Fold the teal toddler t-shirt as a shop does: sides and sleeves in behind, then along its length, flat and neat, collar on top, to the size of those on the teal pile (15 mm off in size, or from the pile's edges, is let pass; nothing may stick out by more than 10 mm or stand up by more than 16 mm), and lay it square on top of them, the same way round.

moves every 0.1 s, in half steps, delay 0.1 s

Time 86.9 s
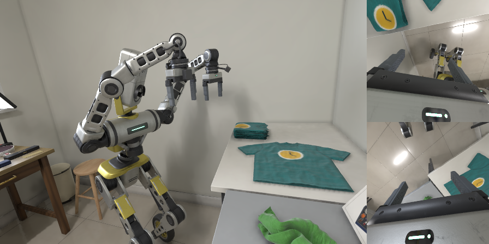C516 R499533440500600500569500572110e433507436 L537543510500600500431500427110e499509567

hold
R500496500 L500496500
R500486500e500486500 L500486500e500486500
R500472500e498468499 L500470500e500470500
R500458500e500458500 L500458500e500458500
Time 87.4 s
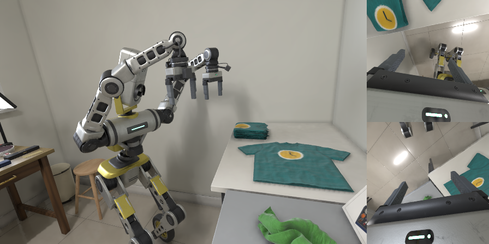C516 R499530440500600500569500572110e433507437 L537541510500600500431500427110e499508566

R500448500e507460504 L500448500e499454497
R500448500e507462504 L500450500e499454497
R500456500e502460501 L500456500e500458500
R500460500e500458500 L500460500e500460500
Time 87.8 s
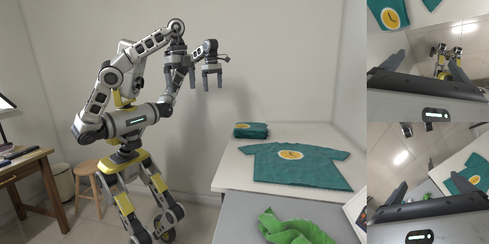C516 R499520440500600500569500572110e434498437 L537530510500600500431500427110e498499566

R500460500e500458500 L500460500e500458500
R500458500e500458500 L500460500e500458500
R500458500e500458500 L500458500e500458500
R500458500e500458500 L500458500e500458500
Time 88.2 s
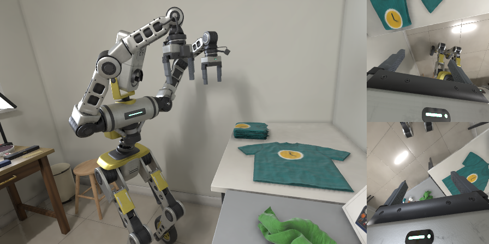C516 R499511440500600500569500572110e434489437 L537521510500600500431500427110e498490566

R500458500e500458500 L500458500e500458500
R500458500e500458500 L500458500e500458500
R500464500e497456497 L500464500e501460503
R500478500e492458493 L500476500e503466505
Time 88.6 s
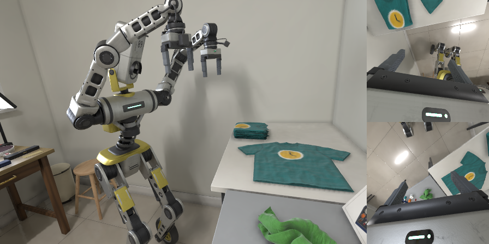C516 R499502440500600500569500572110e434480437 L537512510500600500431500427110e498481566

R501490498e494476494
hold
hold
hold
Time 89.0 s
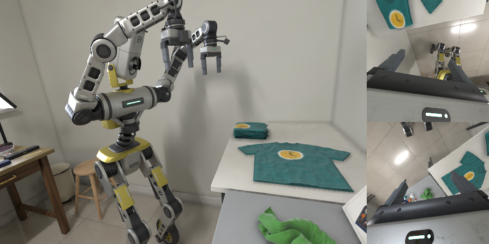C516 R499500439500600500569500572110e433475436 L537511510500600500431500427110e499477567

R499500502
R498504499500498500497
R490516491500492500500
R481528481500486500495e467490453
R475536475500484500500e463494439
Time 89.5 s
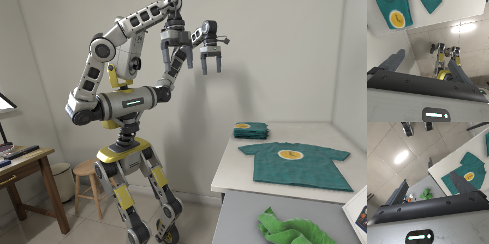C516 R498502439500600500567500574107e431474435 L537510510500600500431500427110e499477567

R475540475500482500496e465500440
R473542474500480500500
R471542474500480500496
R470546471500478500500
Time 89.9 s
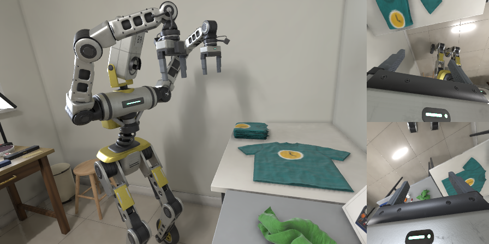C516 R493510433500600500557500582100e423473422 L537510510500600500431500427110e499477567

R468550469500476500495
R465554465500476500500
R463556465500474500495e462514456
R462560462500472500500e462516456
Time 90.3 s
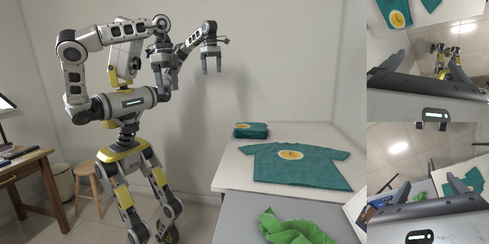C516 R486521427501600500542500591091e416475412 L537510510500600500431500427110e499477567

R460562462499472502494e462520454
R459564459499472502500e461526453
R459566459500470500495e460530455
R459566459500470500500e460532455
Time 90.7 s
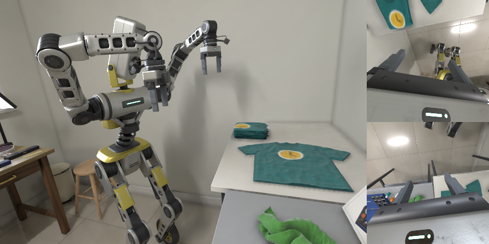C516 R477534418500600500522500597080e407480402 L537510510500600500431500427110e499477567

R459564459500470500494e461532458
R459564459500470500500e462534462
R460564462500470500496e463536467
R462560462499472502500
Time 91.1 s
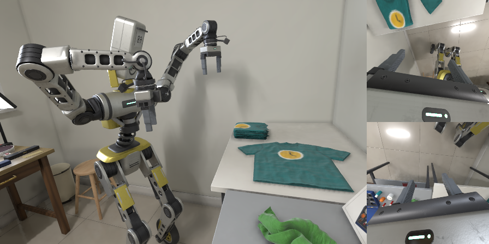C516 R469548410501600500500500600069e399487393 L537510510500600500431500427110e499477567

R463558465499474502495
R465554465500476500500
R466552468500478500497
R470548471500478500500
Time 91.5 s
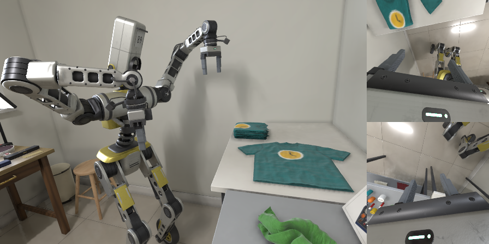C516 R461561402500600500480500598060e391495386 L537510510500600500431500427110e499477567

R471546472500478500496e473526487
R473542472500480500500e478522491
R475538475500482500497
R476536477500484500500
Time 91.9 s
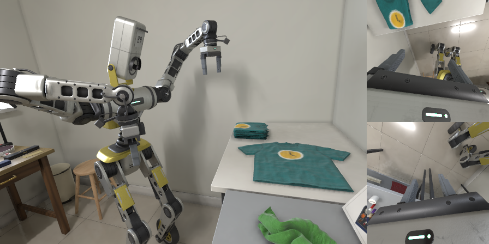C516 R455571396500600500465500594053e385501383 L537510510500600500431500427110e499477567

R479534480500486500500
R487520487e487520494
Re495512496
R500500500499498502500
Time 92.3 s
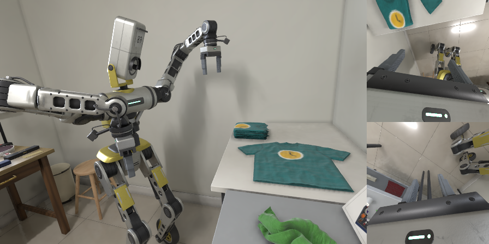C516 R451577392500600500456500590050e381506381 L537510509500600500431500427110e499477567

hold
R500500500500500500500
hold
L499502502
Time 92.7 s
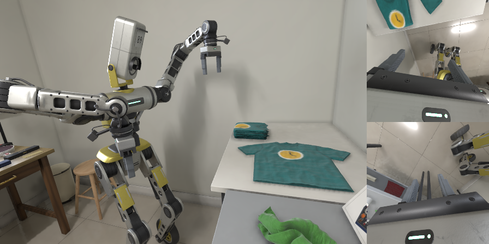C516 R451577392500600500455500589050e381506381 L537510510500600500431500427110e499477566

L503506505497502501500
L506510508495506503500
L508516513492510504500
L510524516491512503500e506524527
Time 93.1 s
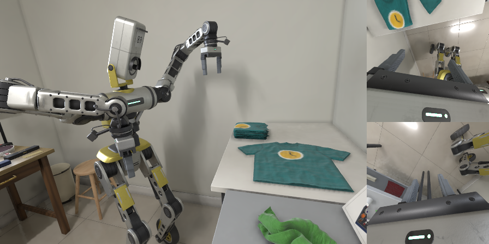C516 R451577392500600500455500590050e381506381 L538511510499600498430498429110e499478568

L511532518488514504500e506530533
L511538518485518506500e511540537
L510546516481524506500e517550539
L507554511479528508500e519558540
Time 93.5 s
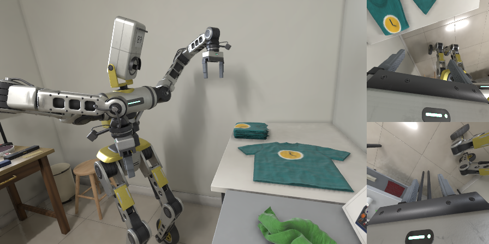C516 R451577392500600500455500590050e381506381 L540518514495599490423490437110e501485575

L503560503477530507500e524566537
L502564494475534505500e527574534
L501568485473538504500e529580526
L499568479472538503500
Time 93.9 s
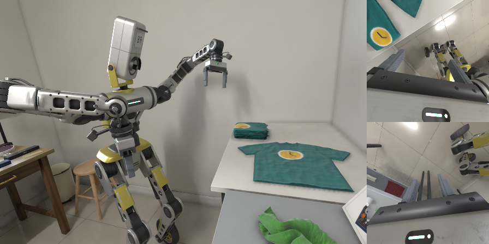C516 R451577392500600500455500590050e381506381 L541530515487596475412477459110e506499583

L501568471472536503500
L502568461472536503500e538594500
L500568449472538501500e543594485
L494566435473540499500
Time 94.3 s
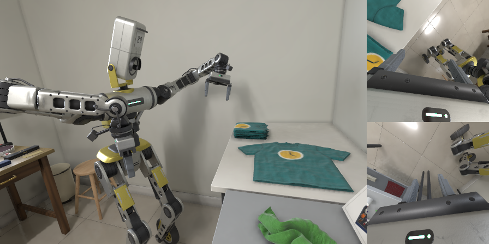C516 R451577392500600500455500590050e381506381 L541545509475588460405469490110e513519586

Re500500500 L490562423473542498500e546592456
L488560416476540496500e546582444
L489554410481538494500e547570427
L490554408489536494500e544564418
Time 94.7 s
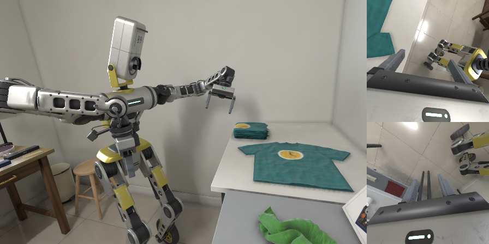C516 R451577392500600500455500590050e381506381 L539558493463580453407472525110e523538577

L489550404492536491500e544546405
L484548400497536489500e539530401
L480542401501536484500e532520395
L478536406504534480500e526508395
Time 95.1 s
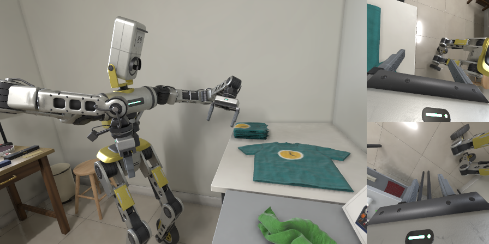C516 R451577392500600500455500590050e381507381 L537570473456580460416480551110e533549557

L479532411507532479500e520496395
L479526417510532476500e513488397
L481520424511530472500e507480403
L485516432512528470500e501474408
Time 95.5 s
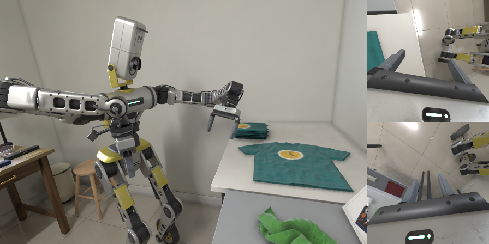C516 R451577392500600500455500590050e381506381 L533576453460588475430488570110e538548534

L488510439512526470500e496468417
L490504446510524470500e493464426
L494500454509520471500e490466436
L496498461509518473500e487472443
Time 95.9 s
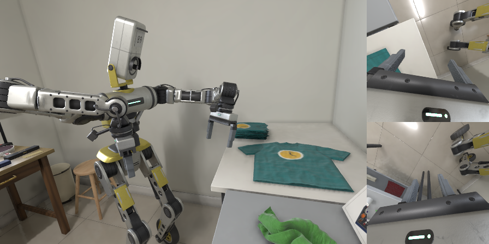C516 R451577392500600500455500590050e381506381 L530579440477597490443495582110e537542516

L498494468508516475500e487474451
L500494475507512479500e488474460
L501494479505508485500e490480473
L501494485504506489500e492486480
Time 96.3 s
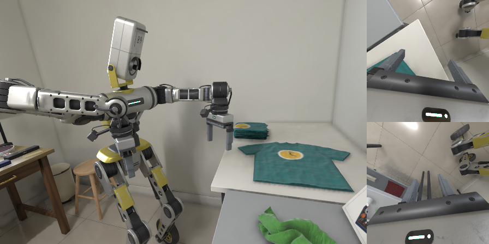C516 R451577392500600500455500590050e381507381 L529578433494600498453499588110e535536505

L501496492502504492500e495494490
Le499494497
hold
hold
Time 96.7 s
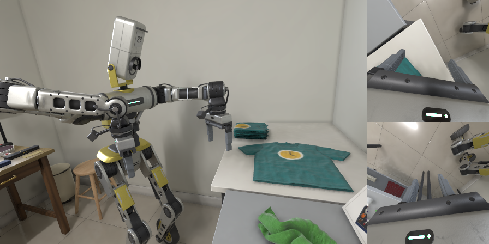C516 R451577392500600500455500590050e381506381 L530577431500600500456500590110e533534502

hold
hold
B506500500
B517500500
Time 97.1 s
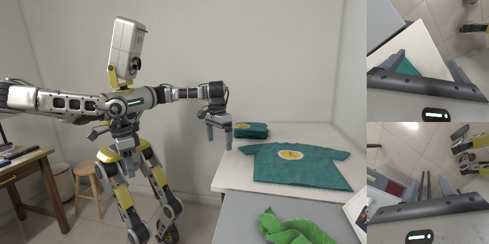C516 R451577391500600500455500590050e381506381 L530577431500600500455500590110e533534502

L503502499500500500500 B531500500
B544500500
B554500500
B560500500
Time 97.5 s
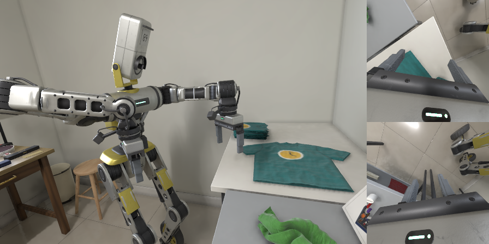C516 R461577382500600500455500590050e389506373 L540577421500600500456500590110e542534494

B562500500
B561500500
B555500500
B546500500
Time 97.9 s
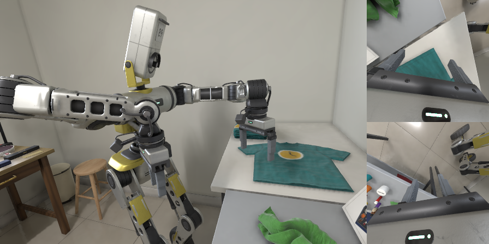C516 R480577363500600500455500590050e408506355 L559577403500600500455500590110e561534476

B534500500
B521500500
B508500501
B501500508
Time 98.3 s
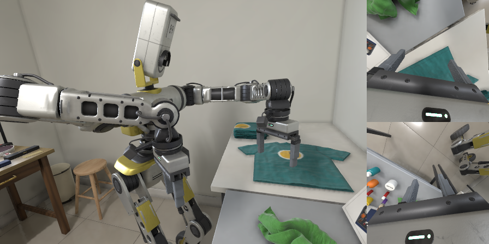C516 R490577354500600500455499590050e420506344 L569577393500600500455500590110e572534465

B500500518
B502500530
L504502501 B504500541
R502500501 B505500551
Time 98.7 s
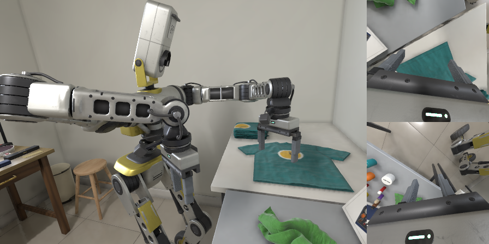C516 R496577357500600500450500586050e426506342 L573577401500600500450500587110e572534470

B506500560
R502500501 B506501567
R502500501 B507501573
L499500502 B507500577
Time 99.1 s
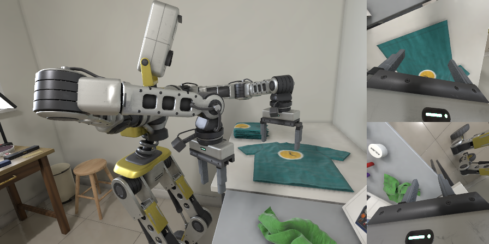C516 R517577364500600500435500576050e449506338 L584577422500600500435500576110e571534489

B507500579
B507501580
B507501579
B506500576
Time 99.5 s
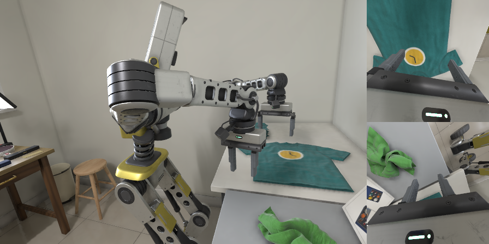C516 R541577380500600500419500559050e480506338 L592577451500600500419500559110e564534513

L500500500 B506500571
B506500565
B505501558
B504501549
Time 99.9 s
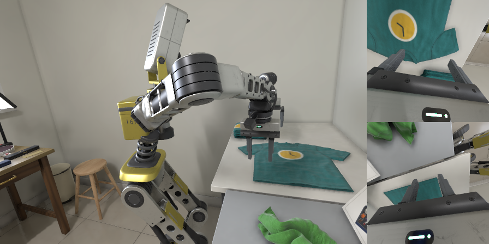C516 R558577397499600500409500541050e509506344 L594577478500600500409500541110e553534533

B503500538
R498500499 L501500498 B503500527
R499500497 L501500496 B502500516
R499500497 L501500496
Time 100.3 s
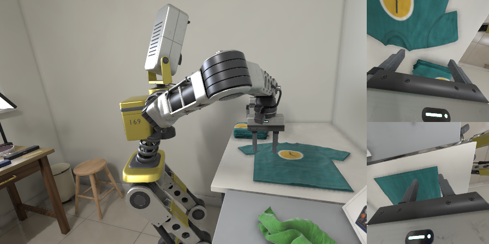C516 R565577408500600500405500531050e523506350 L593577491500600500405500531110e545534544

hold
hold
hold
hold
R506508500 L508508501500500500493
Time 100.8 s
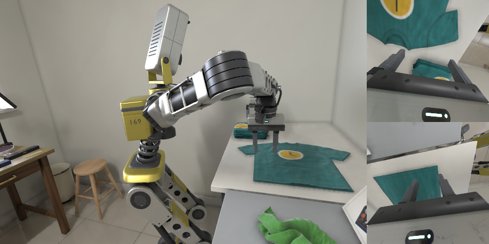C516 R565577408500600500405500531050e524506350 L593577491500600500405500531110e544534544

R512518502 L516516501500502500484
R516524503500502500500 L521524501
R518524504 L521524499500502500490
R518526504500502500500 L523526499
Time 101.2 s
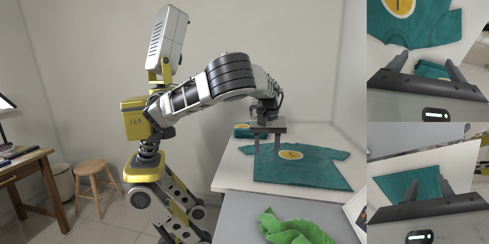C516 R568580408500600500405500531050e526508352 L596580492500600500405500531094e545535542

R518530504500502500500 L523530499500500500488
R516534503 L521534499500502500500
R516536503500502500500e516528503 L521536501501502498487
R514538502 L518538502501502498500
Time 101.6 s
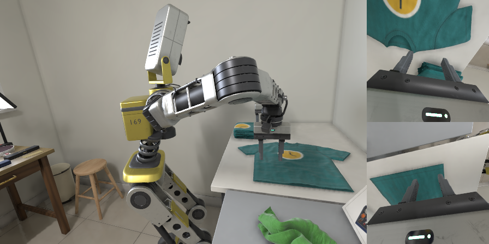C516 R571587409500600500405500532050e530510354 L600587492499600500405499532072e546538539

R510540501500502500500 L515540501500502500491
R506538500501502498500 L508540501
R504538501501502498500 L504538499
R502538501 L503538499500502500500
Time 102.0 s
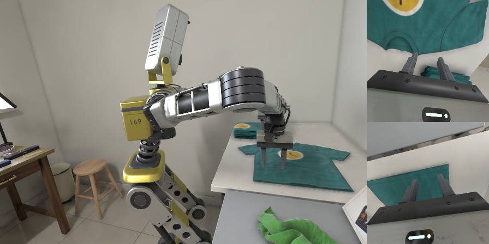C516 R573595409500600500406500534050e533515355 L603595492500600500406500534050e547541536

R500536500 L502536501
R501534498 L500534500
R500530500 L500530500
R500528500 L500528500
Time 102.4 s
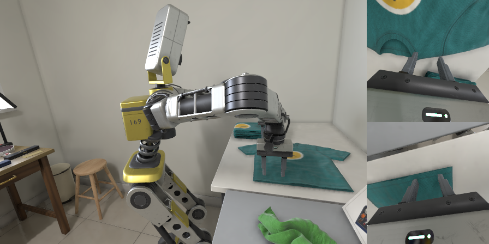C516 R574603409500600500406500534050e535519356 L604603492500600500406500534050e546545535

R500524500 L499526502
R500516500 L500514500
L500504500
hold
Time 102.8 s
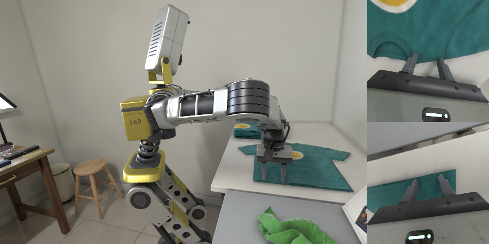C516 R574608409500600500406500534050e536521356 L604608492500600500406500534050e546548535

hold
R500502500 L500502500
R500504500 L500506500
R500508500 L500508500
R500508500 L500508500
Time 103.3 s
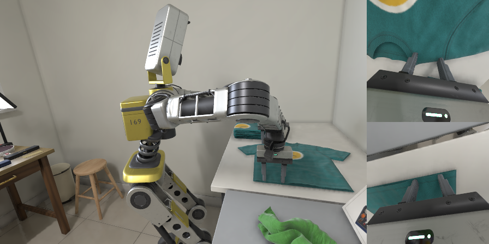C516 R574608409500600500406500534050e536522356 L604608492500600500406500534050e546548535

R500508500 L500508500
R500510500 L500508500
L500508500500500500500
R500510500
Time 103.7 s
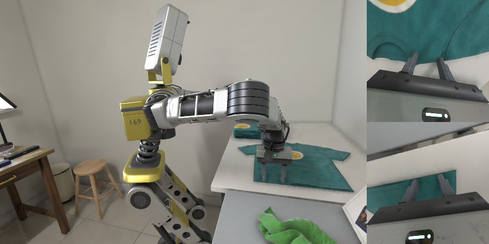C516 R574608409500600500406500534050e536522356 L604609492500600500406500534050e546548535

hold
hold
R500510500500500500495 L500508500499500502494
hold
hold
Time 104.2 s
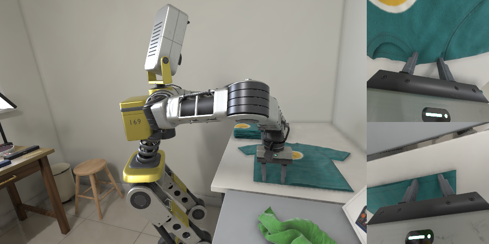C516 R574608409500600500406500534048e536522356 L604609492500600500406500534044e546548535

hold
R500510500499500502496 L500508500502500501497
hold
hold
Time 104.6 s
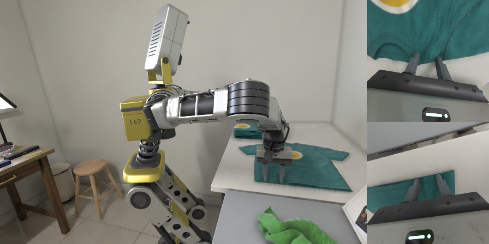C516 R574608409500600500406500534041e536522357 L604609492501600500406501534042e546548535

hold
R498510499500500500495 L497508501499500502495
hold
hold
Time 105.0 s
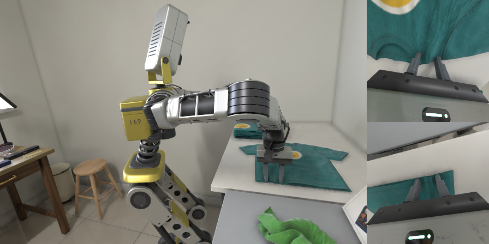C516 R574608409500600499406500534036e537522357 L604609492501600500406501534037e546548535

L500508500
R499510497502500501497 L500508500502500501497
hold
hold
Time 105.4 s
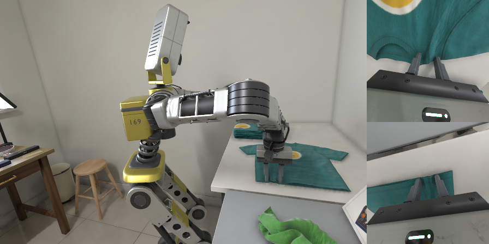C516 R574608409500600500406500534034e536522357 L604609492501600500406501534034e546548535

L499508502499500502500
R498510499499502502495 L499508502499500502495
hold
hold
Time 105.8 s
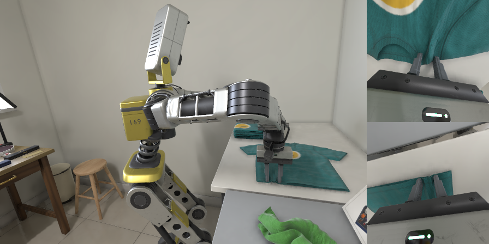C516 R574608409500600500406500535029e536522356 L604609492501600500406501535029e546548535

hold
R499510497500500500496 L500508500502500501496
hold
hold
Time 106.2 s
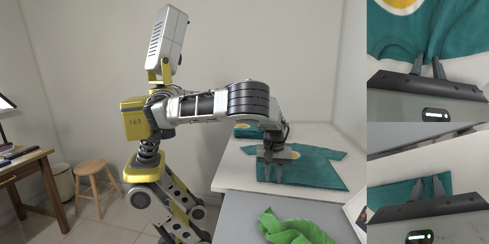C516 R574608409501600500406501535025e536522356 L604609492501600500406501535025e546548535

L497508501499500502500
R498510499499500502495 L497508501499500502496
hold
hold
hold
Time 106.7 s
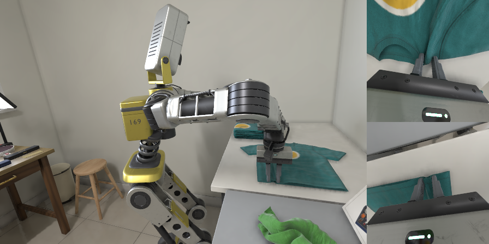C516 R574608409500600500406500535020e536522357 L604609492501600500406501535022e546548535

R499510497500500500497 L500508500499500502495
Le500496500
hold
L499508502502498501500
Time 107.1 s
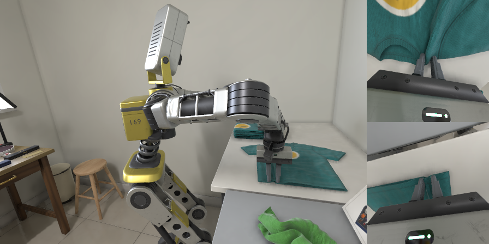C516 R574608409501600500406501535018e536522356 L604609492500600499406501535017e546548535

hold
R499510497499500502494 L499508502502500501497
hold
hold
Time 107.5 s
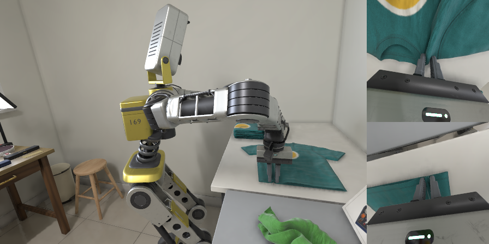C516 R574608409500600500406501535012e536522356 L604609492501600500406501534014e546548535

hold
R498510499500500500497 L499508502499500502495
hold
hold
hold
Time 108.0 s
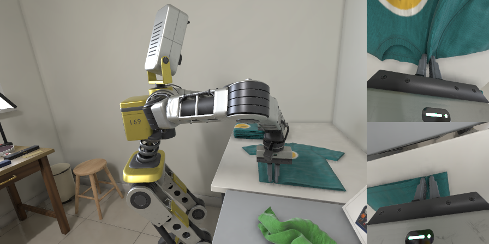C516 R574608409501600500406501535009e536522356 L604609492501600500406501535009e546548535

R499510497501500503497 L499508502502500501497
hold
R498510499499500502503 L500508500501500503504
hold
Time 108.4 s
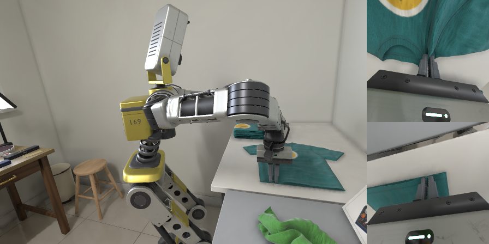C516 R574608409500600500406500535005e536522356 L604609492501600500406501535005e546548535

R499510497499500502495 L499508502499500502495
L499508502500500500500
hold
R498510499500500500500
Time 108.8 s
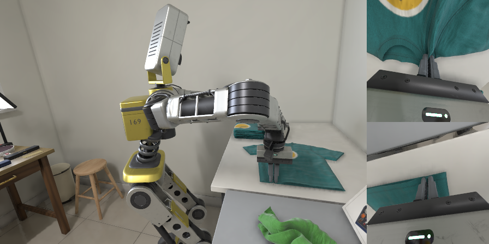C516 R574608409500600500406500535004e536522357 L604609492501600500406501535004e546548535

hold
hold
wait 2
R501498498 L500496500
R501486498 L502484501
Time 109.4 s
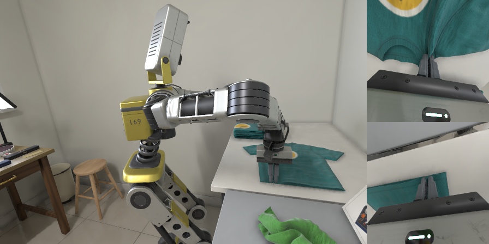C516 R574608409501600500406501534004e536522357 L604609492501600500406501535004e546548535

R501476498 L503474499
R501470498 L503468499
R503468499 L503468499
R503468499 L504468499
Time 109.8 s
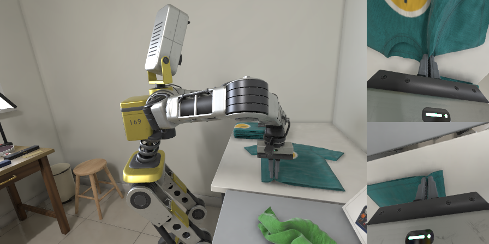C516 R574603409500600500406500534004e535520356 L604603491500600500406500535004e546545535

R503466499 L504466499
R503464499 L503464499
R503464499 L503464499
R504462499499500497500 L504460499499500497500
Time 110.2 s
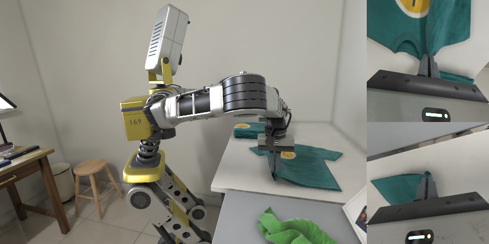C516 R575596409500600500406500534004e534518355 L605596491500600500406500535004e547542535

R505460497 L504458499
R503456497497500495500 L504458499499498496500
R505454497497500495500e490476499 L505454497499500496500
R505454497497500495500e490476499 L505452497497500495500
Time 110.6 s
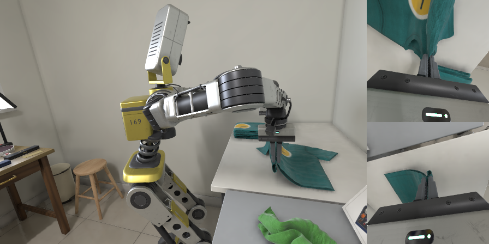C516 R576587408503600499406503534004e532515354 L606587491503600499406503534004e547538535

R503452497497500495500e490478499 L505450497497500495500
R503450497497500495500e487480496 L505452497497500495500
R505448497497500495500e488480498 L504450495498500493500
R506448496497500495500e488480498 L503448497498500493500e499470502
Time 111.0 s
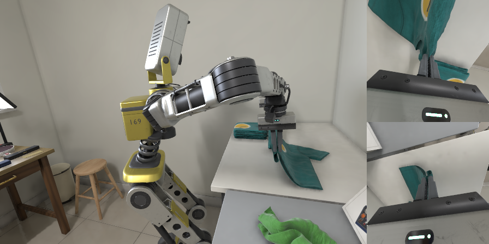C516 R576576408507600497406507534004e529510353 L607576490507600497406507534004e547534536

R504448495497500495500 L503446497497500495500e497468503
R504448495498500493500 L503448497497500495500
R503448497498500493500 L501448496497500495500
R501448496497500495500 L501448496498500493500
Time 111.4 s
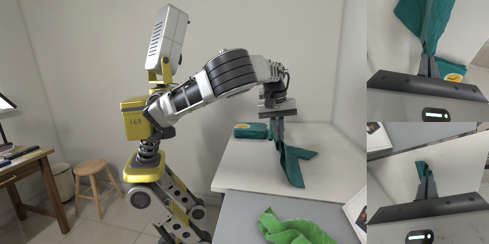C516 R577565407511599496407512534004e527506353 L608565490511599496407512534004e547528536

R501448496497500495500 L499450496
R502450494497498495500 L497450495497498495500
R500452494497498495500 L496450494497496495500
R500452494497498495500e487480502 L495452496497496495500
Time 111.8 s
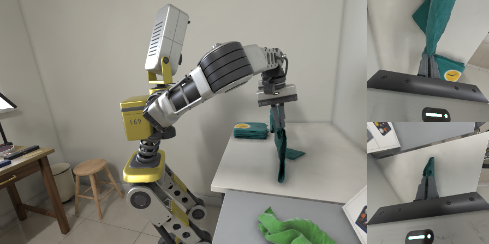C516 R578554406515599495407516533004e525502353 L607554488515599494407516533004e547523536

R499454491497498495500 L494456494499498496500
R499458491497498495500 L494458492497498495500
R499460491497498495500 L494460492
R497462489 L494460494499498496500
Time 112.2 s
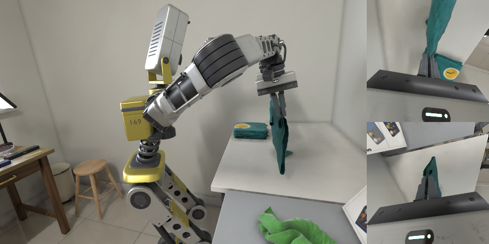C516 R577545404519598493407520531004e522499353 L606545487518598493407520531004e546518535

R497462489497498497500 L492462493499498496500
R497464491 L490464491497498495500
R499466491497498495500 L492466493e494478498
R499468491 L492468493499500497500
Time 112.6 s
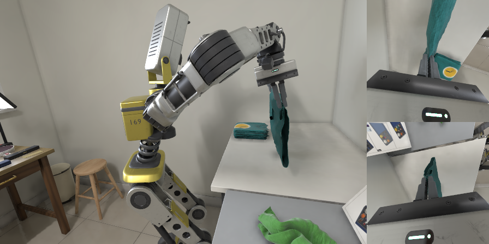C516 R577537402521598492407522530004e520497352 L604537485521597492407523530004e545515534

R497468491499500496500 L492468493499498497500
R497470491499498497500e487488500 L492470493499498497500
R497472491499498497500 L492472493499498497500
R496474492499500497500 L492476493499498497500
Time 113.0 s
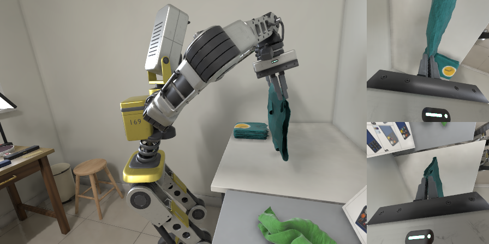C516 R576530400523597492407525529004e518495352 L603530484523597492407524529004e544511533

R497484495499500497500 L495484496499500497500
hold
hold
hold
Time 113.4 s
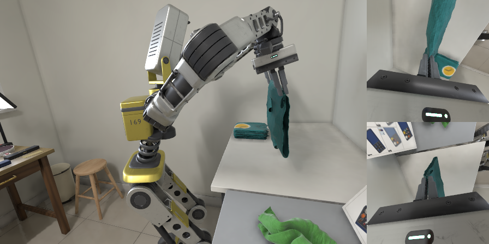C516 R576527399524597491408526528004e517494352 L602527483524597491408526528004e544509533

hold
hold
hold
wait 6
R506500494497494501500 L488498498497494501500
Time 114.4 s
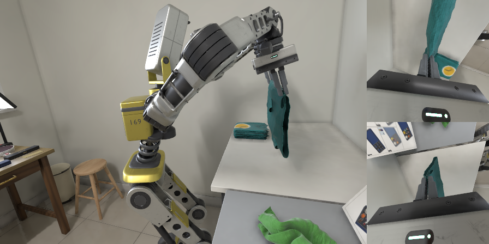C516 R576527399524597491408526528004e517494352 L602527483524597491408526528004e544509533

R510498489495490503500 L476498496497490503500e493490515
R513498487495488503500 L470498494496488505500e490486518
R513498487495488503500 L470498494496488505500e491490516
R513500485495488503500 L470498494494488504500e493494515
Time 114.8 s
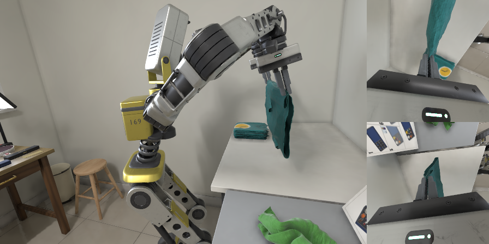C516 R578527398523597490406525522004e518494352 L598527482523597491406524522004e543508535

R513500485493488502500 L470498494494488504500e491488516
R514498488493488502500 L471498493494488504500e492486512
R514498488493488502500 L469498492494488506500e492490512
R513498485495486503500 L467500491494486506500
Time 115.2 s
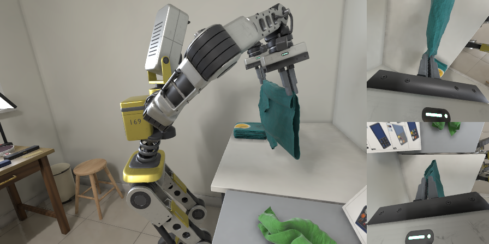C516 R581527395522597488404524513004e519495353 L591527481521597489403522513004e541505539

R513498485495486503500 L467498491494486506500
R515498486492486504500 L466498489496486507500
R515500486492484504500 L464500488496484507500
R515500486492484504500 L464500488494484506500
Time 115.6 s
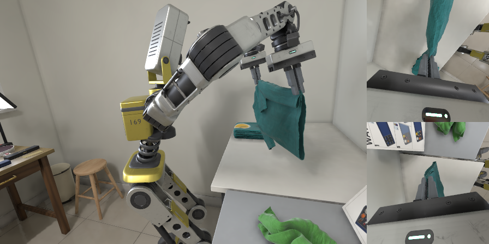C516 R584526392521597486402522502004e520495354 L584526479518598487402518502004e540505541

R513498487492484504500 L462498488494484506500
R514498488492484504500 L463498486494484506500
R516498489492482504500 L461498483493482508500
R514500488492482504500 L461498483493482508500
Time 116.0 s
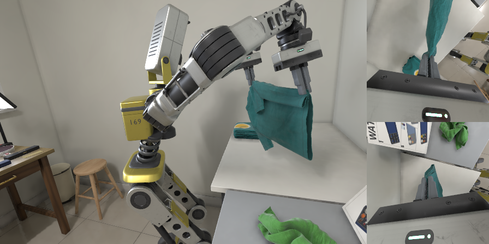C516 R587526389520596483402519489004e522495355 L577526476515598484401514490004e539505542

R514500488492482504500 L459498482493482508500
R514498490491480503500 L460500481491482508500e494492506
R513498492491480503500 L461500479491480508500
R513500492492480506500 L459500478493480508500
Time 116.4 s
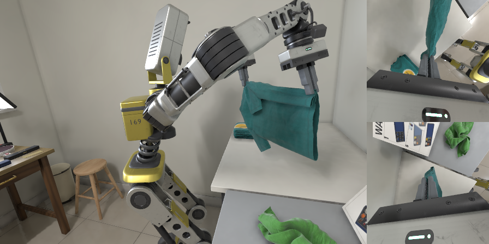C516 R590526387520596481404515475004e524495357 L568526472512597481403507476004e538504543

R513502492492480506500 L460500474493480508500
R513500494492482504500 L461500472494482511500
R511500497494482504500e503492509 L459500472496482513500
R513500498496480505500 L457500471498482514500
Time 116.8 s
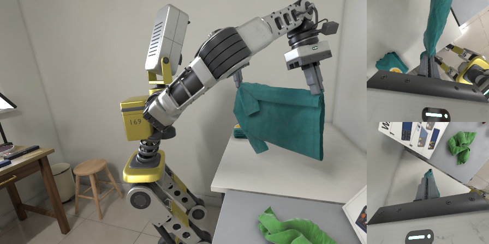C516 R593526385519596478408510461004e525495358 L560526466509597477408500462004e538503542

R513500498496480505500 L457500469498482512500
R513500498494482504500 L460500468496482511500
R511500497494482504500 L459500465496482513500
R511502497494480504500 L459500465496482513500
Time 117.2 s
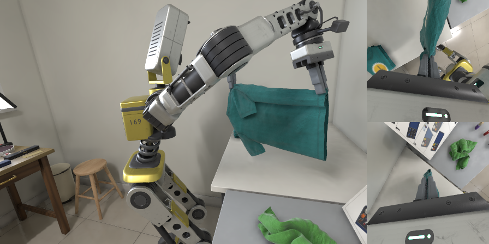C516 R595526385519596477414505449004e527495361 L551526460504597476414491450004e539501539

R511502497496480505500 L459502463498482512500
R511502499496482505500 L461502464498482512500
R510502501494482504500 L463502465496482513500e499486479
R508502501494482504500 L464502463496484513500e499488479
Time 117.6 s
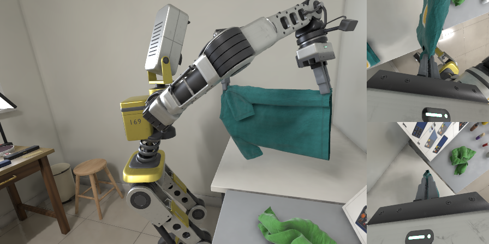C516 R598527385518596477422500437004e528495362 L542527452498597474423482439004e539499534

R506502500494482504500 L466502463496484511500e505498472
R506502500496484505500 L468500464496484511500e507502471
R506502500497484503500 L469500465496484511500
R506502502497484503500 L471502465498484512500
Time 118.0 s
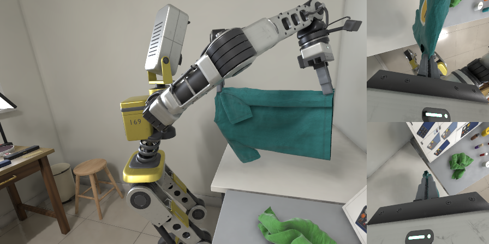C516 R599527385518595476431495428004e530495363 L535527444493596471432474431004e540497528

R504502501496484505500 L471502465499484510500
R502502501496484505500 L475502467497486510500
R501500503497486503500 L477502467497486510500
R499502502497488501500 L479502468498486508500
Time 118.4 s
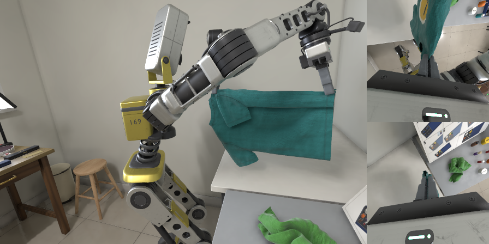C516 R600527385518595475440491420004e530496364 L529527437489594469443468424004e540496523

R500502500497488503500 L479502468496488505500
R500502500497488503500 L480502470496490505500
R501502503497488503500 L480504470498490508500
R501504503497490501500 L482504471498488508500
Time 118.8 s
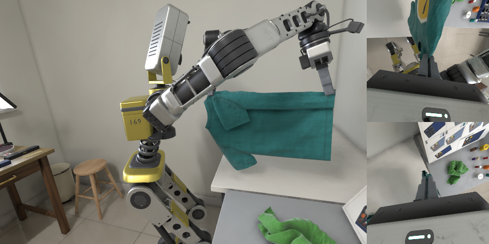C516 R600528385518595475448488416004e531496364 L525528430488593466451464420004e540495518

R499504502499490502500 L482504471498490506500
R499504502499490502500 L483502474499490504500
R499504502499490504500 L483504474499490504500
R499506502497490503500 L485504474496490505500e492490485
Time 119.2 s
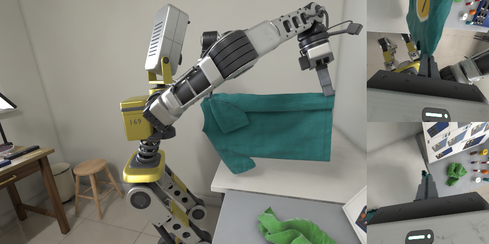C516 R600528386519595475454486412004e531496363 L521529424486592464459461417004e539494513

R499506502497490501500 L485504474496490505500
R497504501499492502500 L487502475498490506500
R497502501499492502500 L489502475499492504500
L492502485
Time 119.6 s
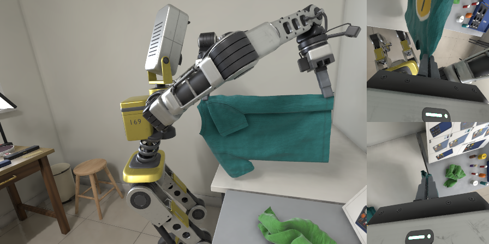C516 R600530386519595475460484410004e531497363 L518529418486591461467459415004e538492510

L497502495499498502500
R500500500
hold
hold
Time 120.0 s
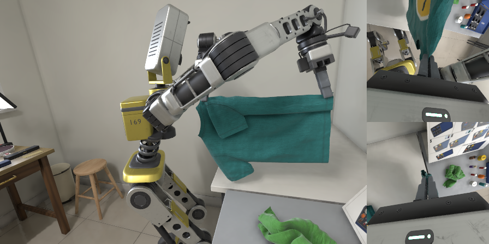C516 R600530386519595475462484409004e531497363 L517530416486591460469458415004e538492508

hold
hold
hold
hold
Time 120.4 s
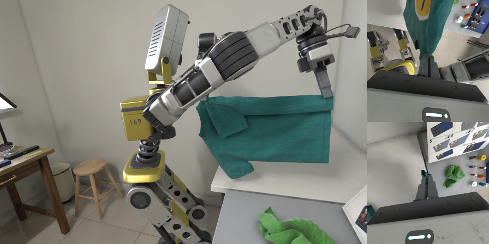C516 R600530386519595475462484409004e531497363 L517530416486591460469458415004e538492508

hold
hold
hold
hold
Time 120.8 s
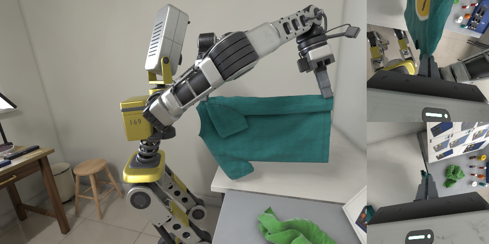C516 R600530386519595475462484409004e531497363 L517530416486591461469458415004e538492508

hold
hold
hold
hold
hold
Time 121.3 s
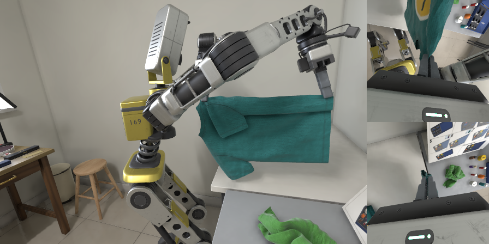C516 R600530386519595475462484409004e531497363 L517530416486591460469458415004e538492508

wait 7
R502506507e502492507 L502504507
R506512515e505494510 L504510514
R507514517 L506514519
R507514517499498502500 L508514520
R509514518 L506514519
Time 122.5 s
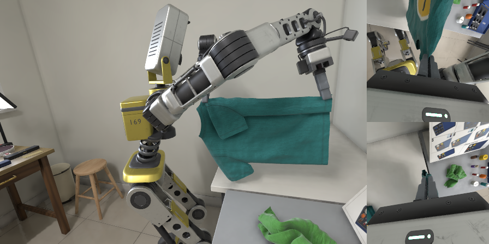C516 R601532388519595475462483409004e531497364 L518532419486591460469458415004e539493510

R508514520500500500500 L506514519
R508516520 L506516521
R506518519 L508516521
R508520520 L508518521
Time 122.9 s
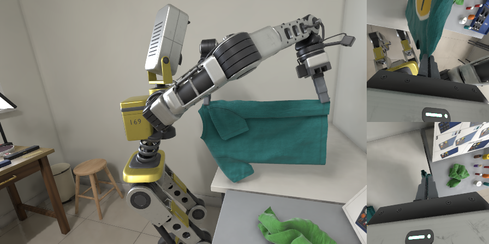C516 R602535392518595475463483409004e534497367 L520535423486591460469458415004e540495515

R508520521497500501500 L508520521
R510520522 L510522522497500501500
R510522522 L510522522
R509524524498500499500 L509524524
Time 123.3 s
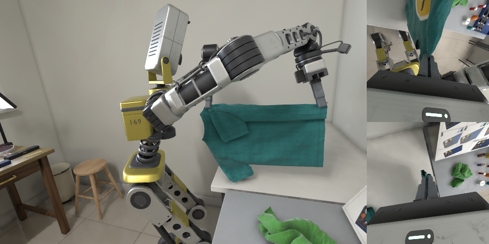C516 R604539397517595474462482409004e536499370 L521539427485590460469457415004e541498520

R509524524 L509524524
R508526526497500501500 L508526526
R510526527 L510526527
R510528527497500501500 L510528527
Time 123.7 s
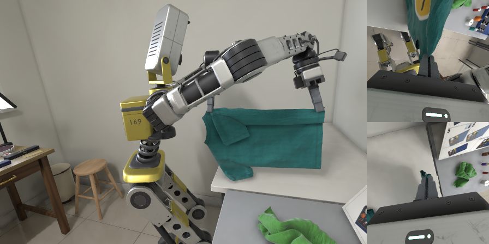C516 R606544402517595473462481409004e539500373 L523544432485590459469457415004e543502526

R510528527 L510528527e500514532
R510528528 L510528528497500501500e498514533
R512528529498500499500 L512528529
R512528529497500501500 L510528528
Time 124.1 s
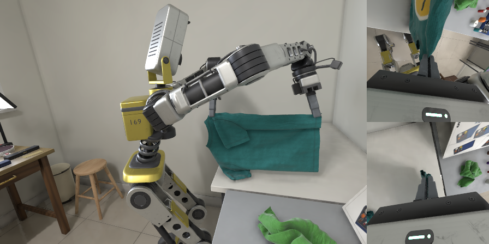C516 R608550408516594472462479410004e543503378 L525550438485590459469456416004e543505533

R510530527497498501500e514508528 L510530528
R510528527e512506527 L510528527
R510528527498500499500 L510528527
R510528527 L510528527
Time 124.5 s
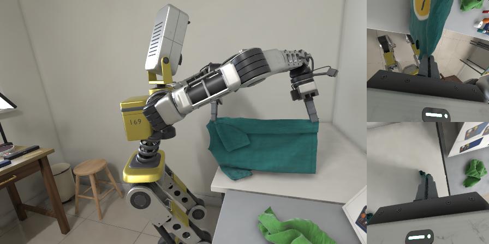C516 R610557414516594470463478410004e546505384 L528556444485590458469455416004e542510539

R510528527497500501500 L510528527
R510526527 L510526527498500499500
R509526524 L508526526
R510524522498500499500 L509524524
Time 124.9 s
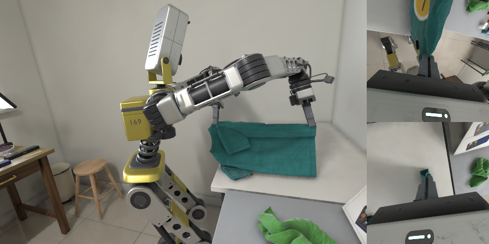C516 R612562420515594469462476410004e549508390 L530562450485589458469455416004e541514545

R510522522 L510522522
R507522523497500501500 L510522522499500502500
R508522521 L508522521
R508522520 L506520519
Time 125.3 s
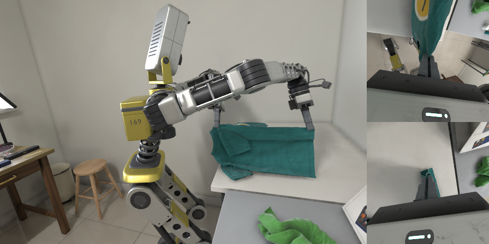C516 R614567425515593468462475411004e551512396 L532567455484589457469454416004e540519551

R506520519498500499500 L506520519
R507518517 L507518517
R507518517 L505518516
R505516516 L507516517
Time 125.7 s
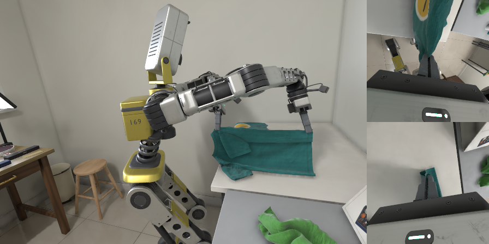C516 R615572429515593467462474411004e552515401 L533572459484589457469454417004e538522555

R505516516497500501500 L507516517
R505516516 L505516516
R506516515 L504516514
R504508508 L504510508
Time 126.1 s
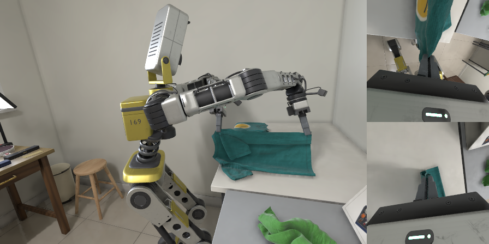C516 R616576432514593465462473412004e553518406 L534575463484589457469454417004e536524558

hold
hold
hold
L500498500497500501500
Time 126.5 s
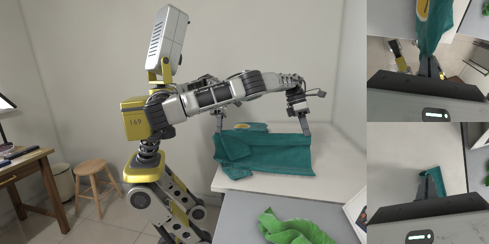C516 R617577433514593466462473412004e553519407 L535577464484589457469454417004e536525559

R500500500
hold
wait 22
R499500496 L501500498 B500500502
R498500493500502500500 L501500496500502500500 B500500506
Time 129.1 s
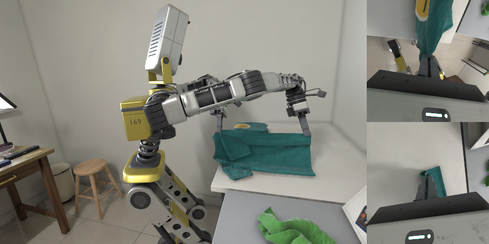C516 R617577433514593466462473412004e553519407 L535576464484588456469453417004e535526559

R499500491 L499500496 B500500509
R497500489500502500500 L499500496500502500500 B500500512
R497500482500502500500 L501500492500502500500 B500500516
R495500475500504500500 L501500490500504500500 B500500519
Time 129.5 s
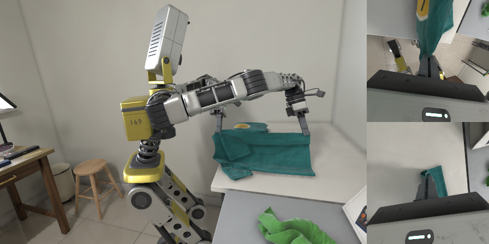C516 R617577435515593466463473411004e554519407 L535576465484589456470454417004e534526560

R495500471500506500500 L500500487500506500500 B500500520
R495498465500506500500 L499500483499506502500 B500500521
R494500462499506502500 L502500482499506502500 B500500522
R492500460497508501500 L502500482500508500500 B500500522
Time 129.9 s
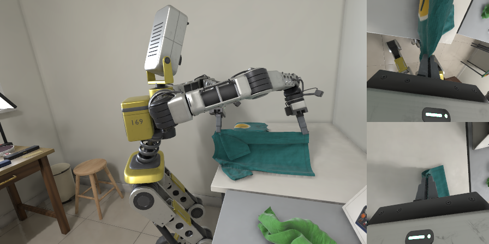C516 R618577438516593467465473410004e557518407 L535576466485588456473453416004e530526561

R493500458498508499500 L502500482500508500500 B500500522
R493498456500508500500 L500500481500508500500 B500500520
R493500458500508500500e495488465 L500500481500508500500 B500500518
R494500460500508500500 L502500482500508500500 B500500516
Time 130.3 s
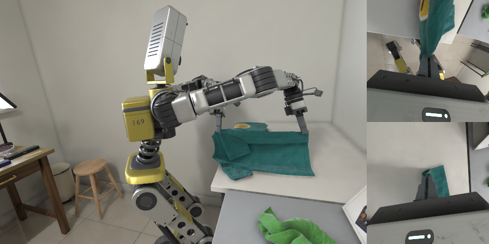C516 R618576439515593466465473410004e561517405 L534576466485588456472453416004e527526561

R495500465500506500500 L501498484500506500500 B500500513
R496500467500506500500 L501498485500506500500 B500500510
R496500473 L500500487 B500500506
R497500478499504502500 L501500490498504499500
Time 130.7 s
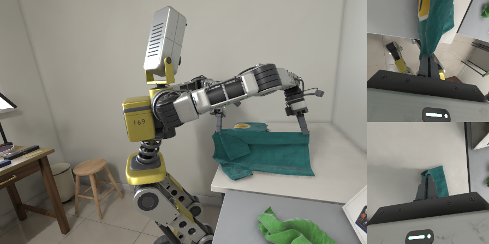C516 R617577437515593466464473411004e562515402 L535576465485589456471454416004e525526559

R497500482 L501500492
R498500487500502500500 L500500494500502500500
R498500493 L499500496
R499500496
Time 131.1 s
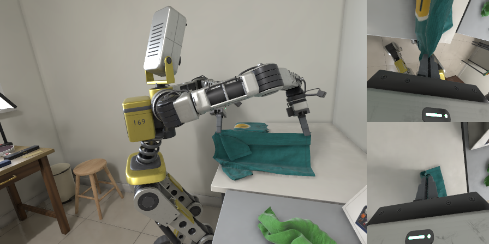C516 R617577434514593466462473411004e562515399 L535576464484588456470453417004e526527558

hold
hold
hold
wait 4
Re504518495
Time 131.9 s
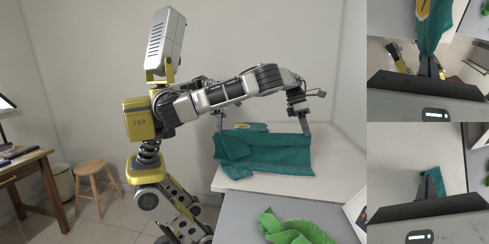C516 R617577433514593466462473411004e562515399 L535576464484589456470453417004e526527558

Re505528491
Re505530491
Re503530490
R501502503 L501502503
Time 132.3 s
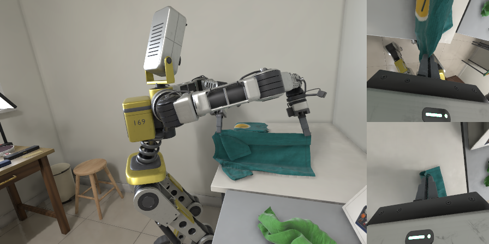C516 R617577433514593466462473411004e563519397 L535576464484589456470453417004e526527558

R502508507498500499500e503518505 L502508507
R504510512 L504512512
R504512512499500497500 L504512512
R506512513499498497500 L504512512497500501500
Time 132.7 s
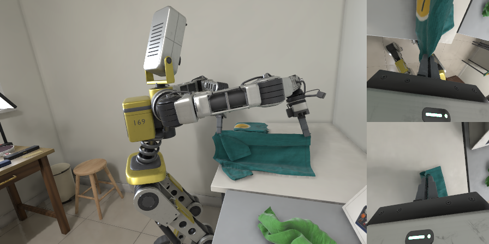C516 R617578435515593465462473412004e563524398 L535578465484588456470453417004e526527559

R506514515497498497500 L504514514
R506514515 L506516515
R506516515499500497500 L506516515
R508516515499500497500 L505516516
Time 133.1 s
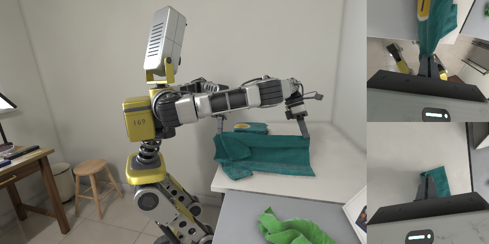C516 R618581438517592464462472412004e564525401 L536581468484588455470452418004e524530561

R507516517497500497500 L507516517
R506516519 L506518519497500501500
R506518519497500497500 L506520519
R508520520 L506520519
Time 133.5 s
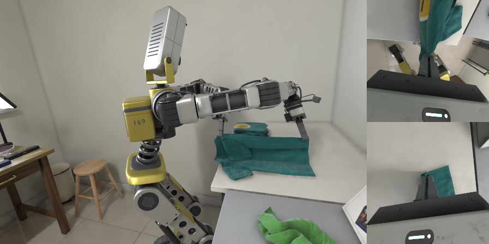C516 R620584441518591463461472412004e564527406 L538584471483588455470452418004e522532564

R508522520497498497500 L508520520
R508522520497498497500 L508520521497500501500
R508522521497500497500 L508522521
R510520522497500497500 L508522521
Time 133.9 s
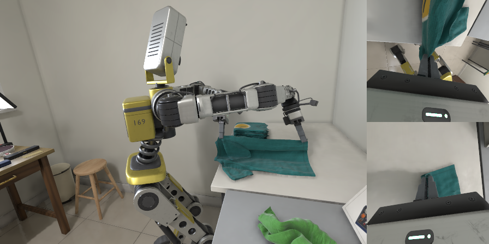C516 R621589445520590461461471413004e564530412 L539588475483587454470451418004e519535567

R510520522497498495500 L508522521
R508522521497498495500 L508522521497500501500
R508522521497500497500 L508522520
R508522520497500497500 L508520520
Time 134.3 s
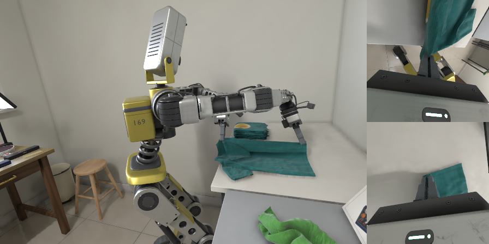C516 R623593450523588459461470413004e564533418 L541593480483586453470450419004e516539570

R506522519497500497500 L506520519
R507520517497500497500 L506520519497500501500
R507518517497498497500 L506520519
R507518517497498497500 L507518517
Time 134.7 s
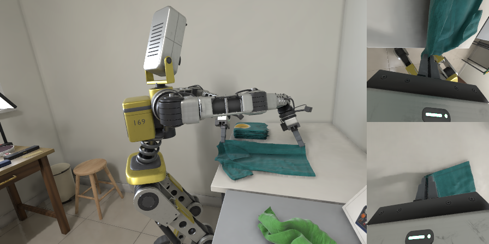C516 R625598454524587457460469414004e562537426 L542598484482586452470448420004e514541571

R507516517497500497500 L506516515
R506516515497500497500 L504518514
R504516512 L504518514
R505516510 L504516512497498501500e494502504
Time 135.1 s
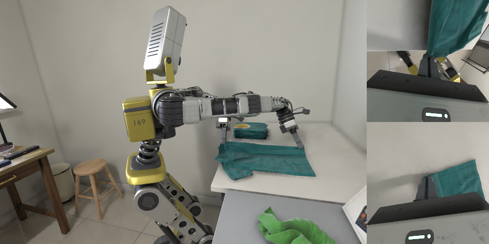C516 R626601458526586456459468414004e560541434 L543601488482585451470448420004e512543573

R504516512498500499500 L504514512
R504514512 L505512510
R503512511499500497500e459524568 L503514509
R501510504e457522560 L504512508
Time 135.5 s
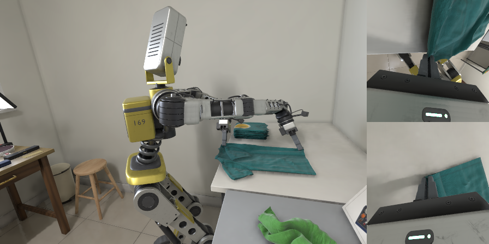C516 R627605460527585455459468415004e555545442 L544605490482585450471447420004e511544574

R497506501
hold
hold
hold
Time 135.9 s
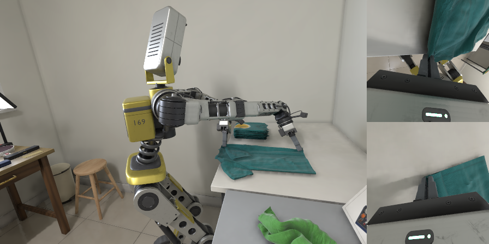C516 R627606461528585455459468415004e550547450 L545606491482585450471447420004e511544574

hold
hold
R500500500500500500510 L500500500500502500510
R500500500500500500506e514494482 L500498500500502500507
Re527488463 L500498500
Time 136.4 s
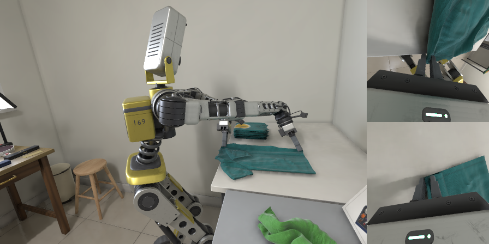C516 R627606461528585455459468415013e550547450 L545606491482585450471447420014e511544574

L500500500500498500497
hold
L498500499500500500500
hold
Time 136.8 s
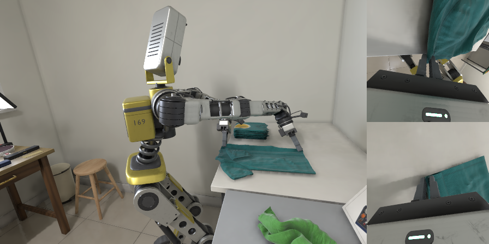C516 R627606461528585455459468415010e553546445 L545606491482585450471447420009e511544574

L500500500
hold
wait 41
R500500500500500500510 L500500500500500500511
hold
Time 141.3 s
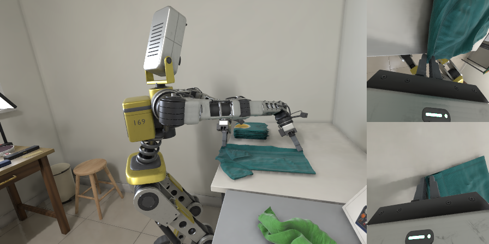C516 R627606461528585455459468415010e554546445 L545606491482585450471447420010e511544574

R501498498 L500498500
hold
hold
hold
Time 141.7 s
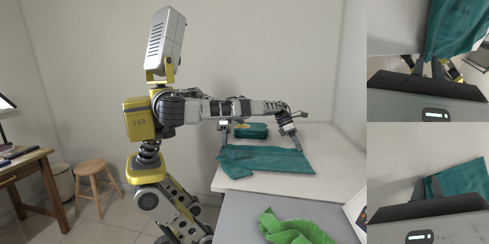C516 R627606460528585455459468415020e554545444 L545606491482585450471447420020e511544574

R499500502
R498494506 L503494505
R497488510500500500503 L504488512500500500503
R494484511 L506484515
R492482510 L504482512
R494480506 L505480510
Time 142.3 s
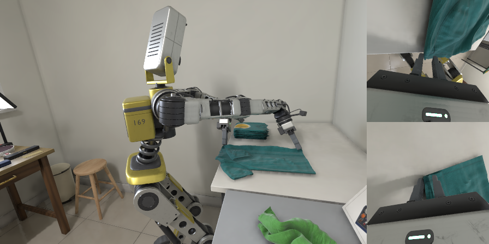C516 R626604462528585455459468415023e554544444 L545604493482585450471447420023e510543575

R494480506500500500503 L504478508500500500504
R495478503504500501500 L503478505503500499500
R496478499508500502504 L502478501507500498503
R496476492510498503500 L503476497509500497500
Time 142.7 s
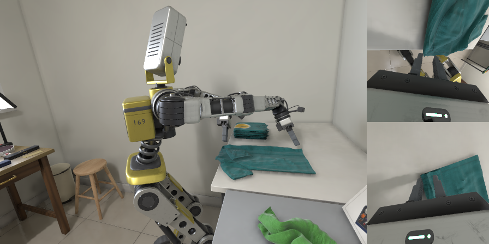C516 R625599464528585456459469414026e557540440 L546599495482585451471448420027e509541575

R492476491511498504503 L504476495512500496504
R492476487511500504500 L507476492512500496500
R492476485511500504503 L508476488510502495500
R493478483511500504500 L508478488509502497500
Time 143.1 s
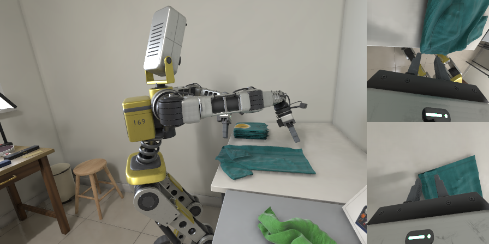C516 R623594462526589462461474412033e562535429 L547594494485589458470455416034e512537574

R492480480510498503500 L507480485509500497505
R492484480508498502500 L506482483508500496500
R492484480508500502504 L506484483508500496500
R492486480507500504500 L506486483507500498500
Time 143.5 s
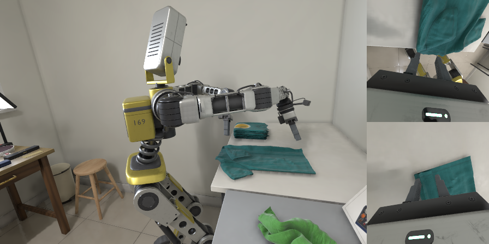C516 R622590458525592469462480410036e564532418 L549590491487592464468462413039e516533570

R494488481505500504500e500486468 L506488483505500497500
R496494488504500501500e500488481 L502492488503500499500e512484489
Le504486495
R500500500
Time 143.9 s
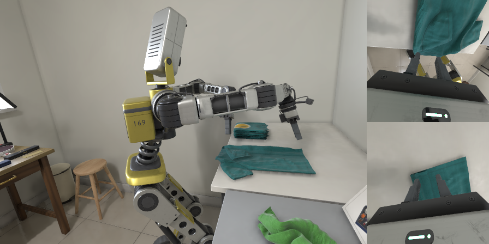C516 R621587454523594473462483409040e564529412 L550587487488594468467466412039e519531567

hold
B500500499
B500500489
B500500472
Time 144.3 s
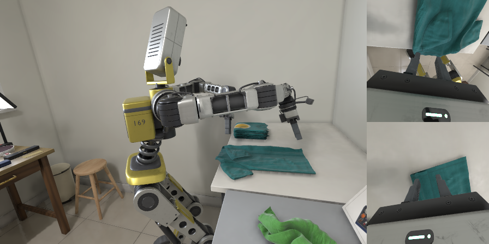C516 R620587454523594473462483409040e564529411 L550587487488594468467466412039e519530567

R501500496 L501500498 B500500459
B500500458
B500500470
hold
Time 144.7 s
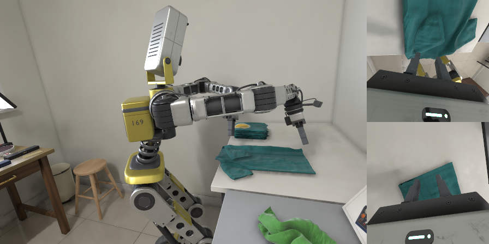C516 R619587438520594471453483413040e559529402 L552587479485594469459466416039e530530561

R499500504
hold
hold
L500500500
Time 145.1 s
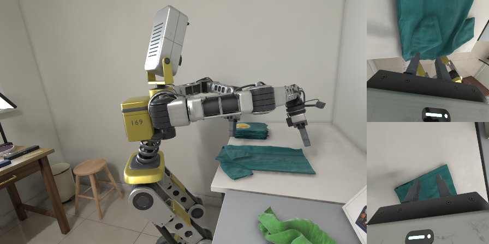C516 R619587435519594471451483414040e558529400 L552587477484594469457466417039e532530560

hold
hold
R496500499502498501497 L498500487502496501500
R494502500504496501494 L498500474504492499500
R492502498506496502500 L498500468507490498500
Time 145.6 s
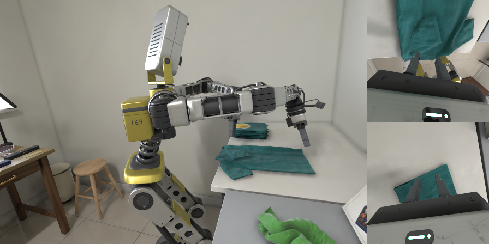C516 R618587435519594472452484414034e558529399 L552587475485594470459466415039e532530559

R490504497505496504497 L497500465507490498497
R489504494505494504500 L497502463504490499500
R489504494506494502496 L496502461504488499500
R488504492506494502500 L496502461507488498500
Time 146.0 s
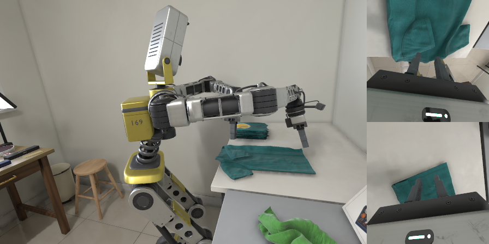C516 R616588434519595476456486411027e557530395 L552588468488595473465470411036e537528552

R489504490505494504495 L495502456509486499500
R488504486507494504500 L496504454509486499500
R489506484508492502496 L495504452509486499496e519484443
R489506482508494502500 L495504450509486499500e516480438
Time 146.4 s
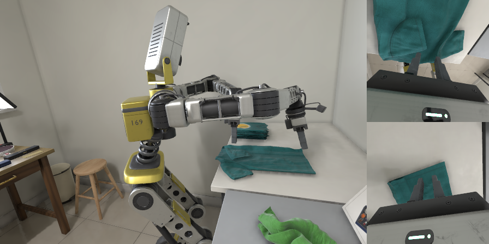C516 R614589432517597481460490409018e556530389 L551588458491597478474476406033e541526542

R490506478508494502496 L495504446509486497500e516486434
R489508469506496502500 L496508442509490497500e514494425
R486508460506498502495 L497510440509492497500
R484508453506500502500 L497514440512492496500
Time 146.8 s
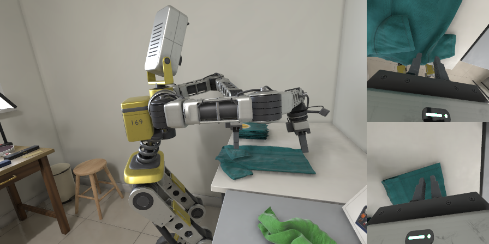C516 R611591426517598486464493407009e554531382 L550590446494599485482484403032e545523528

R485506451506500500500 L497514440512492496500
R486508453504500499500 L496516442509494497500
R485510455504500499491 L496518448509494497500
R487512462504500501500 L497520459509494497500
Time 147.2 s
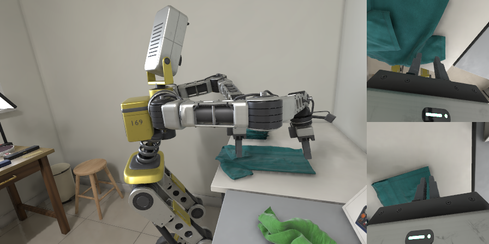C516 R608592416517598490464497407000e550532371 L549593434497600493487492401032e546524511

R490512467504500501500 L496520467509494497500
R495512475504500501500 L495522475508496496500
R495514482 L495522482505498497500
R497522489502500501500 L496526488503498499500
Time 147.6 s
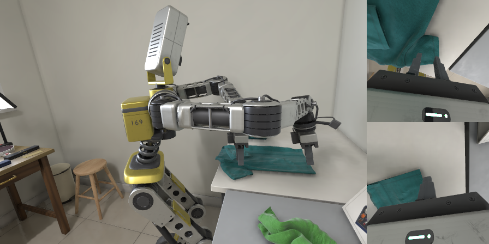C516 R607595410516598493464500407000e546534364 L549597427500600499490499400032e544526499

R499528491e496504494 L498530493e497508484
R501532492 L498532493e497510489
R502528494 L499530496
R499520497 L499520497
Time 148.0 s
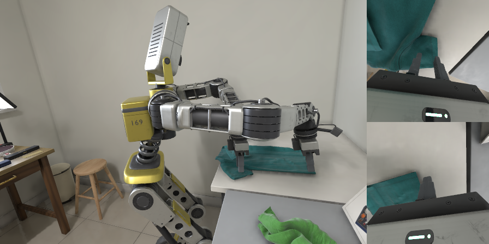C516 R606601408516599494464500407000e545535363 L548604426500600500491500400032e543528495

R500508500 L500508500
hold
hold
L500502500
L500506500
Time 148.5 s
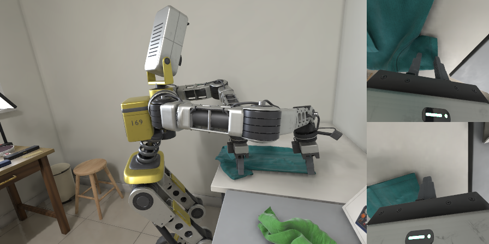C516 R606602408516599494464500407000e545536363 L548605425500600500491500400032e543530495

L500510500
L500512500
L500512500
L500512500
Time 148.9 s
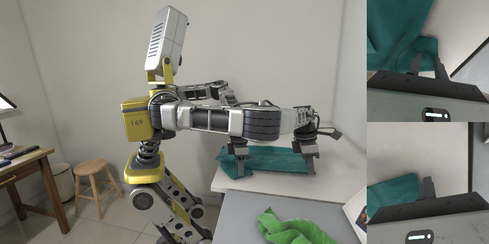C516 R606602408516599494464500407000e545536363 L548607425500600500491500400032e543531494

L500510500
L500508500
R500500500
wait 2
L499508502502500501495
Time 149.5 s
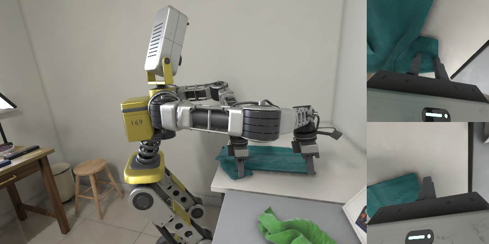C516 R606602408516599494464500407000e545536363 L548609425500600500491500400032e543532494

hold
hold
L501508503500500500500
L501508503500500500496
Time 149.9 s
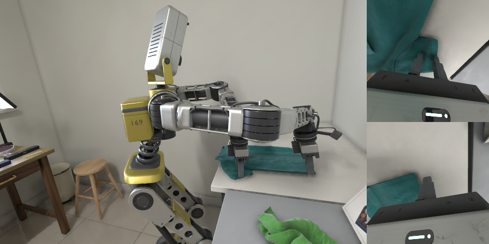C516 R606602408516599494464500407000e545536363 L548609425500600500491500400027e543532494

hold
hold
hold
L499508502502500501496
hold
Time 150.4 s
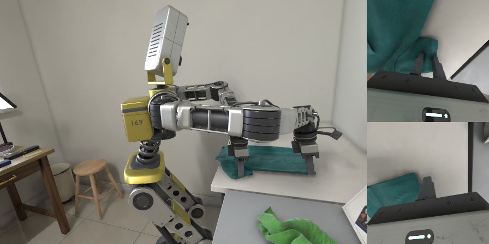C516 R606602408516599494464500407000e545536363 L548609425500600500491500400020e543532494

hold
hold
L499508502500500500495
hold
hold
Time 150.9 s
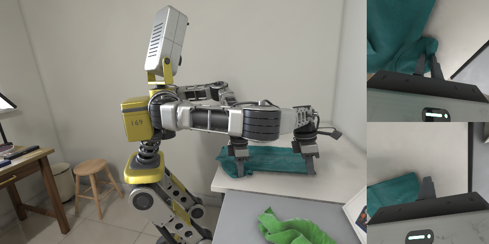C516 R606602408516599494464500407000e545536363 L548609425500600500491500400015e543532494

hold
L499508502502500501496
hold
hold
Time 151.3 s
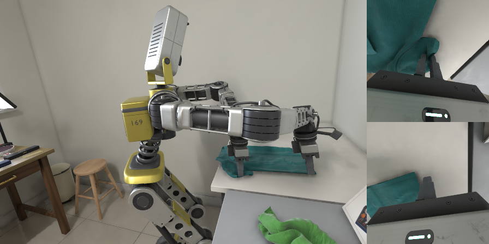C516 R606602408516599494464500407000e545536363 L548609425500600500491500400012e543532494

hold
L499508502500500500497
hold
hold
hold
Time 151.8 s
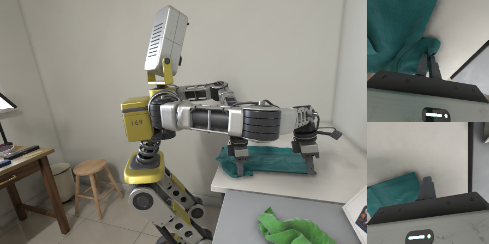C516 R606602408516599494464500407000e545536363 L548609425500600499491499400008e543532494

L499508502502500501497
hold
L499508502502500501504
hold
hold
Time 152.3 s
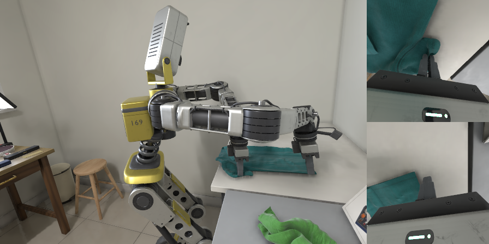C516 R606602408516599494464500407000e545536363 L548609425500600500492500400004e543532494

L500500500500500500500
hold
hold
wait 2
L500502500500500500495
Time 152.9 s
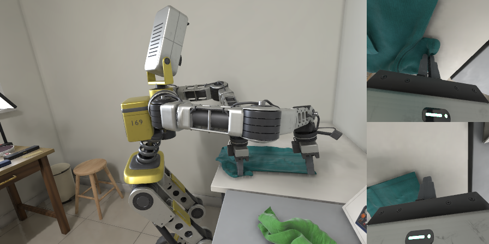C516 R606602408516599494464500407000e545536363 L548608425500600500492500400004e543532494

hold
hold
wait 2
L502496501
L501490503497502501500
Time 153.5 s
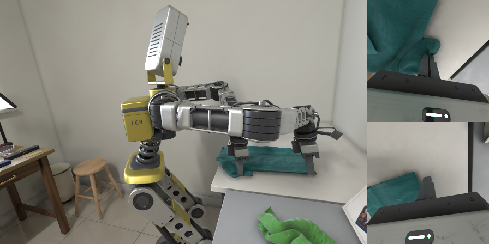C516 R606602408516599494464500407000e545536363 L548608425500600500492500400003e543532494

L501486503495502503500
L503484503495502503500
L501484503496502501500
L501484504496502501500
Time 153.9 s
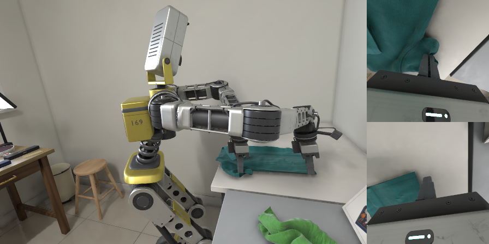C516 R606602408516599494464500407000e545536363 L548605426499600497490497401003e544531497

L502484507495502503500
L502482507495504503500
L504482508493506502500
L504480508493506502500
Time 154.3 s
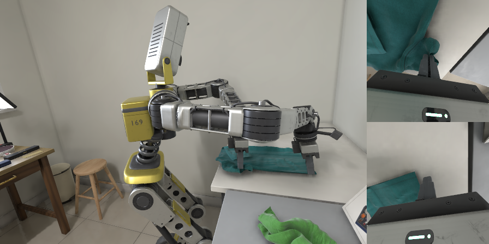C516 R606602408516599494464500407000e545536363 L549602427498600493488493401003e545529500

L503480509493506502500
L503480509493506502500
L504480512493506502500
L506480513493506502500
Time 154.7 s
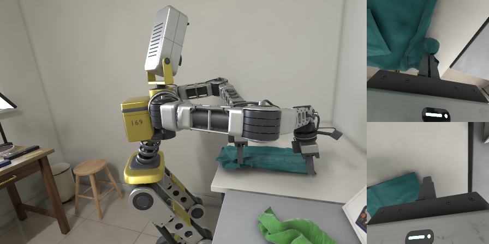C516 R606602408516599494464500407000e545536363 L549597429496599488484488402003e546528506

L506480515491506503500
L507480517491506503500
L506480519489506503500
L508482521489506503500
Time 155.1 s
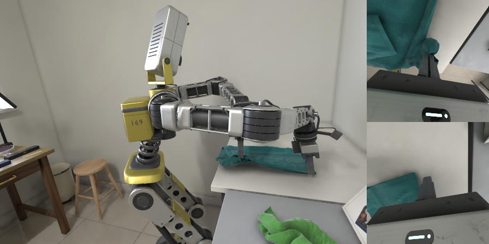C516 R606602408516599494464500407000e545536363 L551593433494598482480481404003e546528513

L508484521488506504500e500498540
L508486521489506503500
L508490521491506503500
L508494521491506503500
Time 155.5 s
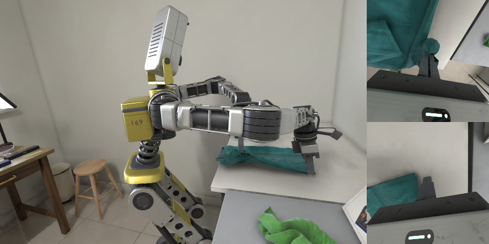C516 R606602408516599494464500407000e545536363 L552590437491596474476472407003e546528521

L508496521489506501500
L508496521489506501500
L508496521491506501500
L508498520491504501500
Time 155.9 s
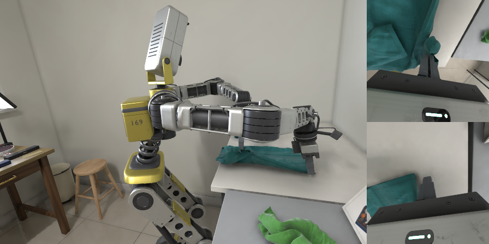C516 R606602408516599494464500407000e545536363 L554589442488594467472465410003e545530529

L506498519491504501500
L506498519491504501500
L507498517493506502500
L507498517493506502500
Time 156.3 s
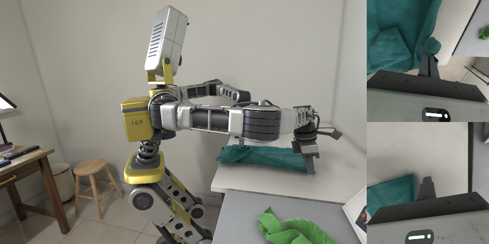C516 R606602408516599494464500407000e545536363 L555588446487591462470460414003e544532536

L507500517494504500500
L505500516494502500500
L506500515494504500500
L506498515493504502500
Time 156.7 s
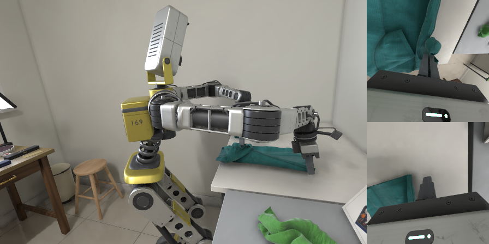C516 R606602408516599494464500407000e545536363 L557588450485590458468456417003e542535540

L505500510
hold
L500500500
hold
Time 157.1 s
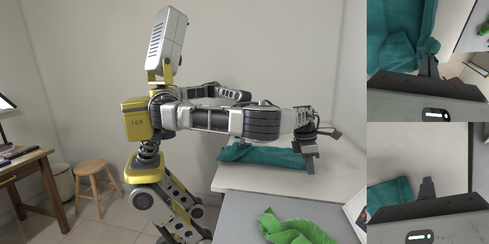C516 R606602408516599494464500407000e545536363 L558588451484588456467453418003e541536543

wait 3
L503502505496502499500
L504504512494504500500
L506506515492504499500
L506506515492504499500
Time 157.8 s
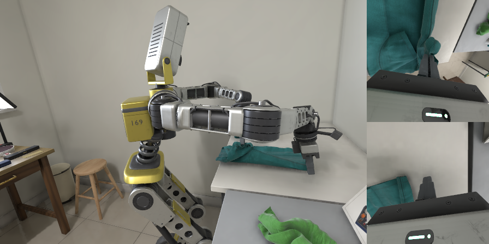C516 R606602408516599494464500407000e545536363 L558588452483587454466452420003e540537545

L506506515491504501500
L506506515491504501500
L507508517491504501500
L506510519489504501500
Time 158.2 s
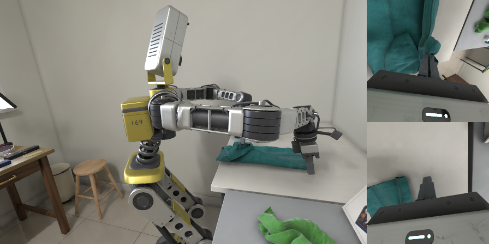C516 R606602408516599494464500407000e545536363 L559590456482584450463447424003e538540549

L508510520489506501500
L507512517490506499500
L507514517490506499500
L505514516490506499500
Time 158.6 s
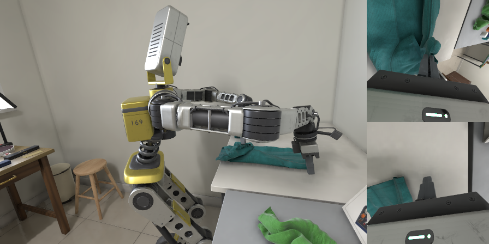C516 R606602408516599494464500407000e545536363 L561592460480580444461441429003e536545553

L507514517490506499500
L508516515490506499500
L506518515492506499500e490512511
L506516515492504498500
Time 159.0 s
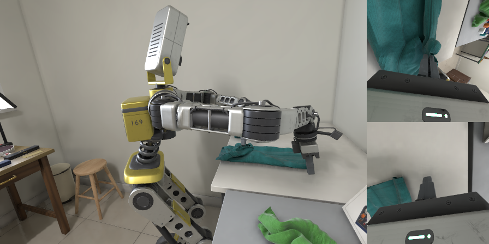C516 R606602408516599494464500407000e545536363 L562595463478576439457436436003e533549556

L506516513492504498500
L505516510492504499500
L503516509494504498500
L503514509496504499500
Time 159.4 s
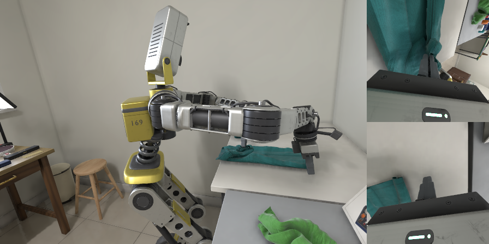C516 R606602408516599494464500407000e545536363 L563599466477573436454433441003e531552557

L504512508494504498500
L503512505
L501508503
L502502501498500499500
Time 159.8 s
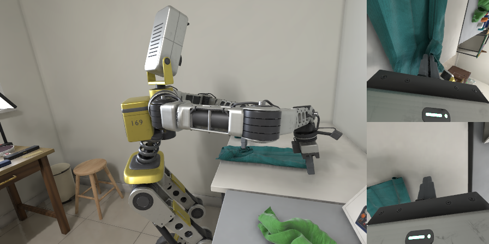C516 R606602408516599494464500407000e545536363 L564602467476571434452432444003e530554558

L500500500
hold
hold
L500500500500500500510
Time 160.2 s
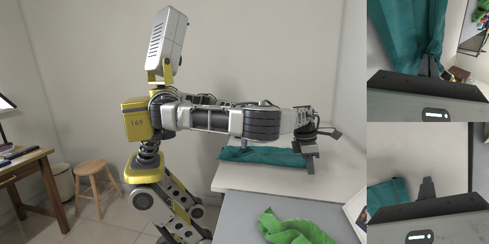C516 R606602408516599494464500407000e545536363 L564602468476571433452432445003e529555558

hold
hold
hold
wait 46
L500500500500500500510
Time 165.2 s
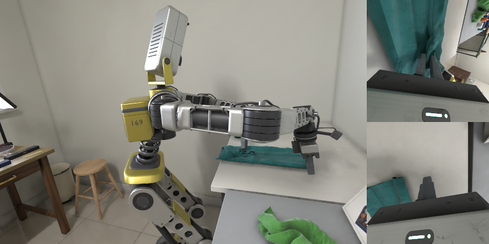C516 R606602408516599494464500407000e545536363 L564602468476571433452432445013e529555558

hold
hold
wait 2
L501496503
L502492507500500500503
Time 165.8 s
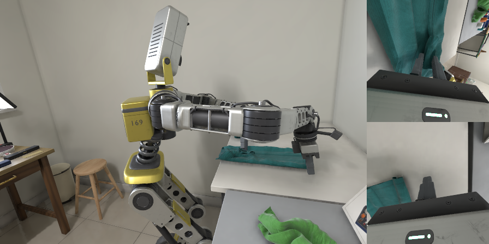C516 R606602408516599494464500407000e545536363 L564602468476571433452432445023e529555558

L505490510500500500503
L504490512500502500505
L506486515
L506484515502500501504
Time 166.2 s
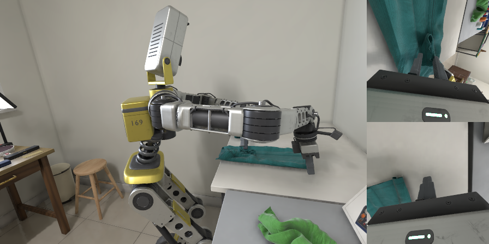C516 R606602408516599494464500407000e545536363 L565600470476571433452432445028e529554559

L505482516504498501500
L505480516506496502504
L505478516511492504500
L503478516518488504500
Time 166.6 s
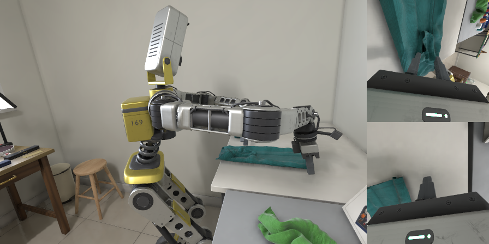C516 R606602408516599494464500407000e545536363 L566596473476573435454433442036e529551560

L501480515520488504500
L501482515518490504505
L500484513514490502500
L499486508512492502500e501474504
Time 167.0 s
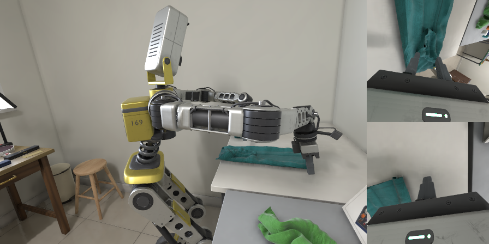C516 R606602408516599494464500407000e545536363 L566591476479580443461440430041e530545561

L499490504508496502500
hold
L502500501
hold
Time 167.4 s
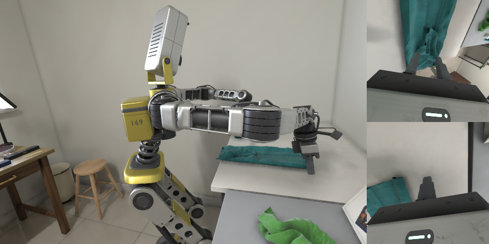C516 R606602408516599494464500407000e545536363 L566590477480582447464443426041e530542561

L499502502500500500497
R502494507 L499506504497498501500
R503490516 L502512507494496504500
R506488521 L501516509492496506500
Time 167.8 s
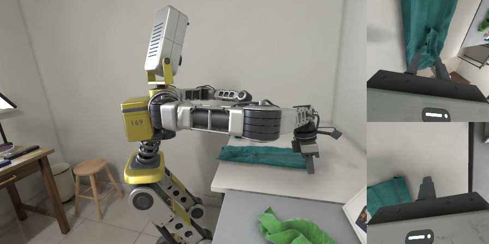C516 R607602409516599494464500407000e545536363 L566590478480581445465442427038e530542562

R506490521 L501518509492496506496
R507490523 L500518506491496508500
R506490525 L500520506491494508497
R507492530 L501520504489494507500
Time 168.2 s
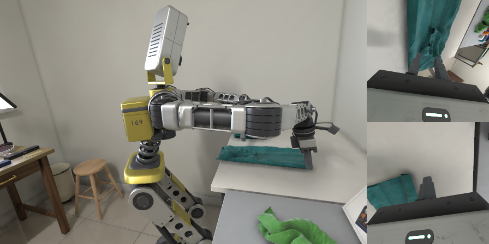C516 R608599413516599494464500407000e547535366 L566594480478577440470436429031e528546563

R509496530501500498500 L499520504489494509500
R509500530 L500520500492496506500
R509504530499500497500 L499518497495498503500
R508506528499500497500 L496516492496502501500
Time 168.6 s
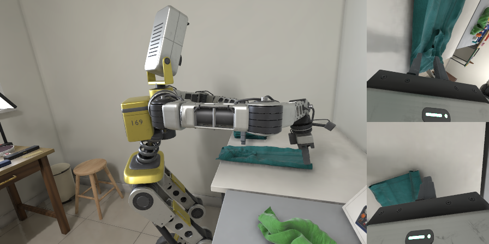C516 R609599420517598494464500407000e550535371 L566599480476571434476430433031e526551564

R508510526499500497500 L495514490496502501500
R507512523 L496512488497500501500
R505512523499500497500 L495510490497500501500
R506512519 L495510490497500501500
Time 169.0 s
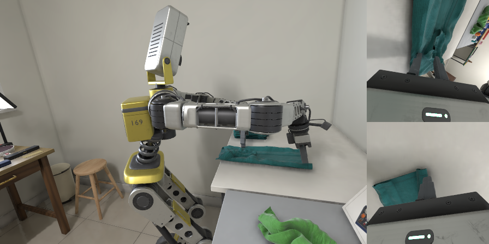C516 R611601425518598493464500407000e552537376 L565601478475569432476428435031e526553563

R505512516 L497508489497500501500
R503508509501500498500 L498506493
L499502497
hold
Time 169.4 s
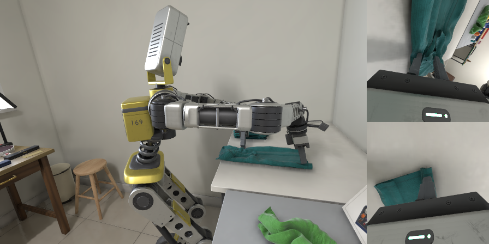C516 R612603428520598493464500407000e553538379 L565603476475568431476427436031e526555562

hold
R503506499 L502500507
R503512499 L503500511
R503514499 L504500512
R503512499 L505500510
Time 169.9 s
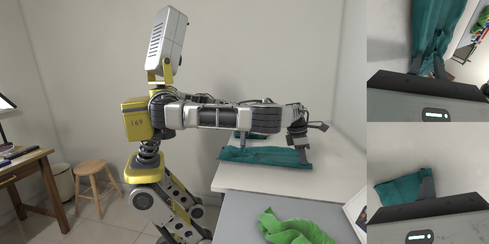C516 R612604428520598493464501407000e553539379 L565603477475568431476427436031e526555563

R503508499 L505498510502498501500
R503506499 L503498509
R502504501 L502494507504498501500
R503502503 L502490507508496502500
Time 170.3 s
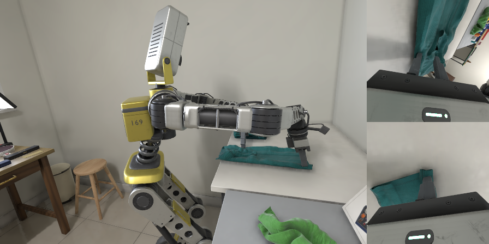C516 R613606428520598493464501407000e553540379 L566602480475569432477427435031e525554564

R502502507 L502486507510494503500e505476504
R502502507 L502482507510494503500
R502500507 L503482505510494501500
R504500508 L501486503512492502500
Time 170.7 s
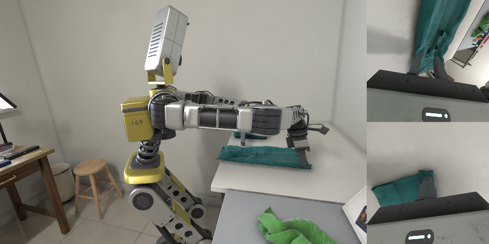C516 R613606429520598493464501407000e554540381 L566600481476572435481431430031e526550564

R502500507 L500488500518486504500
R503500505 L499490497522482503503
R501500504 L496490492524482504500
R501500504 L496492492524480504500
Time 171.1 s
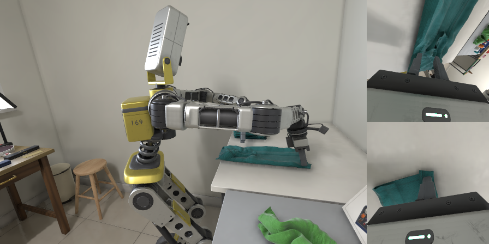C516 R614606430520598493464501407000e554540382 L566597481481579442489440421033e527545564

R501500504 L495494490524480504500
R503500503 L493494489525480502500
R503500503 L493494489525480502500
R501500504 L495494490524480504503
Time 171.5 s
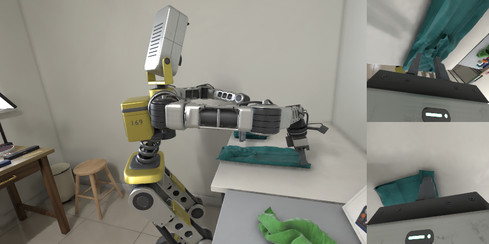C516 R614606431520598493464501407000e555540383 L565595479486588455503455411034e530539562

R501500504 L495496490524480504500
R501500504e499500502 L496498492524480504500e520468471
R503500505e501492504 L496500492521480501500
L497502495520478498500
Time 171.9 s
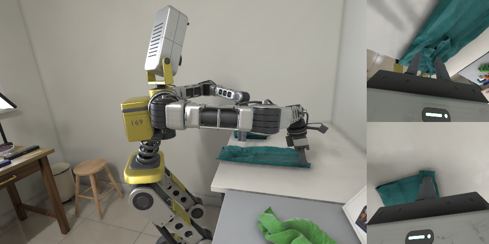C516 R614606432520598493464501407000e555540384 L564595477489595469517472406037e534533556

R501500503 L497504497518478497500
R501500503 L497504495516480497500
R503500505 L499506496513482498500
L499506497513482498500
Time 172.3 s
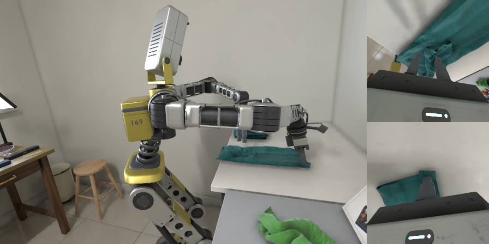C516 R614606432520598493464501407000e555539385 L564595476495598481532484407037e537529551

R501500503 L499506497513484498500
R501500503 L497506497513484498500
R501500504 L499508497513486498500
R501500504 L501508498513486498500
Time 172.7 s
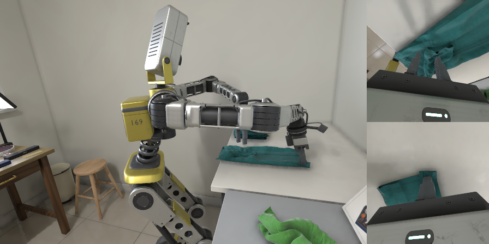C516 R615606433520598493464501407000e555539385 L563597475498600490543492410037e539527547

R501500503 L499508497511486497500
L499508497509486497500
L500504500507492498500
hold
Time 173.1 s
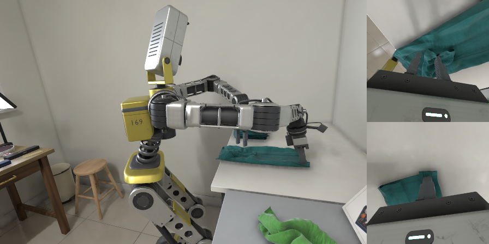C516 R615606434520598493464501407000e555539386 L563598475500600499552499415037e541526542

L500500500
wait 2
L498504499
L498508499
L501512498
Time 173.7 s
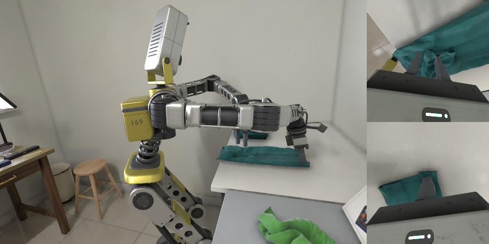C516 R615606434520598493464501407000e555539386 L563599475500600500553500415037e541526541

L501512498e501500496
L500512500499500502500e501502498
L500514500e501502496
L500516500e501506496
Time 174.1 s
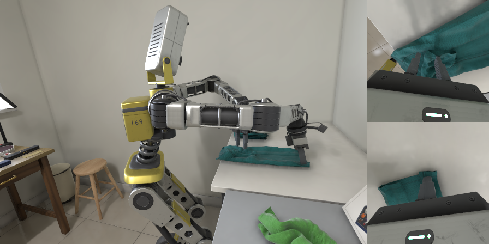C516 R615607434520598493464501407000e555540386 L563601475500600500553500415037e542527541

L500514500e501506496
L500512500e502512501
L500512500e500508500
L500512500
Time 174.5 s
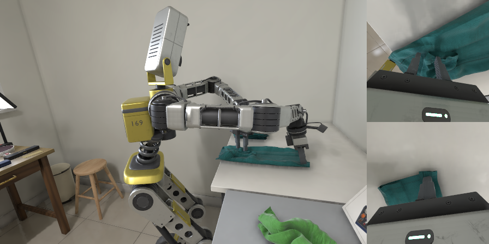C516 R615606434520598493464501407000e555539386 L563604475499600500553500415037e542528540

R499502502 L500510500500502500500
hold
L500502500
hold
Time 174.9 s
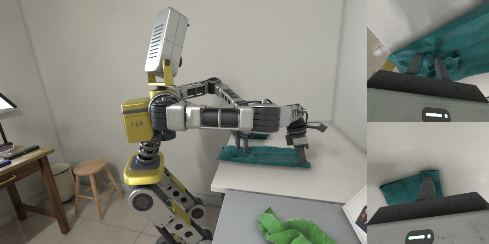C516 R615606434520598493464501407000e556540386 L563606475500600500552500415037e542529540

L500502500500500500490
L500500500500500500490
hold
L500500500500500500504
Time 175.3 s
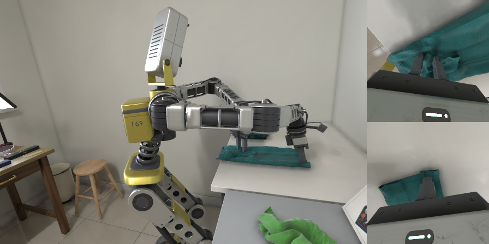C516 R615606434520598493464501407000e556540386 L563606475499600500552500415027e542529540

L500500500500500500497
hold
hold
hold
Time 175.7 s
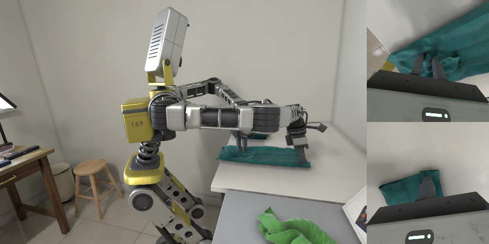C516 R615606434520598493464501407000e556540386 L563606475499600500552500415024e542529540

L500500500500500500495
hold
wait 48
L500498500500500500491
L500498500500500500491
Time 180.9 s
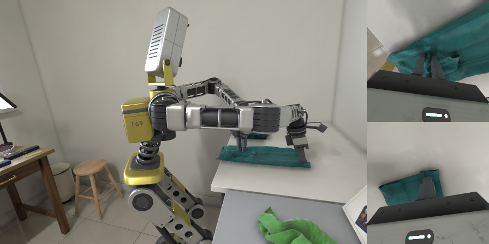C516 R615606434520598493464501407000e556540386 L563606475499600500552500415019e542529540

hold
L500500500500500500503
L500500500500500500495
hold
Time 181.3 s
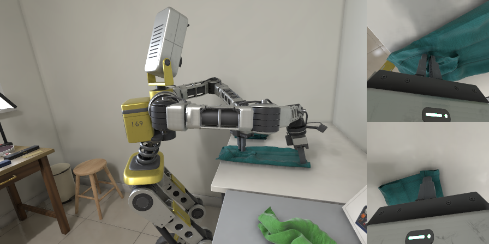C516 R615606434520598493464501407000e556540386 L563606475499600500552500415011e542529540

hold
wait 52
L499496502496498499500
L498494506491496495500
L497494510490496492500
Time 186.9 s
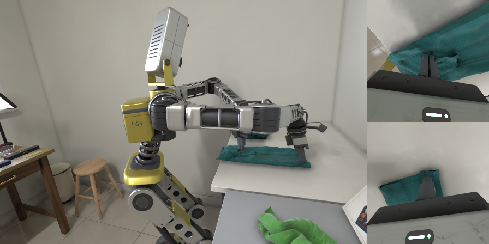C516 R615606434520598493464501407000e556540386 L563605475500600498553498415003e542529541

L495494509488496492500
L497494510486496491500
L496496511484496491500
L494498513482494490500
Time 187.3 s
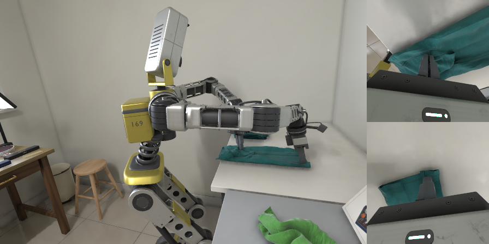C516 R615606434520598493464501407000e556540386 L562604477507599489555487418003e539529548

L494500513482492490500
L494500513481492487500
L494500513481492487500
L492500512483494488500
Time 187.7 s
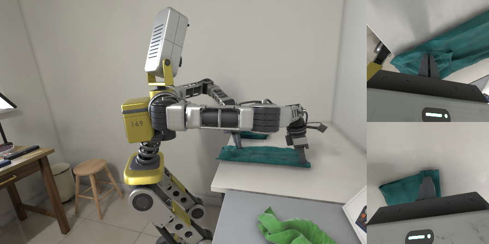C516 R615606434520598493464501407000e556540386 L561604480516596476558471424003e533531558

L492500510484494491500
L495500509486494491500
L497500510488496492500
L498500506493498496500
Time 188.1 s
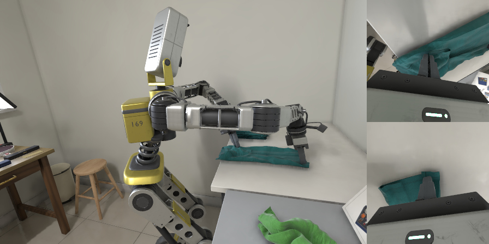C516 R615606434520598493464501407000e556540386 L560604482525591466558458430003e527534566

hold
hold
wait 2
L499494496502502501500
L499488491504502501500e511486487
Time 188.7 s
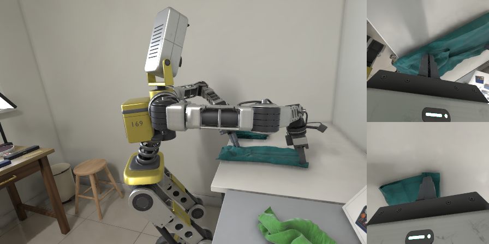C516 R615606434520598493464501407000e556540386 L559604482526590465558457431003e525535568

L500486487506504502500e516480484
L500486487505504504500
L500486487505504504500
L497490489505502504500
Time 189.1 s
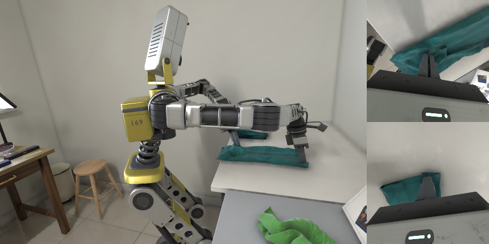C516 R615606434520598493464501407000e556539386 L559601480523592468557460428003e528531565

L498484487506504502500
L499484485508504502500
L499484483508504502500
L499484485507504504500
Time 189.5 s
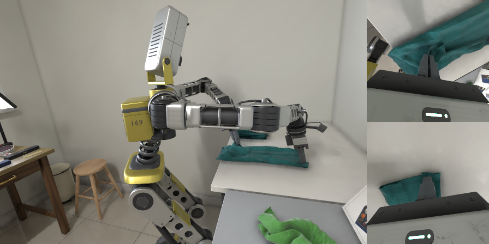C516 R615606434520598493464501407000e556540386 L559598477520594472556465425003e531529561

L497484484507504504500
L497484482507506504500
L496484480508506502500
L496482480508508502500
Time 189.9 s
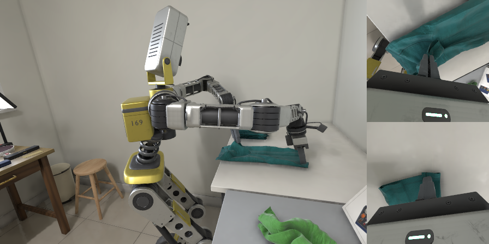C516 R615606434520598493464501407000e556540386 L558594473516596476554471421003e534526556

L494482479508508502500
L495482477507508504500
L494482475507508504500
L494480475508508502500
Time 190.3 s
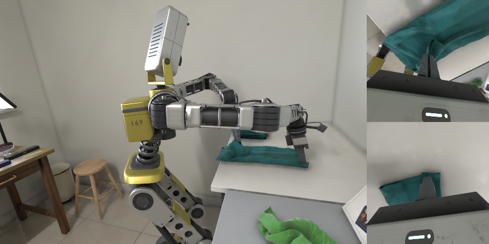C516 R615606434520598493464501407000e556540386 L557591468513597480550477417003e537523550

L492482474508508502500e510478463
L494484475507508504500
L494486475507510504500
L492486474508508502500
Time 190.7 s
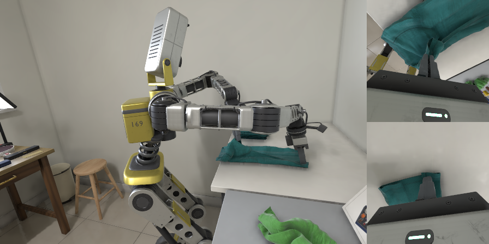C516 R615606434520598493464501407000e556540386 L556587463509598485546482413003e540520542

L492492474506508502500
L492494474506508502500
L494494475505508504500
L492494474505508504500
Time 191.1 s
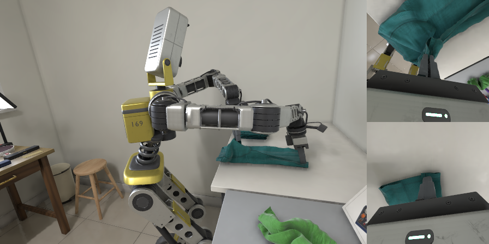C516 R615606434520598493464501407000e556540386 L554585457507599489540487409003e542518535

L493496477506508502500
L493496477506508502500
L493496477506508502500
L493498477506506502500
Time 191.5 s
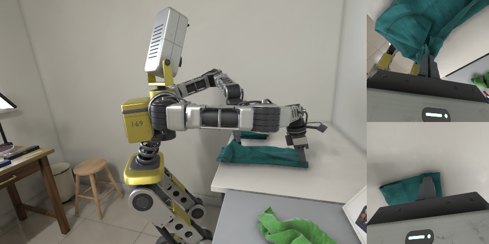C516 R615606434520598493464501407000e556540386 L553584452504600493535492407003e543518528

L492498479504506501500
L494498481503506503500
L494498481503506503500
L494498481504506501500
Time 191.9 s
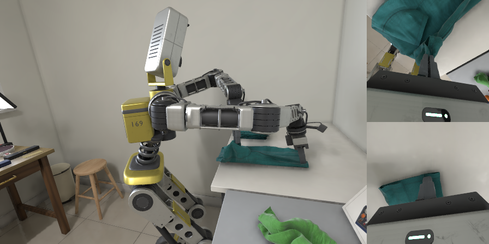C516 R615606434520598493464501407000e556540386 L551584448502600496531496405003e544518522

L494498481504506501500
L495498484504504501500
L495500484504504501500
L495500484504504501500
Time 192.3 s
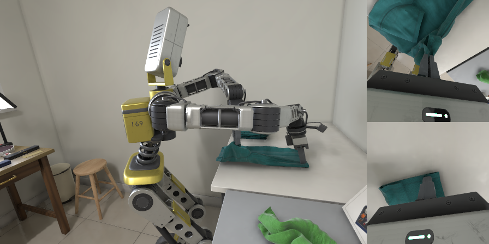C516 R615606434520598493464501407000e556540386 L550583444501600499528499404003e544518516

hold
L499500497500502500500
hold
hold
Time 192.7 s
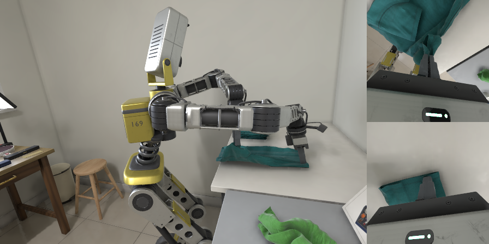C516 R615606434520598493464501407000e556540386 L550583442500600500526500403003e544518513

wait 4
L501500498499504496500
L499500497499508491500
L499498497499512489500
L501498498497512489500e496484501
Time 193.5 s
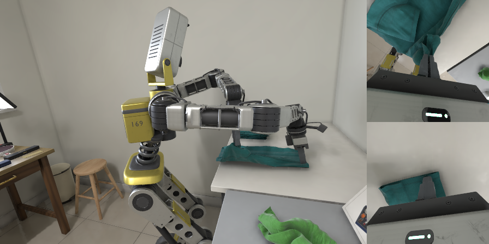C516 R615606434520598493464501407000e556540386 L549583442505600499522498402003e544517514

L499498496498512487500
L499496496499514485500
L497496495497516484500
L499498496497516484500
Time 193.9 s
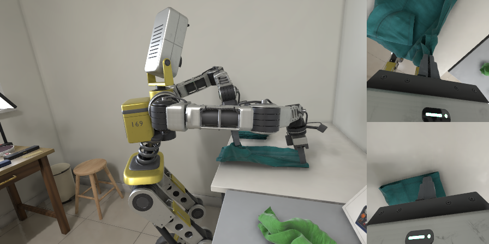C516 R615606434520598493464501407000e556540386 L549583441514599497512495401003e543514513

L501498496497516484500
L499498496497518482500
L499496496496518480500
L499496496496518480500
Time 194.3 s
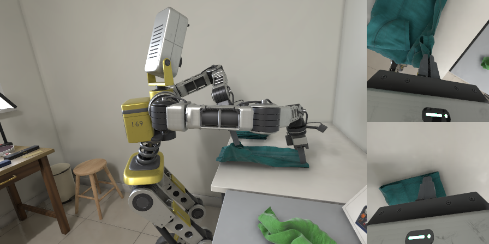C516 R615606434520598493464501407000e556540386 L549582440526596492498493400003e543512514

L499496496495518482500
L497496495497518482500
L497498495497518482500
L499498496497516482500
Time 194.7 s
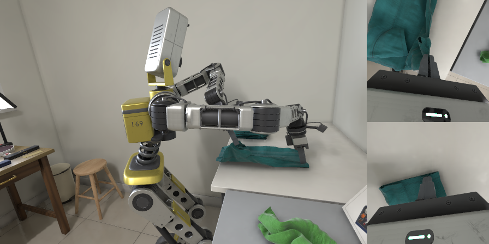C516 R615606434520598493464501407000e556540386 L549581439538591486484491402003e542510515

L501498498497516484500
L499496497496514486500
L499498496498512487500
L499498496498512487500
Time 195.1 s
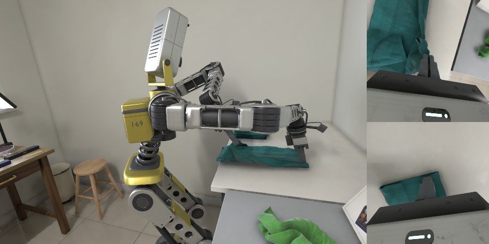C516 R615606434520598493464501407000e556540386 L549581438546586479472492404003e541508515

L499498496497512489500
L501498498499510491500
L500498500500506494500
hold
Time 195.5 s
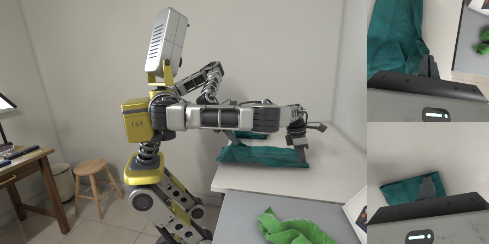C516 R615606434520598493464501407000e556540386 L549580438551582474464493407003e541508515

hold
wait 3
L498502493
L496506488e501500485
L494508485e498496480
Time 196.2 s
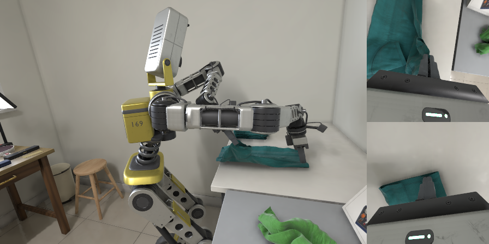C516 R615606434520598493464501407000e556540386 L549580437551582474464494407003e541508515

L494508485e500500481
L493508483
L493510483
L492512480
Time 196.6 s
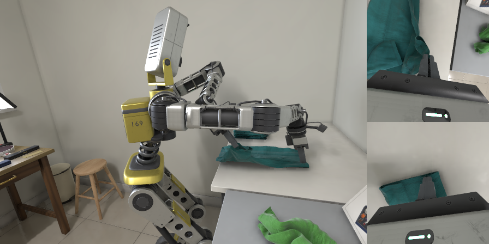C516 R615606434520598493464501407000e556540386 L547582434551582474464494407003e541508510

L492512480
L492514480
L492514480
L492516480
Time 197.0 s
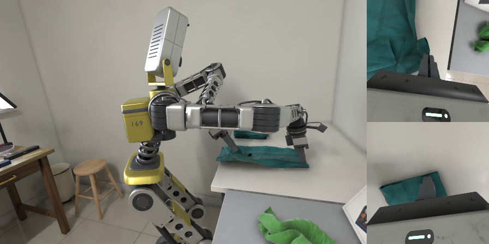C516 R615606434520598493464501407000e556540386 L546585430551582474464494407003e541510505

L491516482
L492518485
L493518483
L494516485
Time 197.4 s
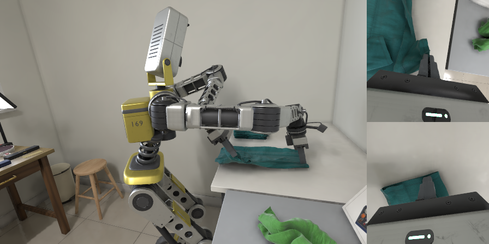C516 R615606434520598493464501407000e556540386 L544588426551582474464494407003e541513500

L494516487
L496516488
L495516490
L495514490
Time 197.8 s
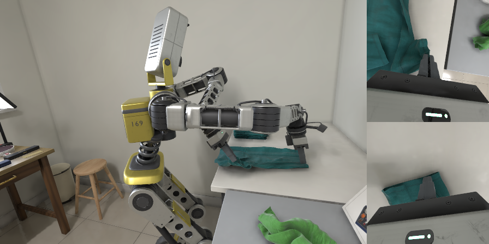C516 R615606434520598493464501407000e556540386 L543592423551582474464494407003e541515496

L494512492e502518492
hold
hold
hold
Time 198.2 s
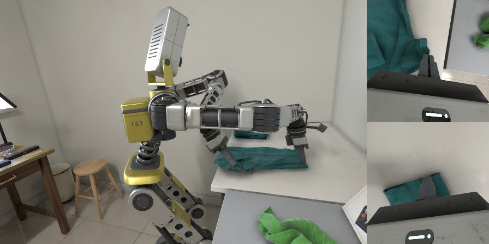C516 R615606434520598493464501407000e556540386 L542594422551582474464494407003e541518495

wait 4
L503494505498500499500
L503490509
L504486512
L504486512499500502500
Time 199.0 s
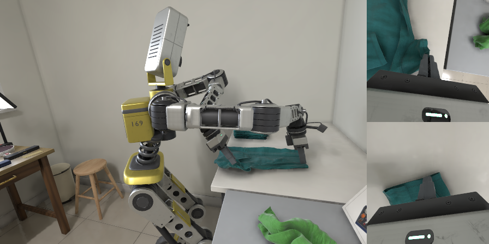C516 R615606434520598493464501407000e556540386 L542593423552581474464493407003e542518496

L504486512497500501500
L504486514
L506486515
L506486515
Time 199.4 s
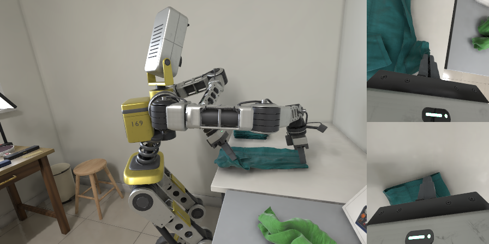C516 R615606434520598493464501407000e556540386 L543590425551581473464491407003e542516500

L505488516497500501500
L505488518
L506488519497500501500
L506490519496500501500
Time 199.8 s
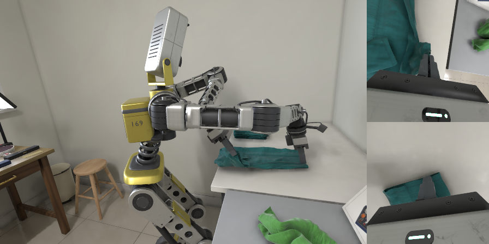C516 R615606434520598493464501407000e556540386 L544587429551581472464490407003e543514505

L508490521493500502500
L509490524491500503500
L509490524490500505500
L508492526490500505500e498496550
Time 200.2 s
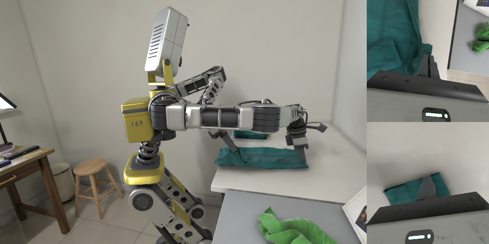C516 R615606434520598493464501407000e556540386 L546585433550581468464485408003e543514513

L508492528490500505500
L510490528489500503500
L510492528488500504500
L509496530488500504500
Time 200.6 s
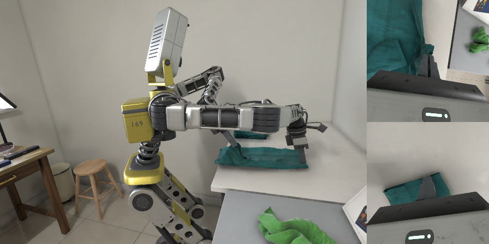C516 R615606434520598493464501407000e556540386 L548583439547579461465477409003e543514525

L511498531488500504500
L509500530485500506500
L509504530484500505500
L511506531484500505500
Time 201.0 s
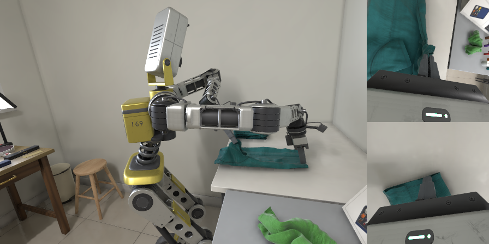C516 R615606434520598493464501407000e556540386 L550582446544577454466467412003e541517538

L509508530483500507500
L509510530483500507500e475524563
L509512530485500506500
L509514530485500506500
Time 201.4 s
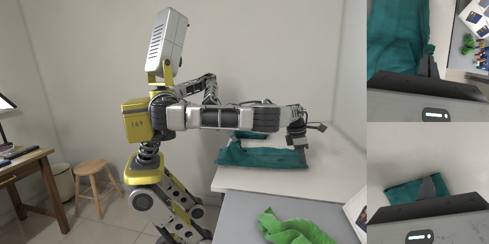C516 R615606434520598493464501407000e556540386 L552584452541572444467455417003e536523551

L508514528485500506500
L508514526485500506500
L508514521485500506500
L506516521487500506500
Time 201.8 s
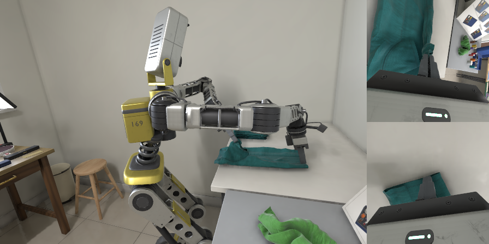C516 R615606434520598493464501407000e556540386 L553587458538567437469445422003e530529562

L506518521488500504500
L506520519489500503500
L505520518491500503500
L505520516491500503500
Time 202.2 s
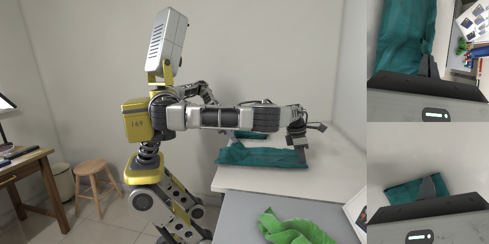C516 R615606434520598493464501407000e556540386 L554591462536563431471437428003e524534568

L504520514490500505500
L504520514491500503500
L504518512493500502500
L504518512
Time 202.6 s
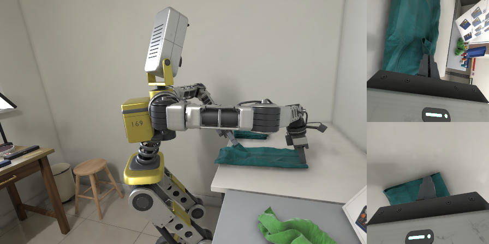C516 R615606434520598493464501407000e556540386 L555595466534559427473431433003e520538572

L503516511497500501500
L503516511
L503516509497500501500
L502516507
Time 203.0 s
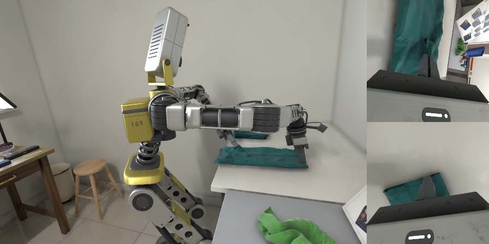C516 R615606434520598493464501407000e556540386 L556599468534557425473430434003e518540574

L504518508
L502516507497500501500
L501510504
hold
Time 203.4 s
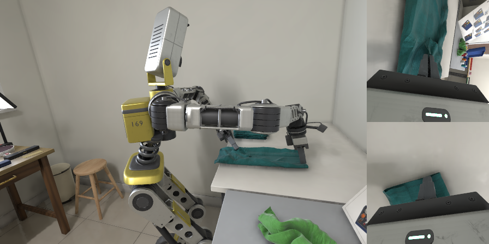C516 R615606434520598493464501407000e556540386 L557602470533556424474428435003e517542574

hold
hold
L504500501
L505500504
L506500506
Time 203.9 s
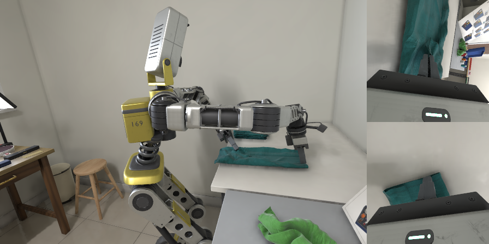C516 R615606434520598493464501407000e556540386 L557603470533556424474428436003e517542574

L506502506
L507502504
L505500504502500501512
L503498503
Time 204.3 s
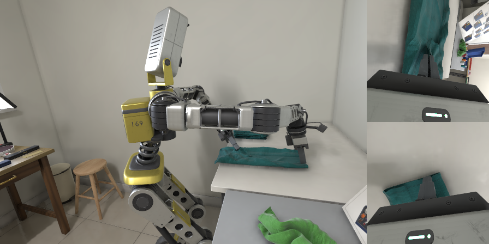C516 R615606434520598493464501407000e556540386 L558603471533556424474428435005e517541574

L502498501500500500503
L500498500
L499498502
L498496506
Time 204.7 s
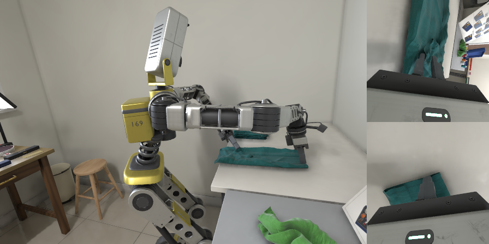C516 R615606434520598493464501407000e556540386 L559602472533556424474428435018e518540574

L495492509
L494488513
L493488515
L493486515
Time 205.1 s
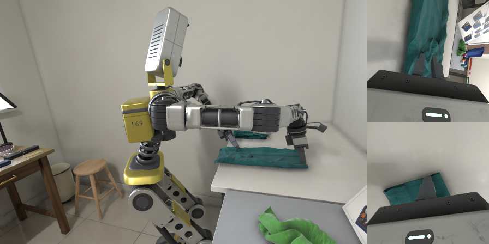C516 R615606434520598493464501407000e556540386 L558601474533556424474428435018e516538575

L493486515502500501503
L492482516511502499500
L492480516519504500503
L493480515523506501500e521400467
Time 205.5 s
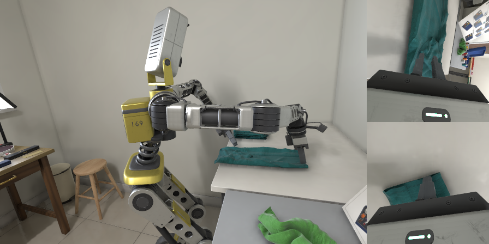C516 R615606434520598493464501407000e556540386 L556597477533560427473432432024e514531577

L494480517525506502503e518392458
L495480515525506502500e512396451
L495480515523506501500e506406449
L498482514521506501500e500428460
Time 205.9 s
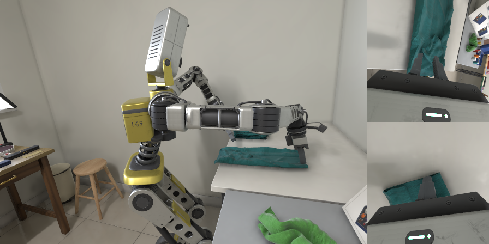C516 R615606434520598493464501407000e556540386 L555593481529572437471444422027e518511569

L496484511519504500503e494454475
L495486509516504501500e492466480
L496486505515504501500e494466479
L497490503e497478484
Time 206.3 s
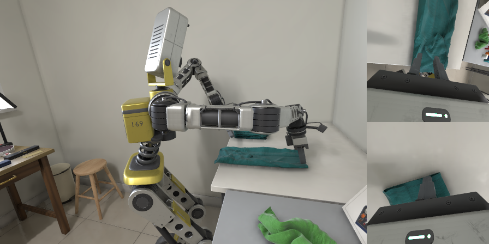C516 R615606434520598493464501407000e556540386 L554589483527580446468455417030e517499563

Le500492494
L500500500e500500500
Le500502500
Le500502500
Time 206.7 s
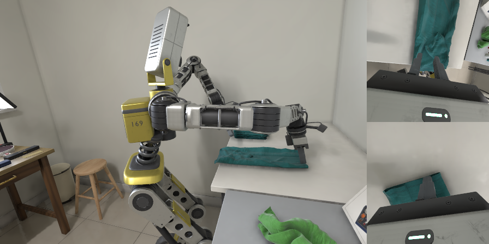C516 R615606434520598493464501407000e556540386 L554588483527581448468457416030e516496561

Le500500500
Le500500500
R500498500
R498490499
R498482499
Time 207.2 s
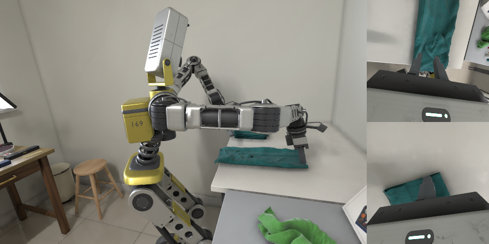C516 R615606434520598493464501407000e556540386 L554588483527581448468456416030e516496561

R496480499
R496482499
R494486498499500502500
R492488499
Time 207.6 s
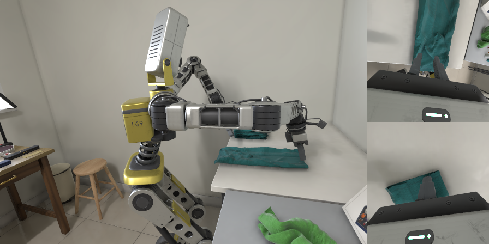C516 R614602434520598493464501407000e555539385 L554588483527581448468456416030e516496561

R487492500499500502500
R484494499501500503500
R477494499
R473494499501500504500
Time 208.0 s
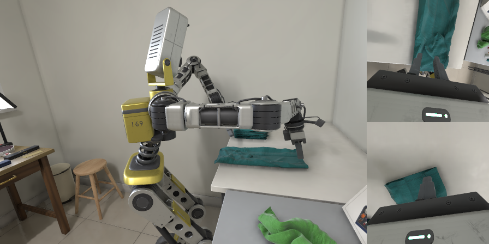C516 R611600433518598493464500407000e555538383 L554588483527581448468456416030e516496561

R466496501501500504500
R463496503501500504500
R461496502501500503500
R461498502503500505500
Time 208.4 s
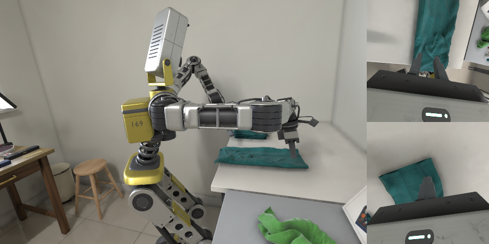C516 R604599434515599494464500407000e554537380 L554588483527581448468456416030e516496561

R461500502
R464500501501500504500
R465502503501500504500e496494488
R465506503503500505500
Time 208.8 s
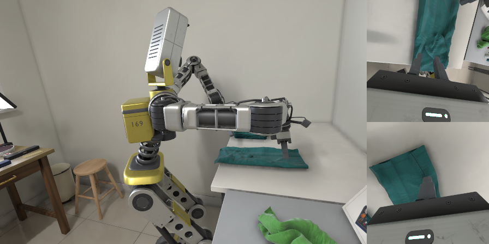C516 R596599434513599495464500407000e552537376 L554588483527581448468456416030e516496561

R470508503503500505500
R474510502503500505500
R480512502501500504500
R487512502501500504500
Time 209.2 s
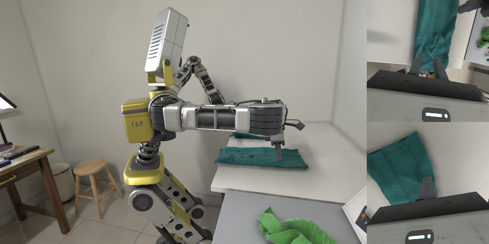C516 R590601435509599496464500407000e551537373 L554588483527581448468456416030e516496561

R491514501
R496518501
R497520501
R501520503
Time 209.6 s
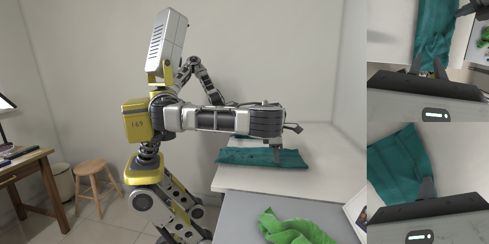C516 R588604435508600496464500407000e551539373 L554588483527581448468456416030e516496561

R502512507
R503506509
R504502512
R504502514
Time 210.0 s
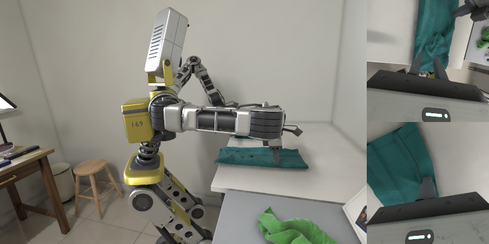C516 R589607436508600496464499407000e552540375 L554588483527581448468456416030e516496561

R504500514
R503500511
R502500507
hold
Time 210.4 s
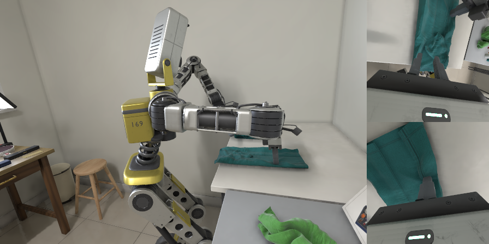C516 R589607439508600496464499407000e553541377 L554588483527581448468456416030e516496561

hold
R501500503 L504500501504506499500e503490490
R502500507 L510498501508512501500e508488484
R503500509 L515496499510514501500
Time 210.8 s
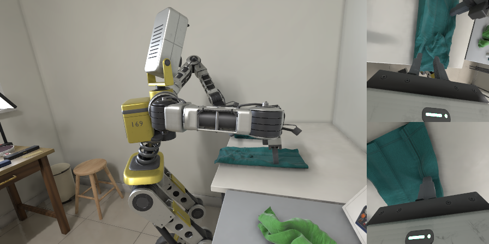C516 R590607439508600496464500407000e553541378 L554588483525582449466458416030e516495560

R503500509503500499500 L513496498510514501500
R503490505 L513496500512514502500
R502480501 L513494498513516500503e510530514
R502474501 L515494499513518500500e513536513
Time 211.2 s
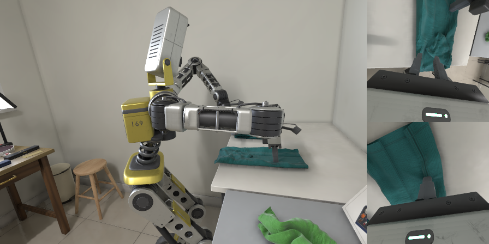C516 R590605441508600498464501407000e553540379 L557587483519586454457465417030e518497560

R500474500500502500510 L519494500513518500500e516536508
R501474498499506502506 L519494500515518501500e519528500
R503474499499510502500 L520494498515520501500e521522492
R502474501501518503506 L520494498517522499500e522512484
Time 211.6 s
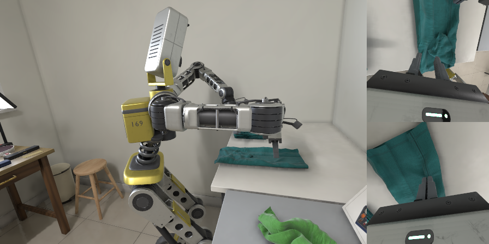C516 R590600441508600497462500408002e553538378 L561586483513591460446473420033e521504562

R503472499501524503510 L521494499517522499500e520502477
R501470496501526503500 L523494499517522499500
R501470496502528501505 L521494499516522501500
R503470497504528501500 L521494499516522501500
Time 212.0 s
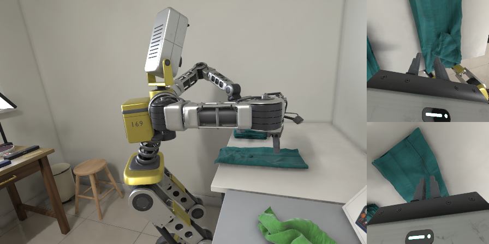C516 R591594440506600497446501416017e553535379 L566585483507595470434482427033e526506557

R503472497503528503505 L521494499517522499503
R504474495501530503500 L521494501517522499500
R502474494501530503504e501482503 L521494501516520501500
R502476494503528503500 L520494498515520501500
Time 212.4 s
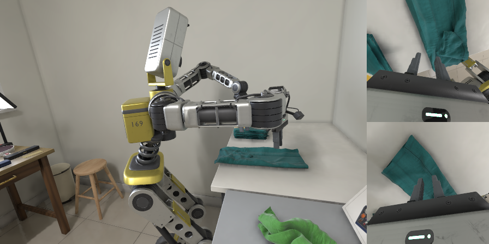C516 R591588440504600498429501429026e553533378 L570583483503598481423490437036e531506551

R504480493503526503504 L518494497513518500500
R504484495501522503500 L517496499513516500500
R504484495501522503503 L516494501513516500500
R502488494501520503500 L515496501511516499500
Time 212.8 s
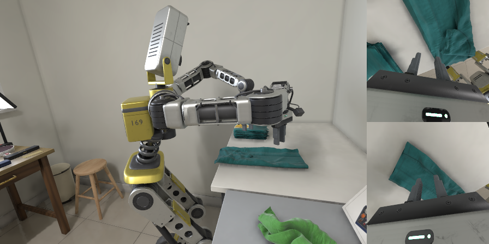C516 R592584438502600499418501443033e553531378 L574582483500600491415495447036e534505544

R502490494502518501503 L513496498511514499500
R501490496502518501500 L513496500511512499500
R501492496502516501500 L511496499509512499500
R503496497 L506498500506508500500
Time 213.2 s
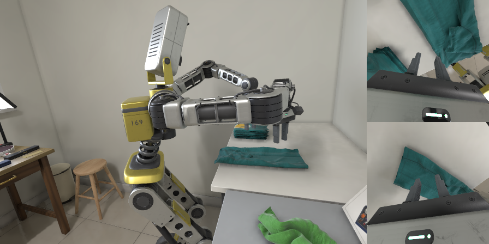C516 R592581437500600500410500456036e553530377 L577581483500600499410499456036e536505540

R503498499500502500500 L503500499
hold
hold
B500500501
B500500507
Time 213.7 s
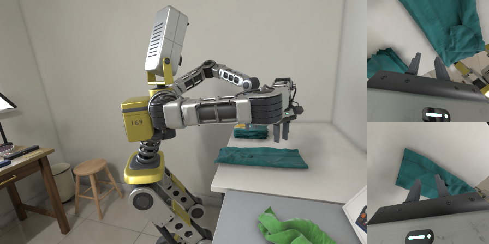C516 R593581437500600501409501458036e553530377 L577581482499600501409500459036e537505538

B500500519
R499500502 L499500502 B500500534
B500500547
B500500558
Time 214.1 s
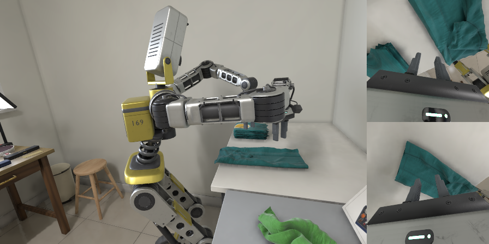C516 R594581444500600501412501453036e557530381 L576581488499600501411500454036e533505541

R499500502 L499500502 B500500566
B500500572
R499500502 L499500502500498500500 B500500576
B500500576
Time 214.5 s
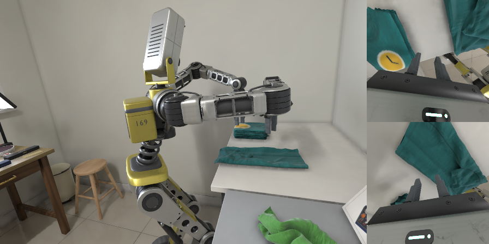C516 R594581468500600501422500437036e570530400 L568581509499600501422500438036e516505553

B500500573
B500500567
B500500559
B500500548
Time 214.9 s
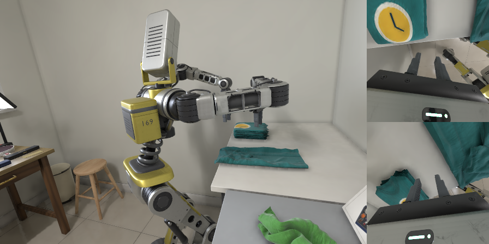C516 R589581496500600500438500422036e580530424 L555581530499600500438500422036e494505562

R501500498 B500500536
L503500499 B500500523
L503500499500502500500
R501500496 B502500501
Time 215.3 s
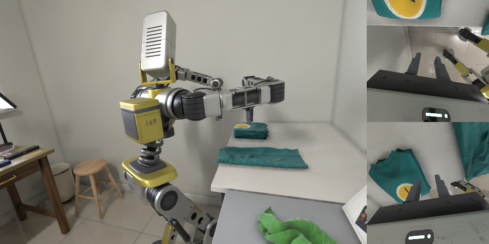C516 R584581510500600500447500415036e583530438 L546581540499600500447500415036e482505564

L501498498 B505500499
B507500500
B508500500
R499500502 B507500500
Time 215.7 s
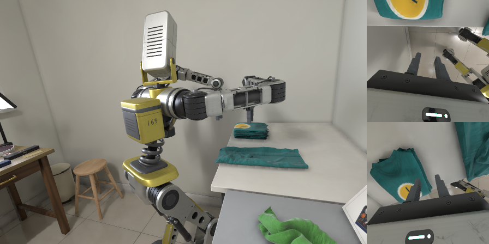C516 R585581511500600501447501415036e585530438 L548581541499600500446500416036e484505565

B505500500
R500500500
L500500500
hold
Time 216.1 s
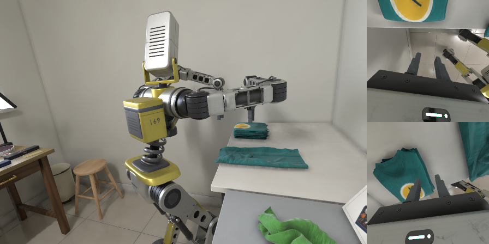C516 R587581512500600501447500415036e586530440 L550581542499600500446500416036e485505567

hold
hold
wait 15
B500500503
B500500512
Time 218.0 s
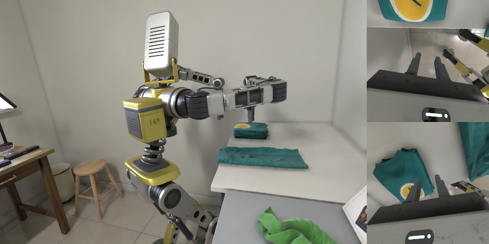C516 R587581512500600501447501415036e586530440 L549581542499600500446500416036e485505567

B500500527
R499500502 B500500542
L497500501 B500500554
R499500502 L497500501 B500500564
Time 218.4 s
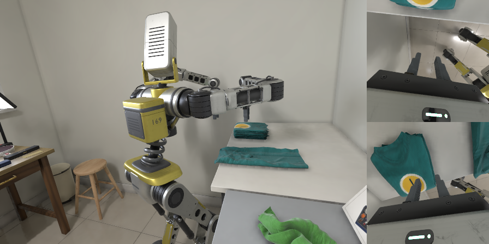C516 R582581523500600501455501411036e587530448 L542581549499600500454500411036e478505567

R497500501 B500500571
L499500502 B500500574
B500500574
B500500570
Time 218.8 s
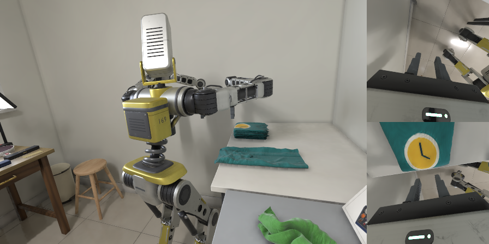C516 R566581546500600500475500403036e587530473 L522581563499600500474500403036e456505567

B500500564
B500500554
B500500543
B500500528
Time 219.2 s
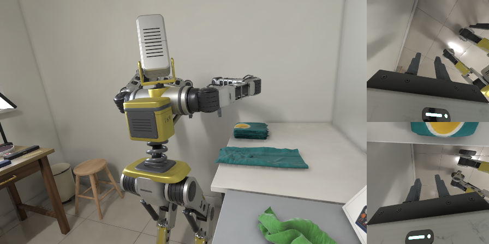C516 R550581562500600500493500400036e583530496 L502581571500600500492500400036e436505563

R503500499 L503500499 B500500513
R504500499 B507500503
L503500499 B521500499
R501502503 B538500499
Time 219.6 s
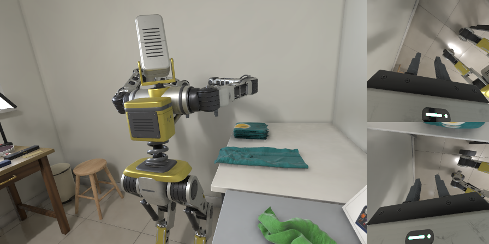C516 R547581566500600501496501400036e582530502 L499581573500600500495500400036e431505562

B548500500
B550500501
B543500501
B529500500
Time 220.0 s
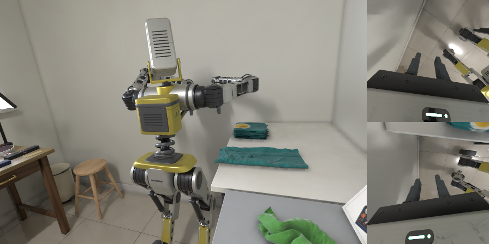C516 R554581585500600500496500400036e588530519 L506581592499600500495500400036e438505579

hold
B500500496
B497500489
B499500481
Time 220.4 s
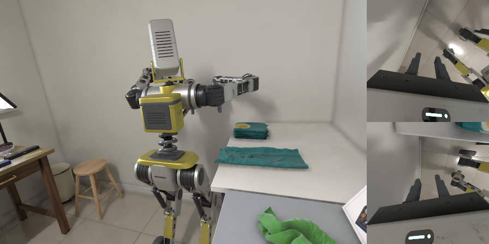C516 R556581588500600501496501400036e591530526 L509581596499600500494500400036e441505586

B500500474
R503500499 L502500501 B501500467
B501500460
L503500499 B500500454
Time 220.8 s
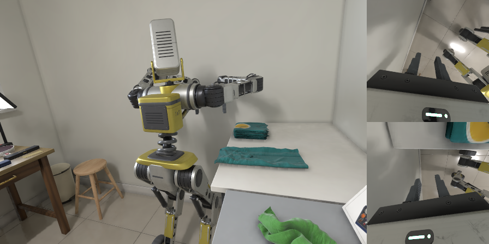C516 R565581581500600501487501401036e594530517 L518581593499600500486500401036e448505588

B500500448
B500500442
R501500498 B500500436
B500500431
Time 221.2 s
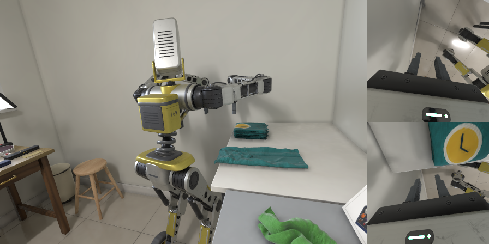C516 R579581566500600501472501404036e597530499 L535581585499600500471500404036e464505591

B500500427
B500500424
B500500421
L501500498 B500500418
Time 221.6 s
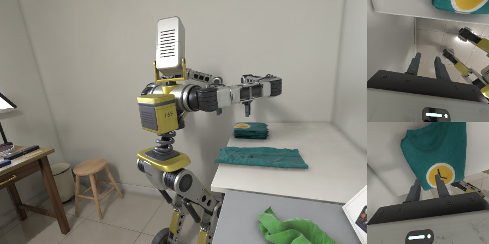C516 R594581542500600501451501413036e597530473 L555581570499600500450500413036e487505592

B500500416
B500500415
B500500414
B500500414
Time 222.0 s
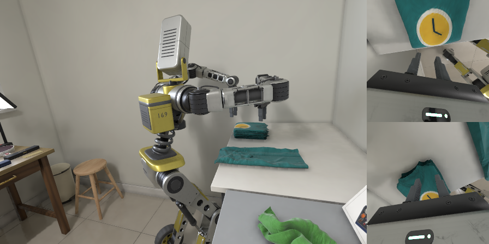C516 R604581511500600501431501427036e590530444 L574581548499600500430500428036e513505586

B500500415
B500500416
B500500418
B500500421
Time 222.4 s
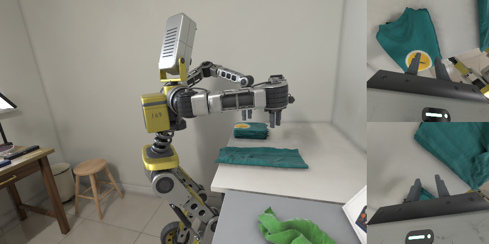C516 R607581479500600501415501447036e576530417 L586581522499600501415500448036e537505574

B500500424
R500500500 B500500428
B500500432
B500500437
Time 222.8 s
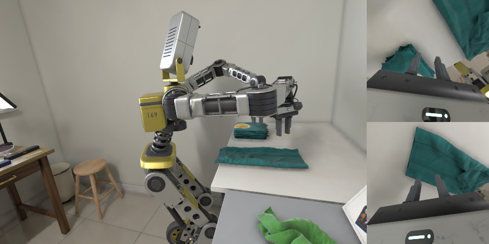C516 R602581450500600501406501467036e558530396 L592581497500600501405500468036e555505558

B500500443
B500500449
L501500503 B500500455
R501500503 B500500461
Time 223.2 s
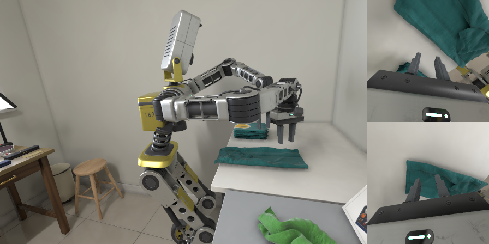C516 R594581430501600501401501483036e541530384 L592581478500600501401500484036e567505544

B500500468
B500500475
L499500502 B500500483
R501500503 B500500490
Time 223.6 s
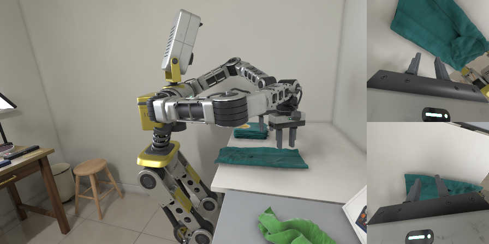C516 R589581420501600500400501492036e531530378 L591581468500600501400500493036e572505535

hold
hold
hold
hold
R489502509500504500500 L489502507500504500500
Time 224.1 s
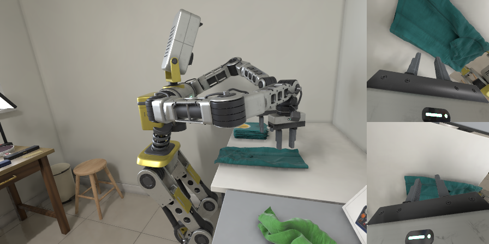C516 R589581419501600500400501493036e529530378 L591581467500600501400500494036e573505534

R477502518502508501503 L479502512498506499503
R469502524503510499500 L474502515497508501500
R467504523503510499500 L474504515497508501503
R467508525504510501500 L474508517497510501500
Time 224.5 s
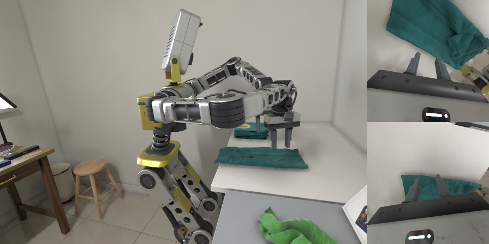C516 R585581423501600501400501498039e528531376 L587581469500600500400500498039e573504537

R466510527504512501503 L471510518496510501500
R461512529504512499500 L468510519496512501500
R459512529504514499500 L467512518496512501504e496496518
R456514530504514499500 L465516516497514501500
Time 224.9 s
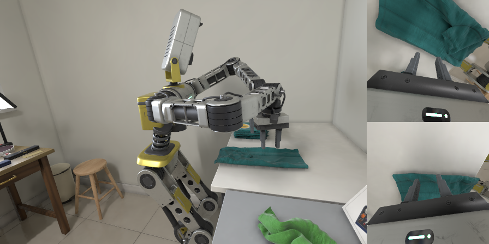C516 R577583428501600504400501506042e526532374 L581583473499600497400499506040e573505542

R456518532504514501504 L465518516496514501500
R456522532504516501500e494506494 L465520516496514501500
R456522532504516499500 L465522516496514501504
R456522530504516499500 L468524515496514501500
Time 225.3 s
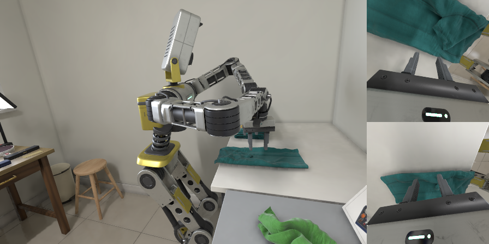C516 R568587435502600506402501517046e524534373 L574587476498600494401499516044e572505546

R456524530504516501504 L468524515497514501500
R459524529504514501500 L471522512497512501500
R462522525504512499500 L473522510496512501500
R465522522503510499500 L476522509497508501500
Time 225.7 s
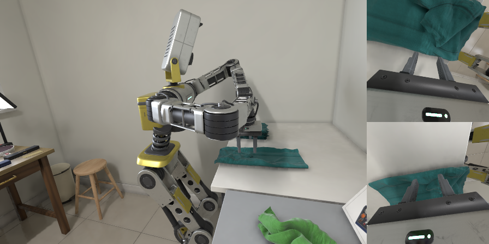C516 R558592441503600509404500528050e523537372 L567592479497600492403500526048e572507549

R468522519 L479522508499504502503e503502499
R473524518 L482524505
R474524517 L484524503
R476524515 L484524503
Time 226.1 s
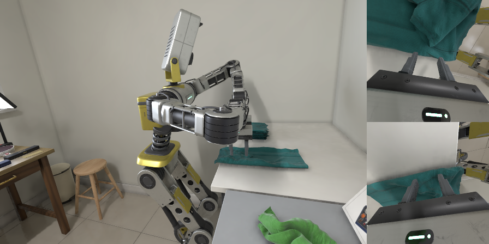C516 R552597445504599510406501533050e524540372 L562597480496599490404499529051e573508549

R479522512 L487522502
R487516508 L492516499
R497512503 L496512499
R502510501 L500510500
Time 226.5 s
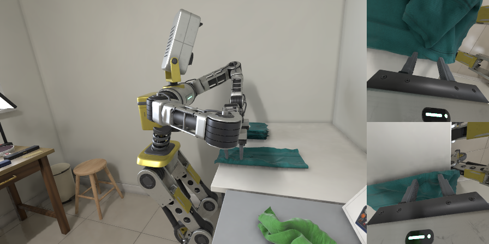C516 R547601448504599510405501533050e524542373 L559601481496599490404499529051e574510547

R502510501 L501510498
R499510502 L501510498
R499510502 L499510497
R501512503 L499510497
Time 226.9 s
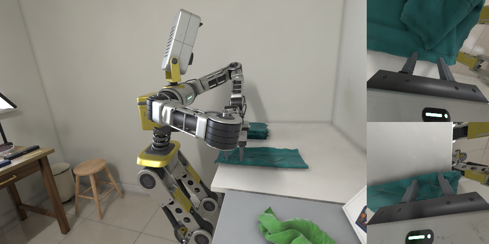C516 R547603448504599510405501532050e524544374 L559603481496599490404499529051e575512546

R503512505 L499512496
R502510507 L499512496
R502508507 L497510495500500500497
R504508508 L497508495500500500496
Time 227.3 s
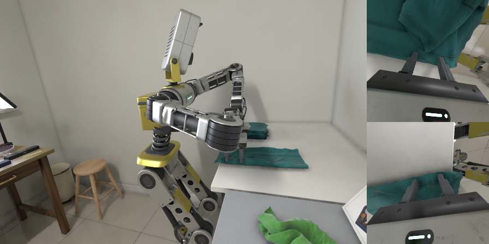C516 R548606449504599510405501532050e525545375 L559606480496599490404499529051e575513545

R504508508 L498506493
R502506507 L497506495500500500503
R503506505 L497504495
hold
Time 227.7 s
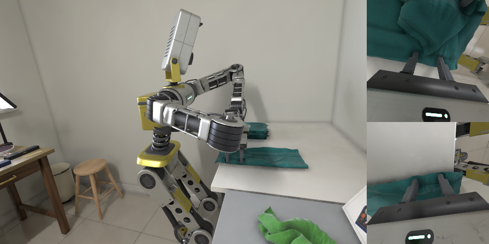C516 R548607450504599510405501533050e526546376 L559607479496599490404499529050e576514543

hold
R499500502
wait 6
R500490500 L500490500
R503478499 L503478499
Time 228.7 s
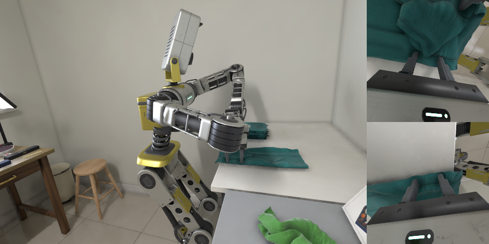C516 R548608451504599510405501533050e527546376 L558608478496599490404499529050e576514543

R503472499e503478499 L503472499e494478506
R505472497 L504474499
R508478496 L507478498
R513484494 L514484496
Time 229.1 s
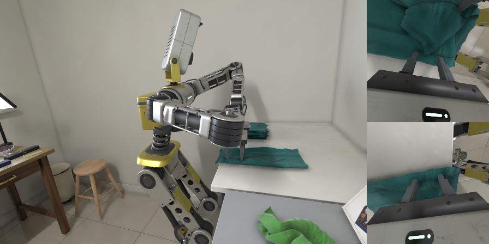C516 R549602451504599510405501532050e527543376 L559602478496599490404499529050e575511544

R521488488 L525486495
R531488483 L535488495
R538488479 L544490493
R544490476 L549492493
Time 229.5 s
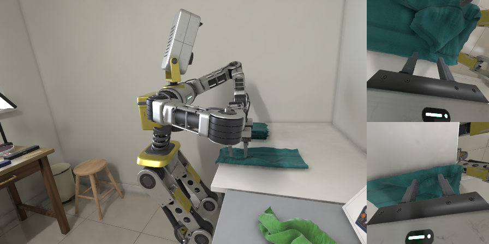C516 R553599448504599510405501532050e527541375 L564599477496599490404499529050e574510546

R544494475 L549494491
R544498476 L547496490e501504496
R540500480 L543500491e502504494
R537502483 L540504492e502508492
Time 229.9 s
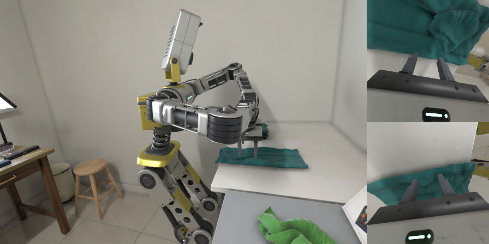C516 R562598443504599510405500533050e526540375 L574598476496599490404499529050e575512546

R532504485 L537506491
R530508487 L534508492
R528510486 L530506491
R527510488 L528508492
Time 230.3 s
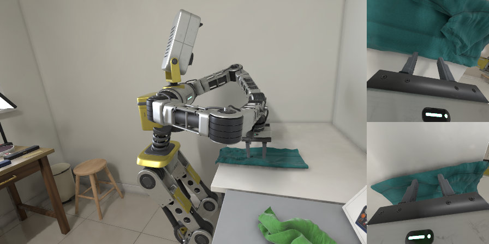C516 R570599440504599510405500532050e527540375 L582599474496599491404499529050e576514544

R525510489 L525510494
R521508492 L523510495
R512506496 L512506496
hold
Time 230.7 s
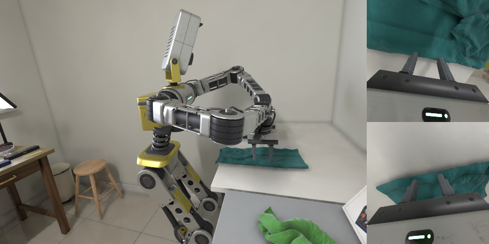C516 R575601438504599510405500533050e528542376 L588601473496599491404499529050e577517543

hold
hold
R500502500 L502504501
R500506500 L502506501
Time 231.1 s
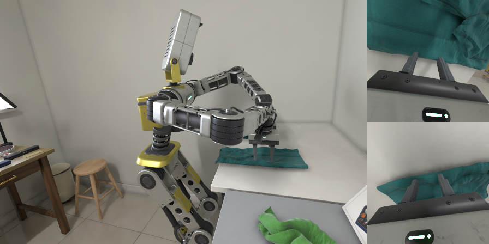C516 R575601438504599510405501532050e528542376 L588601472496599491404499529050e577517542

R502510501 L500510500498500499500
R501510503 L499510497
R501510503e503498503 L499512497
R501512503 L501512498
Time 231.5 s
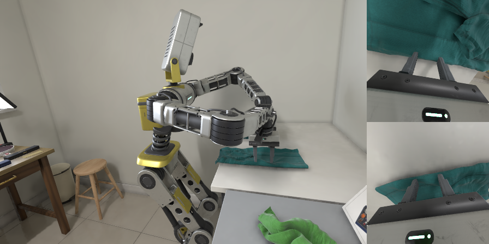C516 R576603438504599510405500532050e528543377 L588603472496599490404500529050e577518542

R501512504 L501512498
R501512504501502503500 L499512497
R503510505 L499512496
R503510505500500500500 L499510496
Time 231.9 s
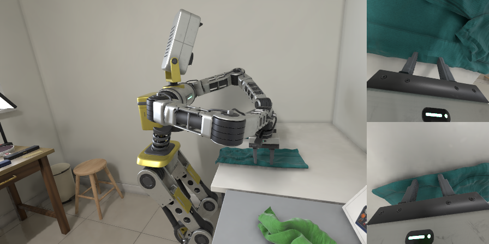C516 R576606439503599510406499533050e529543378 L588606472496599490404500529050e577520541

R502510507 L499510497
R502510507 L497508497
R502508507 L499508497
R503506505 L501504498
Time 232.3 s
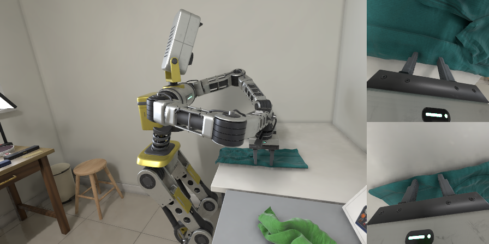C516 R576607440503599510406500533050e530544379 L588607471496599490404500529050e578521540

R501494503 L501492498e498490499
R502480501 L501478498e497482497
R503472499 L503472499
R504474499500500500496 L504474499500500500496
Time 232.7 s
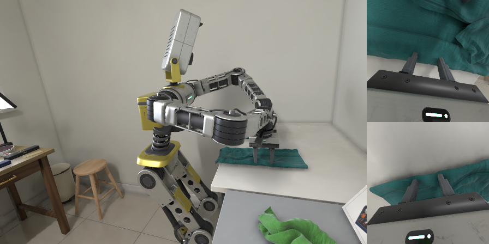C516 R577605441503599510406500533050e530543379 L588605470496599490404500529050e577519540

R509480497500500500497 L509480499500500500497
R515484492500500500496 L518484497
R526488485 L530486497500500500496
R535490482500500500494 L541490497500500500493
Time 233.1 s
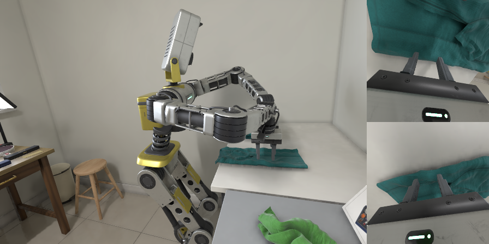C516 R579601439503599510406500533046e530541379 L591601470497599490404500529047e577518540

R540492480 L546494496
R540496480 L544498493
R536500480 L540498492
R531502483500500500497 L534502492500500500497
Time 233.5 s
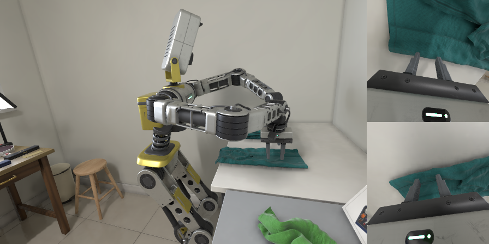C516 R588600435503599510406499533040e532541381 L600599469496599490404500529040e577520539

R528504484 L530504491e500504481
R526504485 L528504492
R523506487 L526504492
R520506490 L523508495
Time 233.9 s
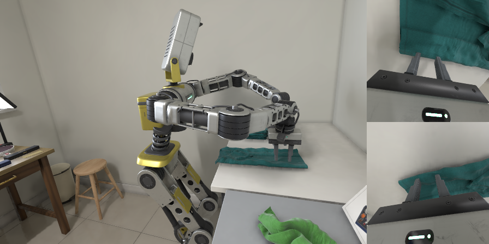C516 R593600432503599510406499533037e534541383 L607600468496599490404499529037e578522535

R512508496 L514508496
R504508499 L505508497
R502510501 L501510498
R502512501e503498503 L499512497
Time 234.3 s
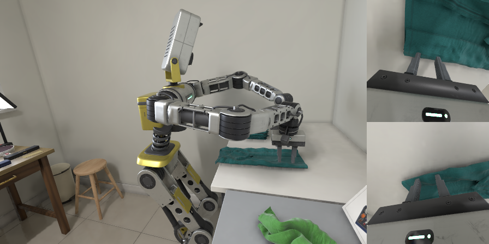C516 R596602431503599510406499533037e535542385 L609602467496599490404500529037e578524533

R501514503 L499512497
R501512504 L499512497
R501512504 L499512497
R503512505 L499512497
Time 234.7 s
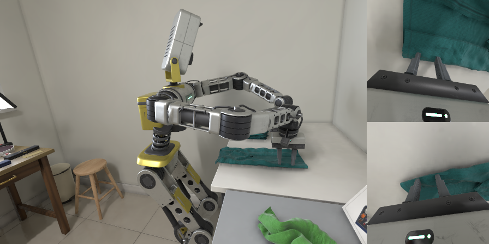C516 R596605432503599510406499533037e535542385 L609604466496599490404500529037e578526532

R502510507 L499512496
R503510509501500498497 L499510496
R503508509501500498496 L499508496500500500497
R504508508 L499508497
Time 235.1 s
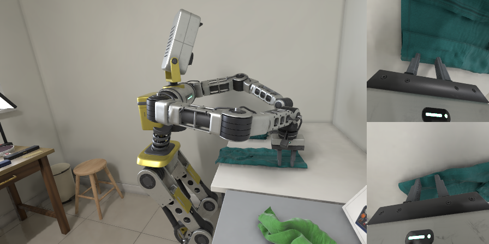C516 R597607433503599510406500533033e536544386 L609607465496599490404500529037e578527531

R504506508500500500503 L499506497
R504506508 L499504497
L499504497
hold
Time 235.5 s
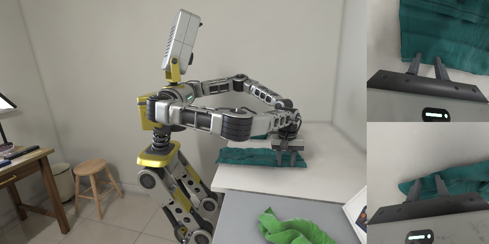C516 R597608435504599510406500533036e537544388 L608608465496599490404500529034e578528530

L500502500500500500503
hold
hold
L500502500500500500497
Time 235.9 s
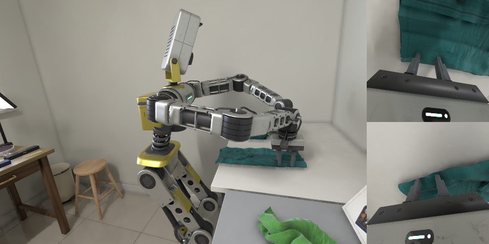C516 R597608435504599510406500533036e537544388 L608608465497599490404500529037e578528530

hold
hold
hold
R499492502 L500490500
R500482500 L502480501
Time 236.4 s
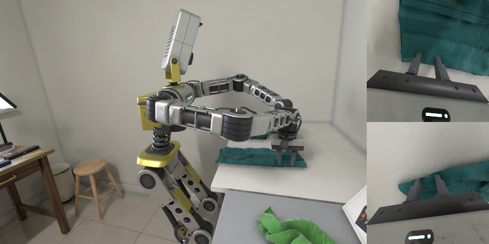C516 R597608435504599510406500533036e537544388 L608608465497599490404500529034e578528530

R503474499 L503474499500500500503
R503474497 L503474499
R505480497499498502500 L505480497
R508488496499498504500 L509488497502500501500
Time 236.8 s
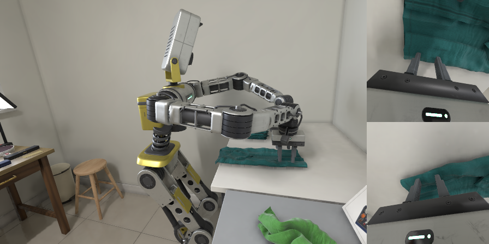C516 R598603435504599510406500533036e537543388 L609603465497599490404500529037e578526531

R516494495499498504500 L514494496503500503500
R521496492499496504500 L518496497505500504500
R527496490499496504500 L524498497505500504500
R531498489501496504500 L528498497503498503500
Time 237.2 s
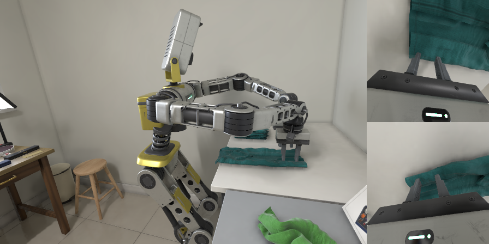C516 R601601433500600509405497531036e539542391 L612601464495600492404497529037e578526528

R533498488501498504500 L528498497503498503500
R532500487499498504500 L528500497503500503500
R532500487499498504500 L528500497503500503500
R529500488 L527500496
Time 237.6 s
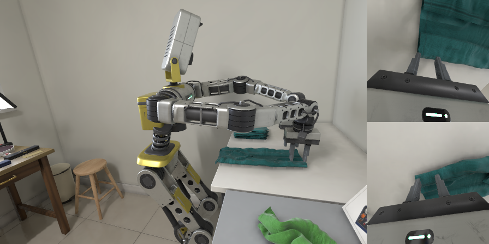C516 R608601431497600509404494529036e543541398 L618601464492600495404494529037e577530521

R517500493499498502500 L515500499
L506500500
hold
hold
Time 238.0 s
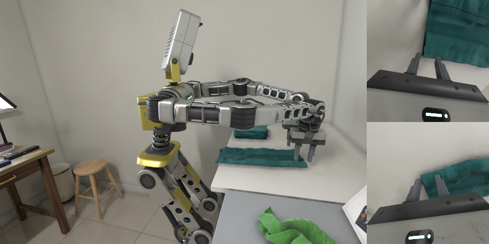C516 R611601430495599509404493528036e545541403 L621601463492600495404493528037e576532517

R504504501501500498503 L498504499
R505508504 L499508502500500500503
R504510506 L499512502
R505512504498500499500 L499514502
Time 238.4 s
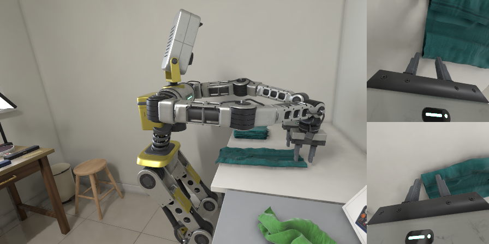C516 R612602430496599510404493528039e545542404 L621602463492600495404493528040e576533517

R506514502e501504509 L497514501502498501500e498502493
R503516503e503502509 L499514502
R503514503 L500514500
R501514503 L500516500
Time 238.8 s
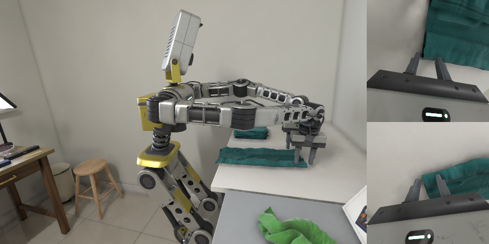C516 R613605431496600509404494528039e546543406 L621605464491600496404493527040e576533516

R500516500 L500518500
R501514498 L500514500
R500512500 L500510500
R500510500 L500510500
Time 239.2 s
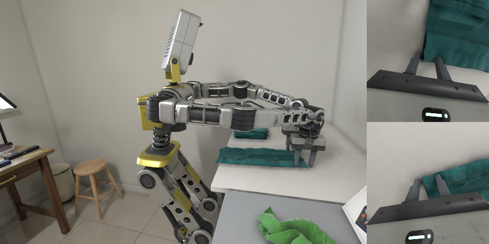C516 R613608431496600509404494528039e546544407 L621608464491600496404493527040e576535515

R500506500
hold
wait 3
R499506502501500498497 L498504499500500500496
R497506501501500498493 L496504501500500500492
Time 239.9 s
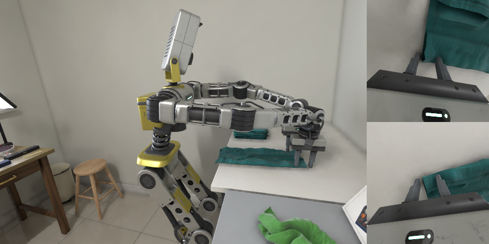C516 R613608431496600509404494528039e546544407 L621609464491600496404493527040e576536515

R496504501 L495504503
R496506501500500500494 L495504503500500500495
R496506501
R496506501500500500497 L497504501502500501496
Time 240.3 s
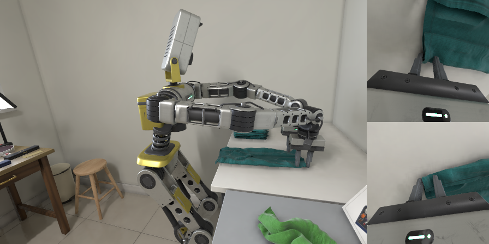C516 R612608431497600509404494528026e545544406 L620608464491600496404493527027e576535517

R496504501 L495504503
R496506501500500500496 L495504503500502500496
R494504500 L495504503
R494504500498500499496 L495504503500500500496
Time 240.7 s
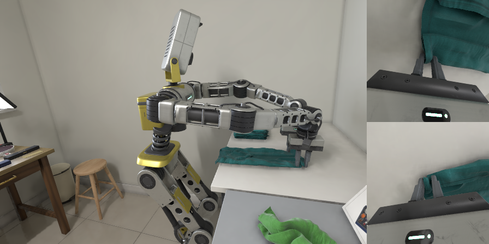C516 R611608431497600509404494528019e545545404 L619608464491600496404493528019e576535518

R496504501 L495502503
R496504501499500502492 L495504503502500501493
R493504502499500502492 L493502502502500501493
R491506501500500500500 L493502502
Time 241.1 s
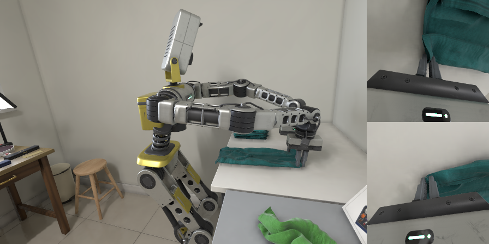C516 R610608432497600509404494528007e545544403 L618608465491600496404493528008e577534519

L495502503
hold
hold
hold
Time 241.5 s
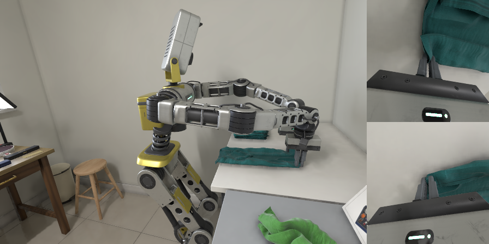C516 R609608432497600509404495528006e544544402 L617608465491600496404493528007e577533520

R498496499 L500494500498500499500
R498488499499500497500 L500486500499500497500
R498482499497500495500 L499480502497500495500
R498478499497500495500 L497478501497500495500
R497478501499500496500 L497476501499500496500
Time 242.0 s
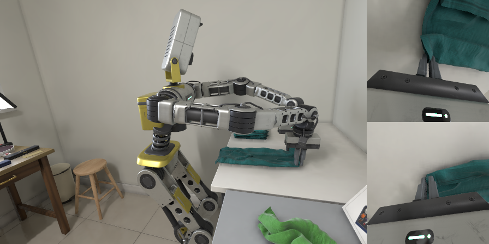C516 R609606432499600508404496528006e543543400 L616606465493600495404495528007e577531522

R497478501499500496500 L496478501499500496500
R496478499499502496500 L496478501497500495500
R496476501499502496500 L496478501
R495476503497500495500 L495474503497500495500
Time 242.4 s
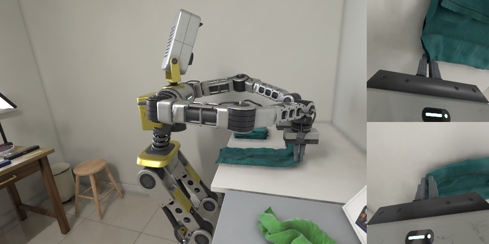C516 R608601432502600507404500528006e542541397 L616601465496600494404498528007e578527526

R493474502497500495500 L492474504497500495500e498470518
R491474501498500493500 L491474503498500493500
R489474503498500493500e490478480 L489474503498500493500
R484474503498502493500 L486474504496500494500
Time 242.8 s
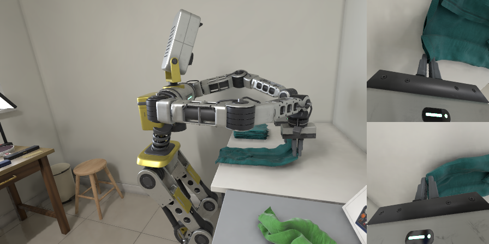C516 R607596432506600506404504528006e541538393 L614596466501600492404503528007e577521529

R484472505498502493500 L485472506496500494495
R482472505498500493500 L483472507496500492500
R479472506498500493500 L481474506498500493500
R477474507498500493500 L481474506498500493500
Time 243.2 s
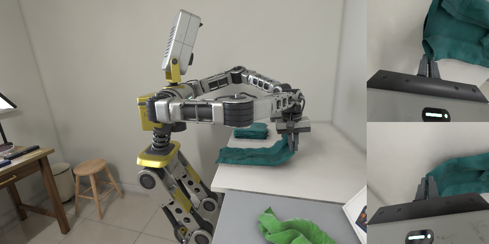C516 R603590433512599504405510529006e538534389 L611590467506599489404508528005e577516535

R477476507498500493500 L479474506496500492500
R477476507497500491500 L477474507496502492500
R474476508497502491500 L474476508496500492500
R472478510498502493500 L472478508497500491500e489468522
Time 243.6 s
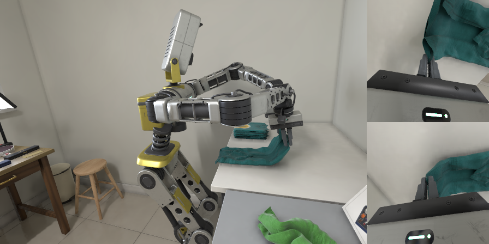C516 R598584435518598502406517529006e535532384 L607584468511599487405514528005e575511540

R470478509498500493500 L472478508497500491500
R470480509498500493500 L470480507496500492500
R470482509498500493500 L470482509496500492500
R470484509498500493500 L472482510498500493500
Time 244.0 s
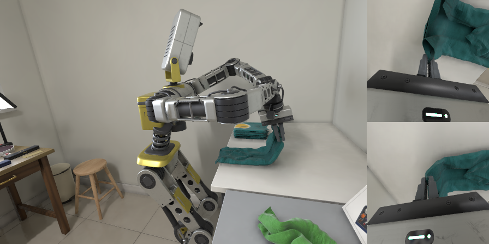C516 R592580436524597501407523529006e532529381 L600580470517597485406521527005e573505545

R468484508496502492500 L472484510498500493500
R468486508496502492500 L470486509496500492500
R469488511498500493500 L470488509496500492500
R470492509498500493500 L472492510498500493500e487480513
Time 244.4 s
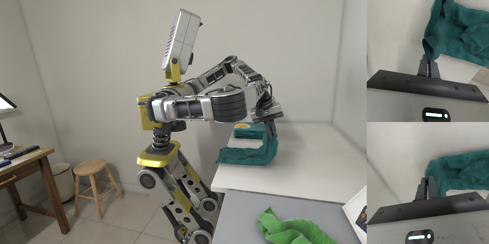C516 R585576438529596498409529529006e530527379 L594576471523596483408527527005e570501549

R470494509498500493500 L472496508497502495500e489482509
R472496510498500493500 L472496508497502495500
R474498508 L472496508497500495500
R473498506499502496500 L475496506497500495500
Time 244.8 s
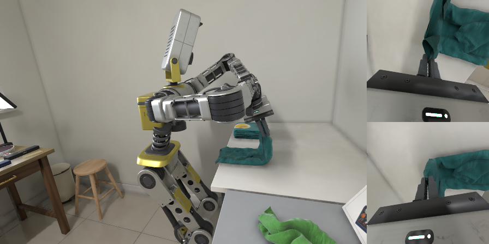C516 R579575440535594497411534529006e528526377 L588575473527594480409532527005e568498551

R473498506499502496500 L477498507497500495500
R477498507497500495500 L477498507498500493500
R479498508497500495500 L477498507
R477498507499500496500 L479498506499500496500
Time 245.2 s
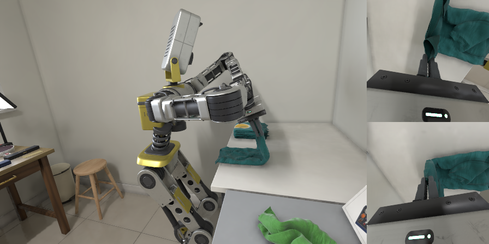C516 R573574442538592496412537529006e527526376 L583574475531593479410536526005e566496553

R477500507499500496500 L481498506497500495500
R479500508499500496500 L479498506497500495500
R479500508499500496500e499490502 L481500506497500495500
R479500506499500496500 L481500506
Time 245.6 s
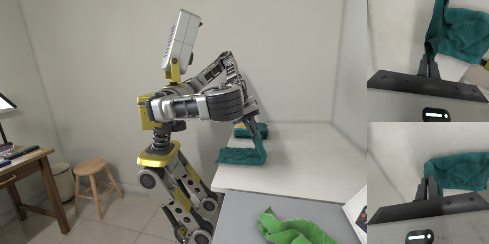C516 R569574443541591495413541529006e527525376 L578574476534591478412539526005e565494554

R482500505499500497500 L482500505499500497500
R489500503 L489500503e494492498
hold
hold
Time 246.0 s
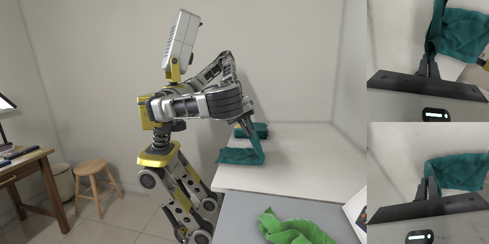C516 R565574444543590495414543529006e527524376 L575574477536590477413541525005e564493554

hold
hold
hold
hold
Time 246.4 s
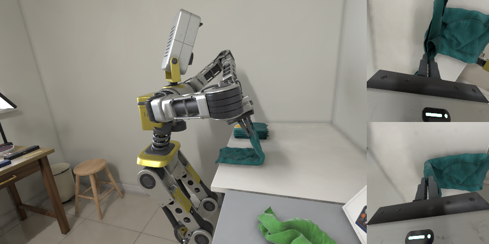C516 R565574444543590495414543529006e527524376 L575574477536590477412541525005e564493554

hold
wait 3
R502500501
R504500501 L503500499 B499500500
R506500500 L507500498 B497500500
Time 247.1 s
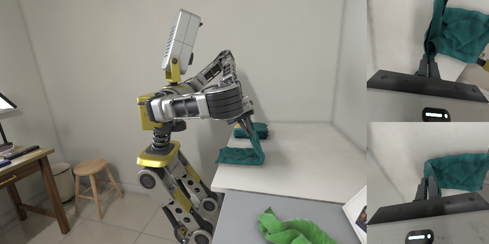C516 R565574444543590495414543529006e527524376 L575574477536590477412541525005e564493554

R508500496499500497500 L509498497 B495500500
R510500495 L511498497 B494500500
R514500496 L514500496 B493500500
R518500495 L516500495 B491500500
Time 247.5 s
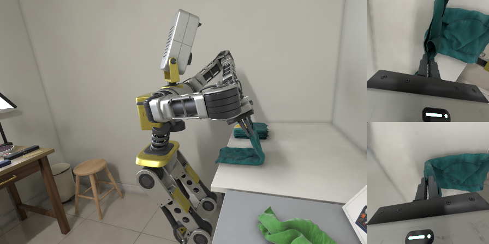C516 R565574444544590494415544529006e526524377 L575574477536590477412541525005e563493555

R518500495 L519500494 B490500500
R521498494 L521500494 B489500500
R523500493 L525500495 B488500500
R525500494 L525500494 B486500500
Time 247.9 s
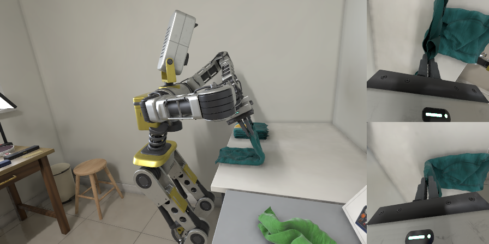C516 R565574444544590494415544529006e522525378 L575574477536590477412541525005e560495555

R526500492 L526498492499500497500 B485500500
R528500492 L528500490 B485500500
R530500491 L530500491 B485500500
R532500492 L532500492e502502492 B484500500
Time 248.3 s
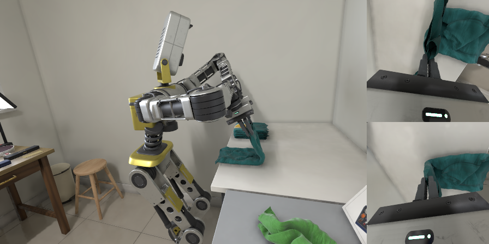C516 R565574444544590494415543529006e516525380 L575574477537590477413542525005e555496556

R532500492 L532498492 B483500500
R532500492 L532498492 B483500500
R533500490 L532500492 B483500500
R533500490 L533500490 B483500500
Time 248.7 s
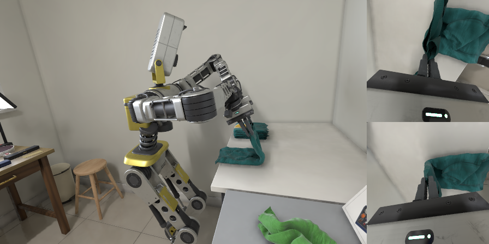C516 R565574444544590494415543529006e510526382 L575574477536590477413542525005e549497557

R532498492 L533500490 B483500500
R532498492 L533500490 B483500500
R532500492 L532500492 B484500500
R530500491 L530500491 B484500500
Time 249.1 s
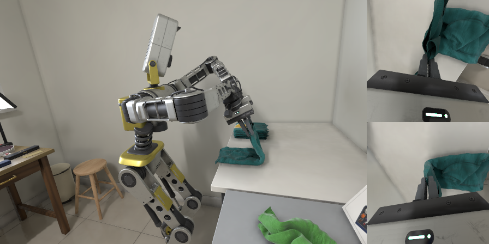C516 R565574444544590494415543529006e504527385 L575574477536590477413542525005e544499557

R528500490e504494506 L530500493 B485500500
R528500492 L528500492 B486500500
R527498494 L525500494 B486500500
R525500494 L523500493e502502488 B487500500
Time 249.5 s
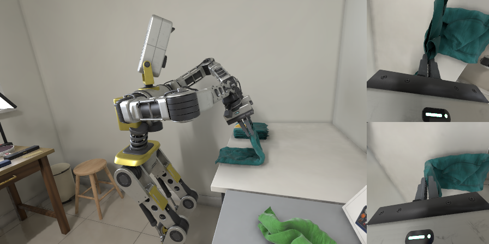C516 R565574444544590494415544529006e499526388 L575574477537590477413542525005e539501556

R521500494 L521498494 B488500500
R519500494 L521498494 B490500500
R518500495 L518502495 B491500500
R516500497 L516500495 B492500500
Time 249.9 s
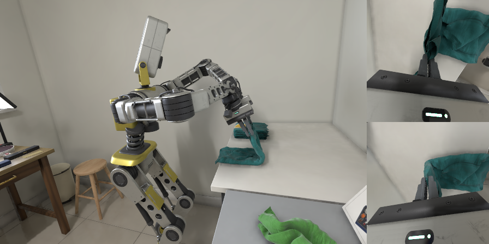C516 R565574444544590494415543529006e496527391 L575574477537590477413542525005e534502556

R511500497 L512500496 B493500500
R509500497 L509500497 B495500500
R507500498 L507500498 B497500500
B498500500
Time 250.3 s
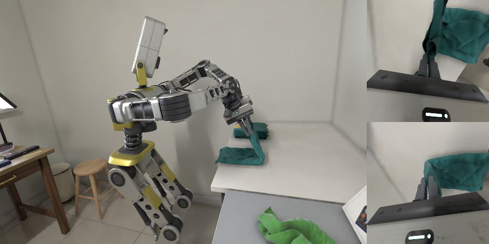C516 R565574444544590494415544529006e494527393 L574574477537590477413542525005e532503555

R501500498
hold
hold
hold
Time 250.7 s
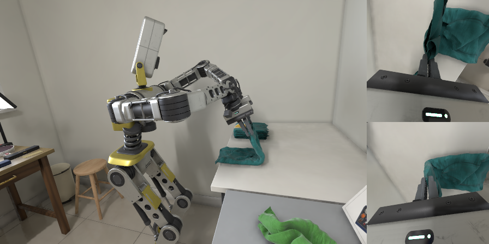C516 R565574444544590494415544529006e493527393 L574574477537590477413542525005e532504555

hold
hold
hold
hold
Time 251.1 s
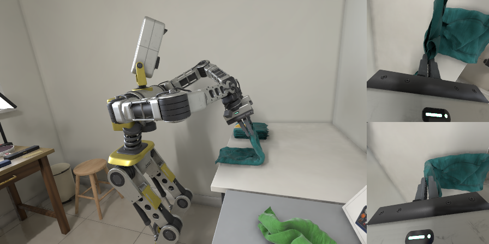C516 R565574444544590494415544529006e493527393 L574574477537590477413542525005e532504555

R493502502501500498500 L493502502499500497500
R486504504499500496500 L486504504497500495500
R481504506500502494500 L484504505497500495500
R481504506500502494500 L485504508497502495500
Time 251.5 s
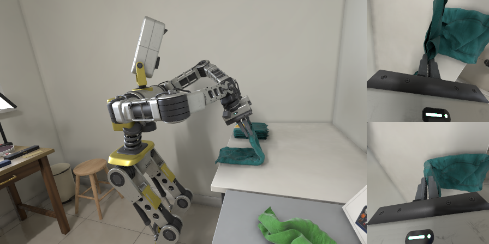C516 R563575444545589494415545529006e492527392 L573574477538589476414544525005e532503556

R481506506499500496500 L485506508497502495500
R482508505499500496500 L484508505498500493500
R481508506500502494500 L482508505498500493500
R481508506500502494500 L481510506496502492500
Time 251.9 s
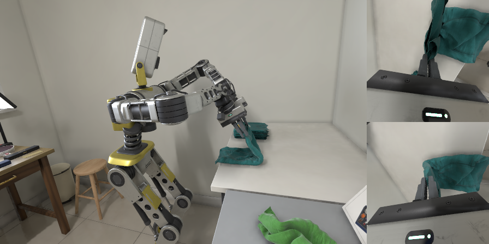C516 R559576446549587494417548529006e491528390 L570576479542587474416548525005e531502559

R479510508498502493500 L480510508496502492500
R477510505499502491500 L479512508496500492500
R477512505499502491500 L477512505496500492500e496496505
R479514508499500491500 L477514505496500492500e498498506
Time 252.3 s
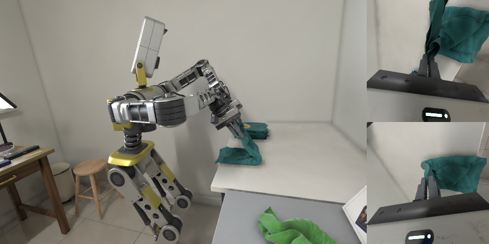C516 R555578447554584492421553530006e490529389 L565578480546584472419553524005e530502561

R478516510497500491500 L479516508497500491500e501502504
R477518507497500491500 L479518508497500491500
R475520506497500491500 L477520507497500491500
R477520507497502491500 L477522507497500491500
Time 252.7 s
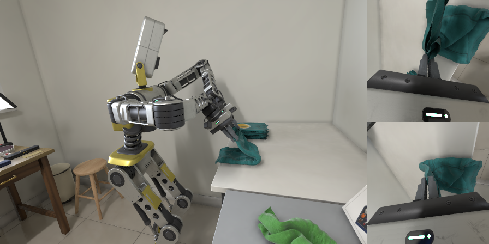C516 R550581449559580491425559530006e489532388 L560581481551580469422559523005e530503562

R477522507497502491500 L479524508495500490500
R479524508495500490500 L479524508495498490500
R479524506495500490500 L481522506495498490500
R481524506497500491500 L482522505497500489500
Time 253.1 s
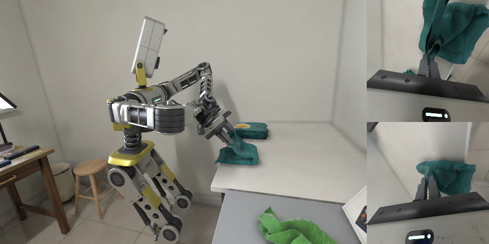C516 R545586450565575488430565528006e489535388 L556586483557575467426565520005e532507562

R481524506497500491500e506514508 L482522505497500489500
R484524505497500491500 L484524505495500490500
R485522506495502490500 L485524506495500490500
R486522504495502490500 L487524506497498491500
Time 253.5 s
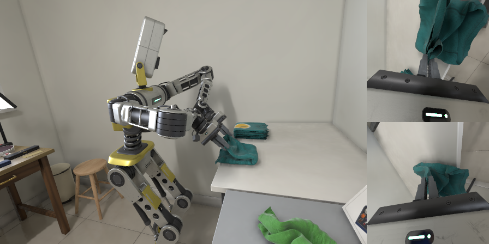C516 R541591451570570487435571527006e490539389 L552591484563570465432571518005e534513561

R486522504497500491500 L488522504497498491500
R489520503499500491500 L491520503497500491500e508536494
R491520503496500492500 L491520501496500492500e508540501
R493520502496500492500 L493520502496500492500e506544502
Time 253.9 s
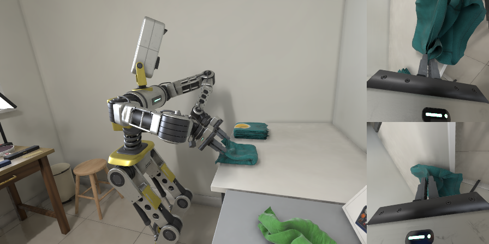C516 R538595452575564484440576526006e491543391 L549595485568564464437576516005e536520560

R496520501496502492500 L493518502497500491500e506540502
R496518501498502493500 L493518502497500491500e504542501
R495516503498500493500 L495518503498498493500e503540503
R495516503498500493500e503510503 L497516501498498493500e501536504
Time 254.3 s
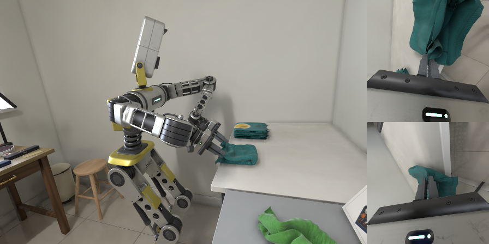C516 R537599452578560482445580524006e492547393 L548599485571559462441580514005e538529560

R497510501497500495500e503510505 L498508499
R497504501499500497500e501504503
hold
hold
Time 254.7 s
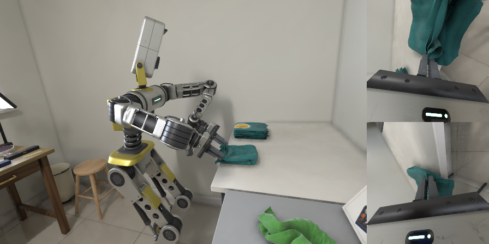C516 R536602453580557482447582523006e492549394 L547601485573557462444582513005e538534560

hold
hold
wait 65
R500500500500500500512 L500500500500500500514
hold
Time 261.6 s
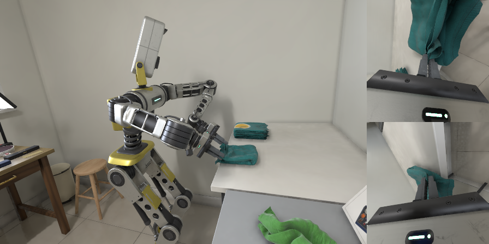C516 R536602453580557482447582523006e492549394 L547601485573557463444582513005e538534560

R500498500
hold
L499498502
R497500501 L497498503
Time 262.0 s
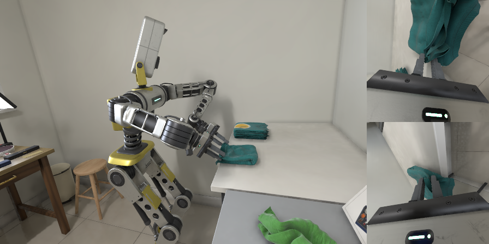C516 R536601453580557482447582523018e492549394 L547601485573557463444582513019e538534560

R493500502 L492498504
R488500504 L489500503
R488498504 L488500504
R487498506 L486500504
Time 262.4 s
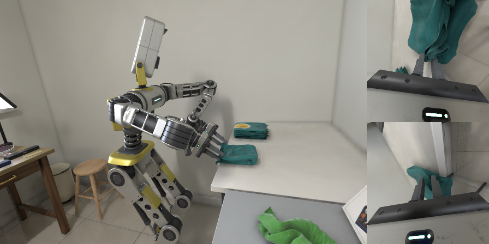C516 R534601453580557482447582523018e492549394 L545601486573557463444582513019e538534560

R485500506 L485500506
R484500505 L484498505
R484500505 L483498507
R483500507 L483500507
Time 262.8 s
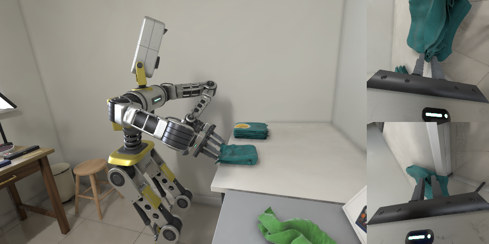C516 R531601454580557482448582523018e493550395 L542601487573557462444582513019e538535560

R481500506 L483500507
R481498506 L483498507
R483498507 L481498506
R483496507 L481498506
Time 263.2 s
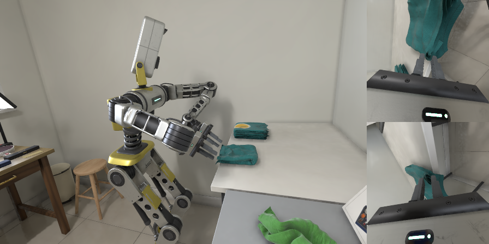C516 R527601456580557482447582523018e493552396 L538601489573557462444582513019e538536560

R483496507 L483496507
R485496506 L485494506
R485496506 L488494504e503494497
R488494504 L488496504
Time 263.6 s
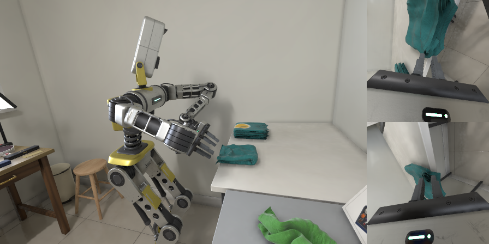C516 R524600457580557482447582523018e494554398 L535600490573557462444582513019e538537560

R488494504 L488496504
R490496505 L488496504
R491496503e506498508 L491496503
hold
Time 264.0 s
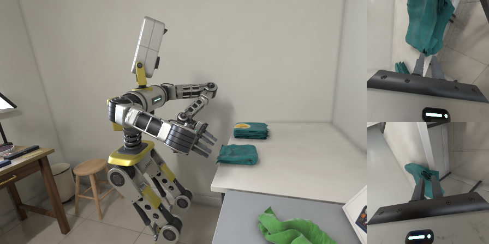C516 R521599458580557482447582523018e495555399 L532599491573557462444582513019e538537559

hold
L500500500
hold
R499502502500500500512 L500500500498500499512
R501510503497498495500 L501508498498502493500
R503518505496496488521 L501518498498502487520e499536491
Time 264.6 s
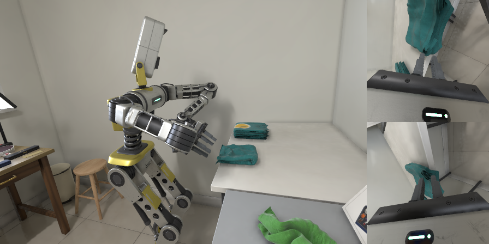C516 R521599458580557482448582523023e495554400 L532598491573556462444582513024e538538558

R504522506495496484500 L501524496497502484500e494550487
R504524506493496483516 L501524496497502482517e494550492
R504524506494494481500e499528516 L502524494496502480500e490554492
R506524506492494479520e489540509 L504524495495502477519e488560498
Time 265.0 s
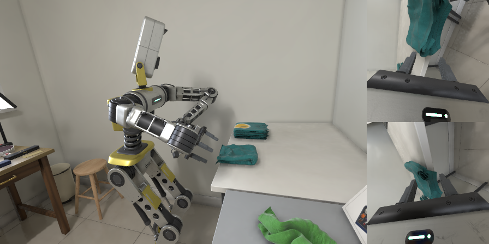C516 R522603459586547482456588518060e496557403 L532603490579547460453588512061e537546556

R507524504492494479500e484544505 L508522494495502475500e482558505
R508520502490494478512e482538503 L508520494495502475513e484552505
R510514501492494480500e485528501 L510514495494502479500e486538504
R511508499495494484500e488518498 L513508494497502484500e488526504
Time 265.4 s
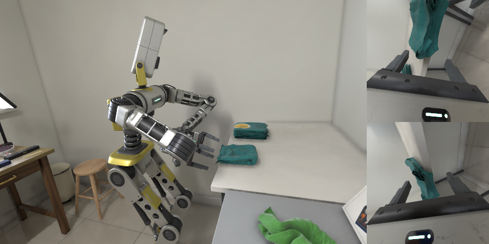C516 R523608460593532484470595511092e493566405 L534608489585532458469595510093e534558557

R514502496497496491500e490508491 L516502495499500491500e491512508
R517502493e490504486 L517502493e496506511
R522500490e490500484 L521500492e496500513
R523500489e489498484 L524500491500500500500e498500514
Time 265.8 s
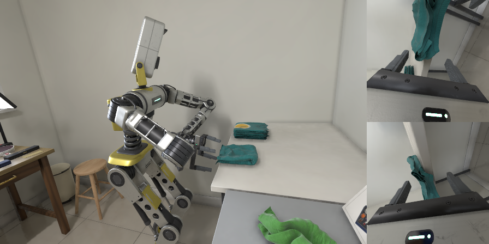C516 R526609460596524486477597508092e491568403 L537609488587524457477597508093e533562558

R525500489e488498486 L524500491e498500514
R524502491e490500486 L524502491e498502514
R524500491e489500488 L524500491e496502511
R524500491e489502488 L524500491e496502511
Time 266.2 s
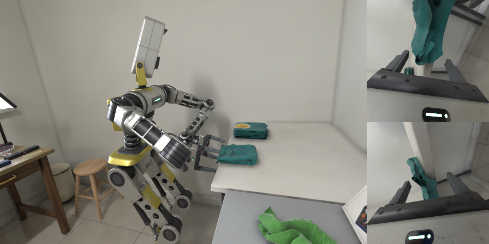C516 R531609458596524486477597508092e489568400 L542609486587524457477597508093e532562561

R522500490e489502488 L521498492e496502511
R520500492e490502491 L520500492e497504510
R512500496e494502494
hold
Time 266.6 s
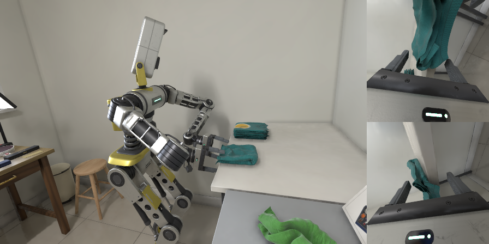C516 R536609456596524485477597508092e486568397 L547609484587524457477597508093e531563563

L500500500
hold
R500498500500500500496 L500498500500500500496
R497494501 L497496503
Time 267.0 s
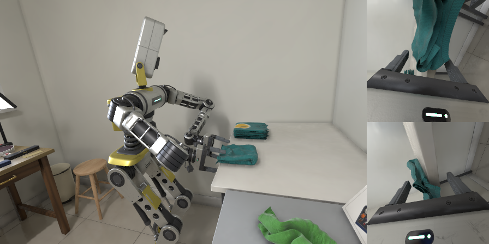C516 R537609456596524486477597508092e486568397 L547609484587524457477597508092e531563563

R494490500502502501492 L494492504502500501495
R493488502501502503500 L492490504501500503500
R493490502501500503492 L495490503501500503492
R496492501503500505500 L496492501501500504500
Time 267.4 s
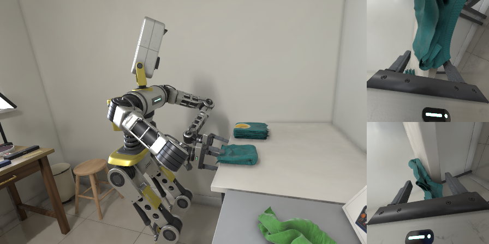C516 R536607456596525485476597509076e486568397 L546607484587526457476597509076e531562564

R497494501502500507491 L498492499502500507491
R499492502502500507500 L498492499504500508500
R497486501504500506489 L497490501504500508491
R497482503504500508500 L496494501503500509500
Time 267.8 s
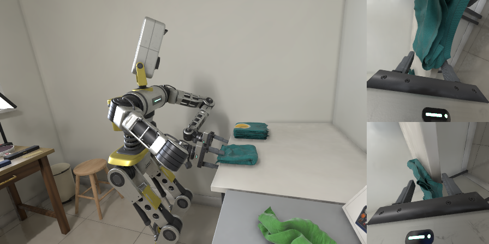C516 R535608456594532486469595510061e486567396 L545606484585531458471595511058e532560565

R497472503503500505489 L496490501503500509491
R495470503503500503500 L497492501503500509500
R495460503504500501490 L497492501504500508494
R495458503502502501500 L496494501504500508500
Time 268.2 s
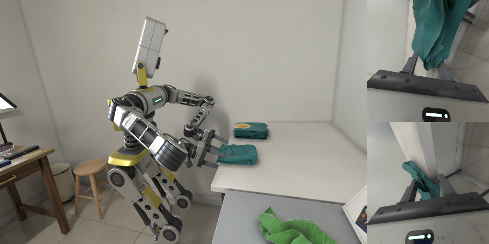C516 R535609456590541488461591514050e485566394 L545605485582539459464592513043e532558566

R495454503501502498490 L497492501502500507495
R495452503499502497490 L497494501502500507500
R500494500500500506494 L500502500502500507496
R503502499502500507500 L501502498503500505500
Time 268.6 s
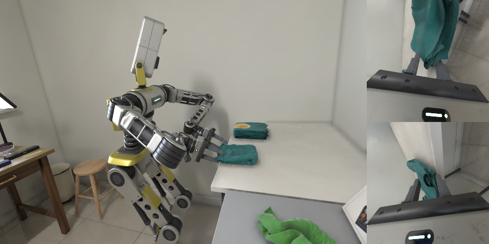C516 R534603456589543487459590516034e485563393 L545603485580544459459590515034e533556567

R500500500 L500500500503500505500
R500500500499500502500
R500500500499500502500
hold
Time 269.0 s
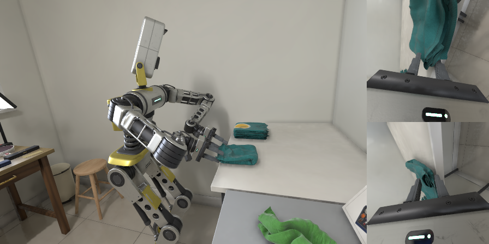C516 R535603456588545488457589516034e486563392 L545603485579547460456588516034e533555568

hold
R503502499500500500493 L502502501500500500493
R504506499500500500486 L503504499500500500486
R503508499 L503506499
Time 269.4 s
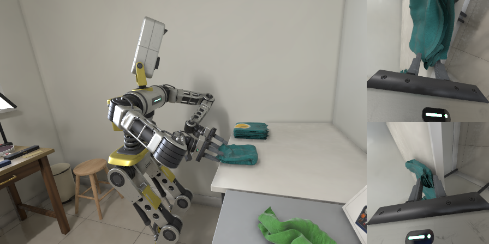C516 R535604456588546488456588516020e486563392 L545604485579547460456588516021e533555568

R500508500500500500490 L500508500500500500490
R498508499500500500490 L497508501500500500490
R497508501500498500495 L498508499500500500495
R500504500500500500495 L498504499500500500495
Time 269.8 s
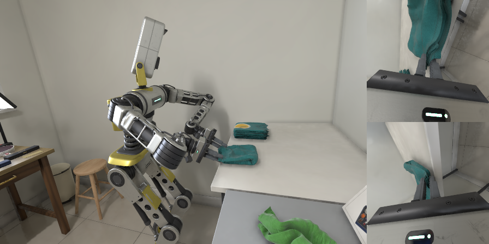C516 R535605456588546488456588516006e485563392 L545605485579546460456588516008e533556567

R500502500 L500502500
hold
hold
hold
R503490499501498504500 L502492501501500504500
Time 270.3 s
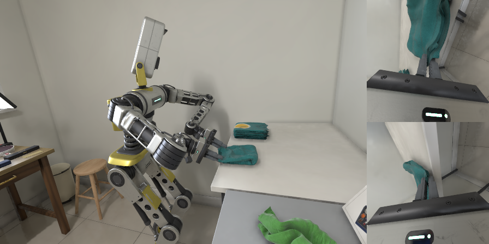C516 R535606456588546488456588516006e485564393 L545606484579546460456588516008e533556567

R504482499504498508500 L504482499504500508500
R505478497504500508500 L505478497504500508500
R505480497503500509500 L503478497504500508500
R504478499503500509500 L504480499503500509500
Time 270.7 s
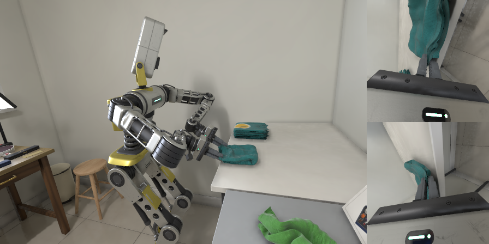C516 R536603456586550489453586518006e485561391 L546603484577550461453586518008e533553568

R504478499504500508500 L505478497503500509500
R505478497503500509500 L505478497503500509500
R505476497503500509500 L505476497503500509500
R505476497503500509500 L505476497503500509500
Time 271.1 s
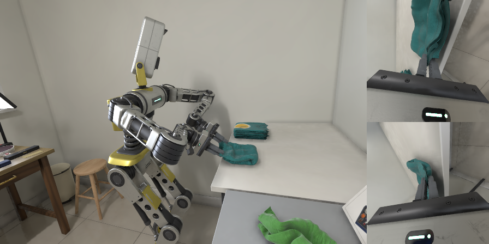C516 R537598455583556490447582519006e485558389 L547598484573556462447582520008e534549569

R505476497503500509500 L505474497503500509500
R507474498504500512500 L505474497504500512500e504466499
R507474498506500515500 L507472498506500513500
R509472497506500515500 L509472499506500515500
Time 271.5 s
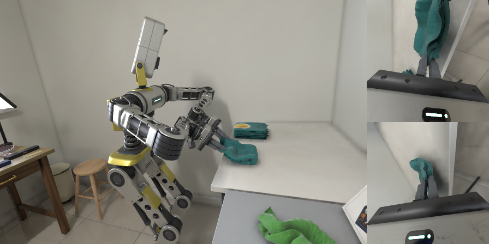C516 R538593455578562492441578522006e486553388 L548593483569563464441578521008e535543570

R509472497506500515500e504468495 L509472499506500515500
R511470497506500515500 L509472499506500515500
R511470497505500516500 L509470499505500516500
R509468499505500516500 L509468499507500517500
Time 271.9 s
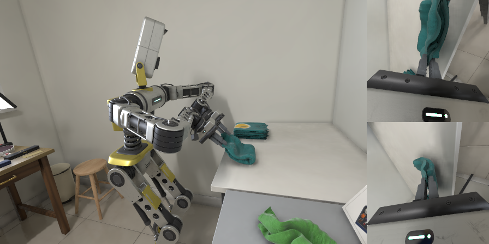C516 R540587455571570495433570525006e486547387 L550587483562571467433570525008e535536570

R508468501507500517500 L509466499507500517500
R506466500507500517500 L509468499507500517500
R506466502507502517500 L508468501506500519500
R503466505507504517500 L506466502507502517500
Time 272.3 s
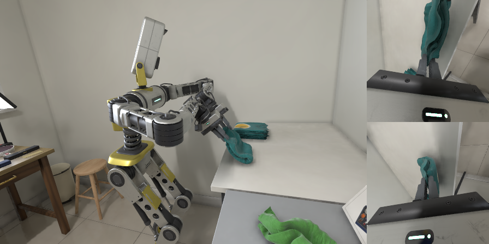C516 R541580454561579498424559528006e487542386 L552580483552580470425560528008e535530570

R502464507507504517500 L506464506507506517500
R503462509507506517500 L508464509509506518500
R504462514507506517500 L509462511509506518500
R503464516509506518500 L508462513507506517500e494474504
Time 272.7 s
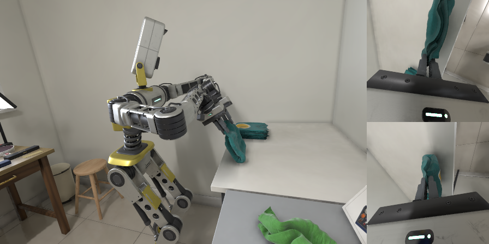C516 R542572456551586500419548533006e490537389 L553573484541587473419548533008e534525571

R503464518509506518500 L510464516506506519500
R502466520507506517500 L509466518508506520500
R501468521507506517500 L507468517509508518500
R502472520508508515500 L507472517506508513500
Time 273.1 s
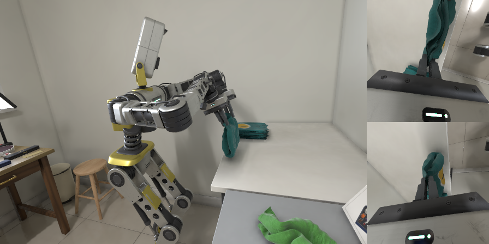C516 R543565460539592504415535539006e494533393 L555565487527593476415535539008e533521572

R502476520506508513500 L507476517505508510500
R499478521504508508500 L505478518506506508500
R497478522503508505500 L503478518504508506500
R495480522503508505500 L502478520503508505500
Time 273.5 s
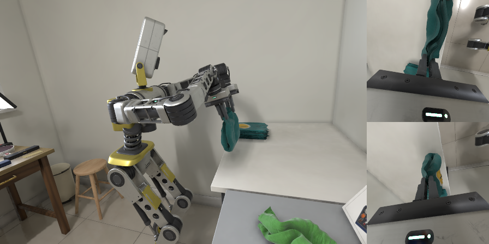C516 R543559464531595506414525545006e497530398 L556559491518596479414526545008e533519572

R494480523503508503500 L501480521503508505500
R494480525503508503500 L499482521503506505500
R492482525503508505500 L498482520503506503500
R491484527503506505500e508478520 L495484522505508504500
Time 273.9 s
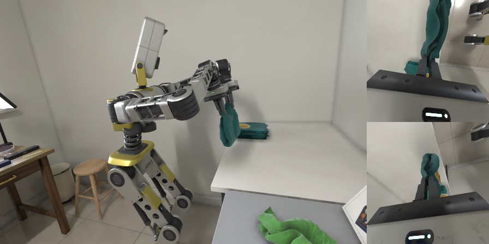C516 R541555469529596506416522550006e500527403 L557555495513597480416522550008e532518574

R489484526505506504500e504472514 L495484522504508506500
R489486526505506504500e501464515 L495486522503506505500
R489486526503506505500 L495486522503506503500
R487488525503506505500 L493488523503506503500
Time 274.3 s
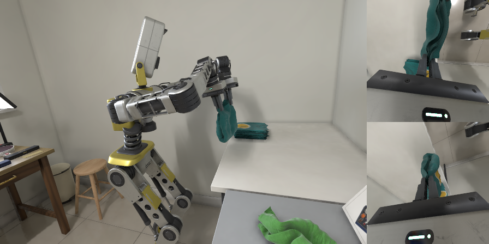C516 R539552474526596507418518555006e501521407 L556552500509598482418518555008e531517576

R487488525503506503500 L493488521503506505500
R488490523503506503500 L493492521503506505500
R487492525503506503500 L493492521503506503500
R487492525501506503500 L493492521503506503500
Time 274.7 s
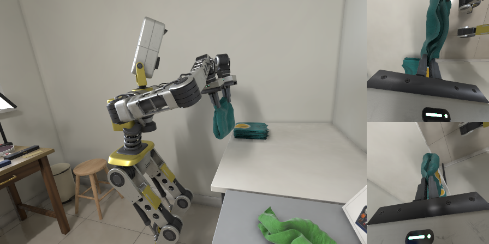C516 R537549480523597508420515559006e502519411 L554549504506598483420515559008e530517579

R488492523501506503500 L493492521
R488494523503504503500 L493494521503504503500
R486494523503504503500 L491494520503506503500
R486494523503504503500 L492494518501506503500e491494514
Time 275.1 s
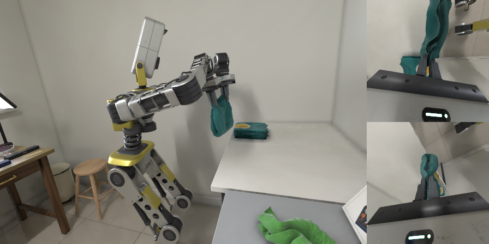C516 R534548485522597508422512562006e504518415 L553548509503599485422512562008e528517581

R488496523501504503500 L491496520501504503500
R488496523501504503500 L491498520503504503500
R489498522501506503500 L492498518503504505500
R494498513501504503500 L494498511
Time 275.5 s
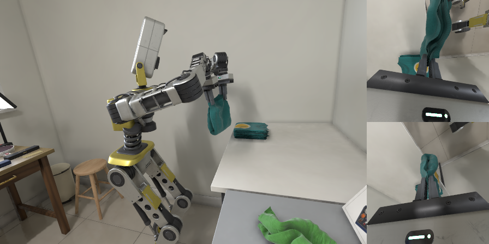C516 R531547490520598508424510564006e505516419 L551547513501599486424510564008e526516584

hold
hold
hold
hold
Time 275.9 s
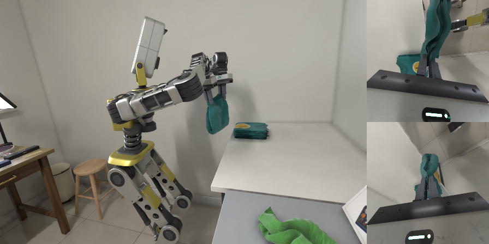C516 R530546491519598509425509566006e505516420 L550546514499599486425509565008e526517585

hold
hold
hold
hold
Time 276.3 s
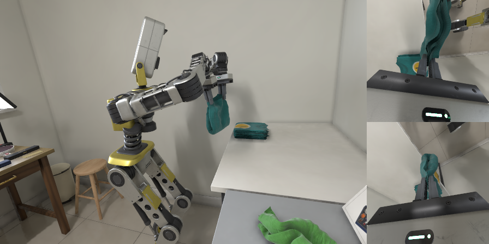C516 R530546491519598509425509566006e505516420 L550547514499599486425508565008e526517585

hold
hold
hold
hold
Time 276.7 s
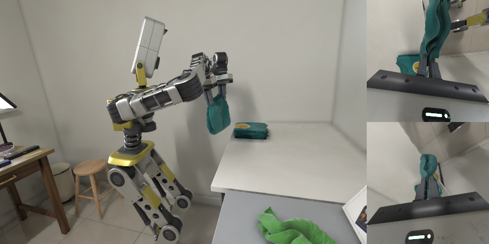C516 R530546491519598509425509566006e505516420 L550547514499599486425508565008e526517585

hold
hold
hold
hold
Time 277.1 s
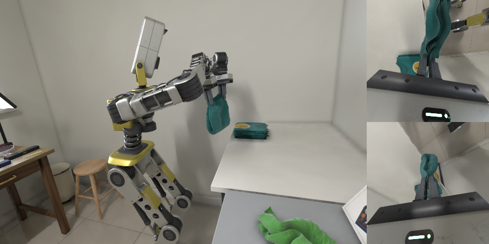C516 R530546491519598509425509566006e505516420 L550547514499599486425508565008e526517585

hold
hold
hold
hold
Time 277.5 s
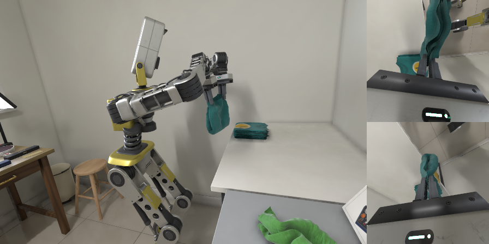C516 R530546491519598509425509566006e505516420 L550547514499599486425508565008e526517585

Le492482504
Le483460507
Le477450507
Le477452505
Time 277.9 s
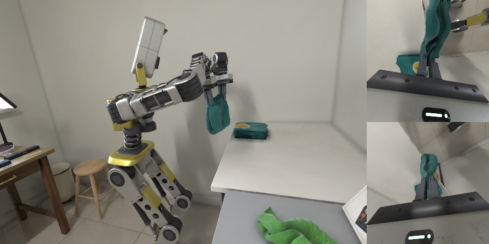C516 R530546491519598509425509566006e505516420 L550547514499599487425508565008e524513586

Le477452501
Le475450498
Le474450496
Le473450493
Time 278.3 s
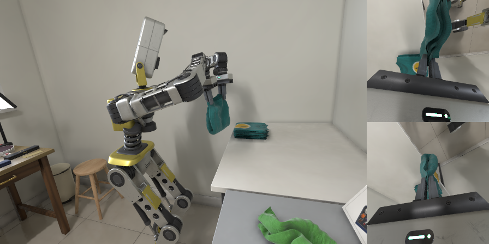C516 R530547491519598509425509566006e505516420 L550547514499599487425508565008e519502586

Le472450489
Le471450486
Le470450482
Le470450477
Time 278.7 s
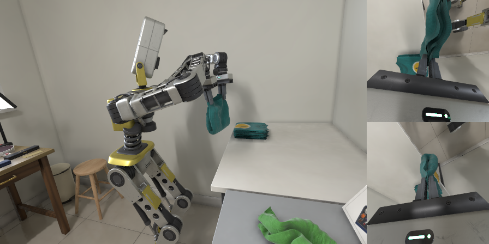C516 R530546491519598509425509566006e505516420 L550547514499599486425508565008e513492584

Le469450473
Le468452470
Le467456466
hold
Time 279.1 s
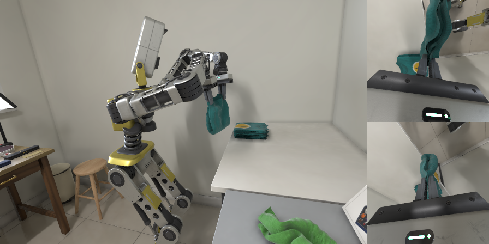C516 R530546491519598509425509566006e505516420 L550547514499599486425509565008e507481578

hold
R499500502
hold
hold
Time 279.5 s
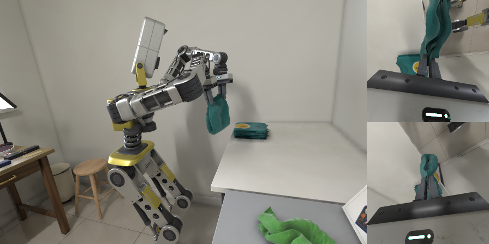C516 R530547492519598509425509566006e505516420 L550546514499599486425509565008e504478576

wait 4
B500500502
B500500511
B500500525
B500500541
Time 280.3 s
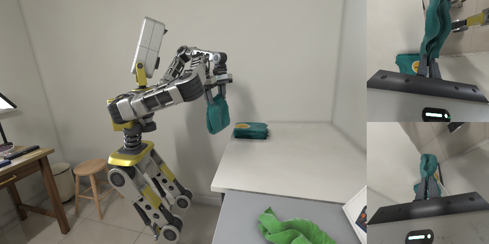C516 R530547493519598509424509564006e506516421 L550546517500599487423508564008e503478577

L499500502 B500500555
R499500502 L499500502 B500500565
B500500570
L499500502 B500500571
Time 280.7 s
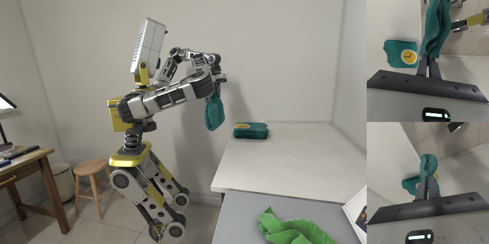C516 R530547509517598512414509550006e517516432 L545547535502599487414509550008e491478586

B500500569
B500500562
B500500552
B500500538
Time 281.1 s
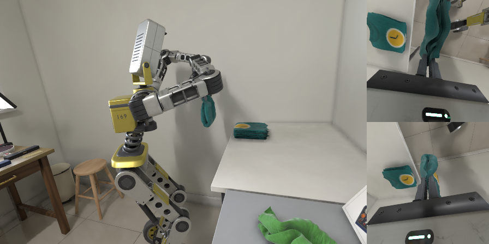C516 R525547527514598515406509533006e528516449 L535547556505599487406509532008e471478595

L501500498 B500500523
B503500508
R501500498 L503500497 B513500500
B528500499
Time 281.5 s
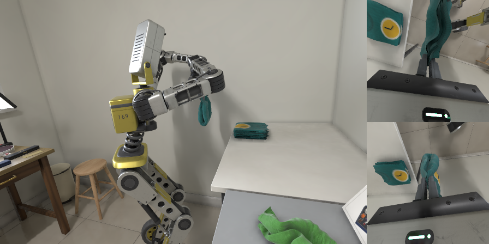C516 R524546532514598516404509527006e532516457 L532546561506599487404509527008e464478597

B543500500
L504502501 B553500500
B555500500
B550500500
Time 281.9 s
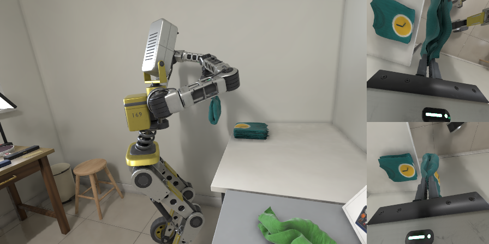C516 R543547535514598516404509527006e547516459 L551547564505599488404508527008e480478600

B539500500
B524500500
B510500497
B506500485
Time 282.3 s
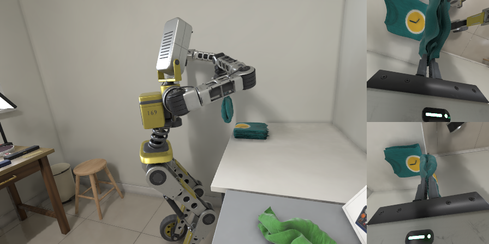C516 R558547538513598516404508528006e565516462 L566547567505599487404508527008e498478603

B512500467
R505500497 B520499452
B523499448
B520499455
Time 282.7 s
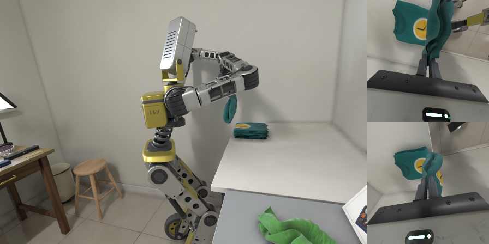C516 R566547529515598514408509537006e566516455 L578547557504599487407508537008e511478601

L498498499 B513500472
hold
R497500503 L497500503
Le495494496
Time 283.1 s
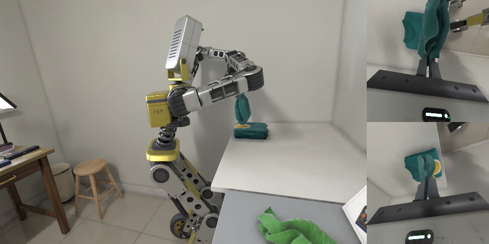C516 R573547523516598513410509544006e567516447 L586547550503599487410508543008e526478597

hold
hold
L500500500
hold
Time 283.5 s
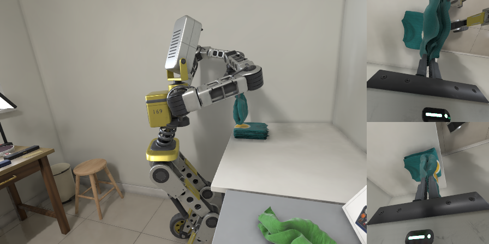C516 R572547523516598513410509543006e567516448 L585547551503599487410509543008e524478597

hold
hold
hold
hold
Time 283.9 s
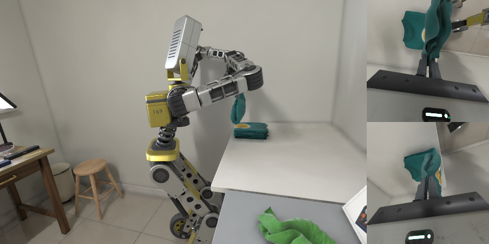C516 R572547523516598513410509543006e567516448 L585546551503599487410508543008e525478597

hold
hold
hold
hold
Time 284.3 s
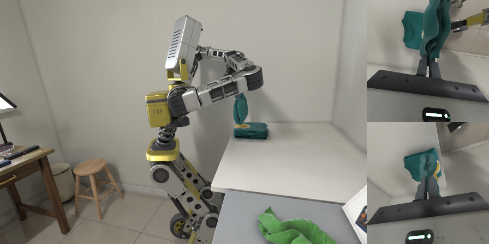C516 R572547523516598513410509543006e567516448 L585547551503599487410508543008e525478597

hold
hold
hold
hold
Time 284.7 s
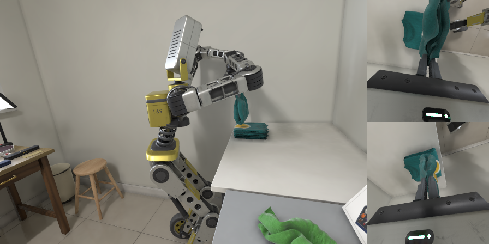C516 R572547523516598513410509543006e567516448 L585547551503599487410508543008e525478597

hold
hold
hold
hold
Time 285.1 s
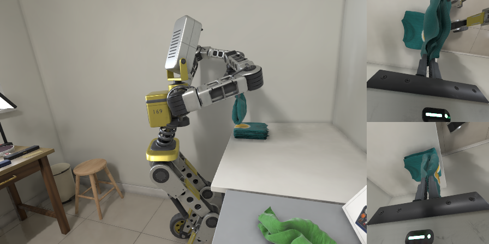C516 R572547523516598513410509543006e567516448 L585546551503599487410508543008e525478597

hold
hold
hold
hold
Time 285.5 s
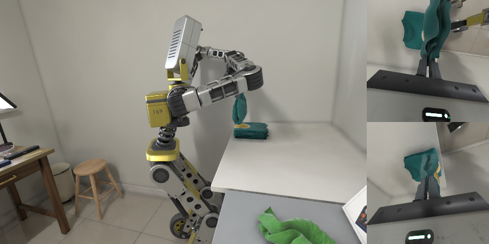C516 R572547523516598513410509543006e567516448 L585546551503599487410508543008e525478597

hold
hold
hold
hold
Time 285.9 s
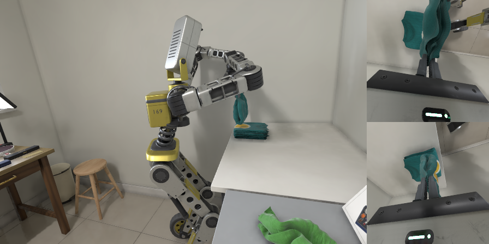C516 R572547523516598513410509543006e567516448 L585546551503599487410508543008e525478597

hold
hold
R498502506500498500500 L494502506500498500500
R495504509501496503500 L490504511501496503500e494508517
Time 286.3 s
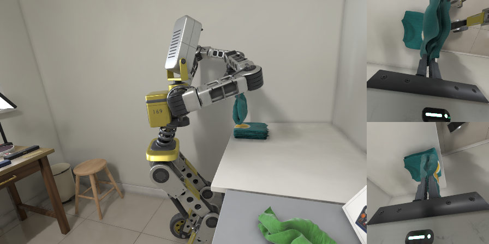C516 R572547523516598513410509543006e567516448 L585547551503599487410508543008e525478597

R494504513501496503500 L487504515501496503500e495514522
R494504511501496503500 L489506513501496503500e495514522
R494506511501494503500 L487506513501496503500e496512520
R494508511501494503500 L487508513501494503500e496512520
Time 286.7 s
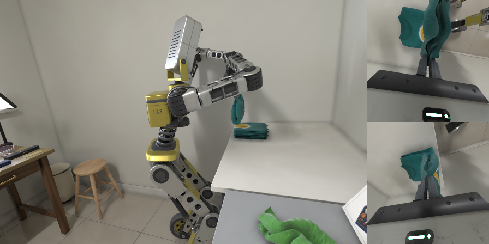C516 R571548526514598515409507540006e567517449 L583548554502599488409507540008e523480601

R495510509499494502500 L490508511501494503500e496512518
R495510509501494503500 L492510512501494503500e499512516
R496510507501494503500 L491512510501494503500e499512516
R496512505501494503500 L493512508501494503500e501514515
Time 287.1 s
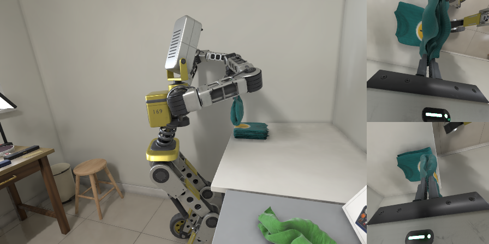C516 R570550528511598516407505536006e567518451 L580550556501599488407505536008e523482605

R498514506501494503500 L496514505501496504500e505514510
R499516504503496505500 L497516503503496505500e511512506
R500520500504498508500 L499520502504496508500e516512501
R501522498503498509500 L500522500503498509500e521512499
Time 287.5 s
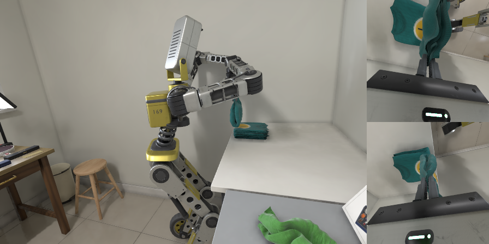C516 R569553529508598517406502533006e568521451 L579553557498599490406502533008e524485607

R500524500503500509500 L500524500503500509500e524514497
R500524500503500509500 L500522500503500509500e524514497
R503522497503500509500 L505520497503500509500e525514495
R509518497504500508500 L509518497504500508500e526514492
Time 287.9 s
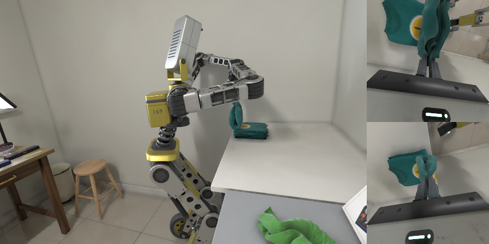C516 R570558528501598520406495533006e569525449 L579558557492599492406495532008e529488607

R515516494502500507500 L515518494502500507500e528514490
R519516494502500507500 L520516492502500507500e532516487
R524514491502500507500 L522514490502500507500e534520486
R525514489504500508500 L524514491502500507500e535524488
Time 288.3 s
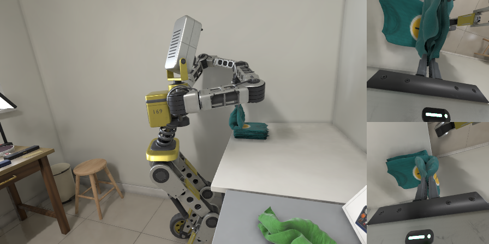C516 R573561527496598521406489533006e569529447 L583561556486599494406489533008e535491605

R522514490504500508500 L523514493502500507500e533522488
R521516492503500505500 L521514492503500505500e530520485
R519514494501500504500 L520516492503500505500e526520485
R517514493503500505500 L517516493503500505500e526520485
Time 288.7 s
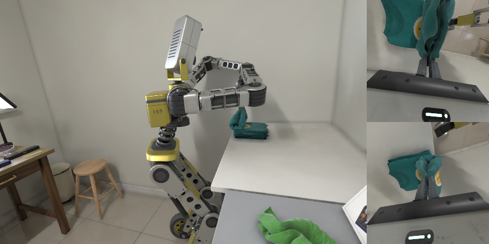C516 R578565525492597523407484532006e569532445 L588564554482598495407484532008e542496602

R517514493502500507500 L515514494503500505500e523518487
R516514495503500505500 L515512494503500505500e523520489
R514512496503500505500 L515512494503500505500e521520488
R514512496501500504500 L514514496503500505500e519518487
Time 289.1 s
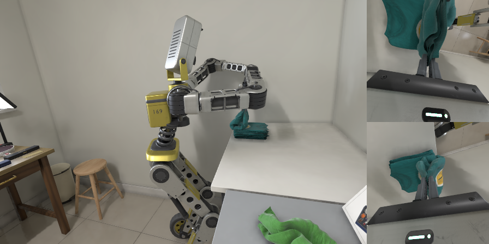C516 R581567524488596525407480532006e569535444 L591567553478597497407480532008e547500599

R515512494501500504500 L515512494501500504500
R512512496503500505500 L512512496501500504500
R512510496 L512510496501500504500
R510510495501500503500 L510510495501500504500
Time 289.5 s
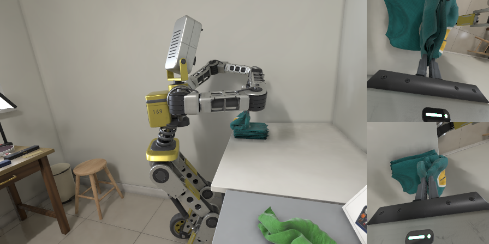C516 R584570523484595526408476532006e569537444 L594570552475597498408477532008e551503596

R510510495501500504500 L510510495501500504500
R509510497501500504500 L509510497503500503500
R509510497501500504500 L509510497503500503500
R509508497501500503500 L509508497
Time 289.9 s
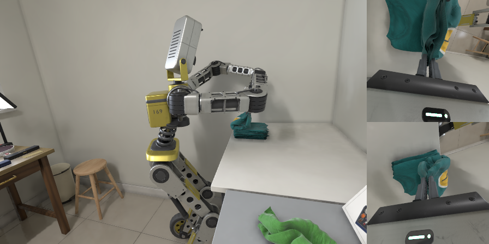C516 R586572522482595526409474532006e569538444 L596572551472596499409474532008e554505593

L507506498499500502500
R503502499
hold
R500500500
hold
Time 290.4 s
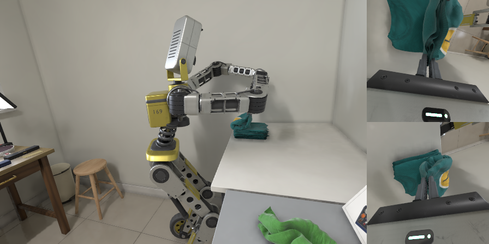C516 R587573522481595527409473532006e569539443 L597573551471596499409473532008e555506592

hold
R507506498501500503500 L505506497501500503500
R512512496503500505500 L512514496503500505500
R517518493502500507500 L517518493502500507500
R519520494502500507500 L519518494502498507500
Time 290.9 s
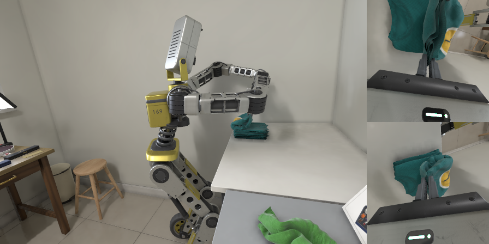C516 R589574521480594527410471531006e569540444 L598574550470595500410471532008e556508590

R519522494503500505500 L520520492503498505500
R521522492503500505500 L522524490504500506500
R524524491504500508500 L522526490504500508500
R524528491503500509500 L524528491503500509500
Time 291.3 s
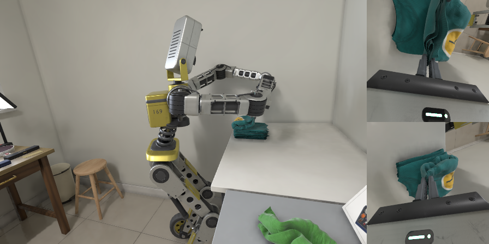C516 R593579520476593529411467531006e569542444 L603579548465594501411466530008e561512584

R524528491504500508500 L526528492502500507500
R524528491502500507500 L527528490502500507500
R524526491502500507500 L524526491503500505500
R521526492503500505500 L521526492503500505500
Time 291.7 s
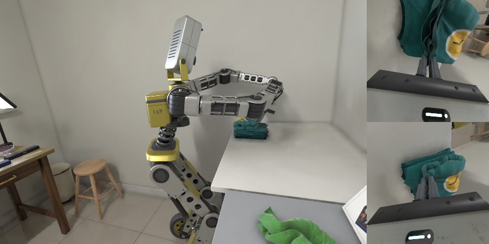C516 R598585518470590531413461530006e568545447 L608584547460592503413461530008e566520574

R520524492501500503500 L519524494503500505500
R517522493499500502500 L517522493
R515520494499500502500 L515520494
R512518496 L512518496
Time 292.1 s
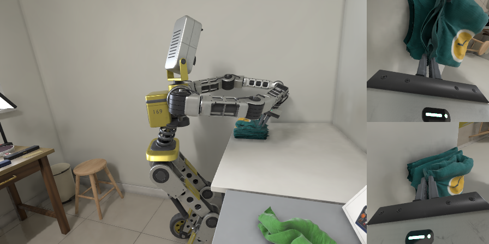C516 R602590517467589532414458529006e568547450 L612590545457590504414457529008e568529564

R508512496
L503504499
hold
hold
hold
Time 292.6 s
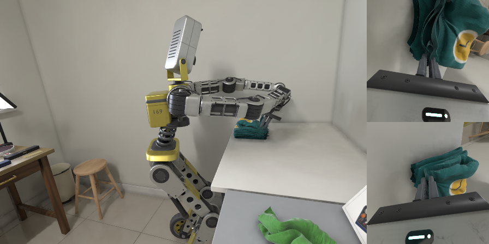C516 R604592516467589532415457530006e568547451 L614592544457590504414458529008e568532560

hold
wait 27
R499500502 L497500501
R497500501501498503500 L495500503501500503500
R495500503 L492500504501498504500
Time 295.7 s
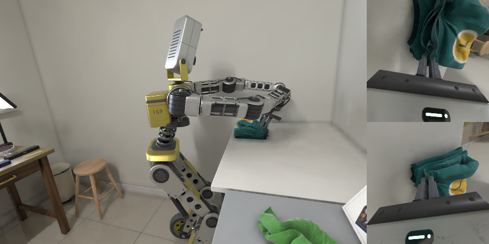C516 R604592516467589532415457530006e568547451 L614592544457590504414458529008e568532561

R493500502501498504500 L493502502501498504500
R493500502501498504500 L491502503501498504500
R493500502501498504500 L491502503503498505500
R493500502501498503500 L492500504
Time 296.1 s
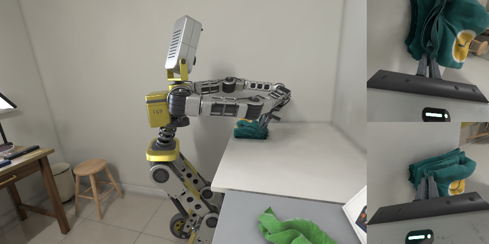C516 R603592516464588532415455528006e568548452 L612592545454589504415455528008e568532561

R495500503501498503500 L493500502501498503500
hold
hold
hold
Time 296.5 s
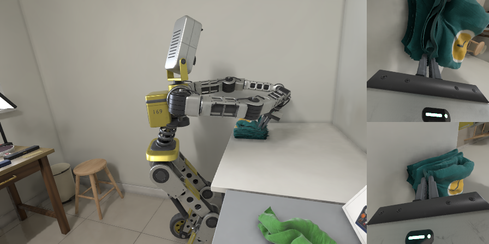C516 R602592517462587532416453527006e568548452 L611592546452588504416453526008e568532562

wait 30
R503500497499502497504 L504500499499502497503
R508498496499502496515 L508498496497502495514
R510496495498502493500 L510496495498502493500
R510496495497502491506 L512496496497500491505e501482503
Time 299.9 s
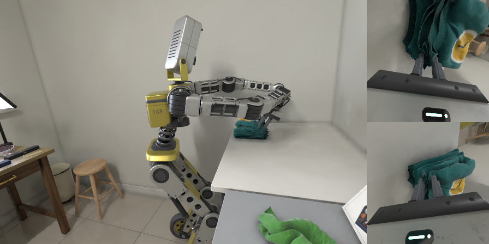C516 R602592516464588532415455527021e568548452 L612592545454589504415455528022e568531563

R510496495497500489500e502488488 L514496496496500488500e499478510
R512496496496500488507 L512496496496502488507
R512496496494502485500 L513496494494502485500
R512498496494502485507 L514498496495500484508
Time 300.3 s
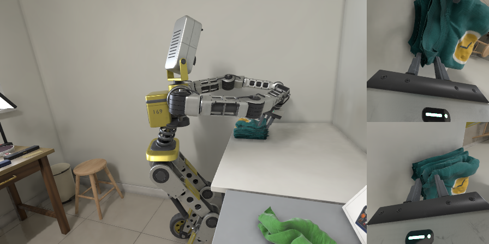C516 R605591515471591530412462529034e568546450 L614591544461592502412462530034e568527565

R512498496495502484500 L515496494495500484500
R512498496495500484504 L515496494495502484504
R513498494495500484500 L515498494495502484500
R514498496495502484500 L515500494495502484500
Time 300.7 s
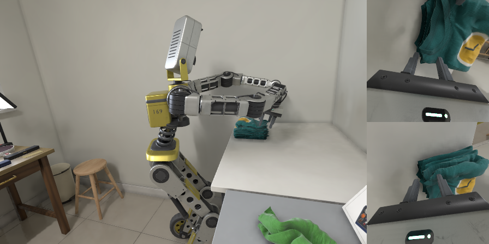C516 R607590514482595526409474531045e568544447 L617591543472596499409474531046e567523570

R512500496494502485500 L515500494494502485500
R512500496494502487500 L515498494494502487500
R513500494496502488500 L514498496494500487500
R512500496496502488500 L512500496496500488500
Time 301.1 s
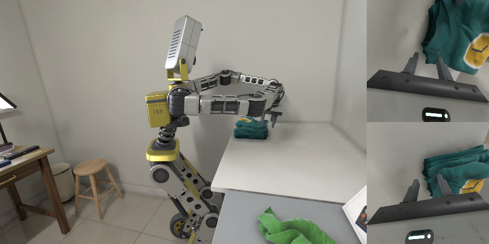C516 R610590513493597523407485533045e569543445 L620590542483598495407485534046e566521574

R512500496497500491500 L510500495497502491500
R509500497497500491500 L510500495497502491500
hold
hold
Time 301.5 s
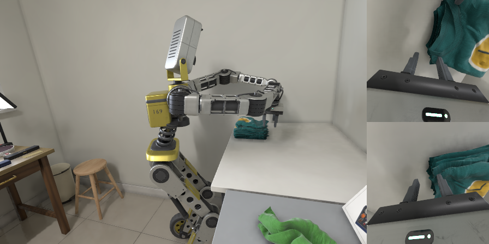C516 R612590512501598520406494534045e569542444 L623590541491599492406494535046e565520577

hold
R499492504500500500497 L501492504500500500497
R498482508 L497482510
R494476511 L494476511
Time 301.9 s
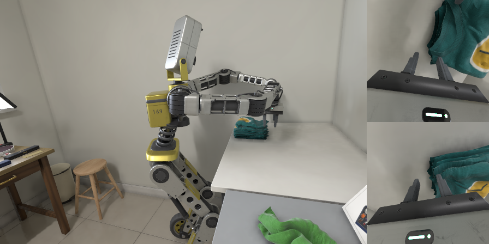C516 R612590512502598520406495534042e569542444 L623590541492599492406495535043e565519577

R492480510500500500495 L492480510500498500495
R488484511 L487486508
R484488510500500500495 L482488509499500502495
R476492509 L475490511
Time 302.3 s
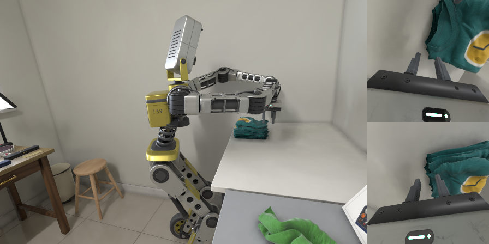C516 R611586515502598520406495534037e569540445 L621586543492599492406495534038e563517581

R472494510500500500494 L471494512500500500494
R464494513 L466494514
R461494515500500500496e500496494 L461496515500500500496
R461498515e500494494 L461498515
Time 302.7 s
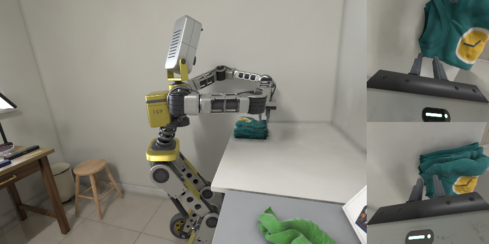C516 R605584517502598520406495534026e569540444 L615584545492599492406495534027e560514587

R466502514 L464502513
R471514512 L471512512
R476526509 L476526509
R486532504 L485532506
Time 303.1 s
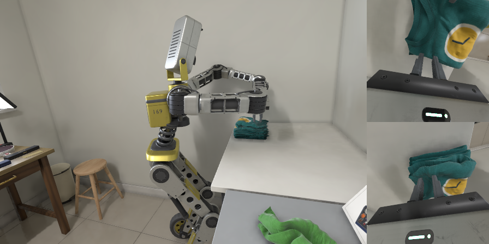C516 R597585520502598520406495534022e569540443 L608585548492599492406495534023e556512594

R495530503 L495532503e502508501
R498530499 L500528500
R498530499 L501528498
R500528500 L500528500
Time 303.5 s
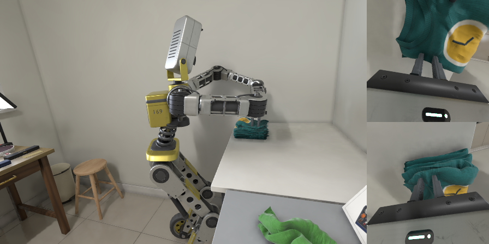C516 R595591520502598520406495534022e568544443 L606591549491599492406495534023e556514595

R499526502 L500526500
R500526500 L500526500e503520505
R500526500 L500524500e504526506
L499518502
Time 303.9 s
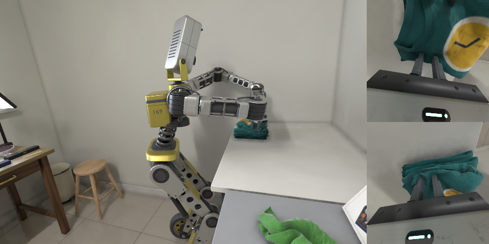C516 R595596521502598520406495534022e568547443 L606596549492599492406495534023e557517595

hold
hold
hold
R501510498
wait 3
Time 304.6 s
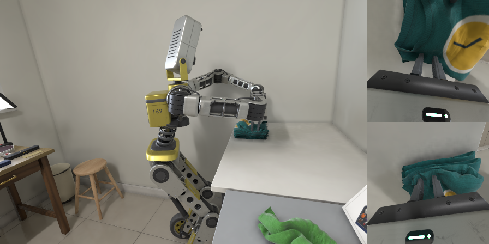C516 R595597521502598520406495534022e568547442 L606598549492599492406495534023e557519596

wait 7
R500502500499500502500 L499498502
R501492498499500504500 L500488500501500503500
R501484498499500504500 L500480500
R501478498501500504500 L500474500501500503500
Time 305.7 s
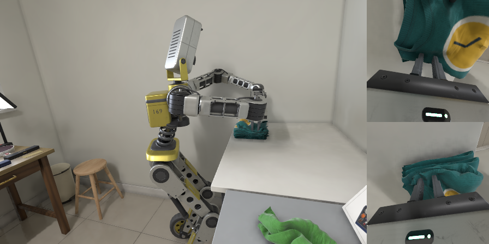C516 R595596520501598520406494534022e568547443 L606596549491599492406494534023e557518596

R500470500 L500468500503500505500
R500466500501500504500 L500466500503500505500
R499466502501500509500 L498466499504502508500
R497468501504500512500 L497466501504500512500
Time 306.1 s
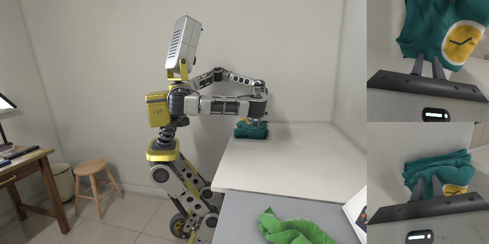C516 R595590520498598520407491534022e568544443 L606589549488599494406491534023e557516595

R495470503506500515500 L493470502506500515500
R491472501506500515500 L491474503506500515500e507488479
R490476505506500513500 L491478503506500515500
R490482505505500510500 L491480503504500512500
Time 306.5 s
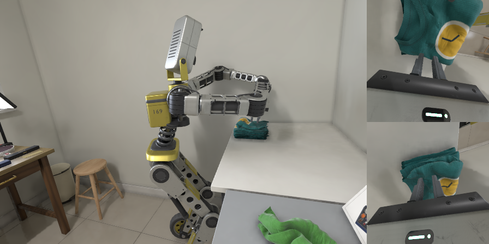C516 R594584521488596524408480534022e569543444 L604583549478597497408480534023e558514591

R495490503502500507500 L493488502
R497496501
hold
hold
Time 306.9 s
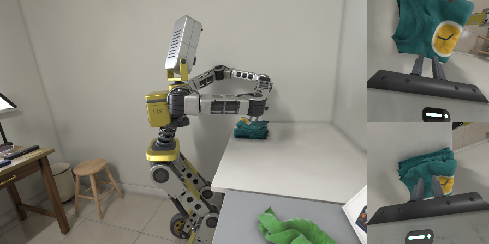C516 R593581521484595526409476534022e569542444 L603581550474597499409476533023e559513590

hold
hold
L500502500
hold
L502502501
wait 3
R496498488503500499504 L496496499501508503503
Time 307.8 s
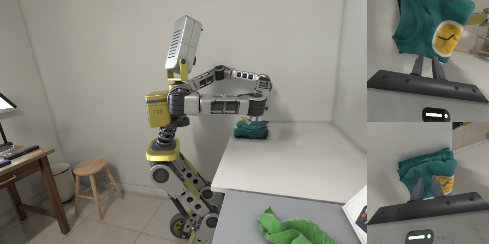C516 R593582521484595526409476534022e569542444 L603581550474597499409476533023e559513590

R490498478504500495508e496498461 L493494496501516503508
R488496471504500493500 L492492493501520503500
R486496472504500493504 L492492493501520503504
R486498472506500494500 L492492493501520503500
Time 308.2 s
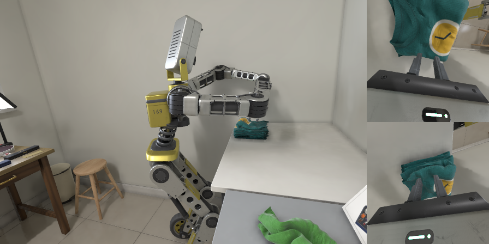C516 R591581517487595528408478533034e568542438 L602580549472596503414474543035e559513588

R488498473506500494505 L492492493503522503505
R488498473504500493500 L490494492503524503500
R489498475504500493506 L490496492501524504506
R490500478504500493500 L489498494498526506500e503496490
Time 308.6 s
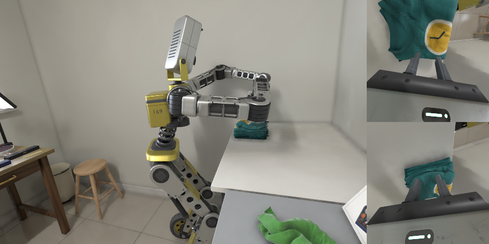C516 R588580511492595532407482532045e566544429 L600579547471595509423471556046e560513586

R490500478504500493507 L489500494496526507507e502498492
R490502480504502493500 L488500492491526508500e504502495
R490504480505502491507 L486500491491528510507
R490504480505500491500 L486500491491530510500
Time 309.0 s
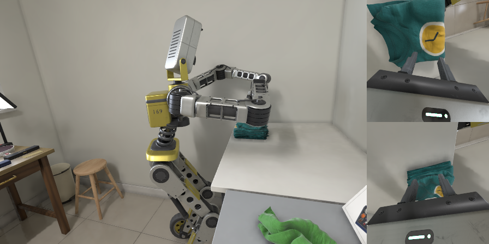C516 R586581506498594535407486533059e563545422 L598578546468594510437470571060e560512585

R490506480505500491508 L486500491491530510507
R491506482505502491500 L485500493491530510500
R491508482507502492507 L485500493490532511508
R491508482507502492500 L484502492488532511500
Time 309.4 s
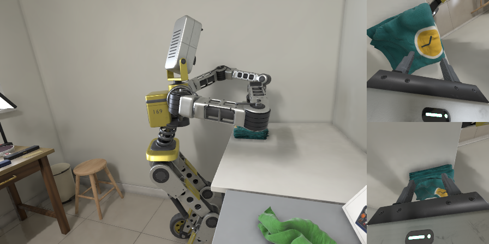C516 R584582502505592539406491533074e560547415 L595578544464593512457472586075e561514585

R492510485505502491507 L484500492488532511507e501500496
R492508487505502491500 L485500495491530510500e501500496
R494510487505500491507 L485500495491530510507e503506497
R494510487505500491500 L485500495491530510500e503506499
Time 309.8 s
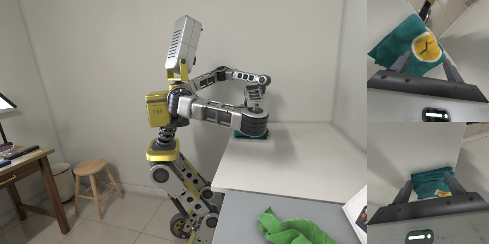C516 R582584499511590543406495534088e556549408 L591579543460591513480477595089e562515584

R492508491505502491506 L484500497491528510505
R494508494504502493500 L484500497491528510500
R494508494506500496504 L484502497489526509505
R496508492507500498500 L485504499489524507500
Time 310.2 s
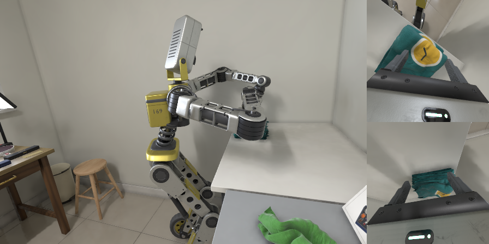C516 R581586497517587546406500534098e552550404 L588579542457589516502484599099e562517584

R496508494507500498505 L483506501489522507504
R495508496505500497500 L484508499491520508500
R495508496505500497503 L485510499491520508504
R497506497505500497500 L485510501492520506500
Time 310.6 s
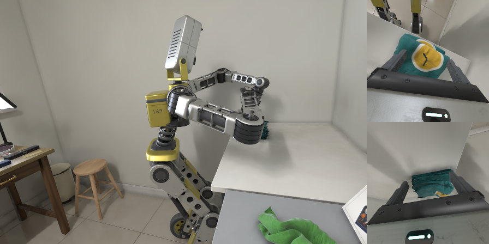C516 R580587496518585550406500534106e549552401 L585580542455588516519491598107e562519585

R497506497505500497504 L485510501492518506504e498502506
R497508497504500499500 L487510502492516506500
R497508497504500499500 L489508501492514506500
R498504499 L493506502495510503500
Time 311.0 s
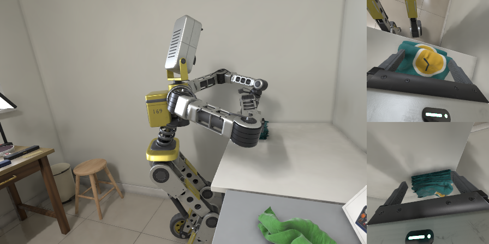C516 R580589495519583553406500534110e547554399 L581582542453587517532499595110e562520587

L496502501
hold
hold
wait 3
L501498498
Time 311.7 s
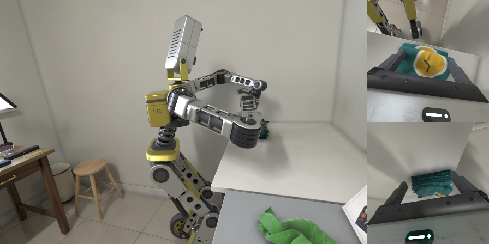C516 R579589495519582554406500534110e546554398 L581582542453587517535500594110e562520587

hold
hold
hold
L497506503
L492510504
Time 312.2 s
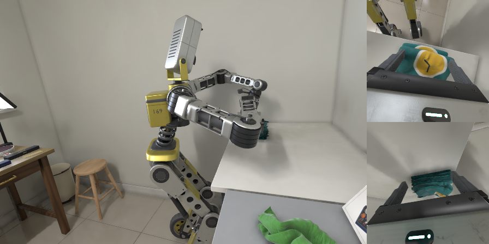C516 R579589495519582554406500534110e546554398 L581582542453587517535500594110e562520587

L491514503
L491514503
L491518503
L492520504
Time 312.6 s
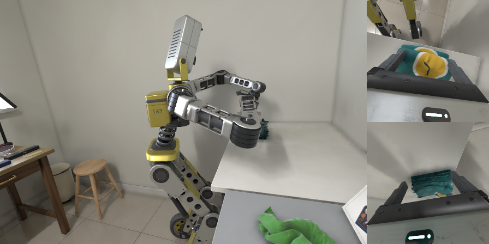C516 R579589495519582554406500534110e546554398 L579585542453587517535500594110e561521588

L493522502
L493524502
L493524502
L495522503e500502500
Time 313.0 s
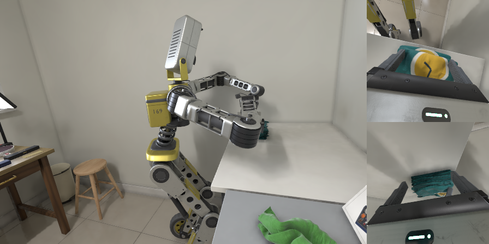C516 R579589495519582554406500534110e546554398 L577590543453587517535500594110e561524589

L496522501
L496520499
L498518499
L499516502
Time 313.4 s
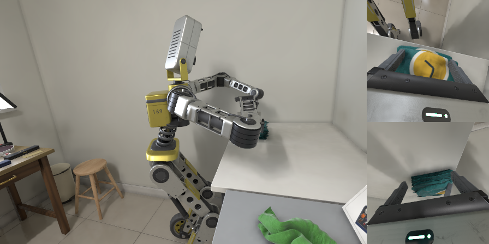C516 R579589495519582554406500534110e546554398 L576594543453587517535500594110e562525589

L500512500
L500506500
hold
hold
hold
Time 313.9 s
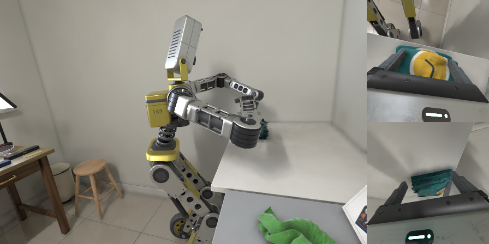C516 R579589495519582554406500534110e546554398 L576596543453587517535500594110e562526589

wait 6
L500504500
L500506500500498500500
L500508500
L500510500
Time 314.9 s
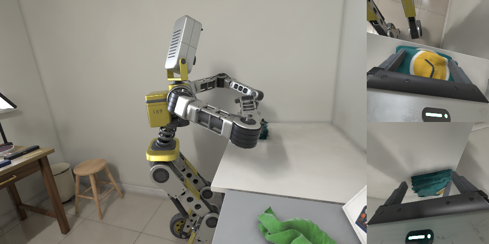C516 R579589495519582554406500534110e546554398 L576596543453587517534500594110e562526589

L500510500
L500510500
hold
hold
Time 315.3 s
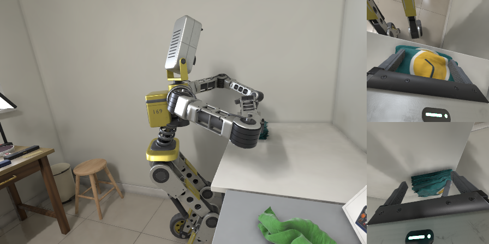C516 R579589495519582554406500534110e546554398 L576598543453587517534500594110e562527589

hold
L500494500
L500484500
L501476498
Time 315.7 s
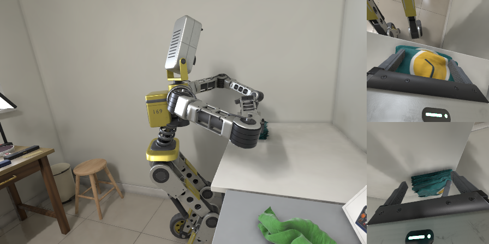C516 R579589495519582554406500534110e546554398 L576597543453587517534500594110e562527589

L501472498
L503470499
L503466499502500501490
L507462498502500501490e497474495
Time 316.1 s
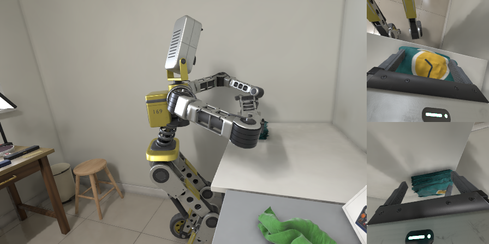C516 R579589495519582554406500534110e546554398 L577591543453587517534500594108e561525590

L511462497500502500469
L513470498
L513480500500500500479
L508490501
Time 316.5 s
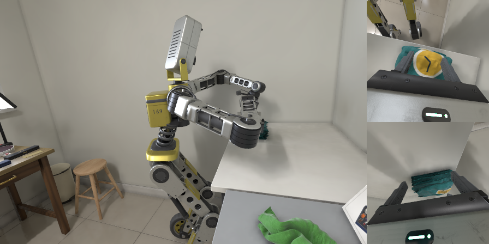C516 R579589495519582554406500534110e546554398 L579584542453587518535500594055e561521588

L503498503500500500484
L501502503
L501504503
hold
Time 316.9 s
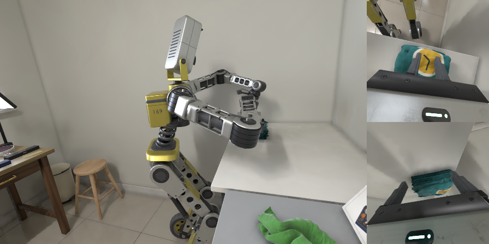C516 R579589495519582554406500534110e546554398 L580583543453587517534500594034e561520588

hold
hold
L497508501
L495516503
L492522504
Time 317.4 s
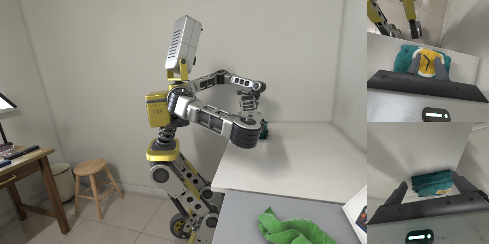C516 R579589495519582554406500534110e546554398 L579585543453587517534500594034e561521588

L493524502
L495526503
L497528501
L497528501
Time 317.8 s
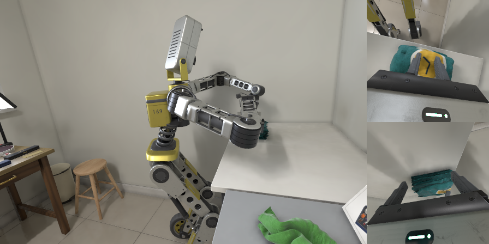C516 R579589495519582554406500534110e546554398 L578590544453586518534500594034e561524589

L498528499
L498524499e500506500
L500518500e501502498
L500502500e501498498
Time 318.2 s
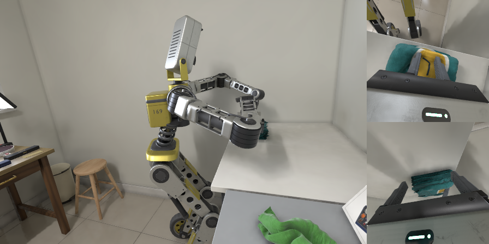C516 R579589495519582554406500534110e546554398 L578595544453587517534500594034e562526589

L500488500e500496500
L500480500e496490505
L502478501e497488503
L502478501e497488501
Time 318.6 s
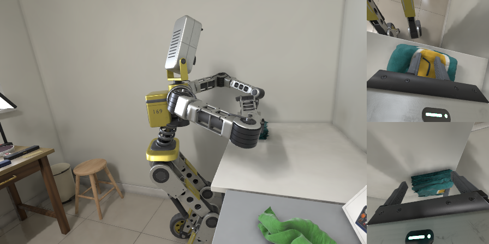C516 R579589495519582554406500534110e546554398 L578593544453587517534500594034e562525589

L503476499500500500522e498486499
L506472496
L513470494500500500529
L517476493
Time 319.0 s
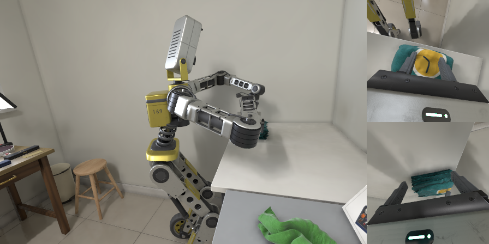C516 R579589495519582554406500534110e546554398 L579587543453587517534500594071e561522589

L520484492500500500527
L520496490
L520508490500500500503
L515516492
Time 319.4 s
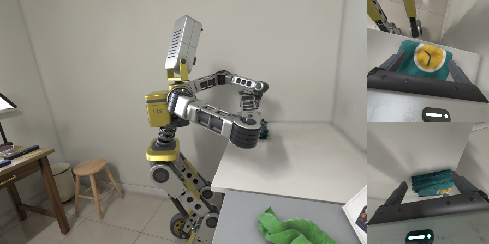C516 R579589495519582554406500534110e546554398 L583585541453587517534500594110e562522586

L508520496
L504522499
L502524501
L502526501
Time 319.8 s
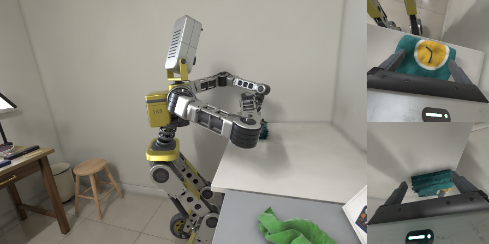C516 R579589495519582554406500534110e546554398 L585589541453587517534500594110e564524584

L503526499
L501524498e501506496
L500522500e501504496
L500504500
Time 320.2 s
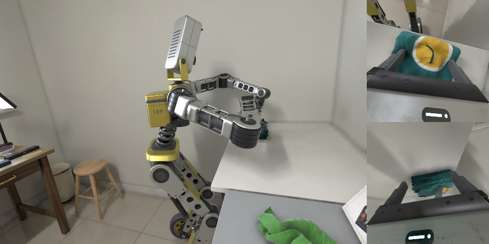C516 R579589495519582554406500534110e546554398 L585594541453587517534500594110e564527583

L500484500
L500472500
L503472499500500500492
L503472499
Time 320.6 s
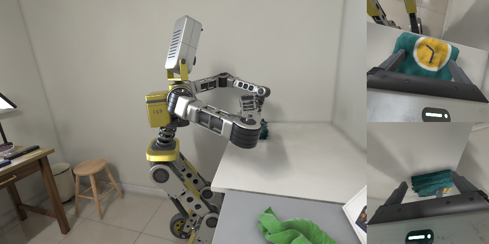C516 R579589495519582554406500534110e546554398 L585591541453587517534500594109e564526583

L506474496499500497479
L511476487497500495500
L518478478496500492477
L523482470497500491500
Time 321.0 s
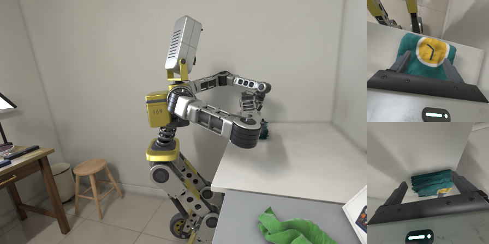C516 R579589495519582554406500534110e546554398 L587586539455588516534500594067e564523583

L525488464497500489486e505486472
L523494463497500491500
L519498466496500492488
L519502468498500493500
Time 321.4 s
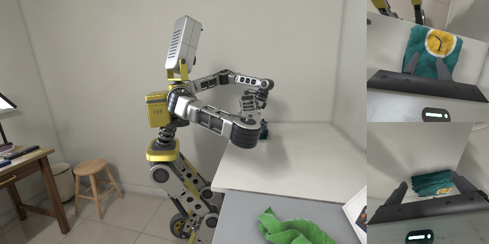C516 R579589495519582554406500534110e546554398 L592583531462591514534500594033e565521577

L516504470498500493490
L514504471497500495500
L511504474497500495492
L510504476497500495500
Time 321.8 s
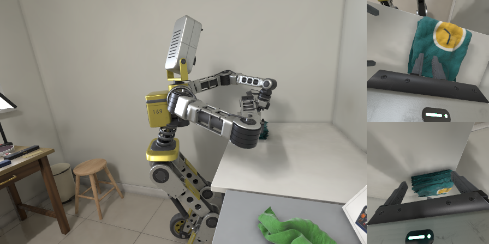C516 R579589495519582554406500534110e546554398 L595584525466593513534500594014e566522572

L509504478
L505504485
L502502494
hold
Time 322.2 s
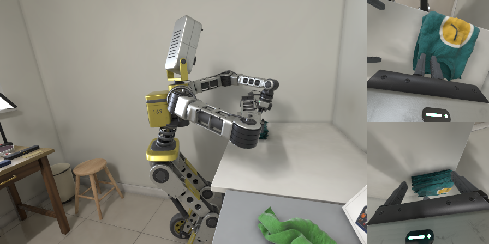C516 R579589495519582554406500534110e546554398 L597585521467594512534500594014e567523568

hold
L505502497499500496500
L510502495498500493500
L515504494496500492500
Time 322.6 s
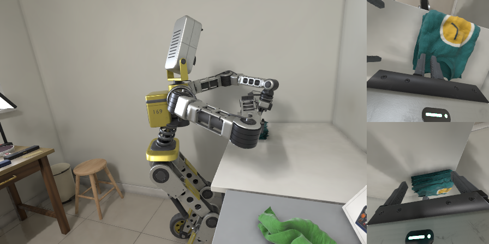C516 R579589495519582554406500534110e546554398 L598585521469594512534500594014e567523568

L515508494496500492500e498492499
L512512496497500491500e499494502
L508512494496500492500
L506514496497500495500
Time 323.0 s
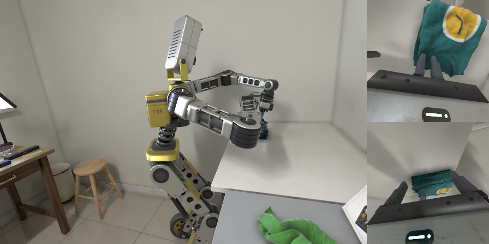C516 R579589495519582554406500534110e546554398 L600587520475596509535500594014e567522568

L503516497
L501518498
L503518499
L502518501
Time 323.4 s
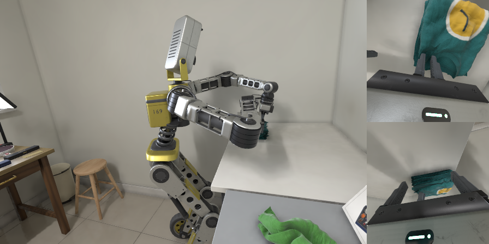C516 R579589495519582554406500534110e546554398 L601590519476597509534500594014e567524568

L502516501
L503510499
L506504496
L506500494
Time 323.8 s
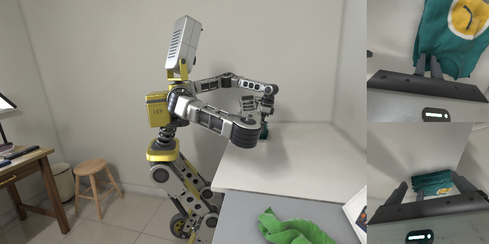C516 R579589495519582554406500534110e546554398 L601593519476597509534500594014e568526568

L506500494
L506502496
L505504497
L504504499
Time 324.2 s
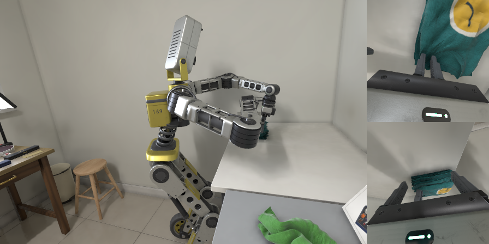C516 R579589495519582554406500534110e546554398 L603593518476597509535500594014e568526566

L503506499
L503508499
L503508499
L500508500
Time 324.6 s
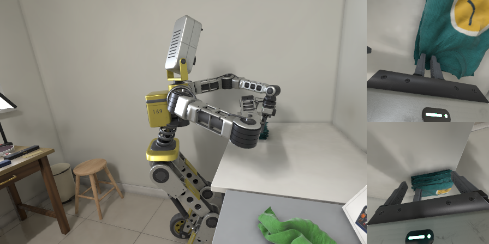C516 R579589495519582554406500534110e546554398 L603595518476597509534500594014e568527565

L500506500
L500498500
L500486500
L500478500
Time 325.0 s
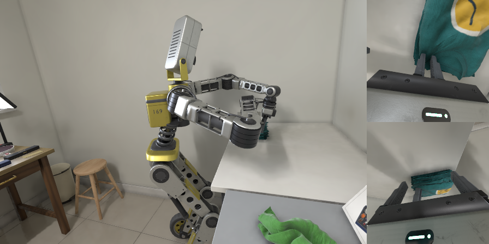C516 R579589495519582554406500534110e546554398 L603595518476597509535500594014e568528565

L500476500
L500474500
L499472502500500500508e498478499
L498474506
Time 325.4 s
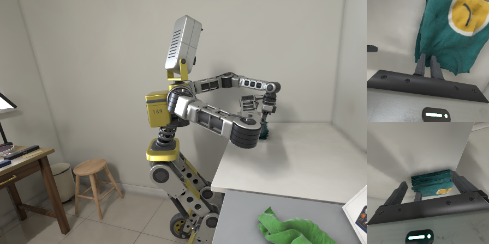C516 R579589495519582554406500534110e546554398 L603590518476597509534500594014e568526565

L496476511500500500512
L494480517
L494482519500500500504
L492486518
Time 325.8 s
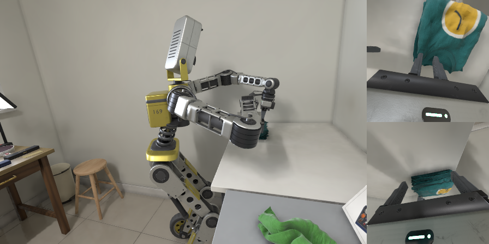C516 R579589495519582554406500534110e546554398 L602585520476597509534500594030e567522568

L494488517
L497492510
hold
L500500500
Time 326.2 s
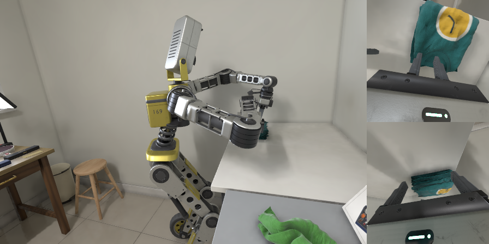C516 R579589495519582554406500534110e546554398 L601583523476597509535500594030e566520571

hold
L499500502500500500512
L494500506
L487498513500500500518
L484496518
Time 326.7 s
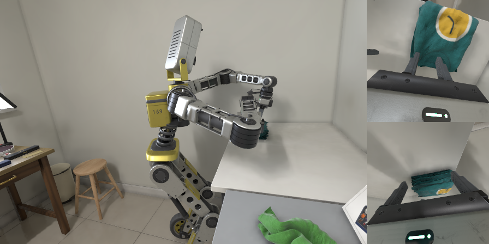C516 R579589495519582554406500534110e546554398 L601583524476597509535500594042e566520572

L480496521501498503518
L480496523
L480496523500500500512
L481496519500500500500
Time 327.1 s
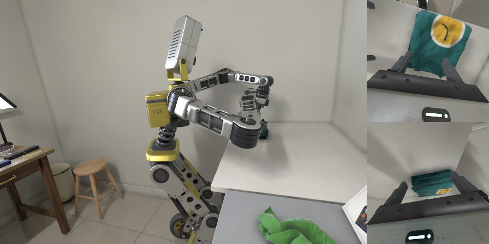C516 R579589495519582554406500534110e546554398 L597582528475597509534500594078e564519578

L484496516
hold
hold
L500500500
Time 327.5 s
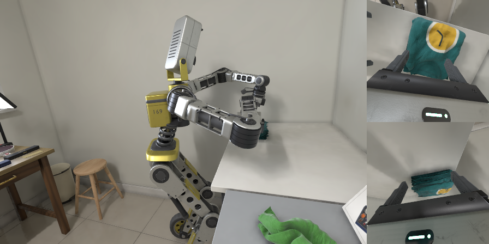C516 R579589495519582554406500534110e546554398 L594581531476597509534500594090e563518582

hold
L498502499500500500495
L496506501
L495512503500500500490e499498502
L493516502
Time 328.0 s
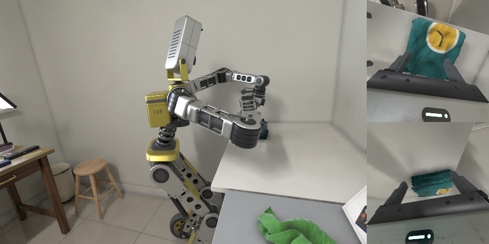C516 R579589495519582554406500534110e546554398 L593582531476597509534500594085e563518583

L491518501500502500492
L493522502
L494524500
L496526501
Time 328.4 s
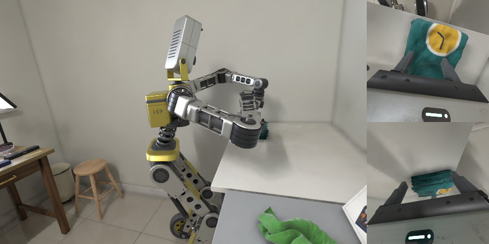C516 R579589495519582554406500534110e546554398 L592585532476597509535500594070e563519583

L496528499
L498526499
L499526497500500500503
L499524497
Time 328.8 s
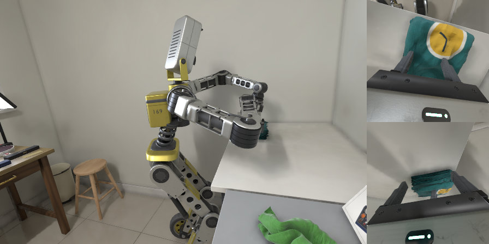C516 R579589495519582554406500534110e546554398 L591591531475597509535500594070e563522584

L499520497500500500505
L499518497
L499516497e501502496
L501510498
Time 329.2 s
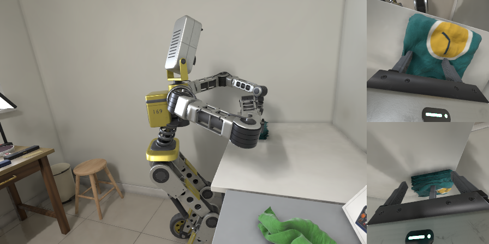C516 R579589495519582554406500534110e546554398 L591595531475596509535500594075e564525583

hold
hold
hold
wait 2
L498492499
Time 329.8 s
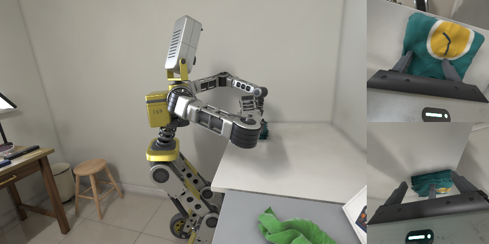C516 R579589495519582554406500534110e546554398 L591597531475596509535500594075e564525582

L498482499
L500476500
L499474502
L499474502
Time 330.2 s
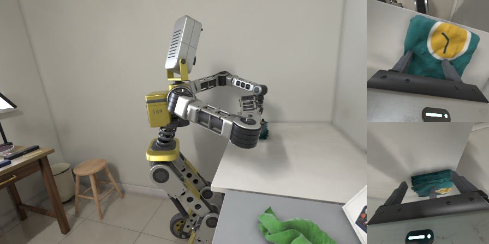C516 R579589495519582554406500534110e546554398 L591593531475596509535500594075e564523583

L500476500500500500493
L493478502501500504500
L486478504502500507491
L477482507503500509500e497486501
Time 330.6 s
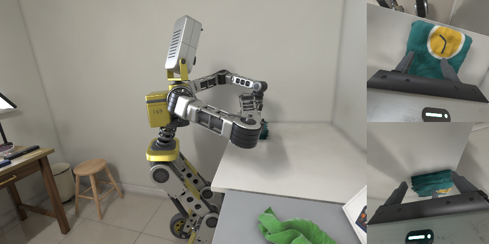C516 R579589495519582554406500534110e546554398 L590588531474596509535500594060e563521584

L467486510504500512491
L462498513
L463508511501500503493
L470516507
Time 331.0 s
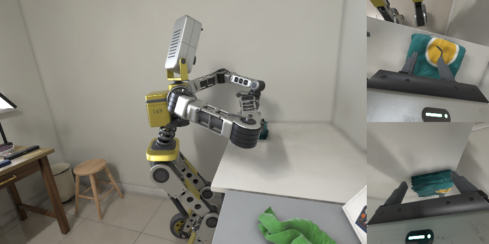C516 R579589495519582554406500534110e546554398 L583586533468594512535500594044e562519585

L480520504
L489522501
L496524501
L500524500
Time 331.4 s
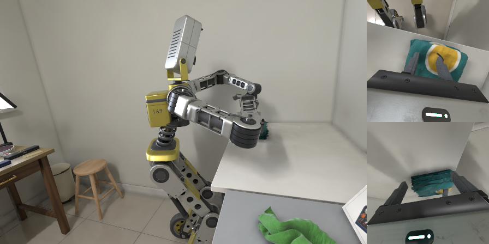C516 R579589495519582554406500534110e546554398 L579590534468594512535500594044e561521588

L501526498
L501526498
L498524499e501504496
L498514499
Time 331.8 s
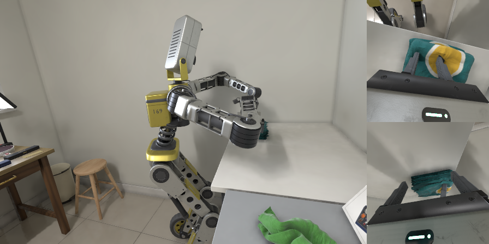C516 R579589495519582554406500534110e546554398 L579596534468594512535500594044e562524588

hold
hold
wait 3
L500492500
L500482500
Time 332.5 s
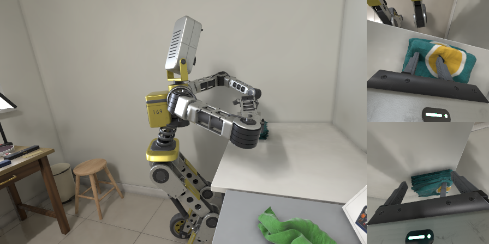C516 R579589495519582554406500534110e546554398 L579597533468594512535500594044e562524587

L502474501
L500472500
L501470498
L503470499500500500520
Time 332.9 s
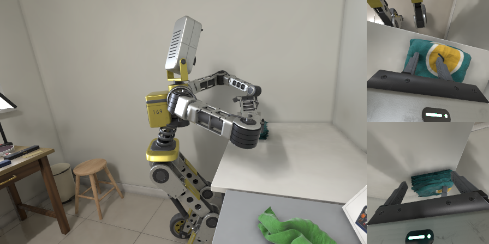C516 R579589495519582554406500534110e546554398 L579592534468594512535500594044e562522588

L506472500499500497500
L511474499499500496537
L517474499497500495500
L523476499497500495515
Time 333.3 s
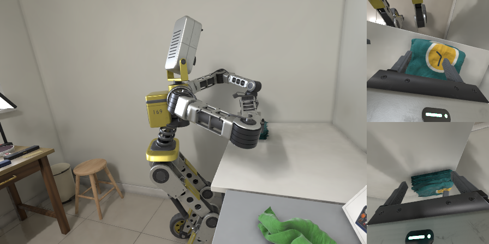C516 R579589495519582554406500534110e546554398 L580586533470595511535500594083e561519588

L528482499497500495500e499486496
L528486497497500495512
L528488499497500495500
L525492500499500496500
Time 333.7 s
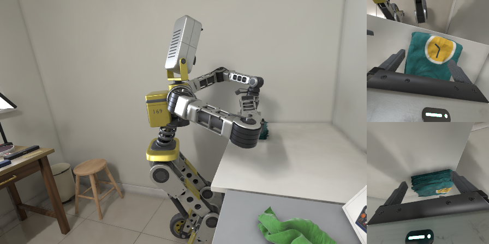C516 R579589495519582554406500534110e546554398 L586581533473596509535500594110e561517587

L515496499
hold
L500500500
hold
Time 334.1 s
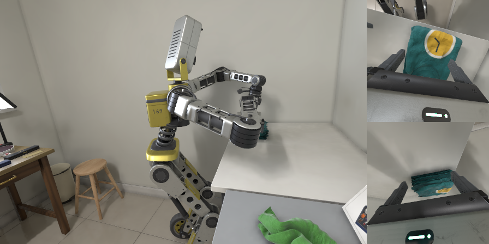C516 R579589495519582554406500534110e546554398 L589580533475596509535500594110e561517586

B499500500
B492500500
B480500500
B465500500
B452500500
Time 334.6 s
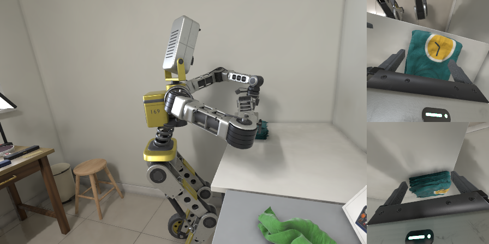C516 R574589495519582554406499534110e542554398 L584581533475596509535500594110e558517586

B443500500
B439500500
B439500500
B443500501
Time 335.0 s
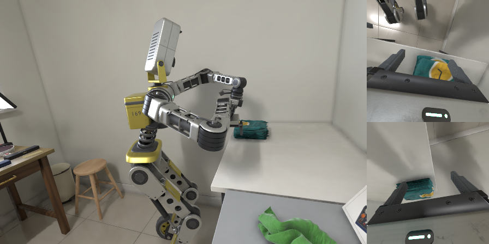C516 R550589495519582554406500534110e520554398 L559580533475596509535500594110e535517586

B451500501
L502500501 B462500500
B476500500
B490500500
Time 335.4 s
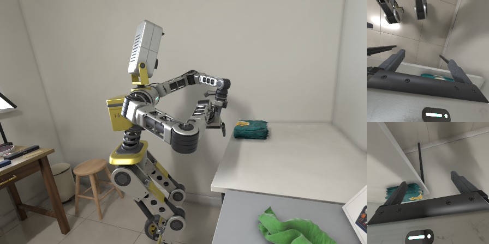C516 R530589495519582554406500534110e498554398 L539580533475597509535500594110e513517586

hold
hold
hold
hold
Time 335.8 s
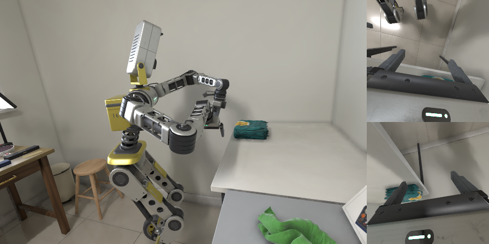C516 R529589495519582554406500534110e496554398 L539580533475596509535500594110e511517586

hold
hold
hold
hold
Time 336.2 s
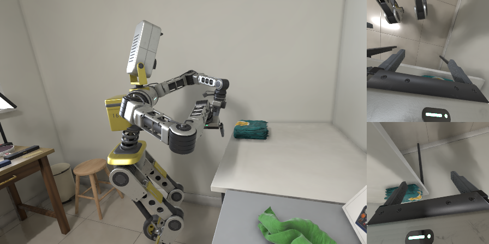C516 R529589495519582554406500534110e496554398 L539580533475596509535500594110e511517586

hold
hold
hold
hold
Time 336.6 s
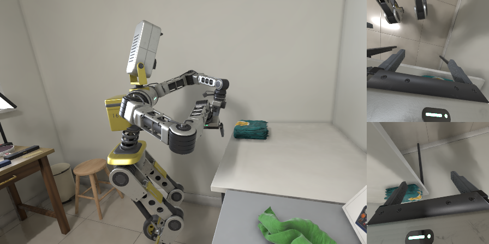C516 R529589495519582554406500534110e496554398 L539580533475596509535500594110e511517586

done
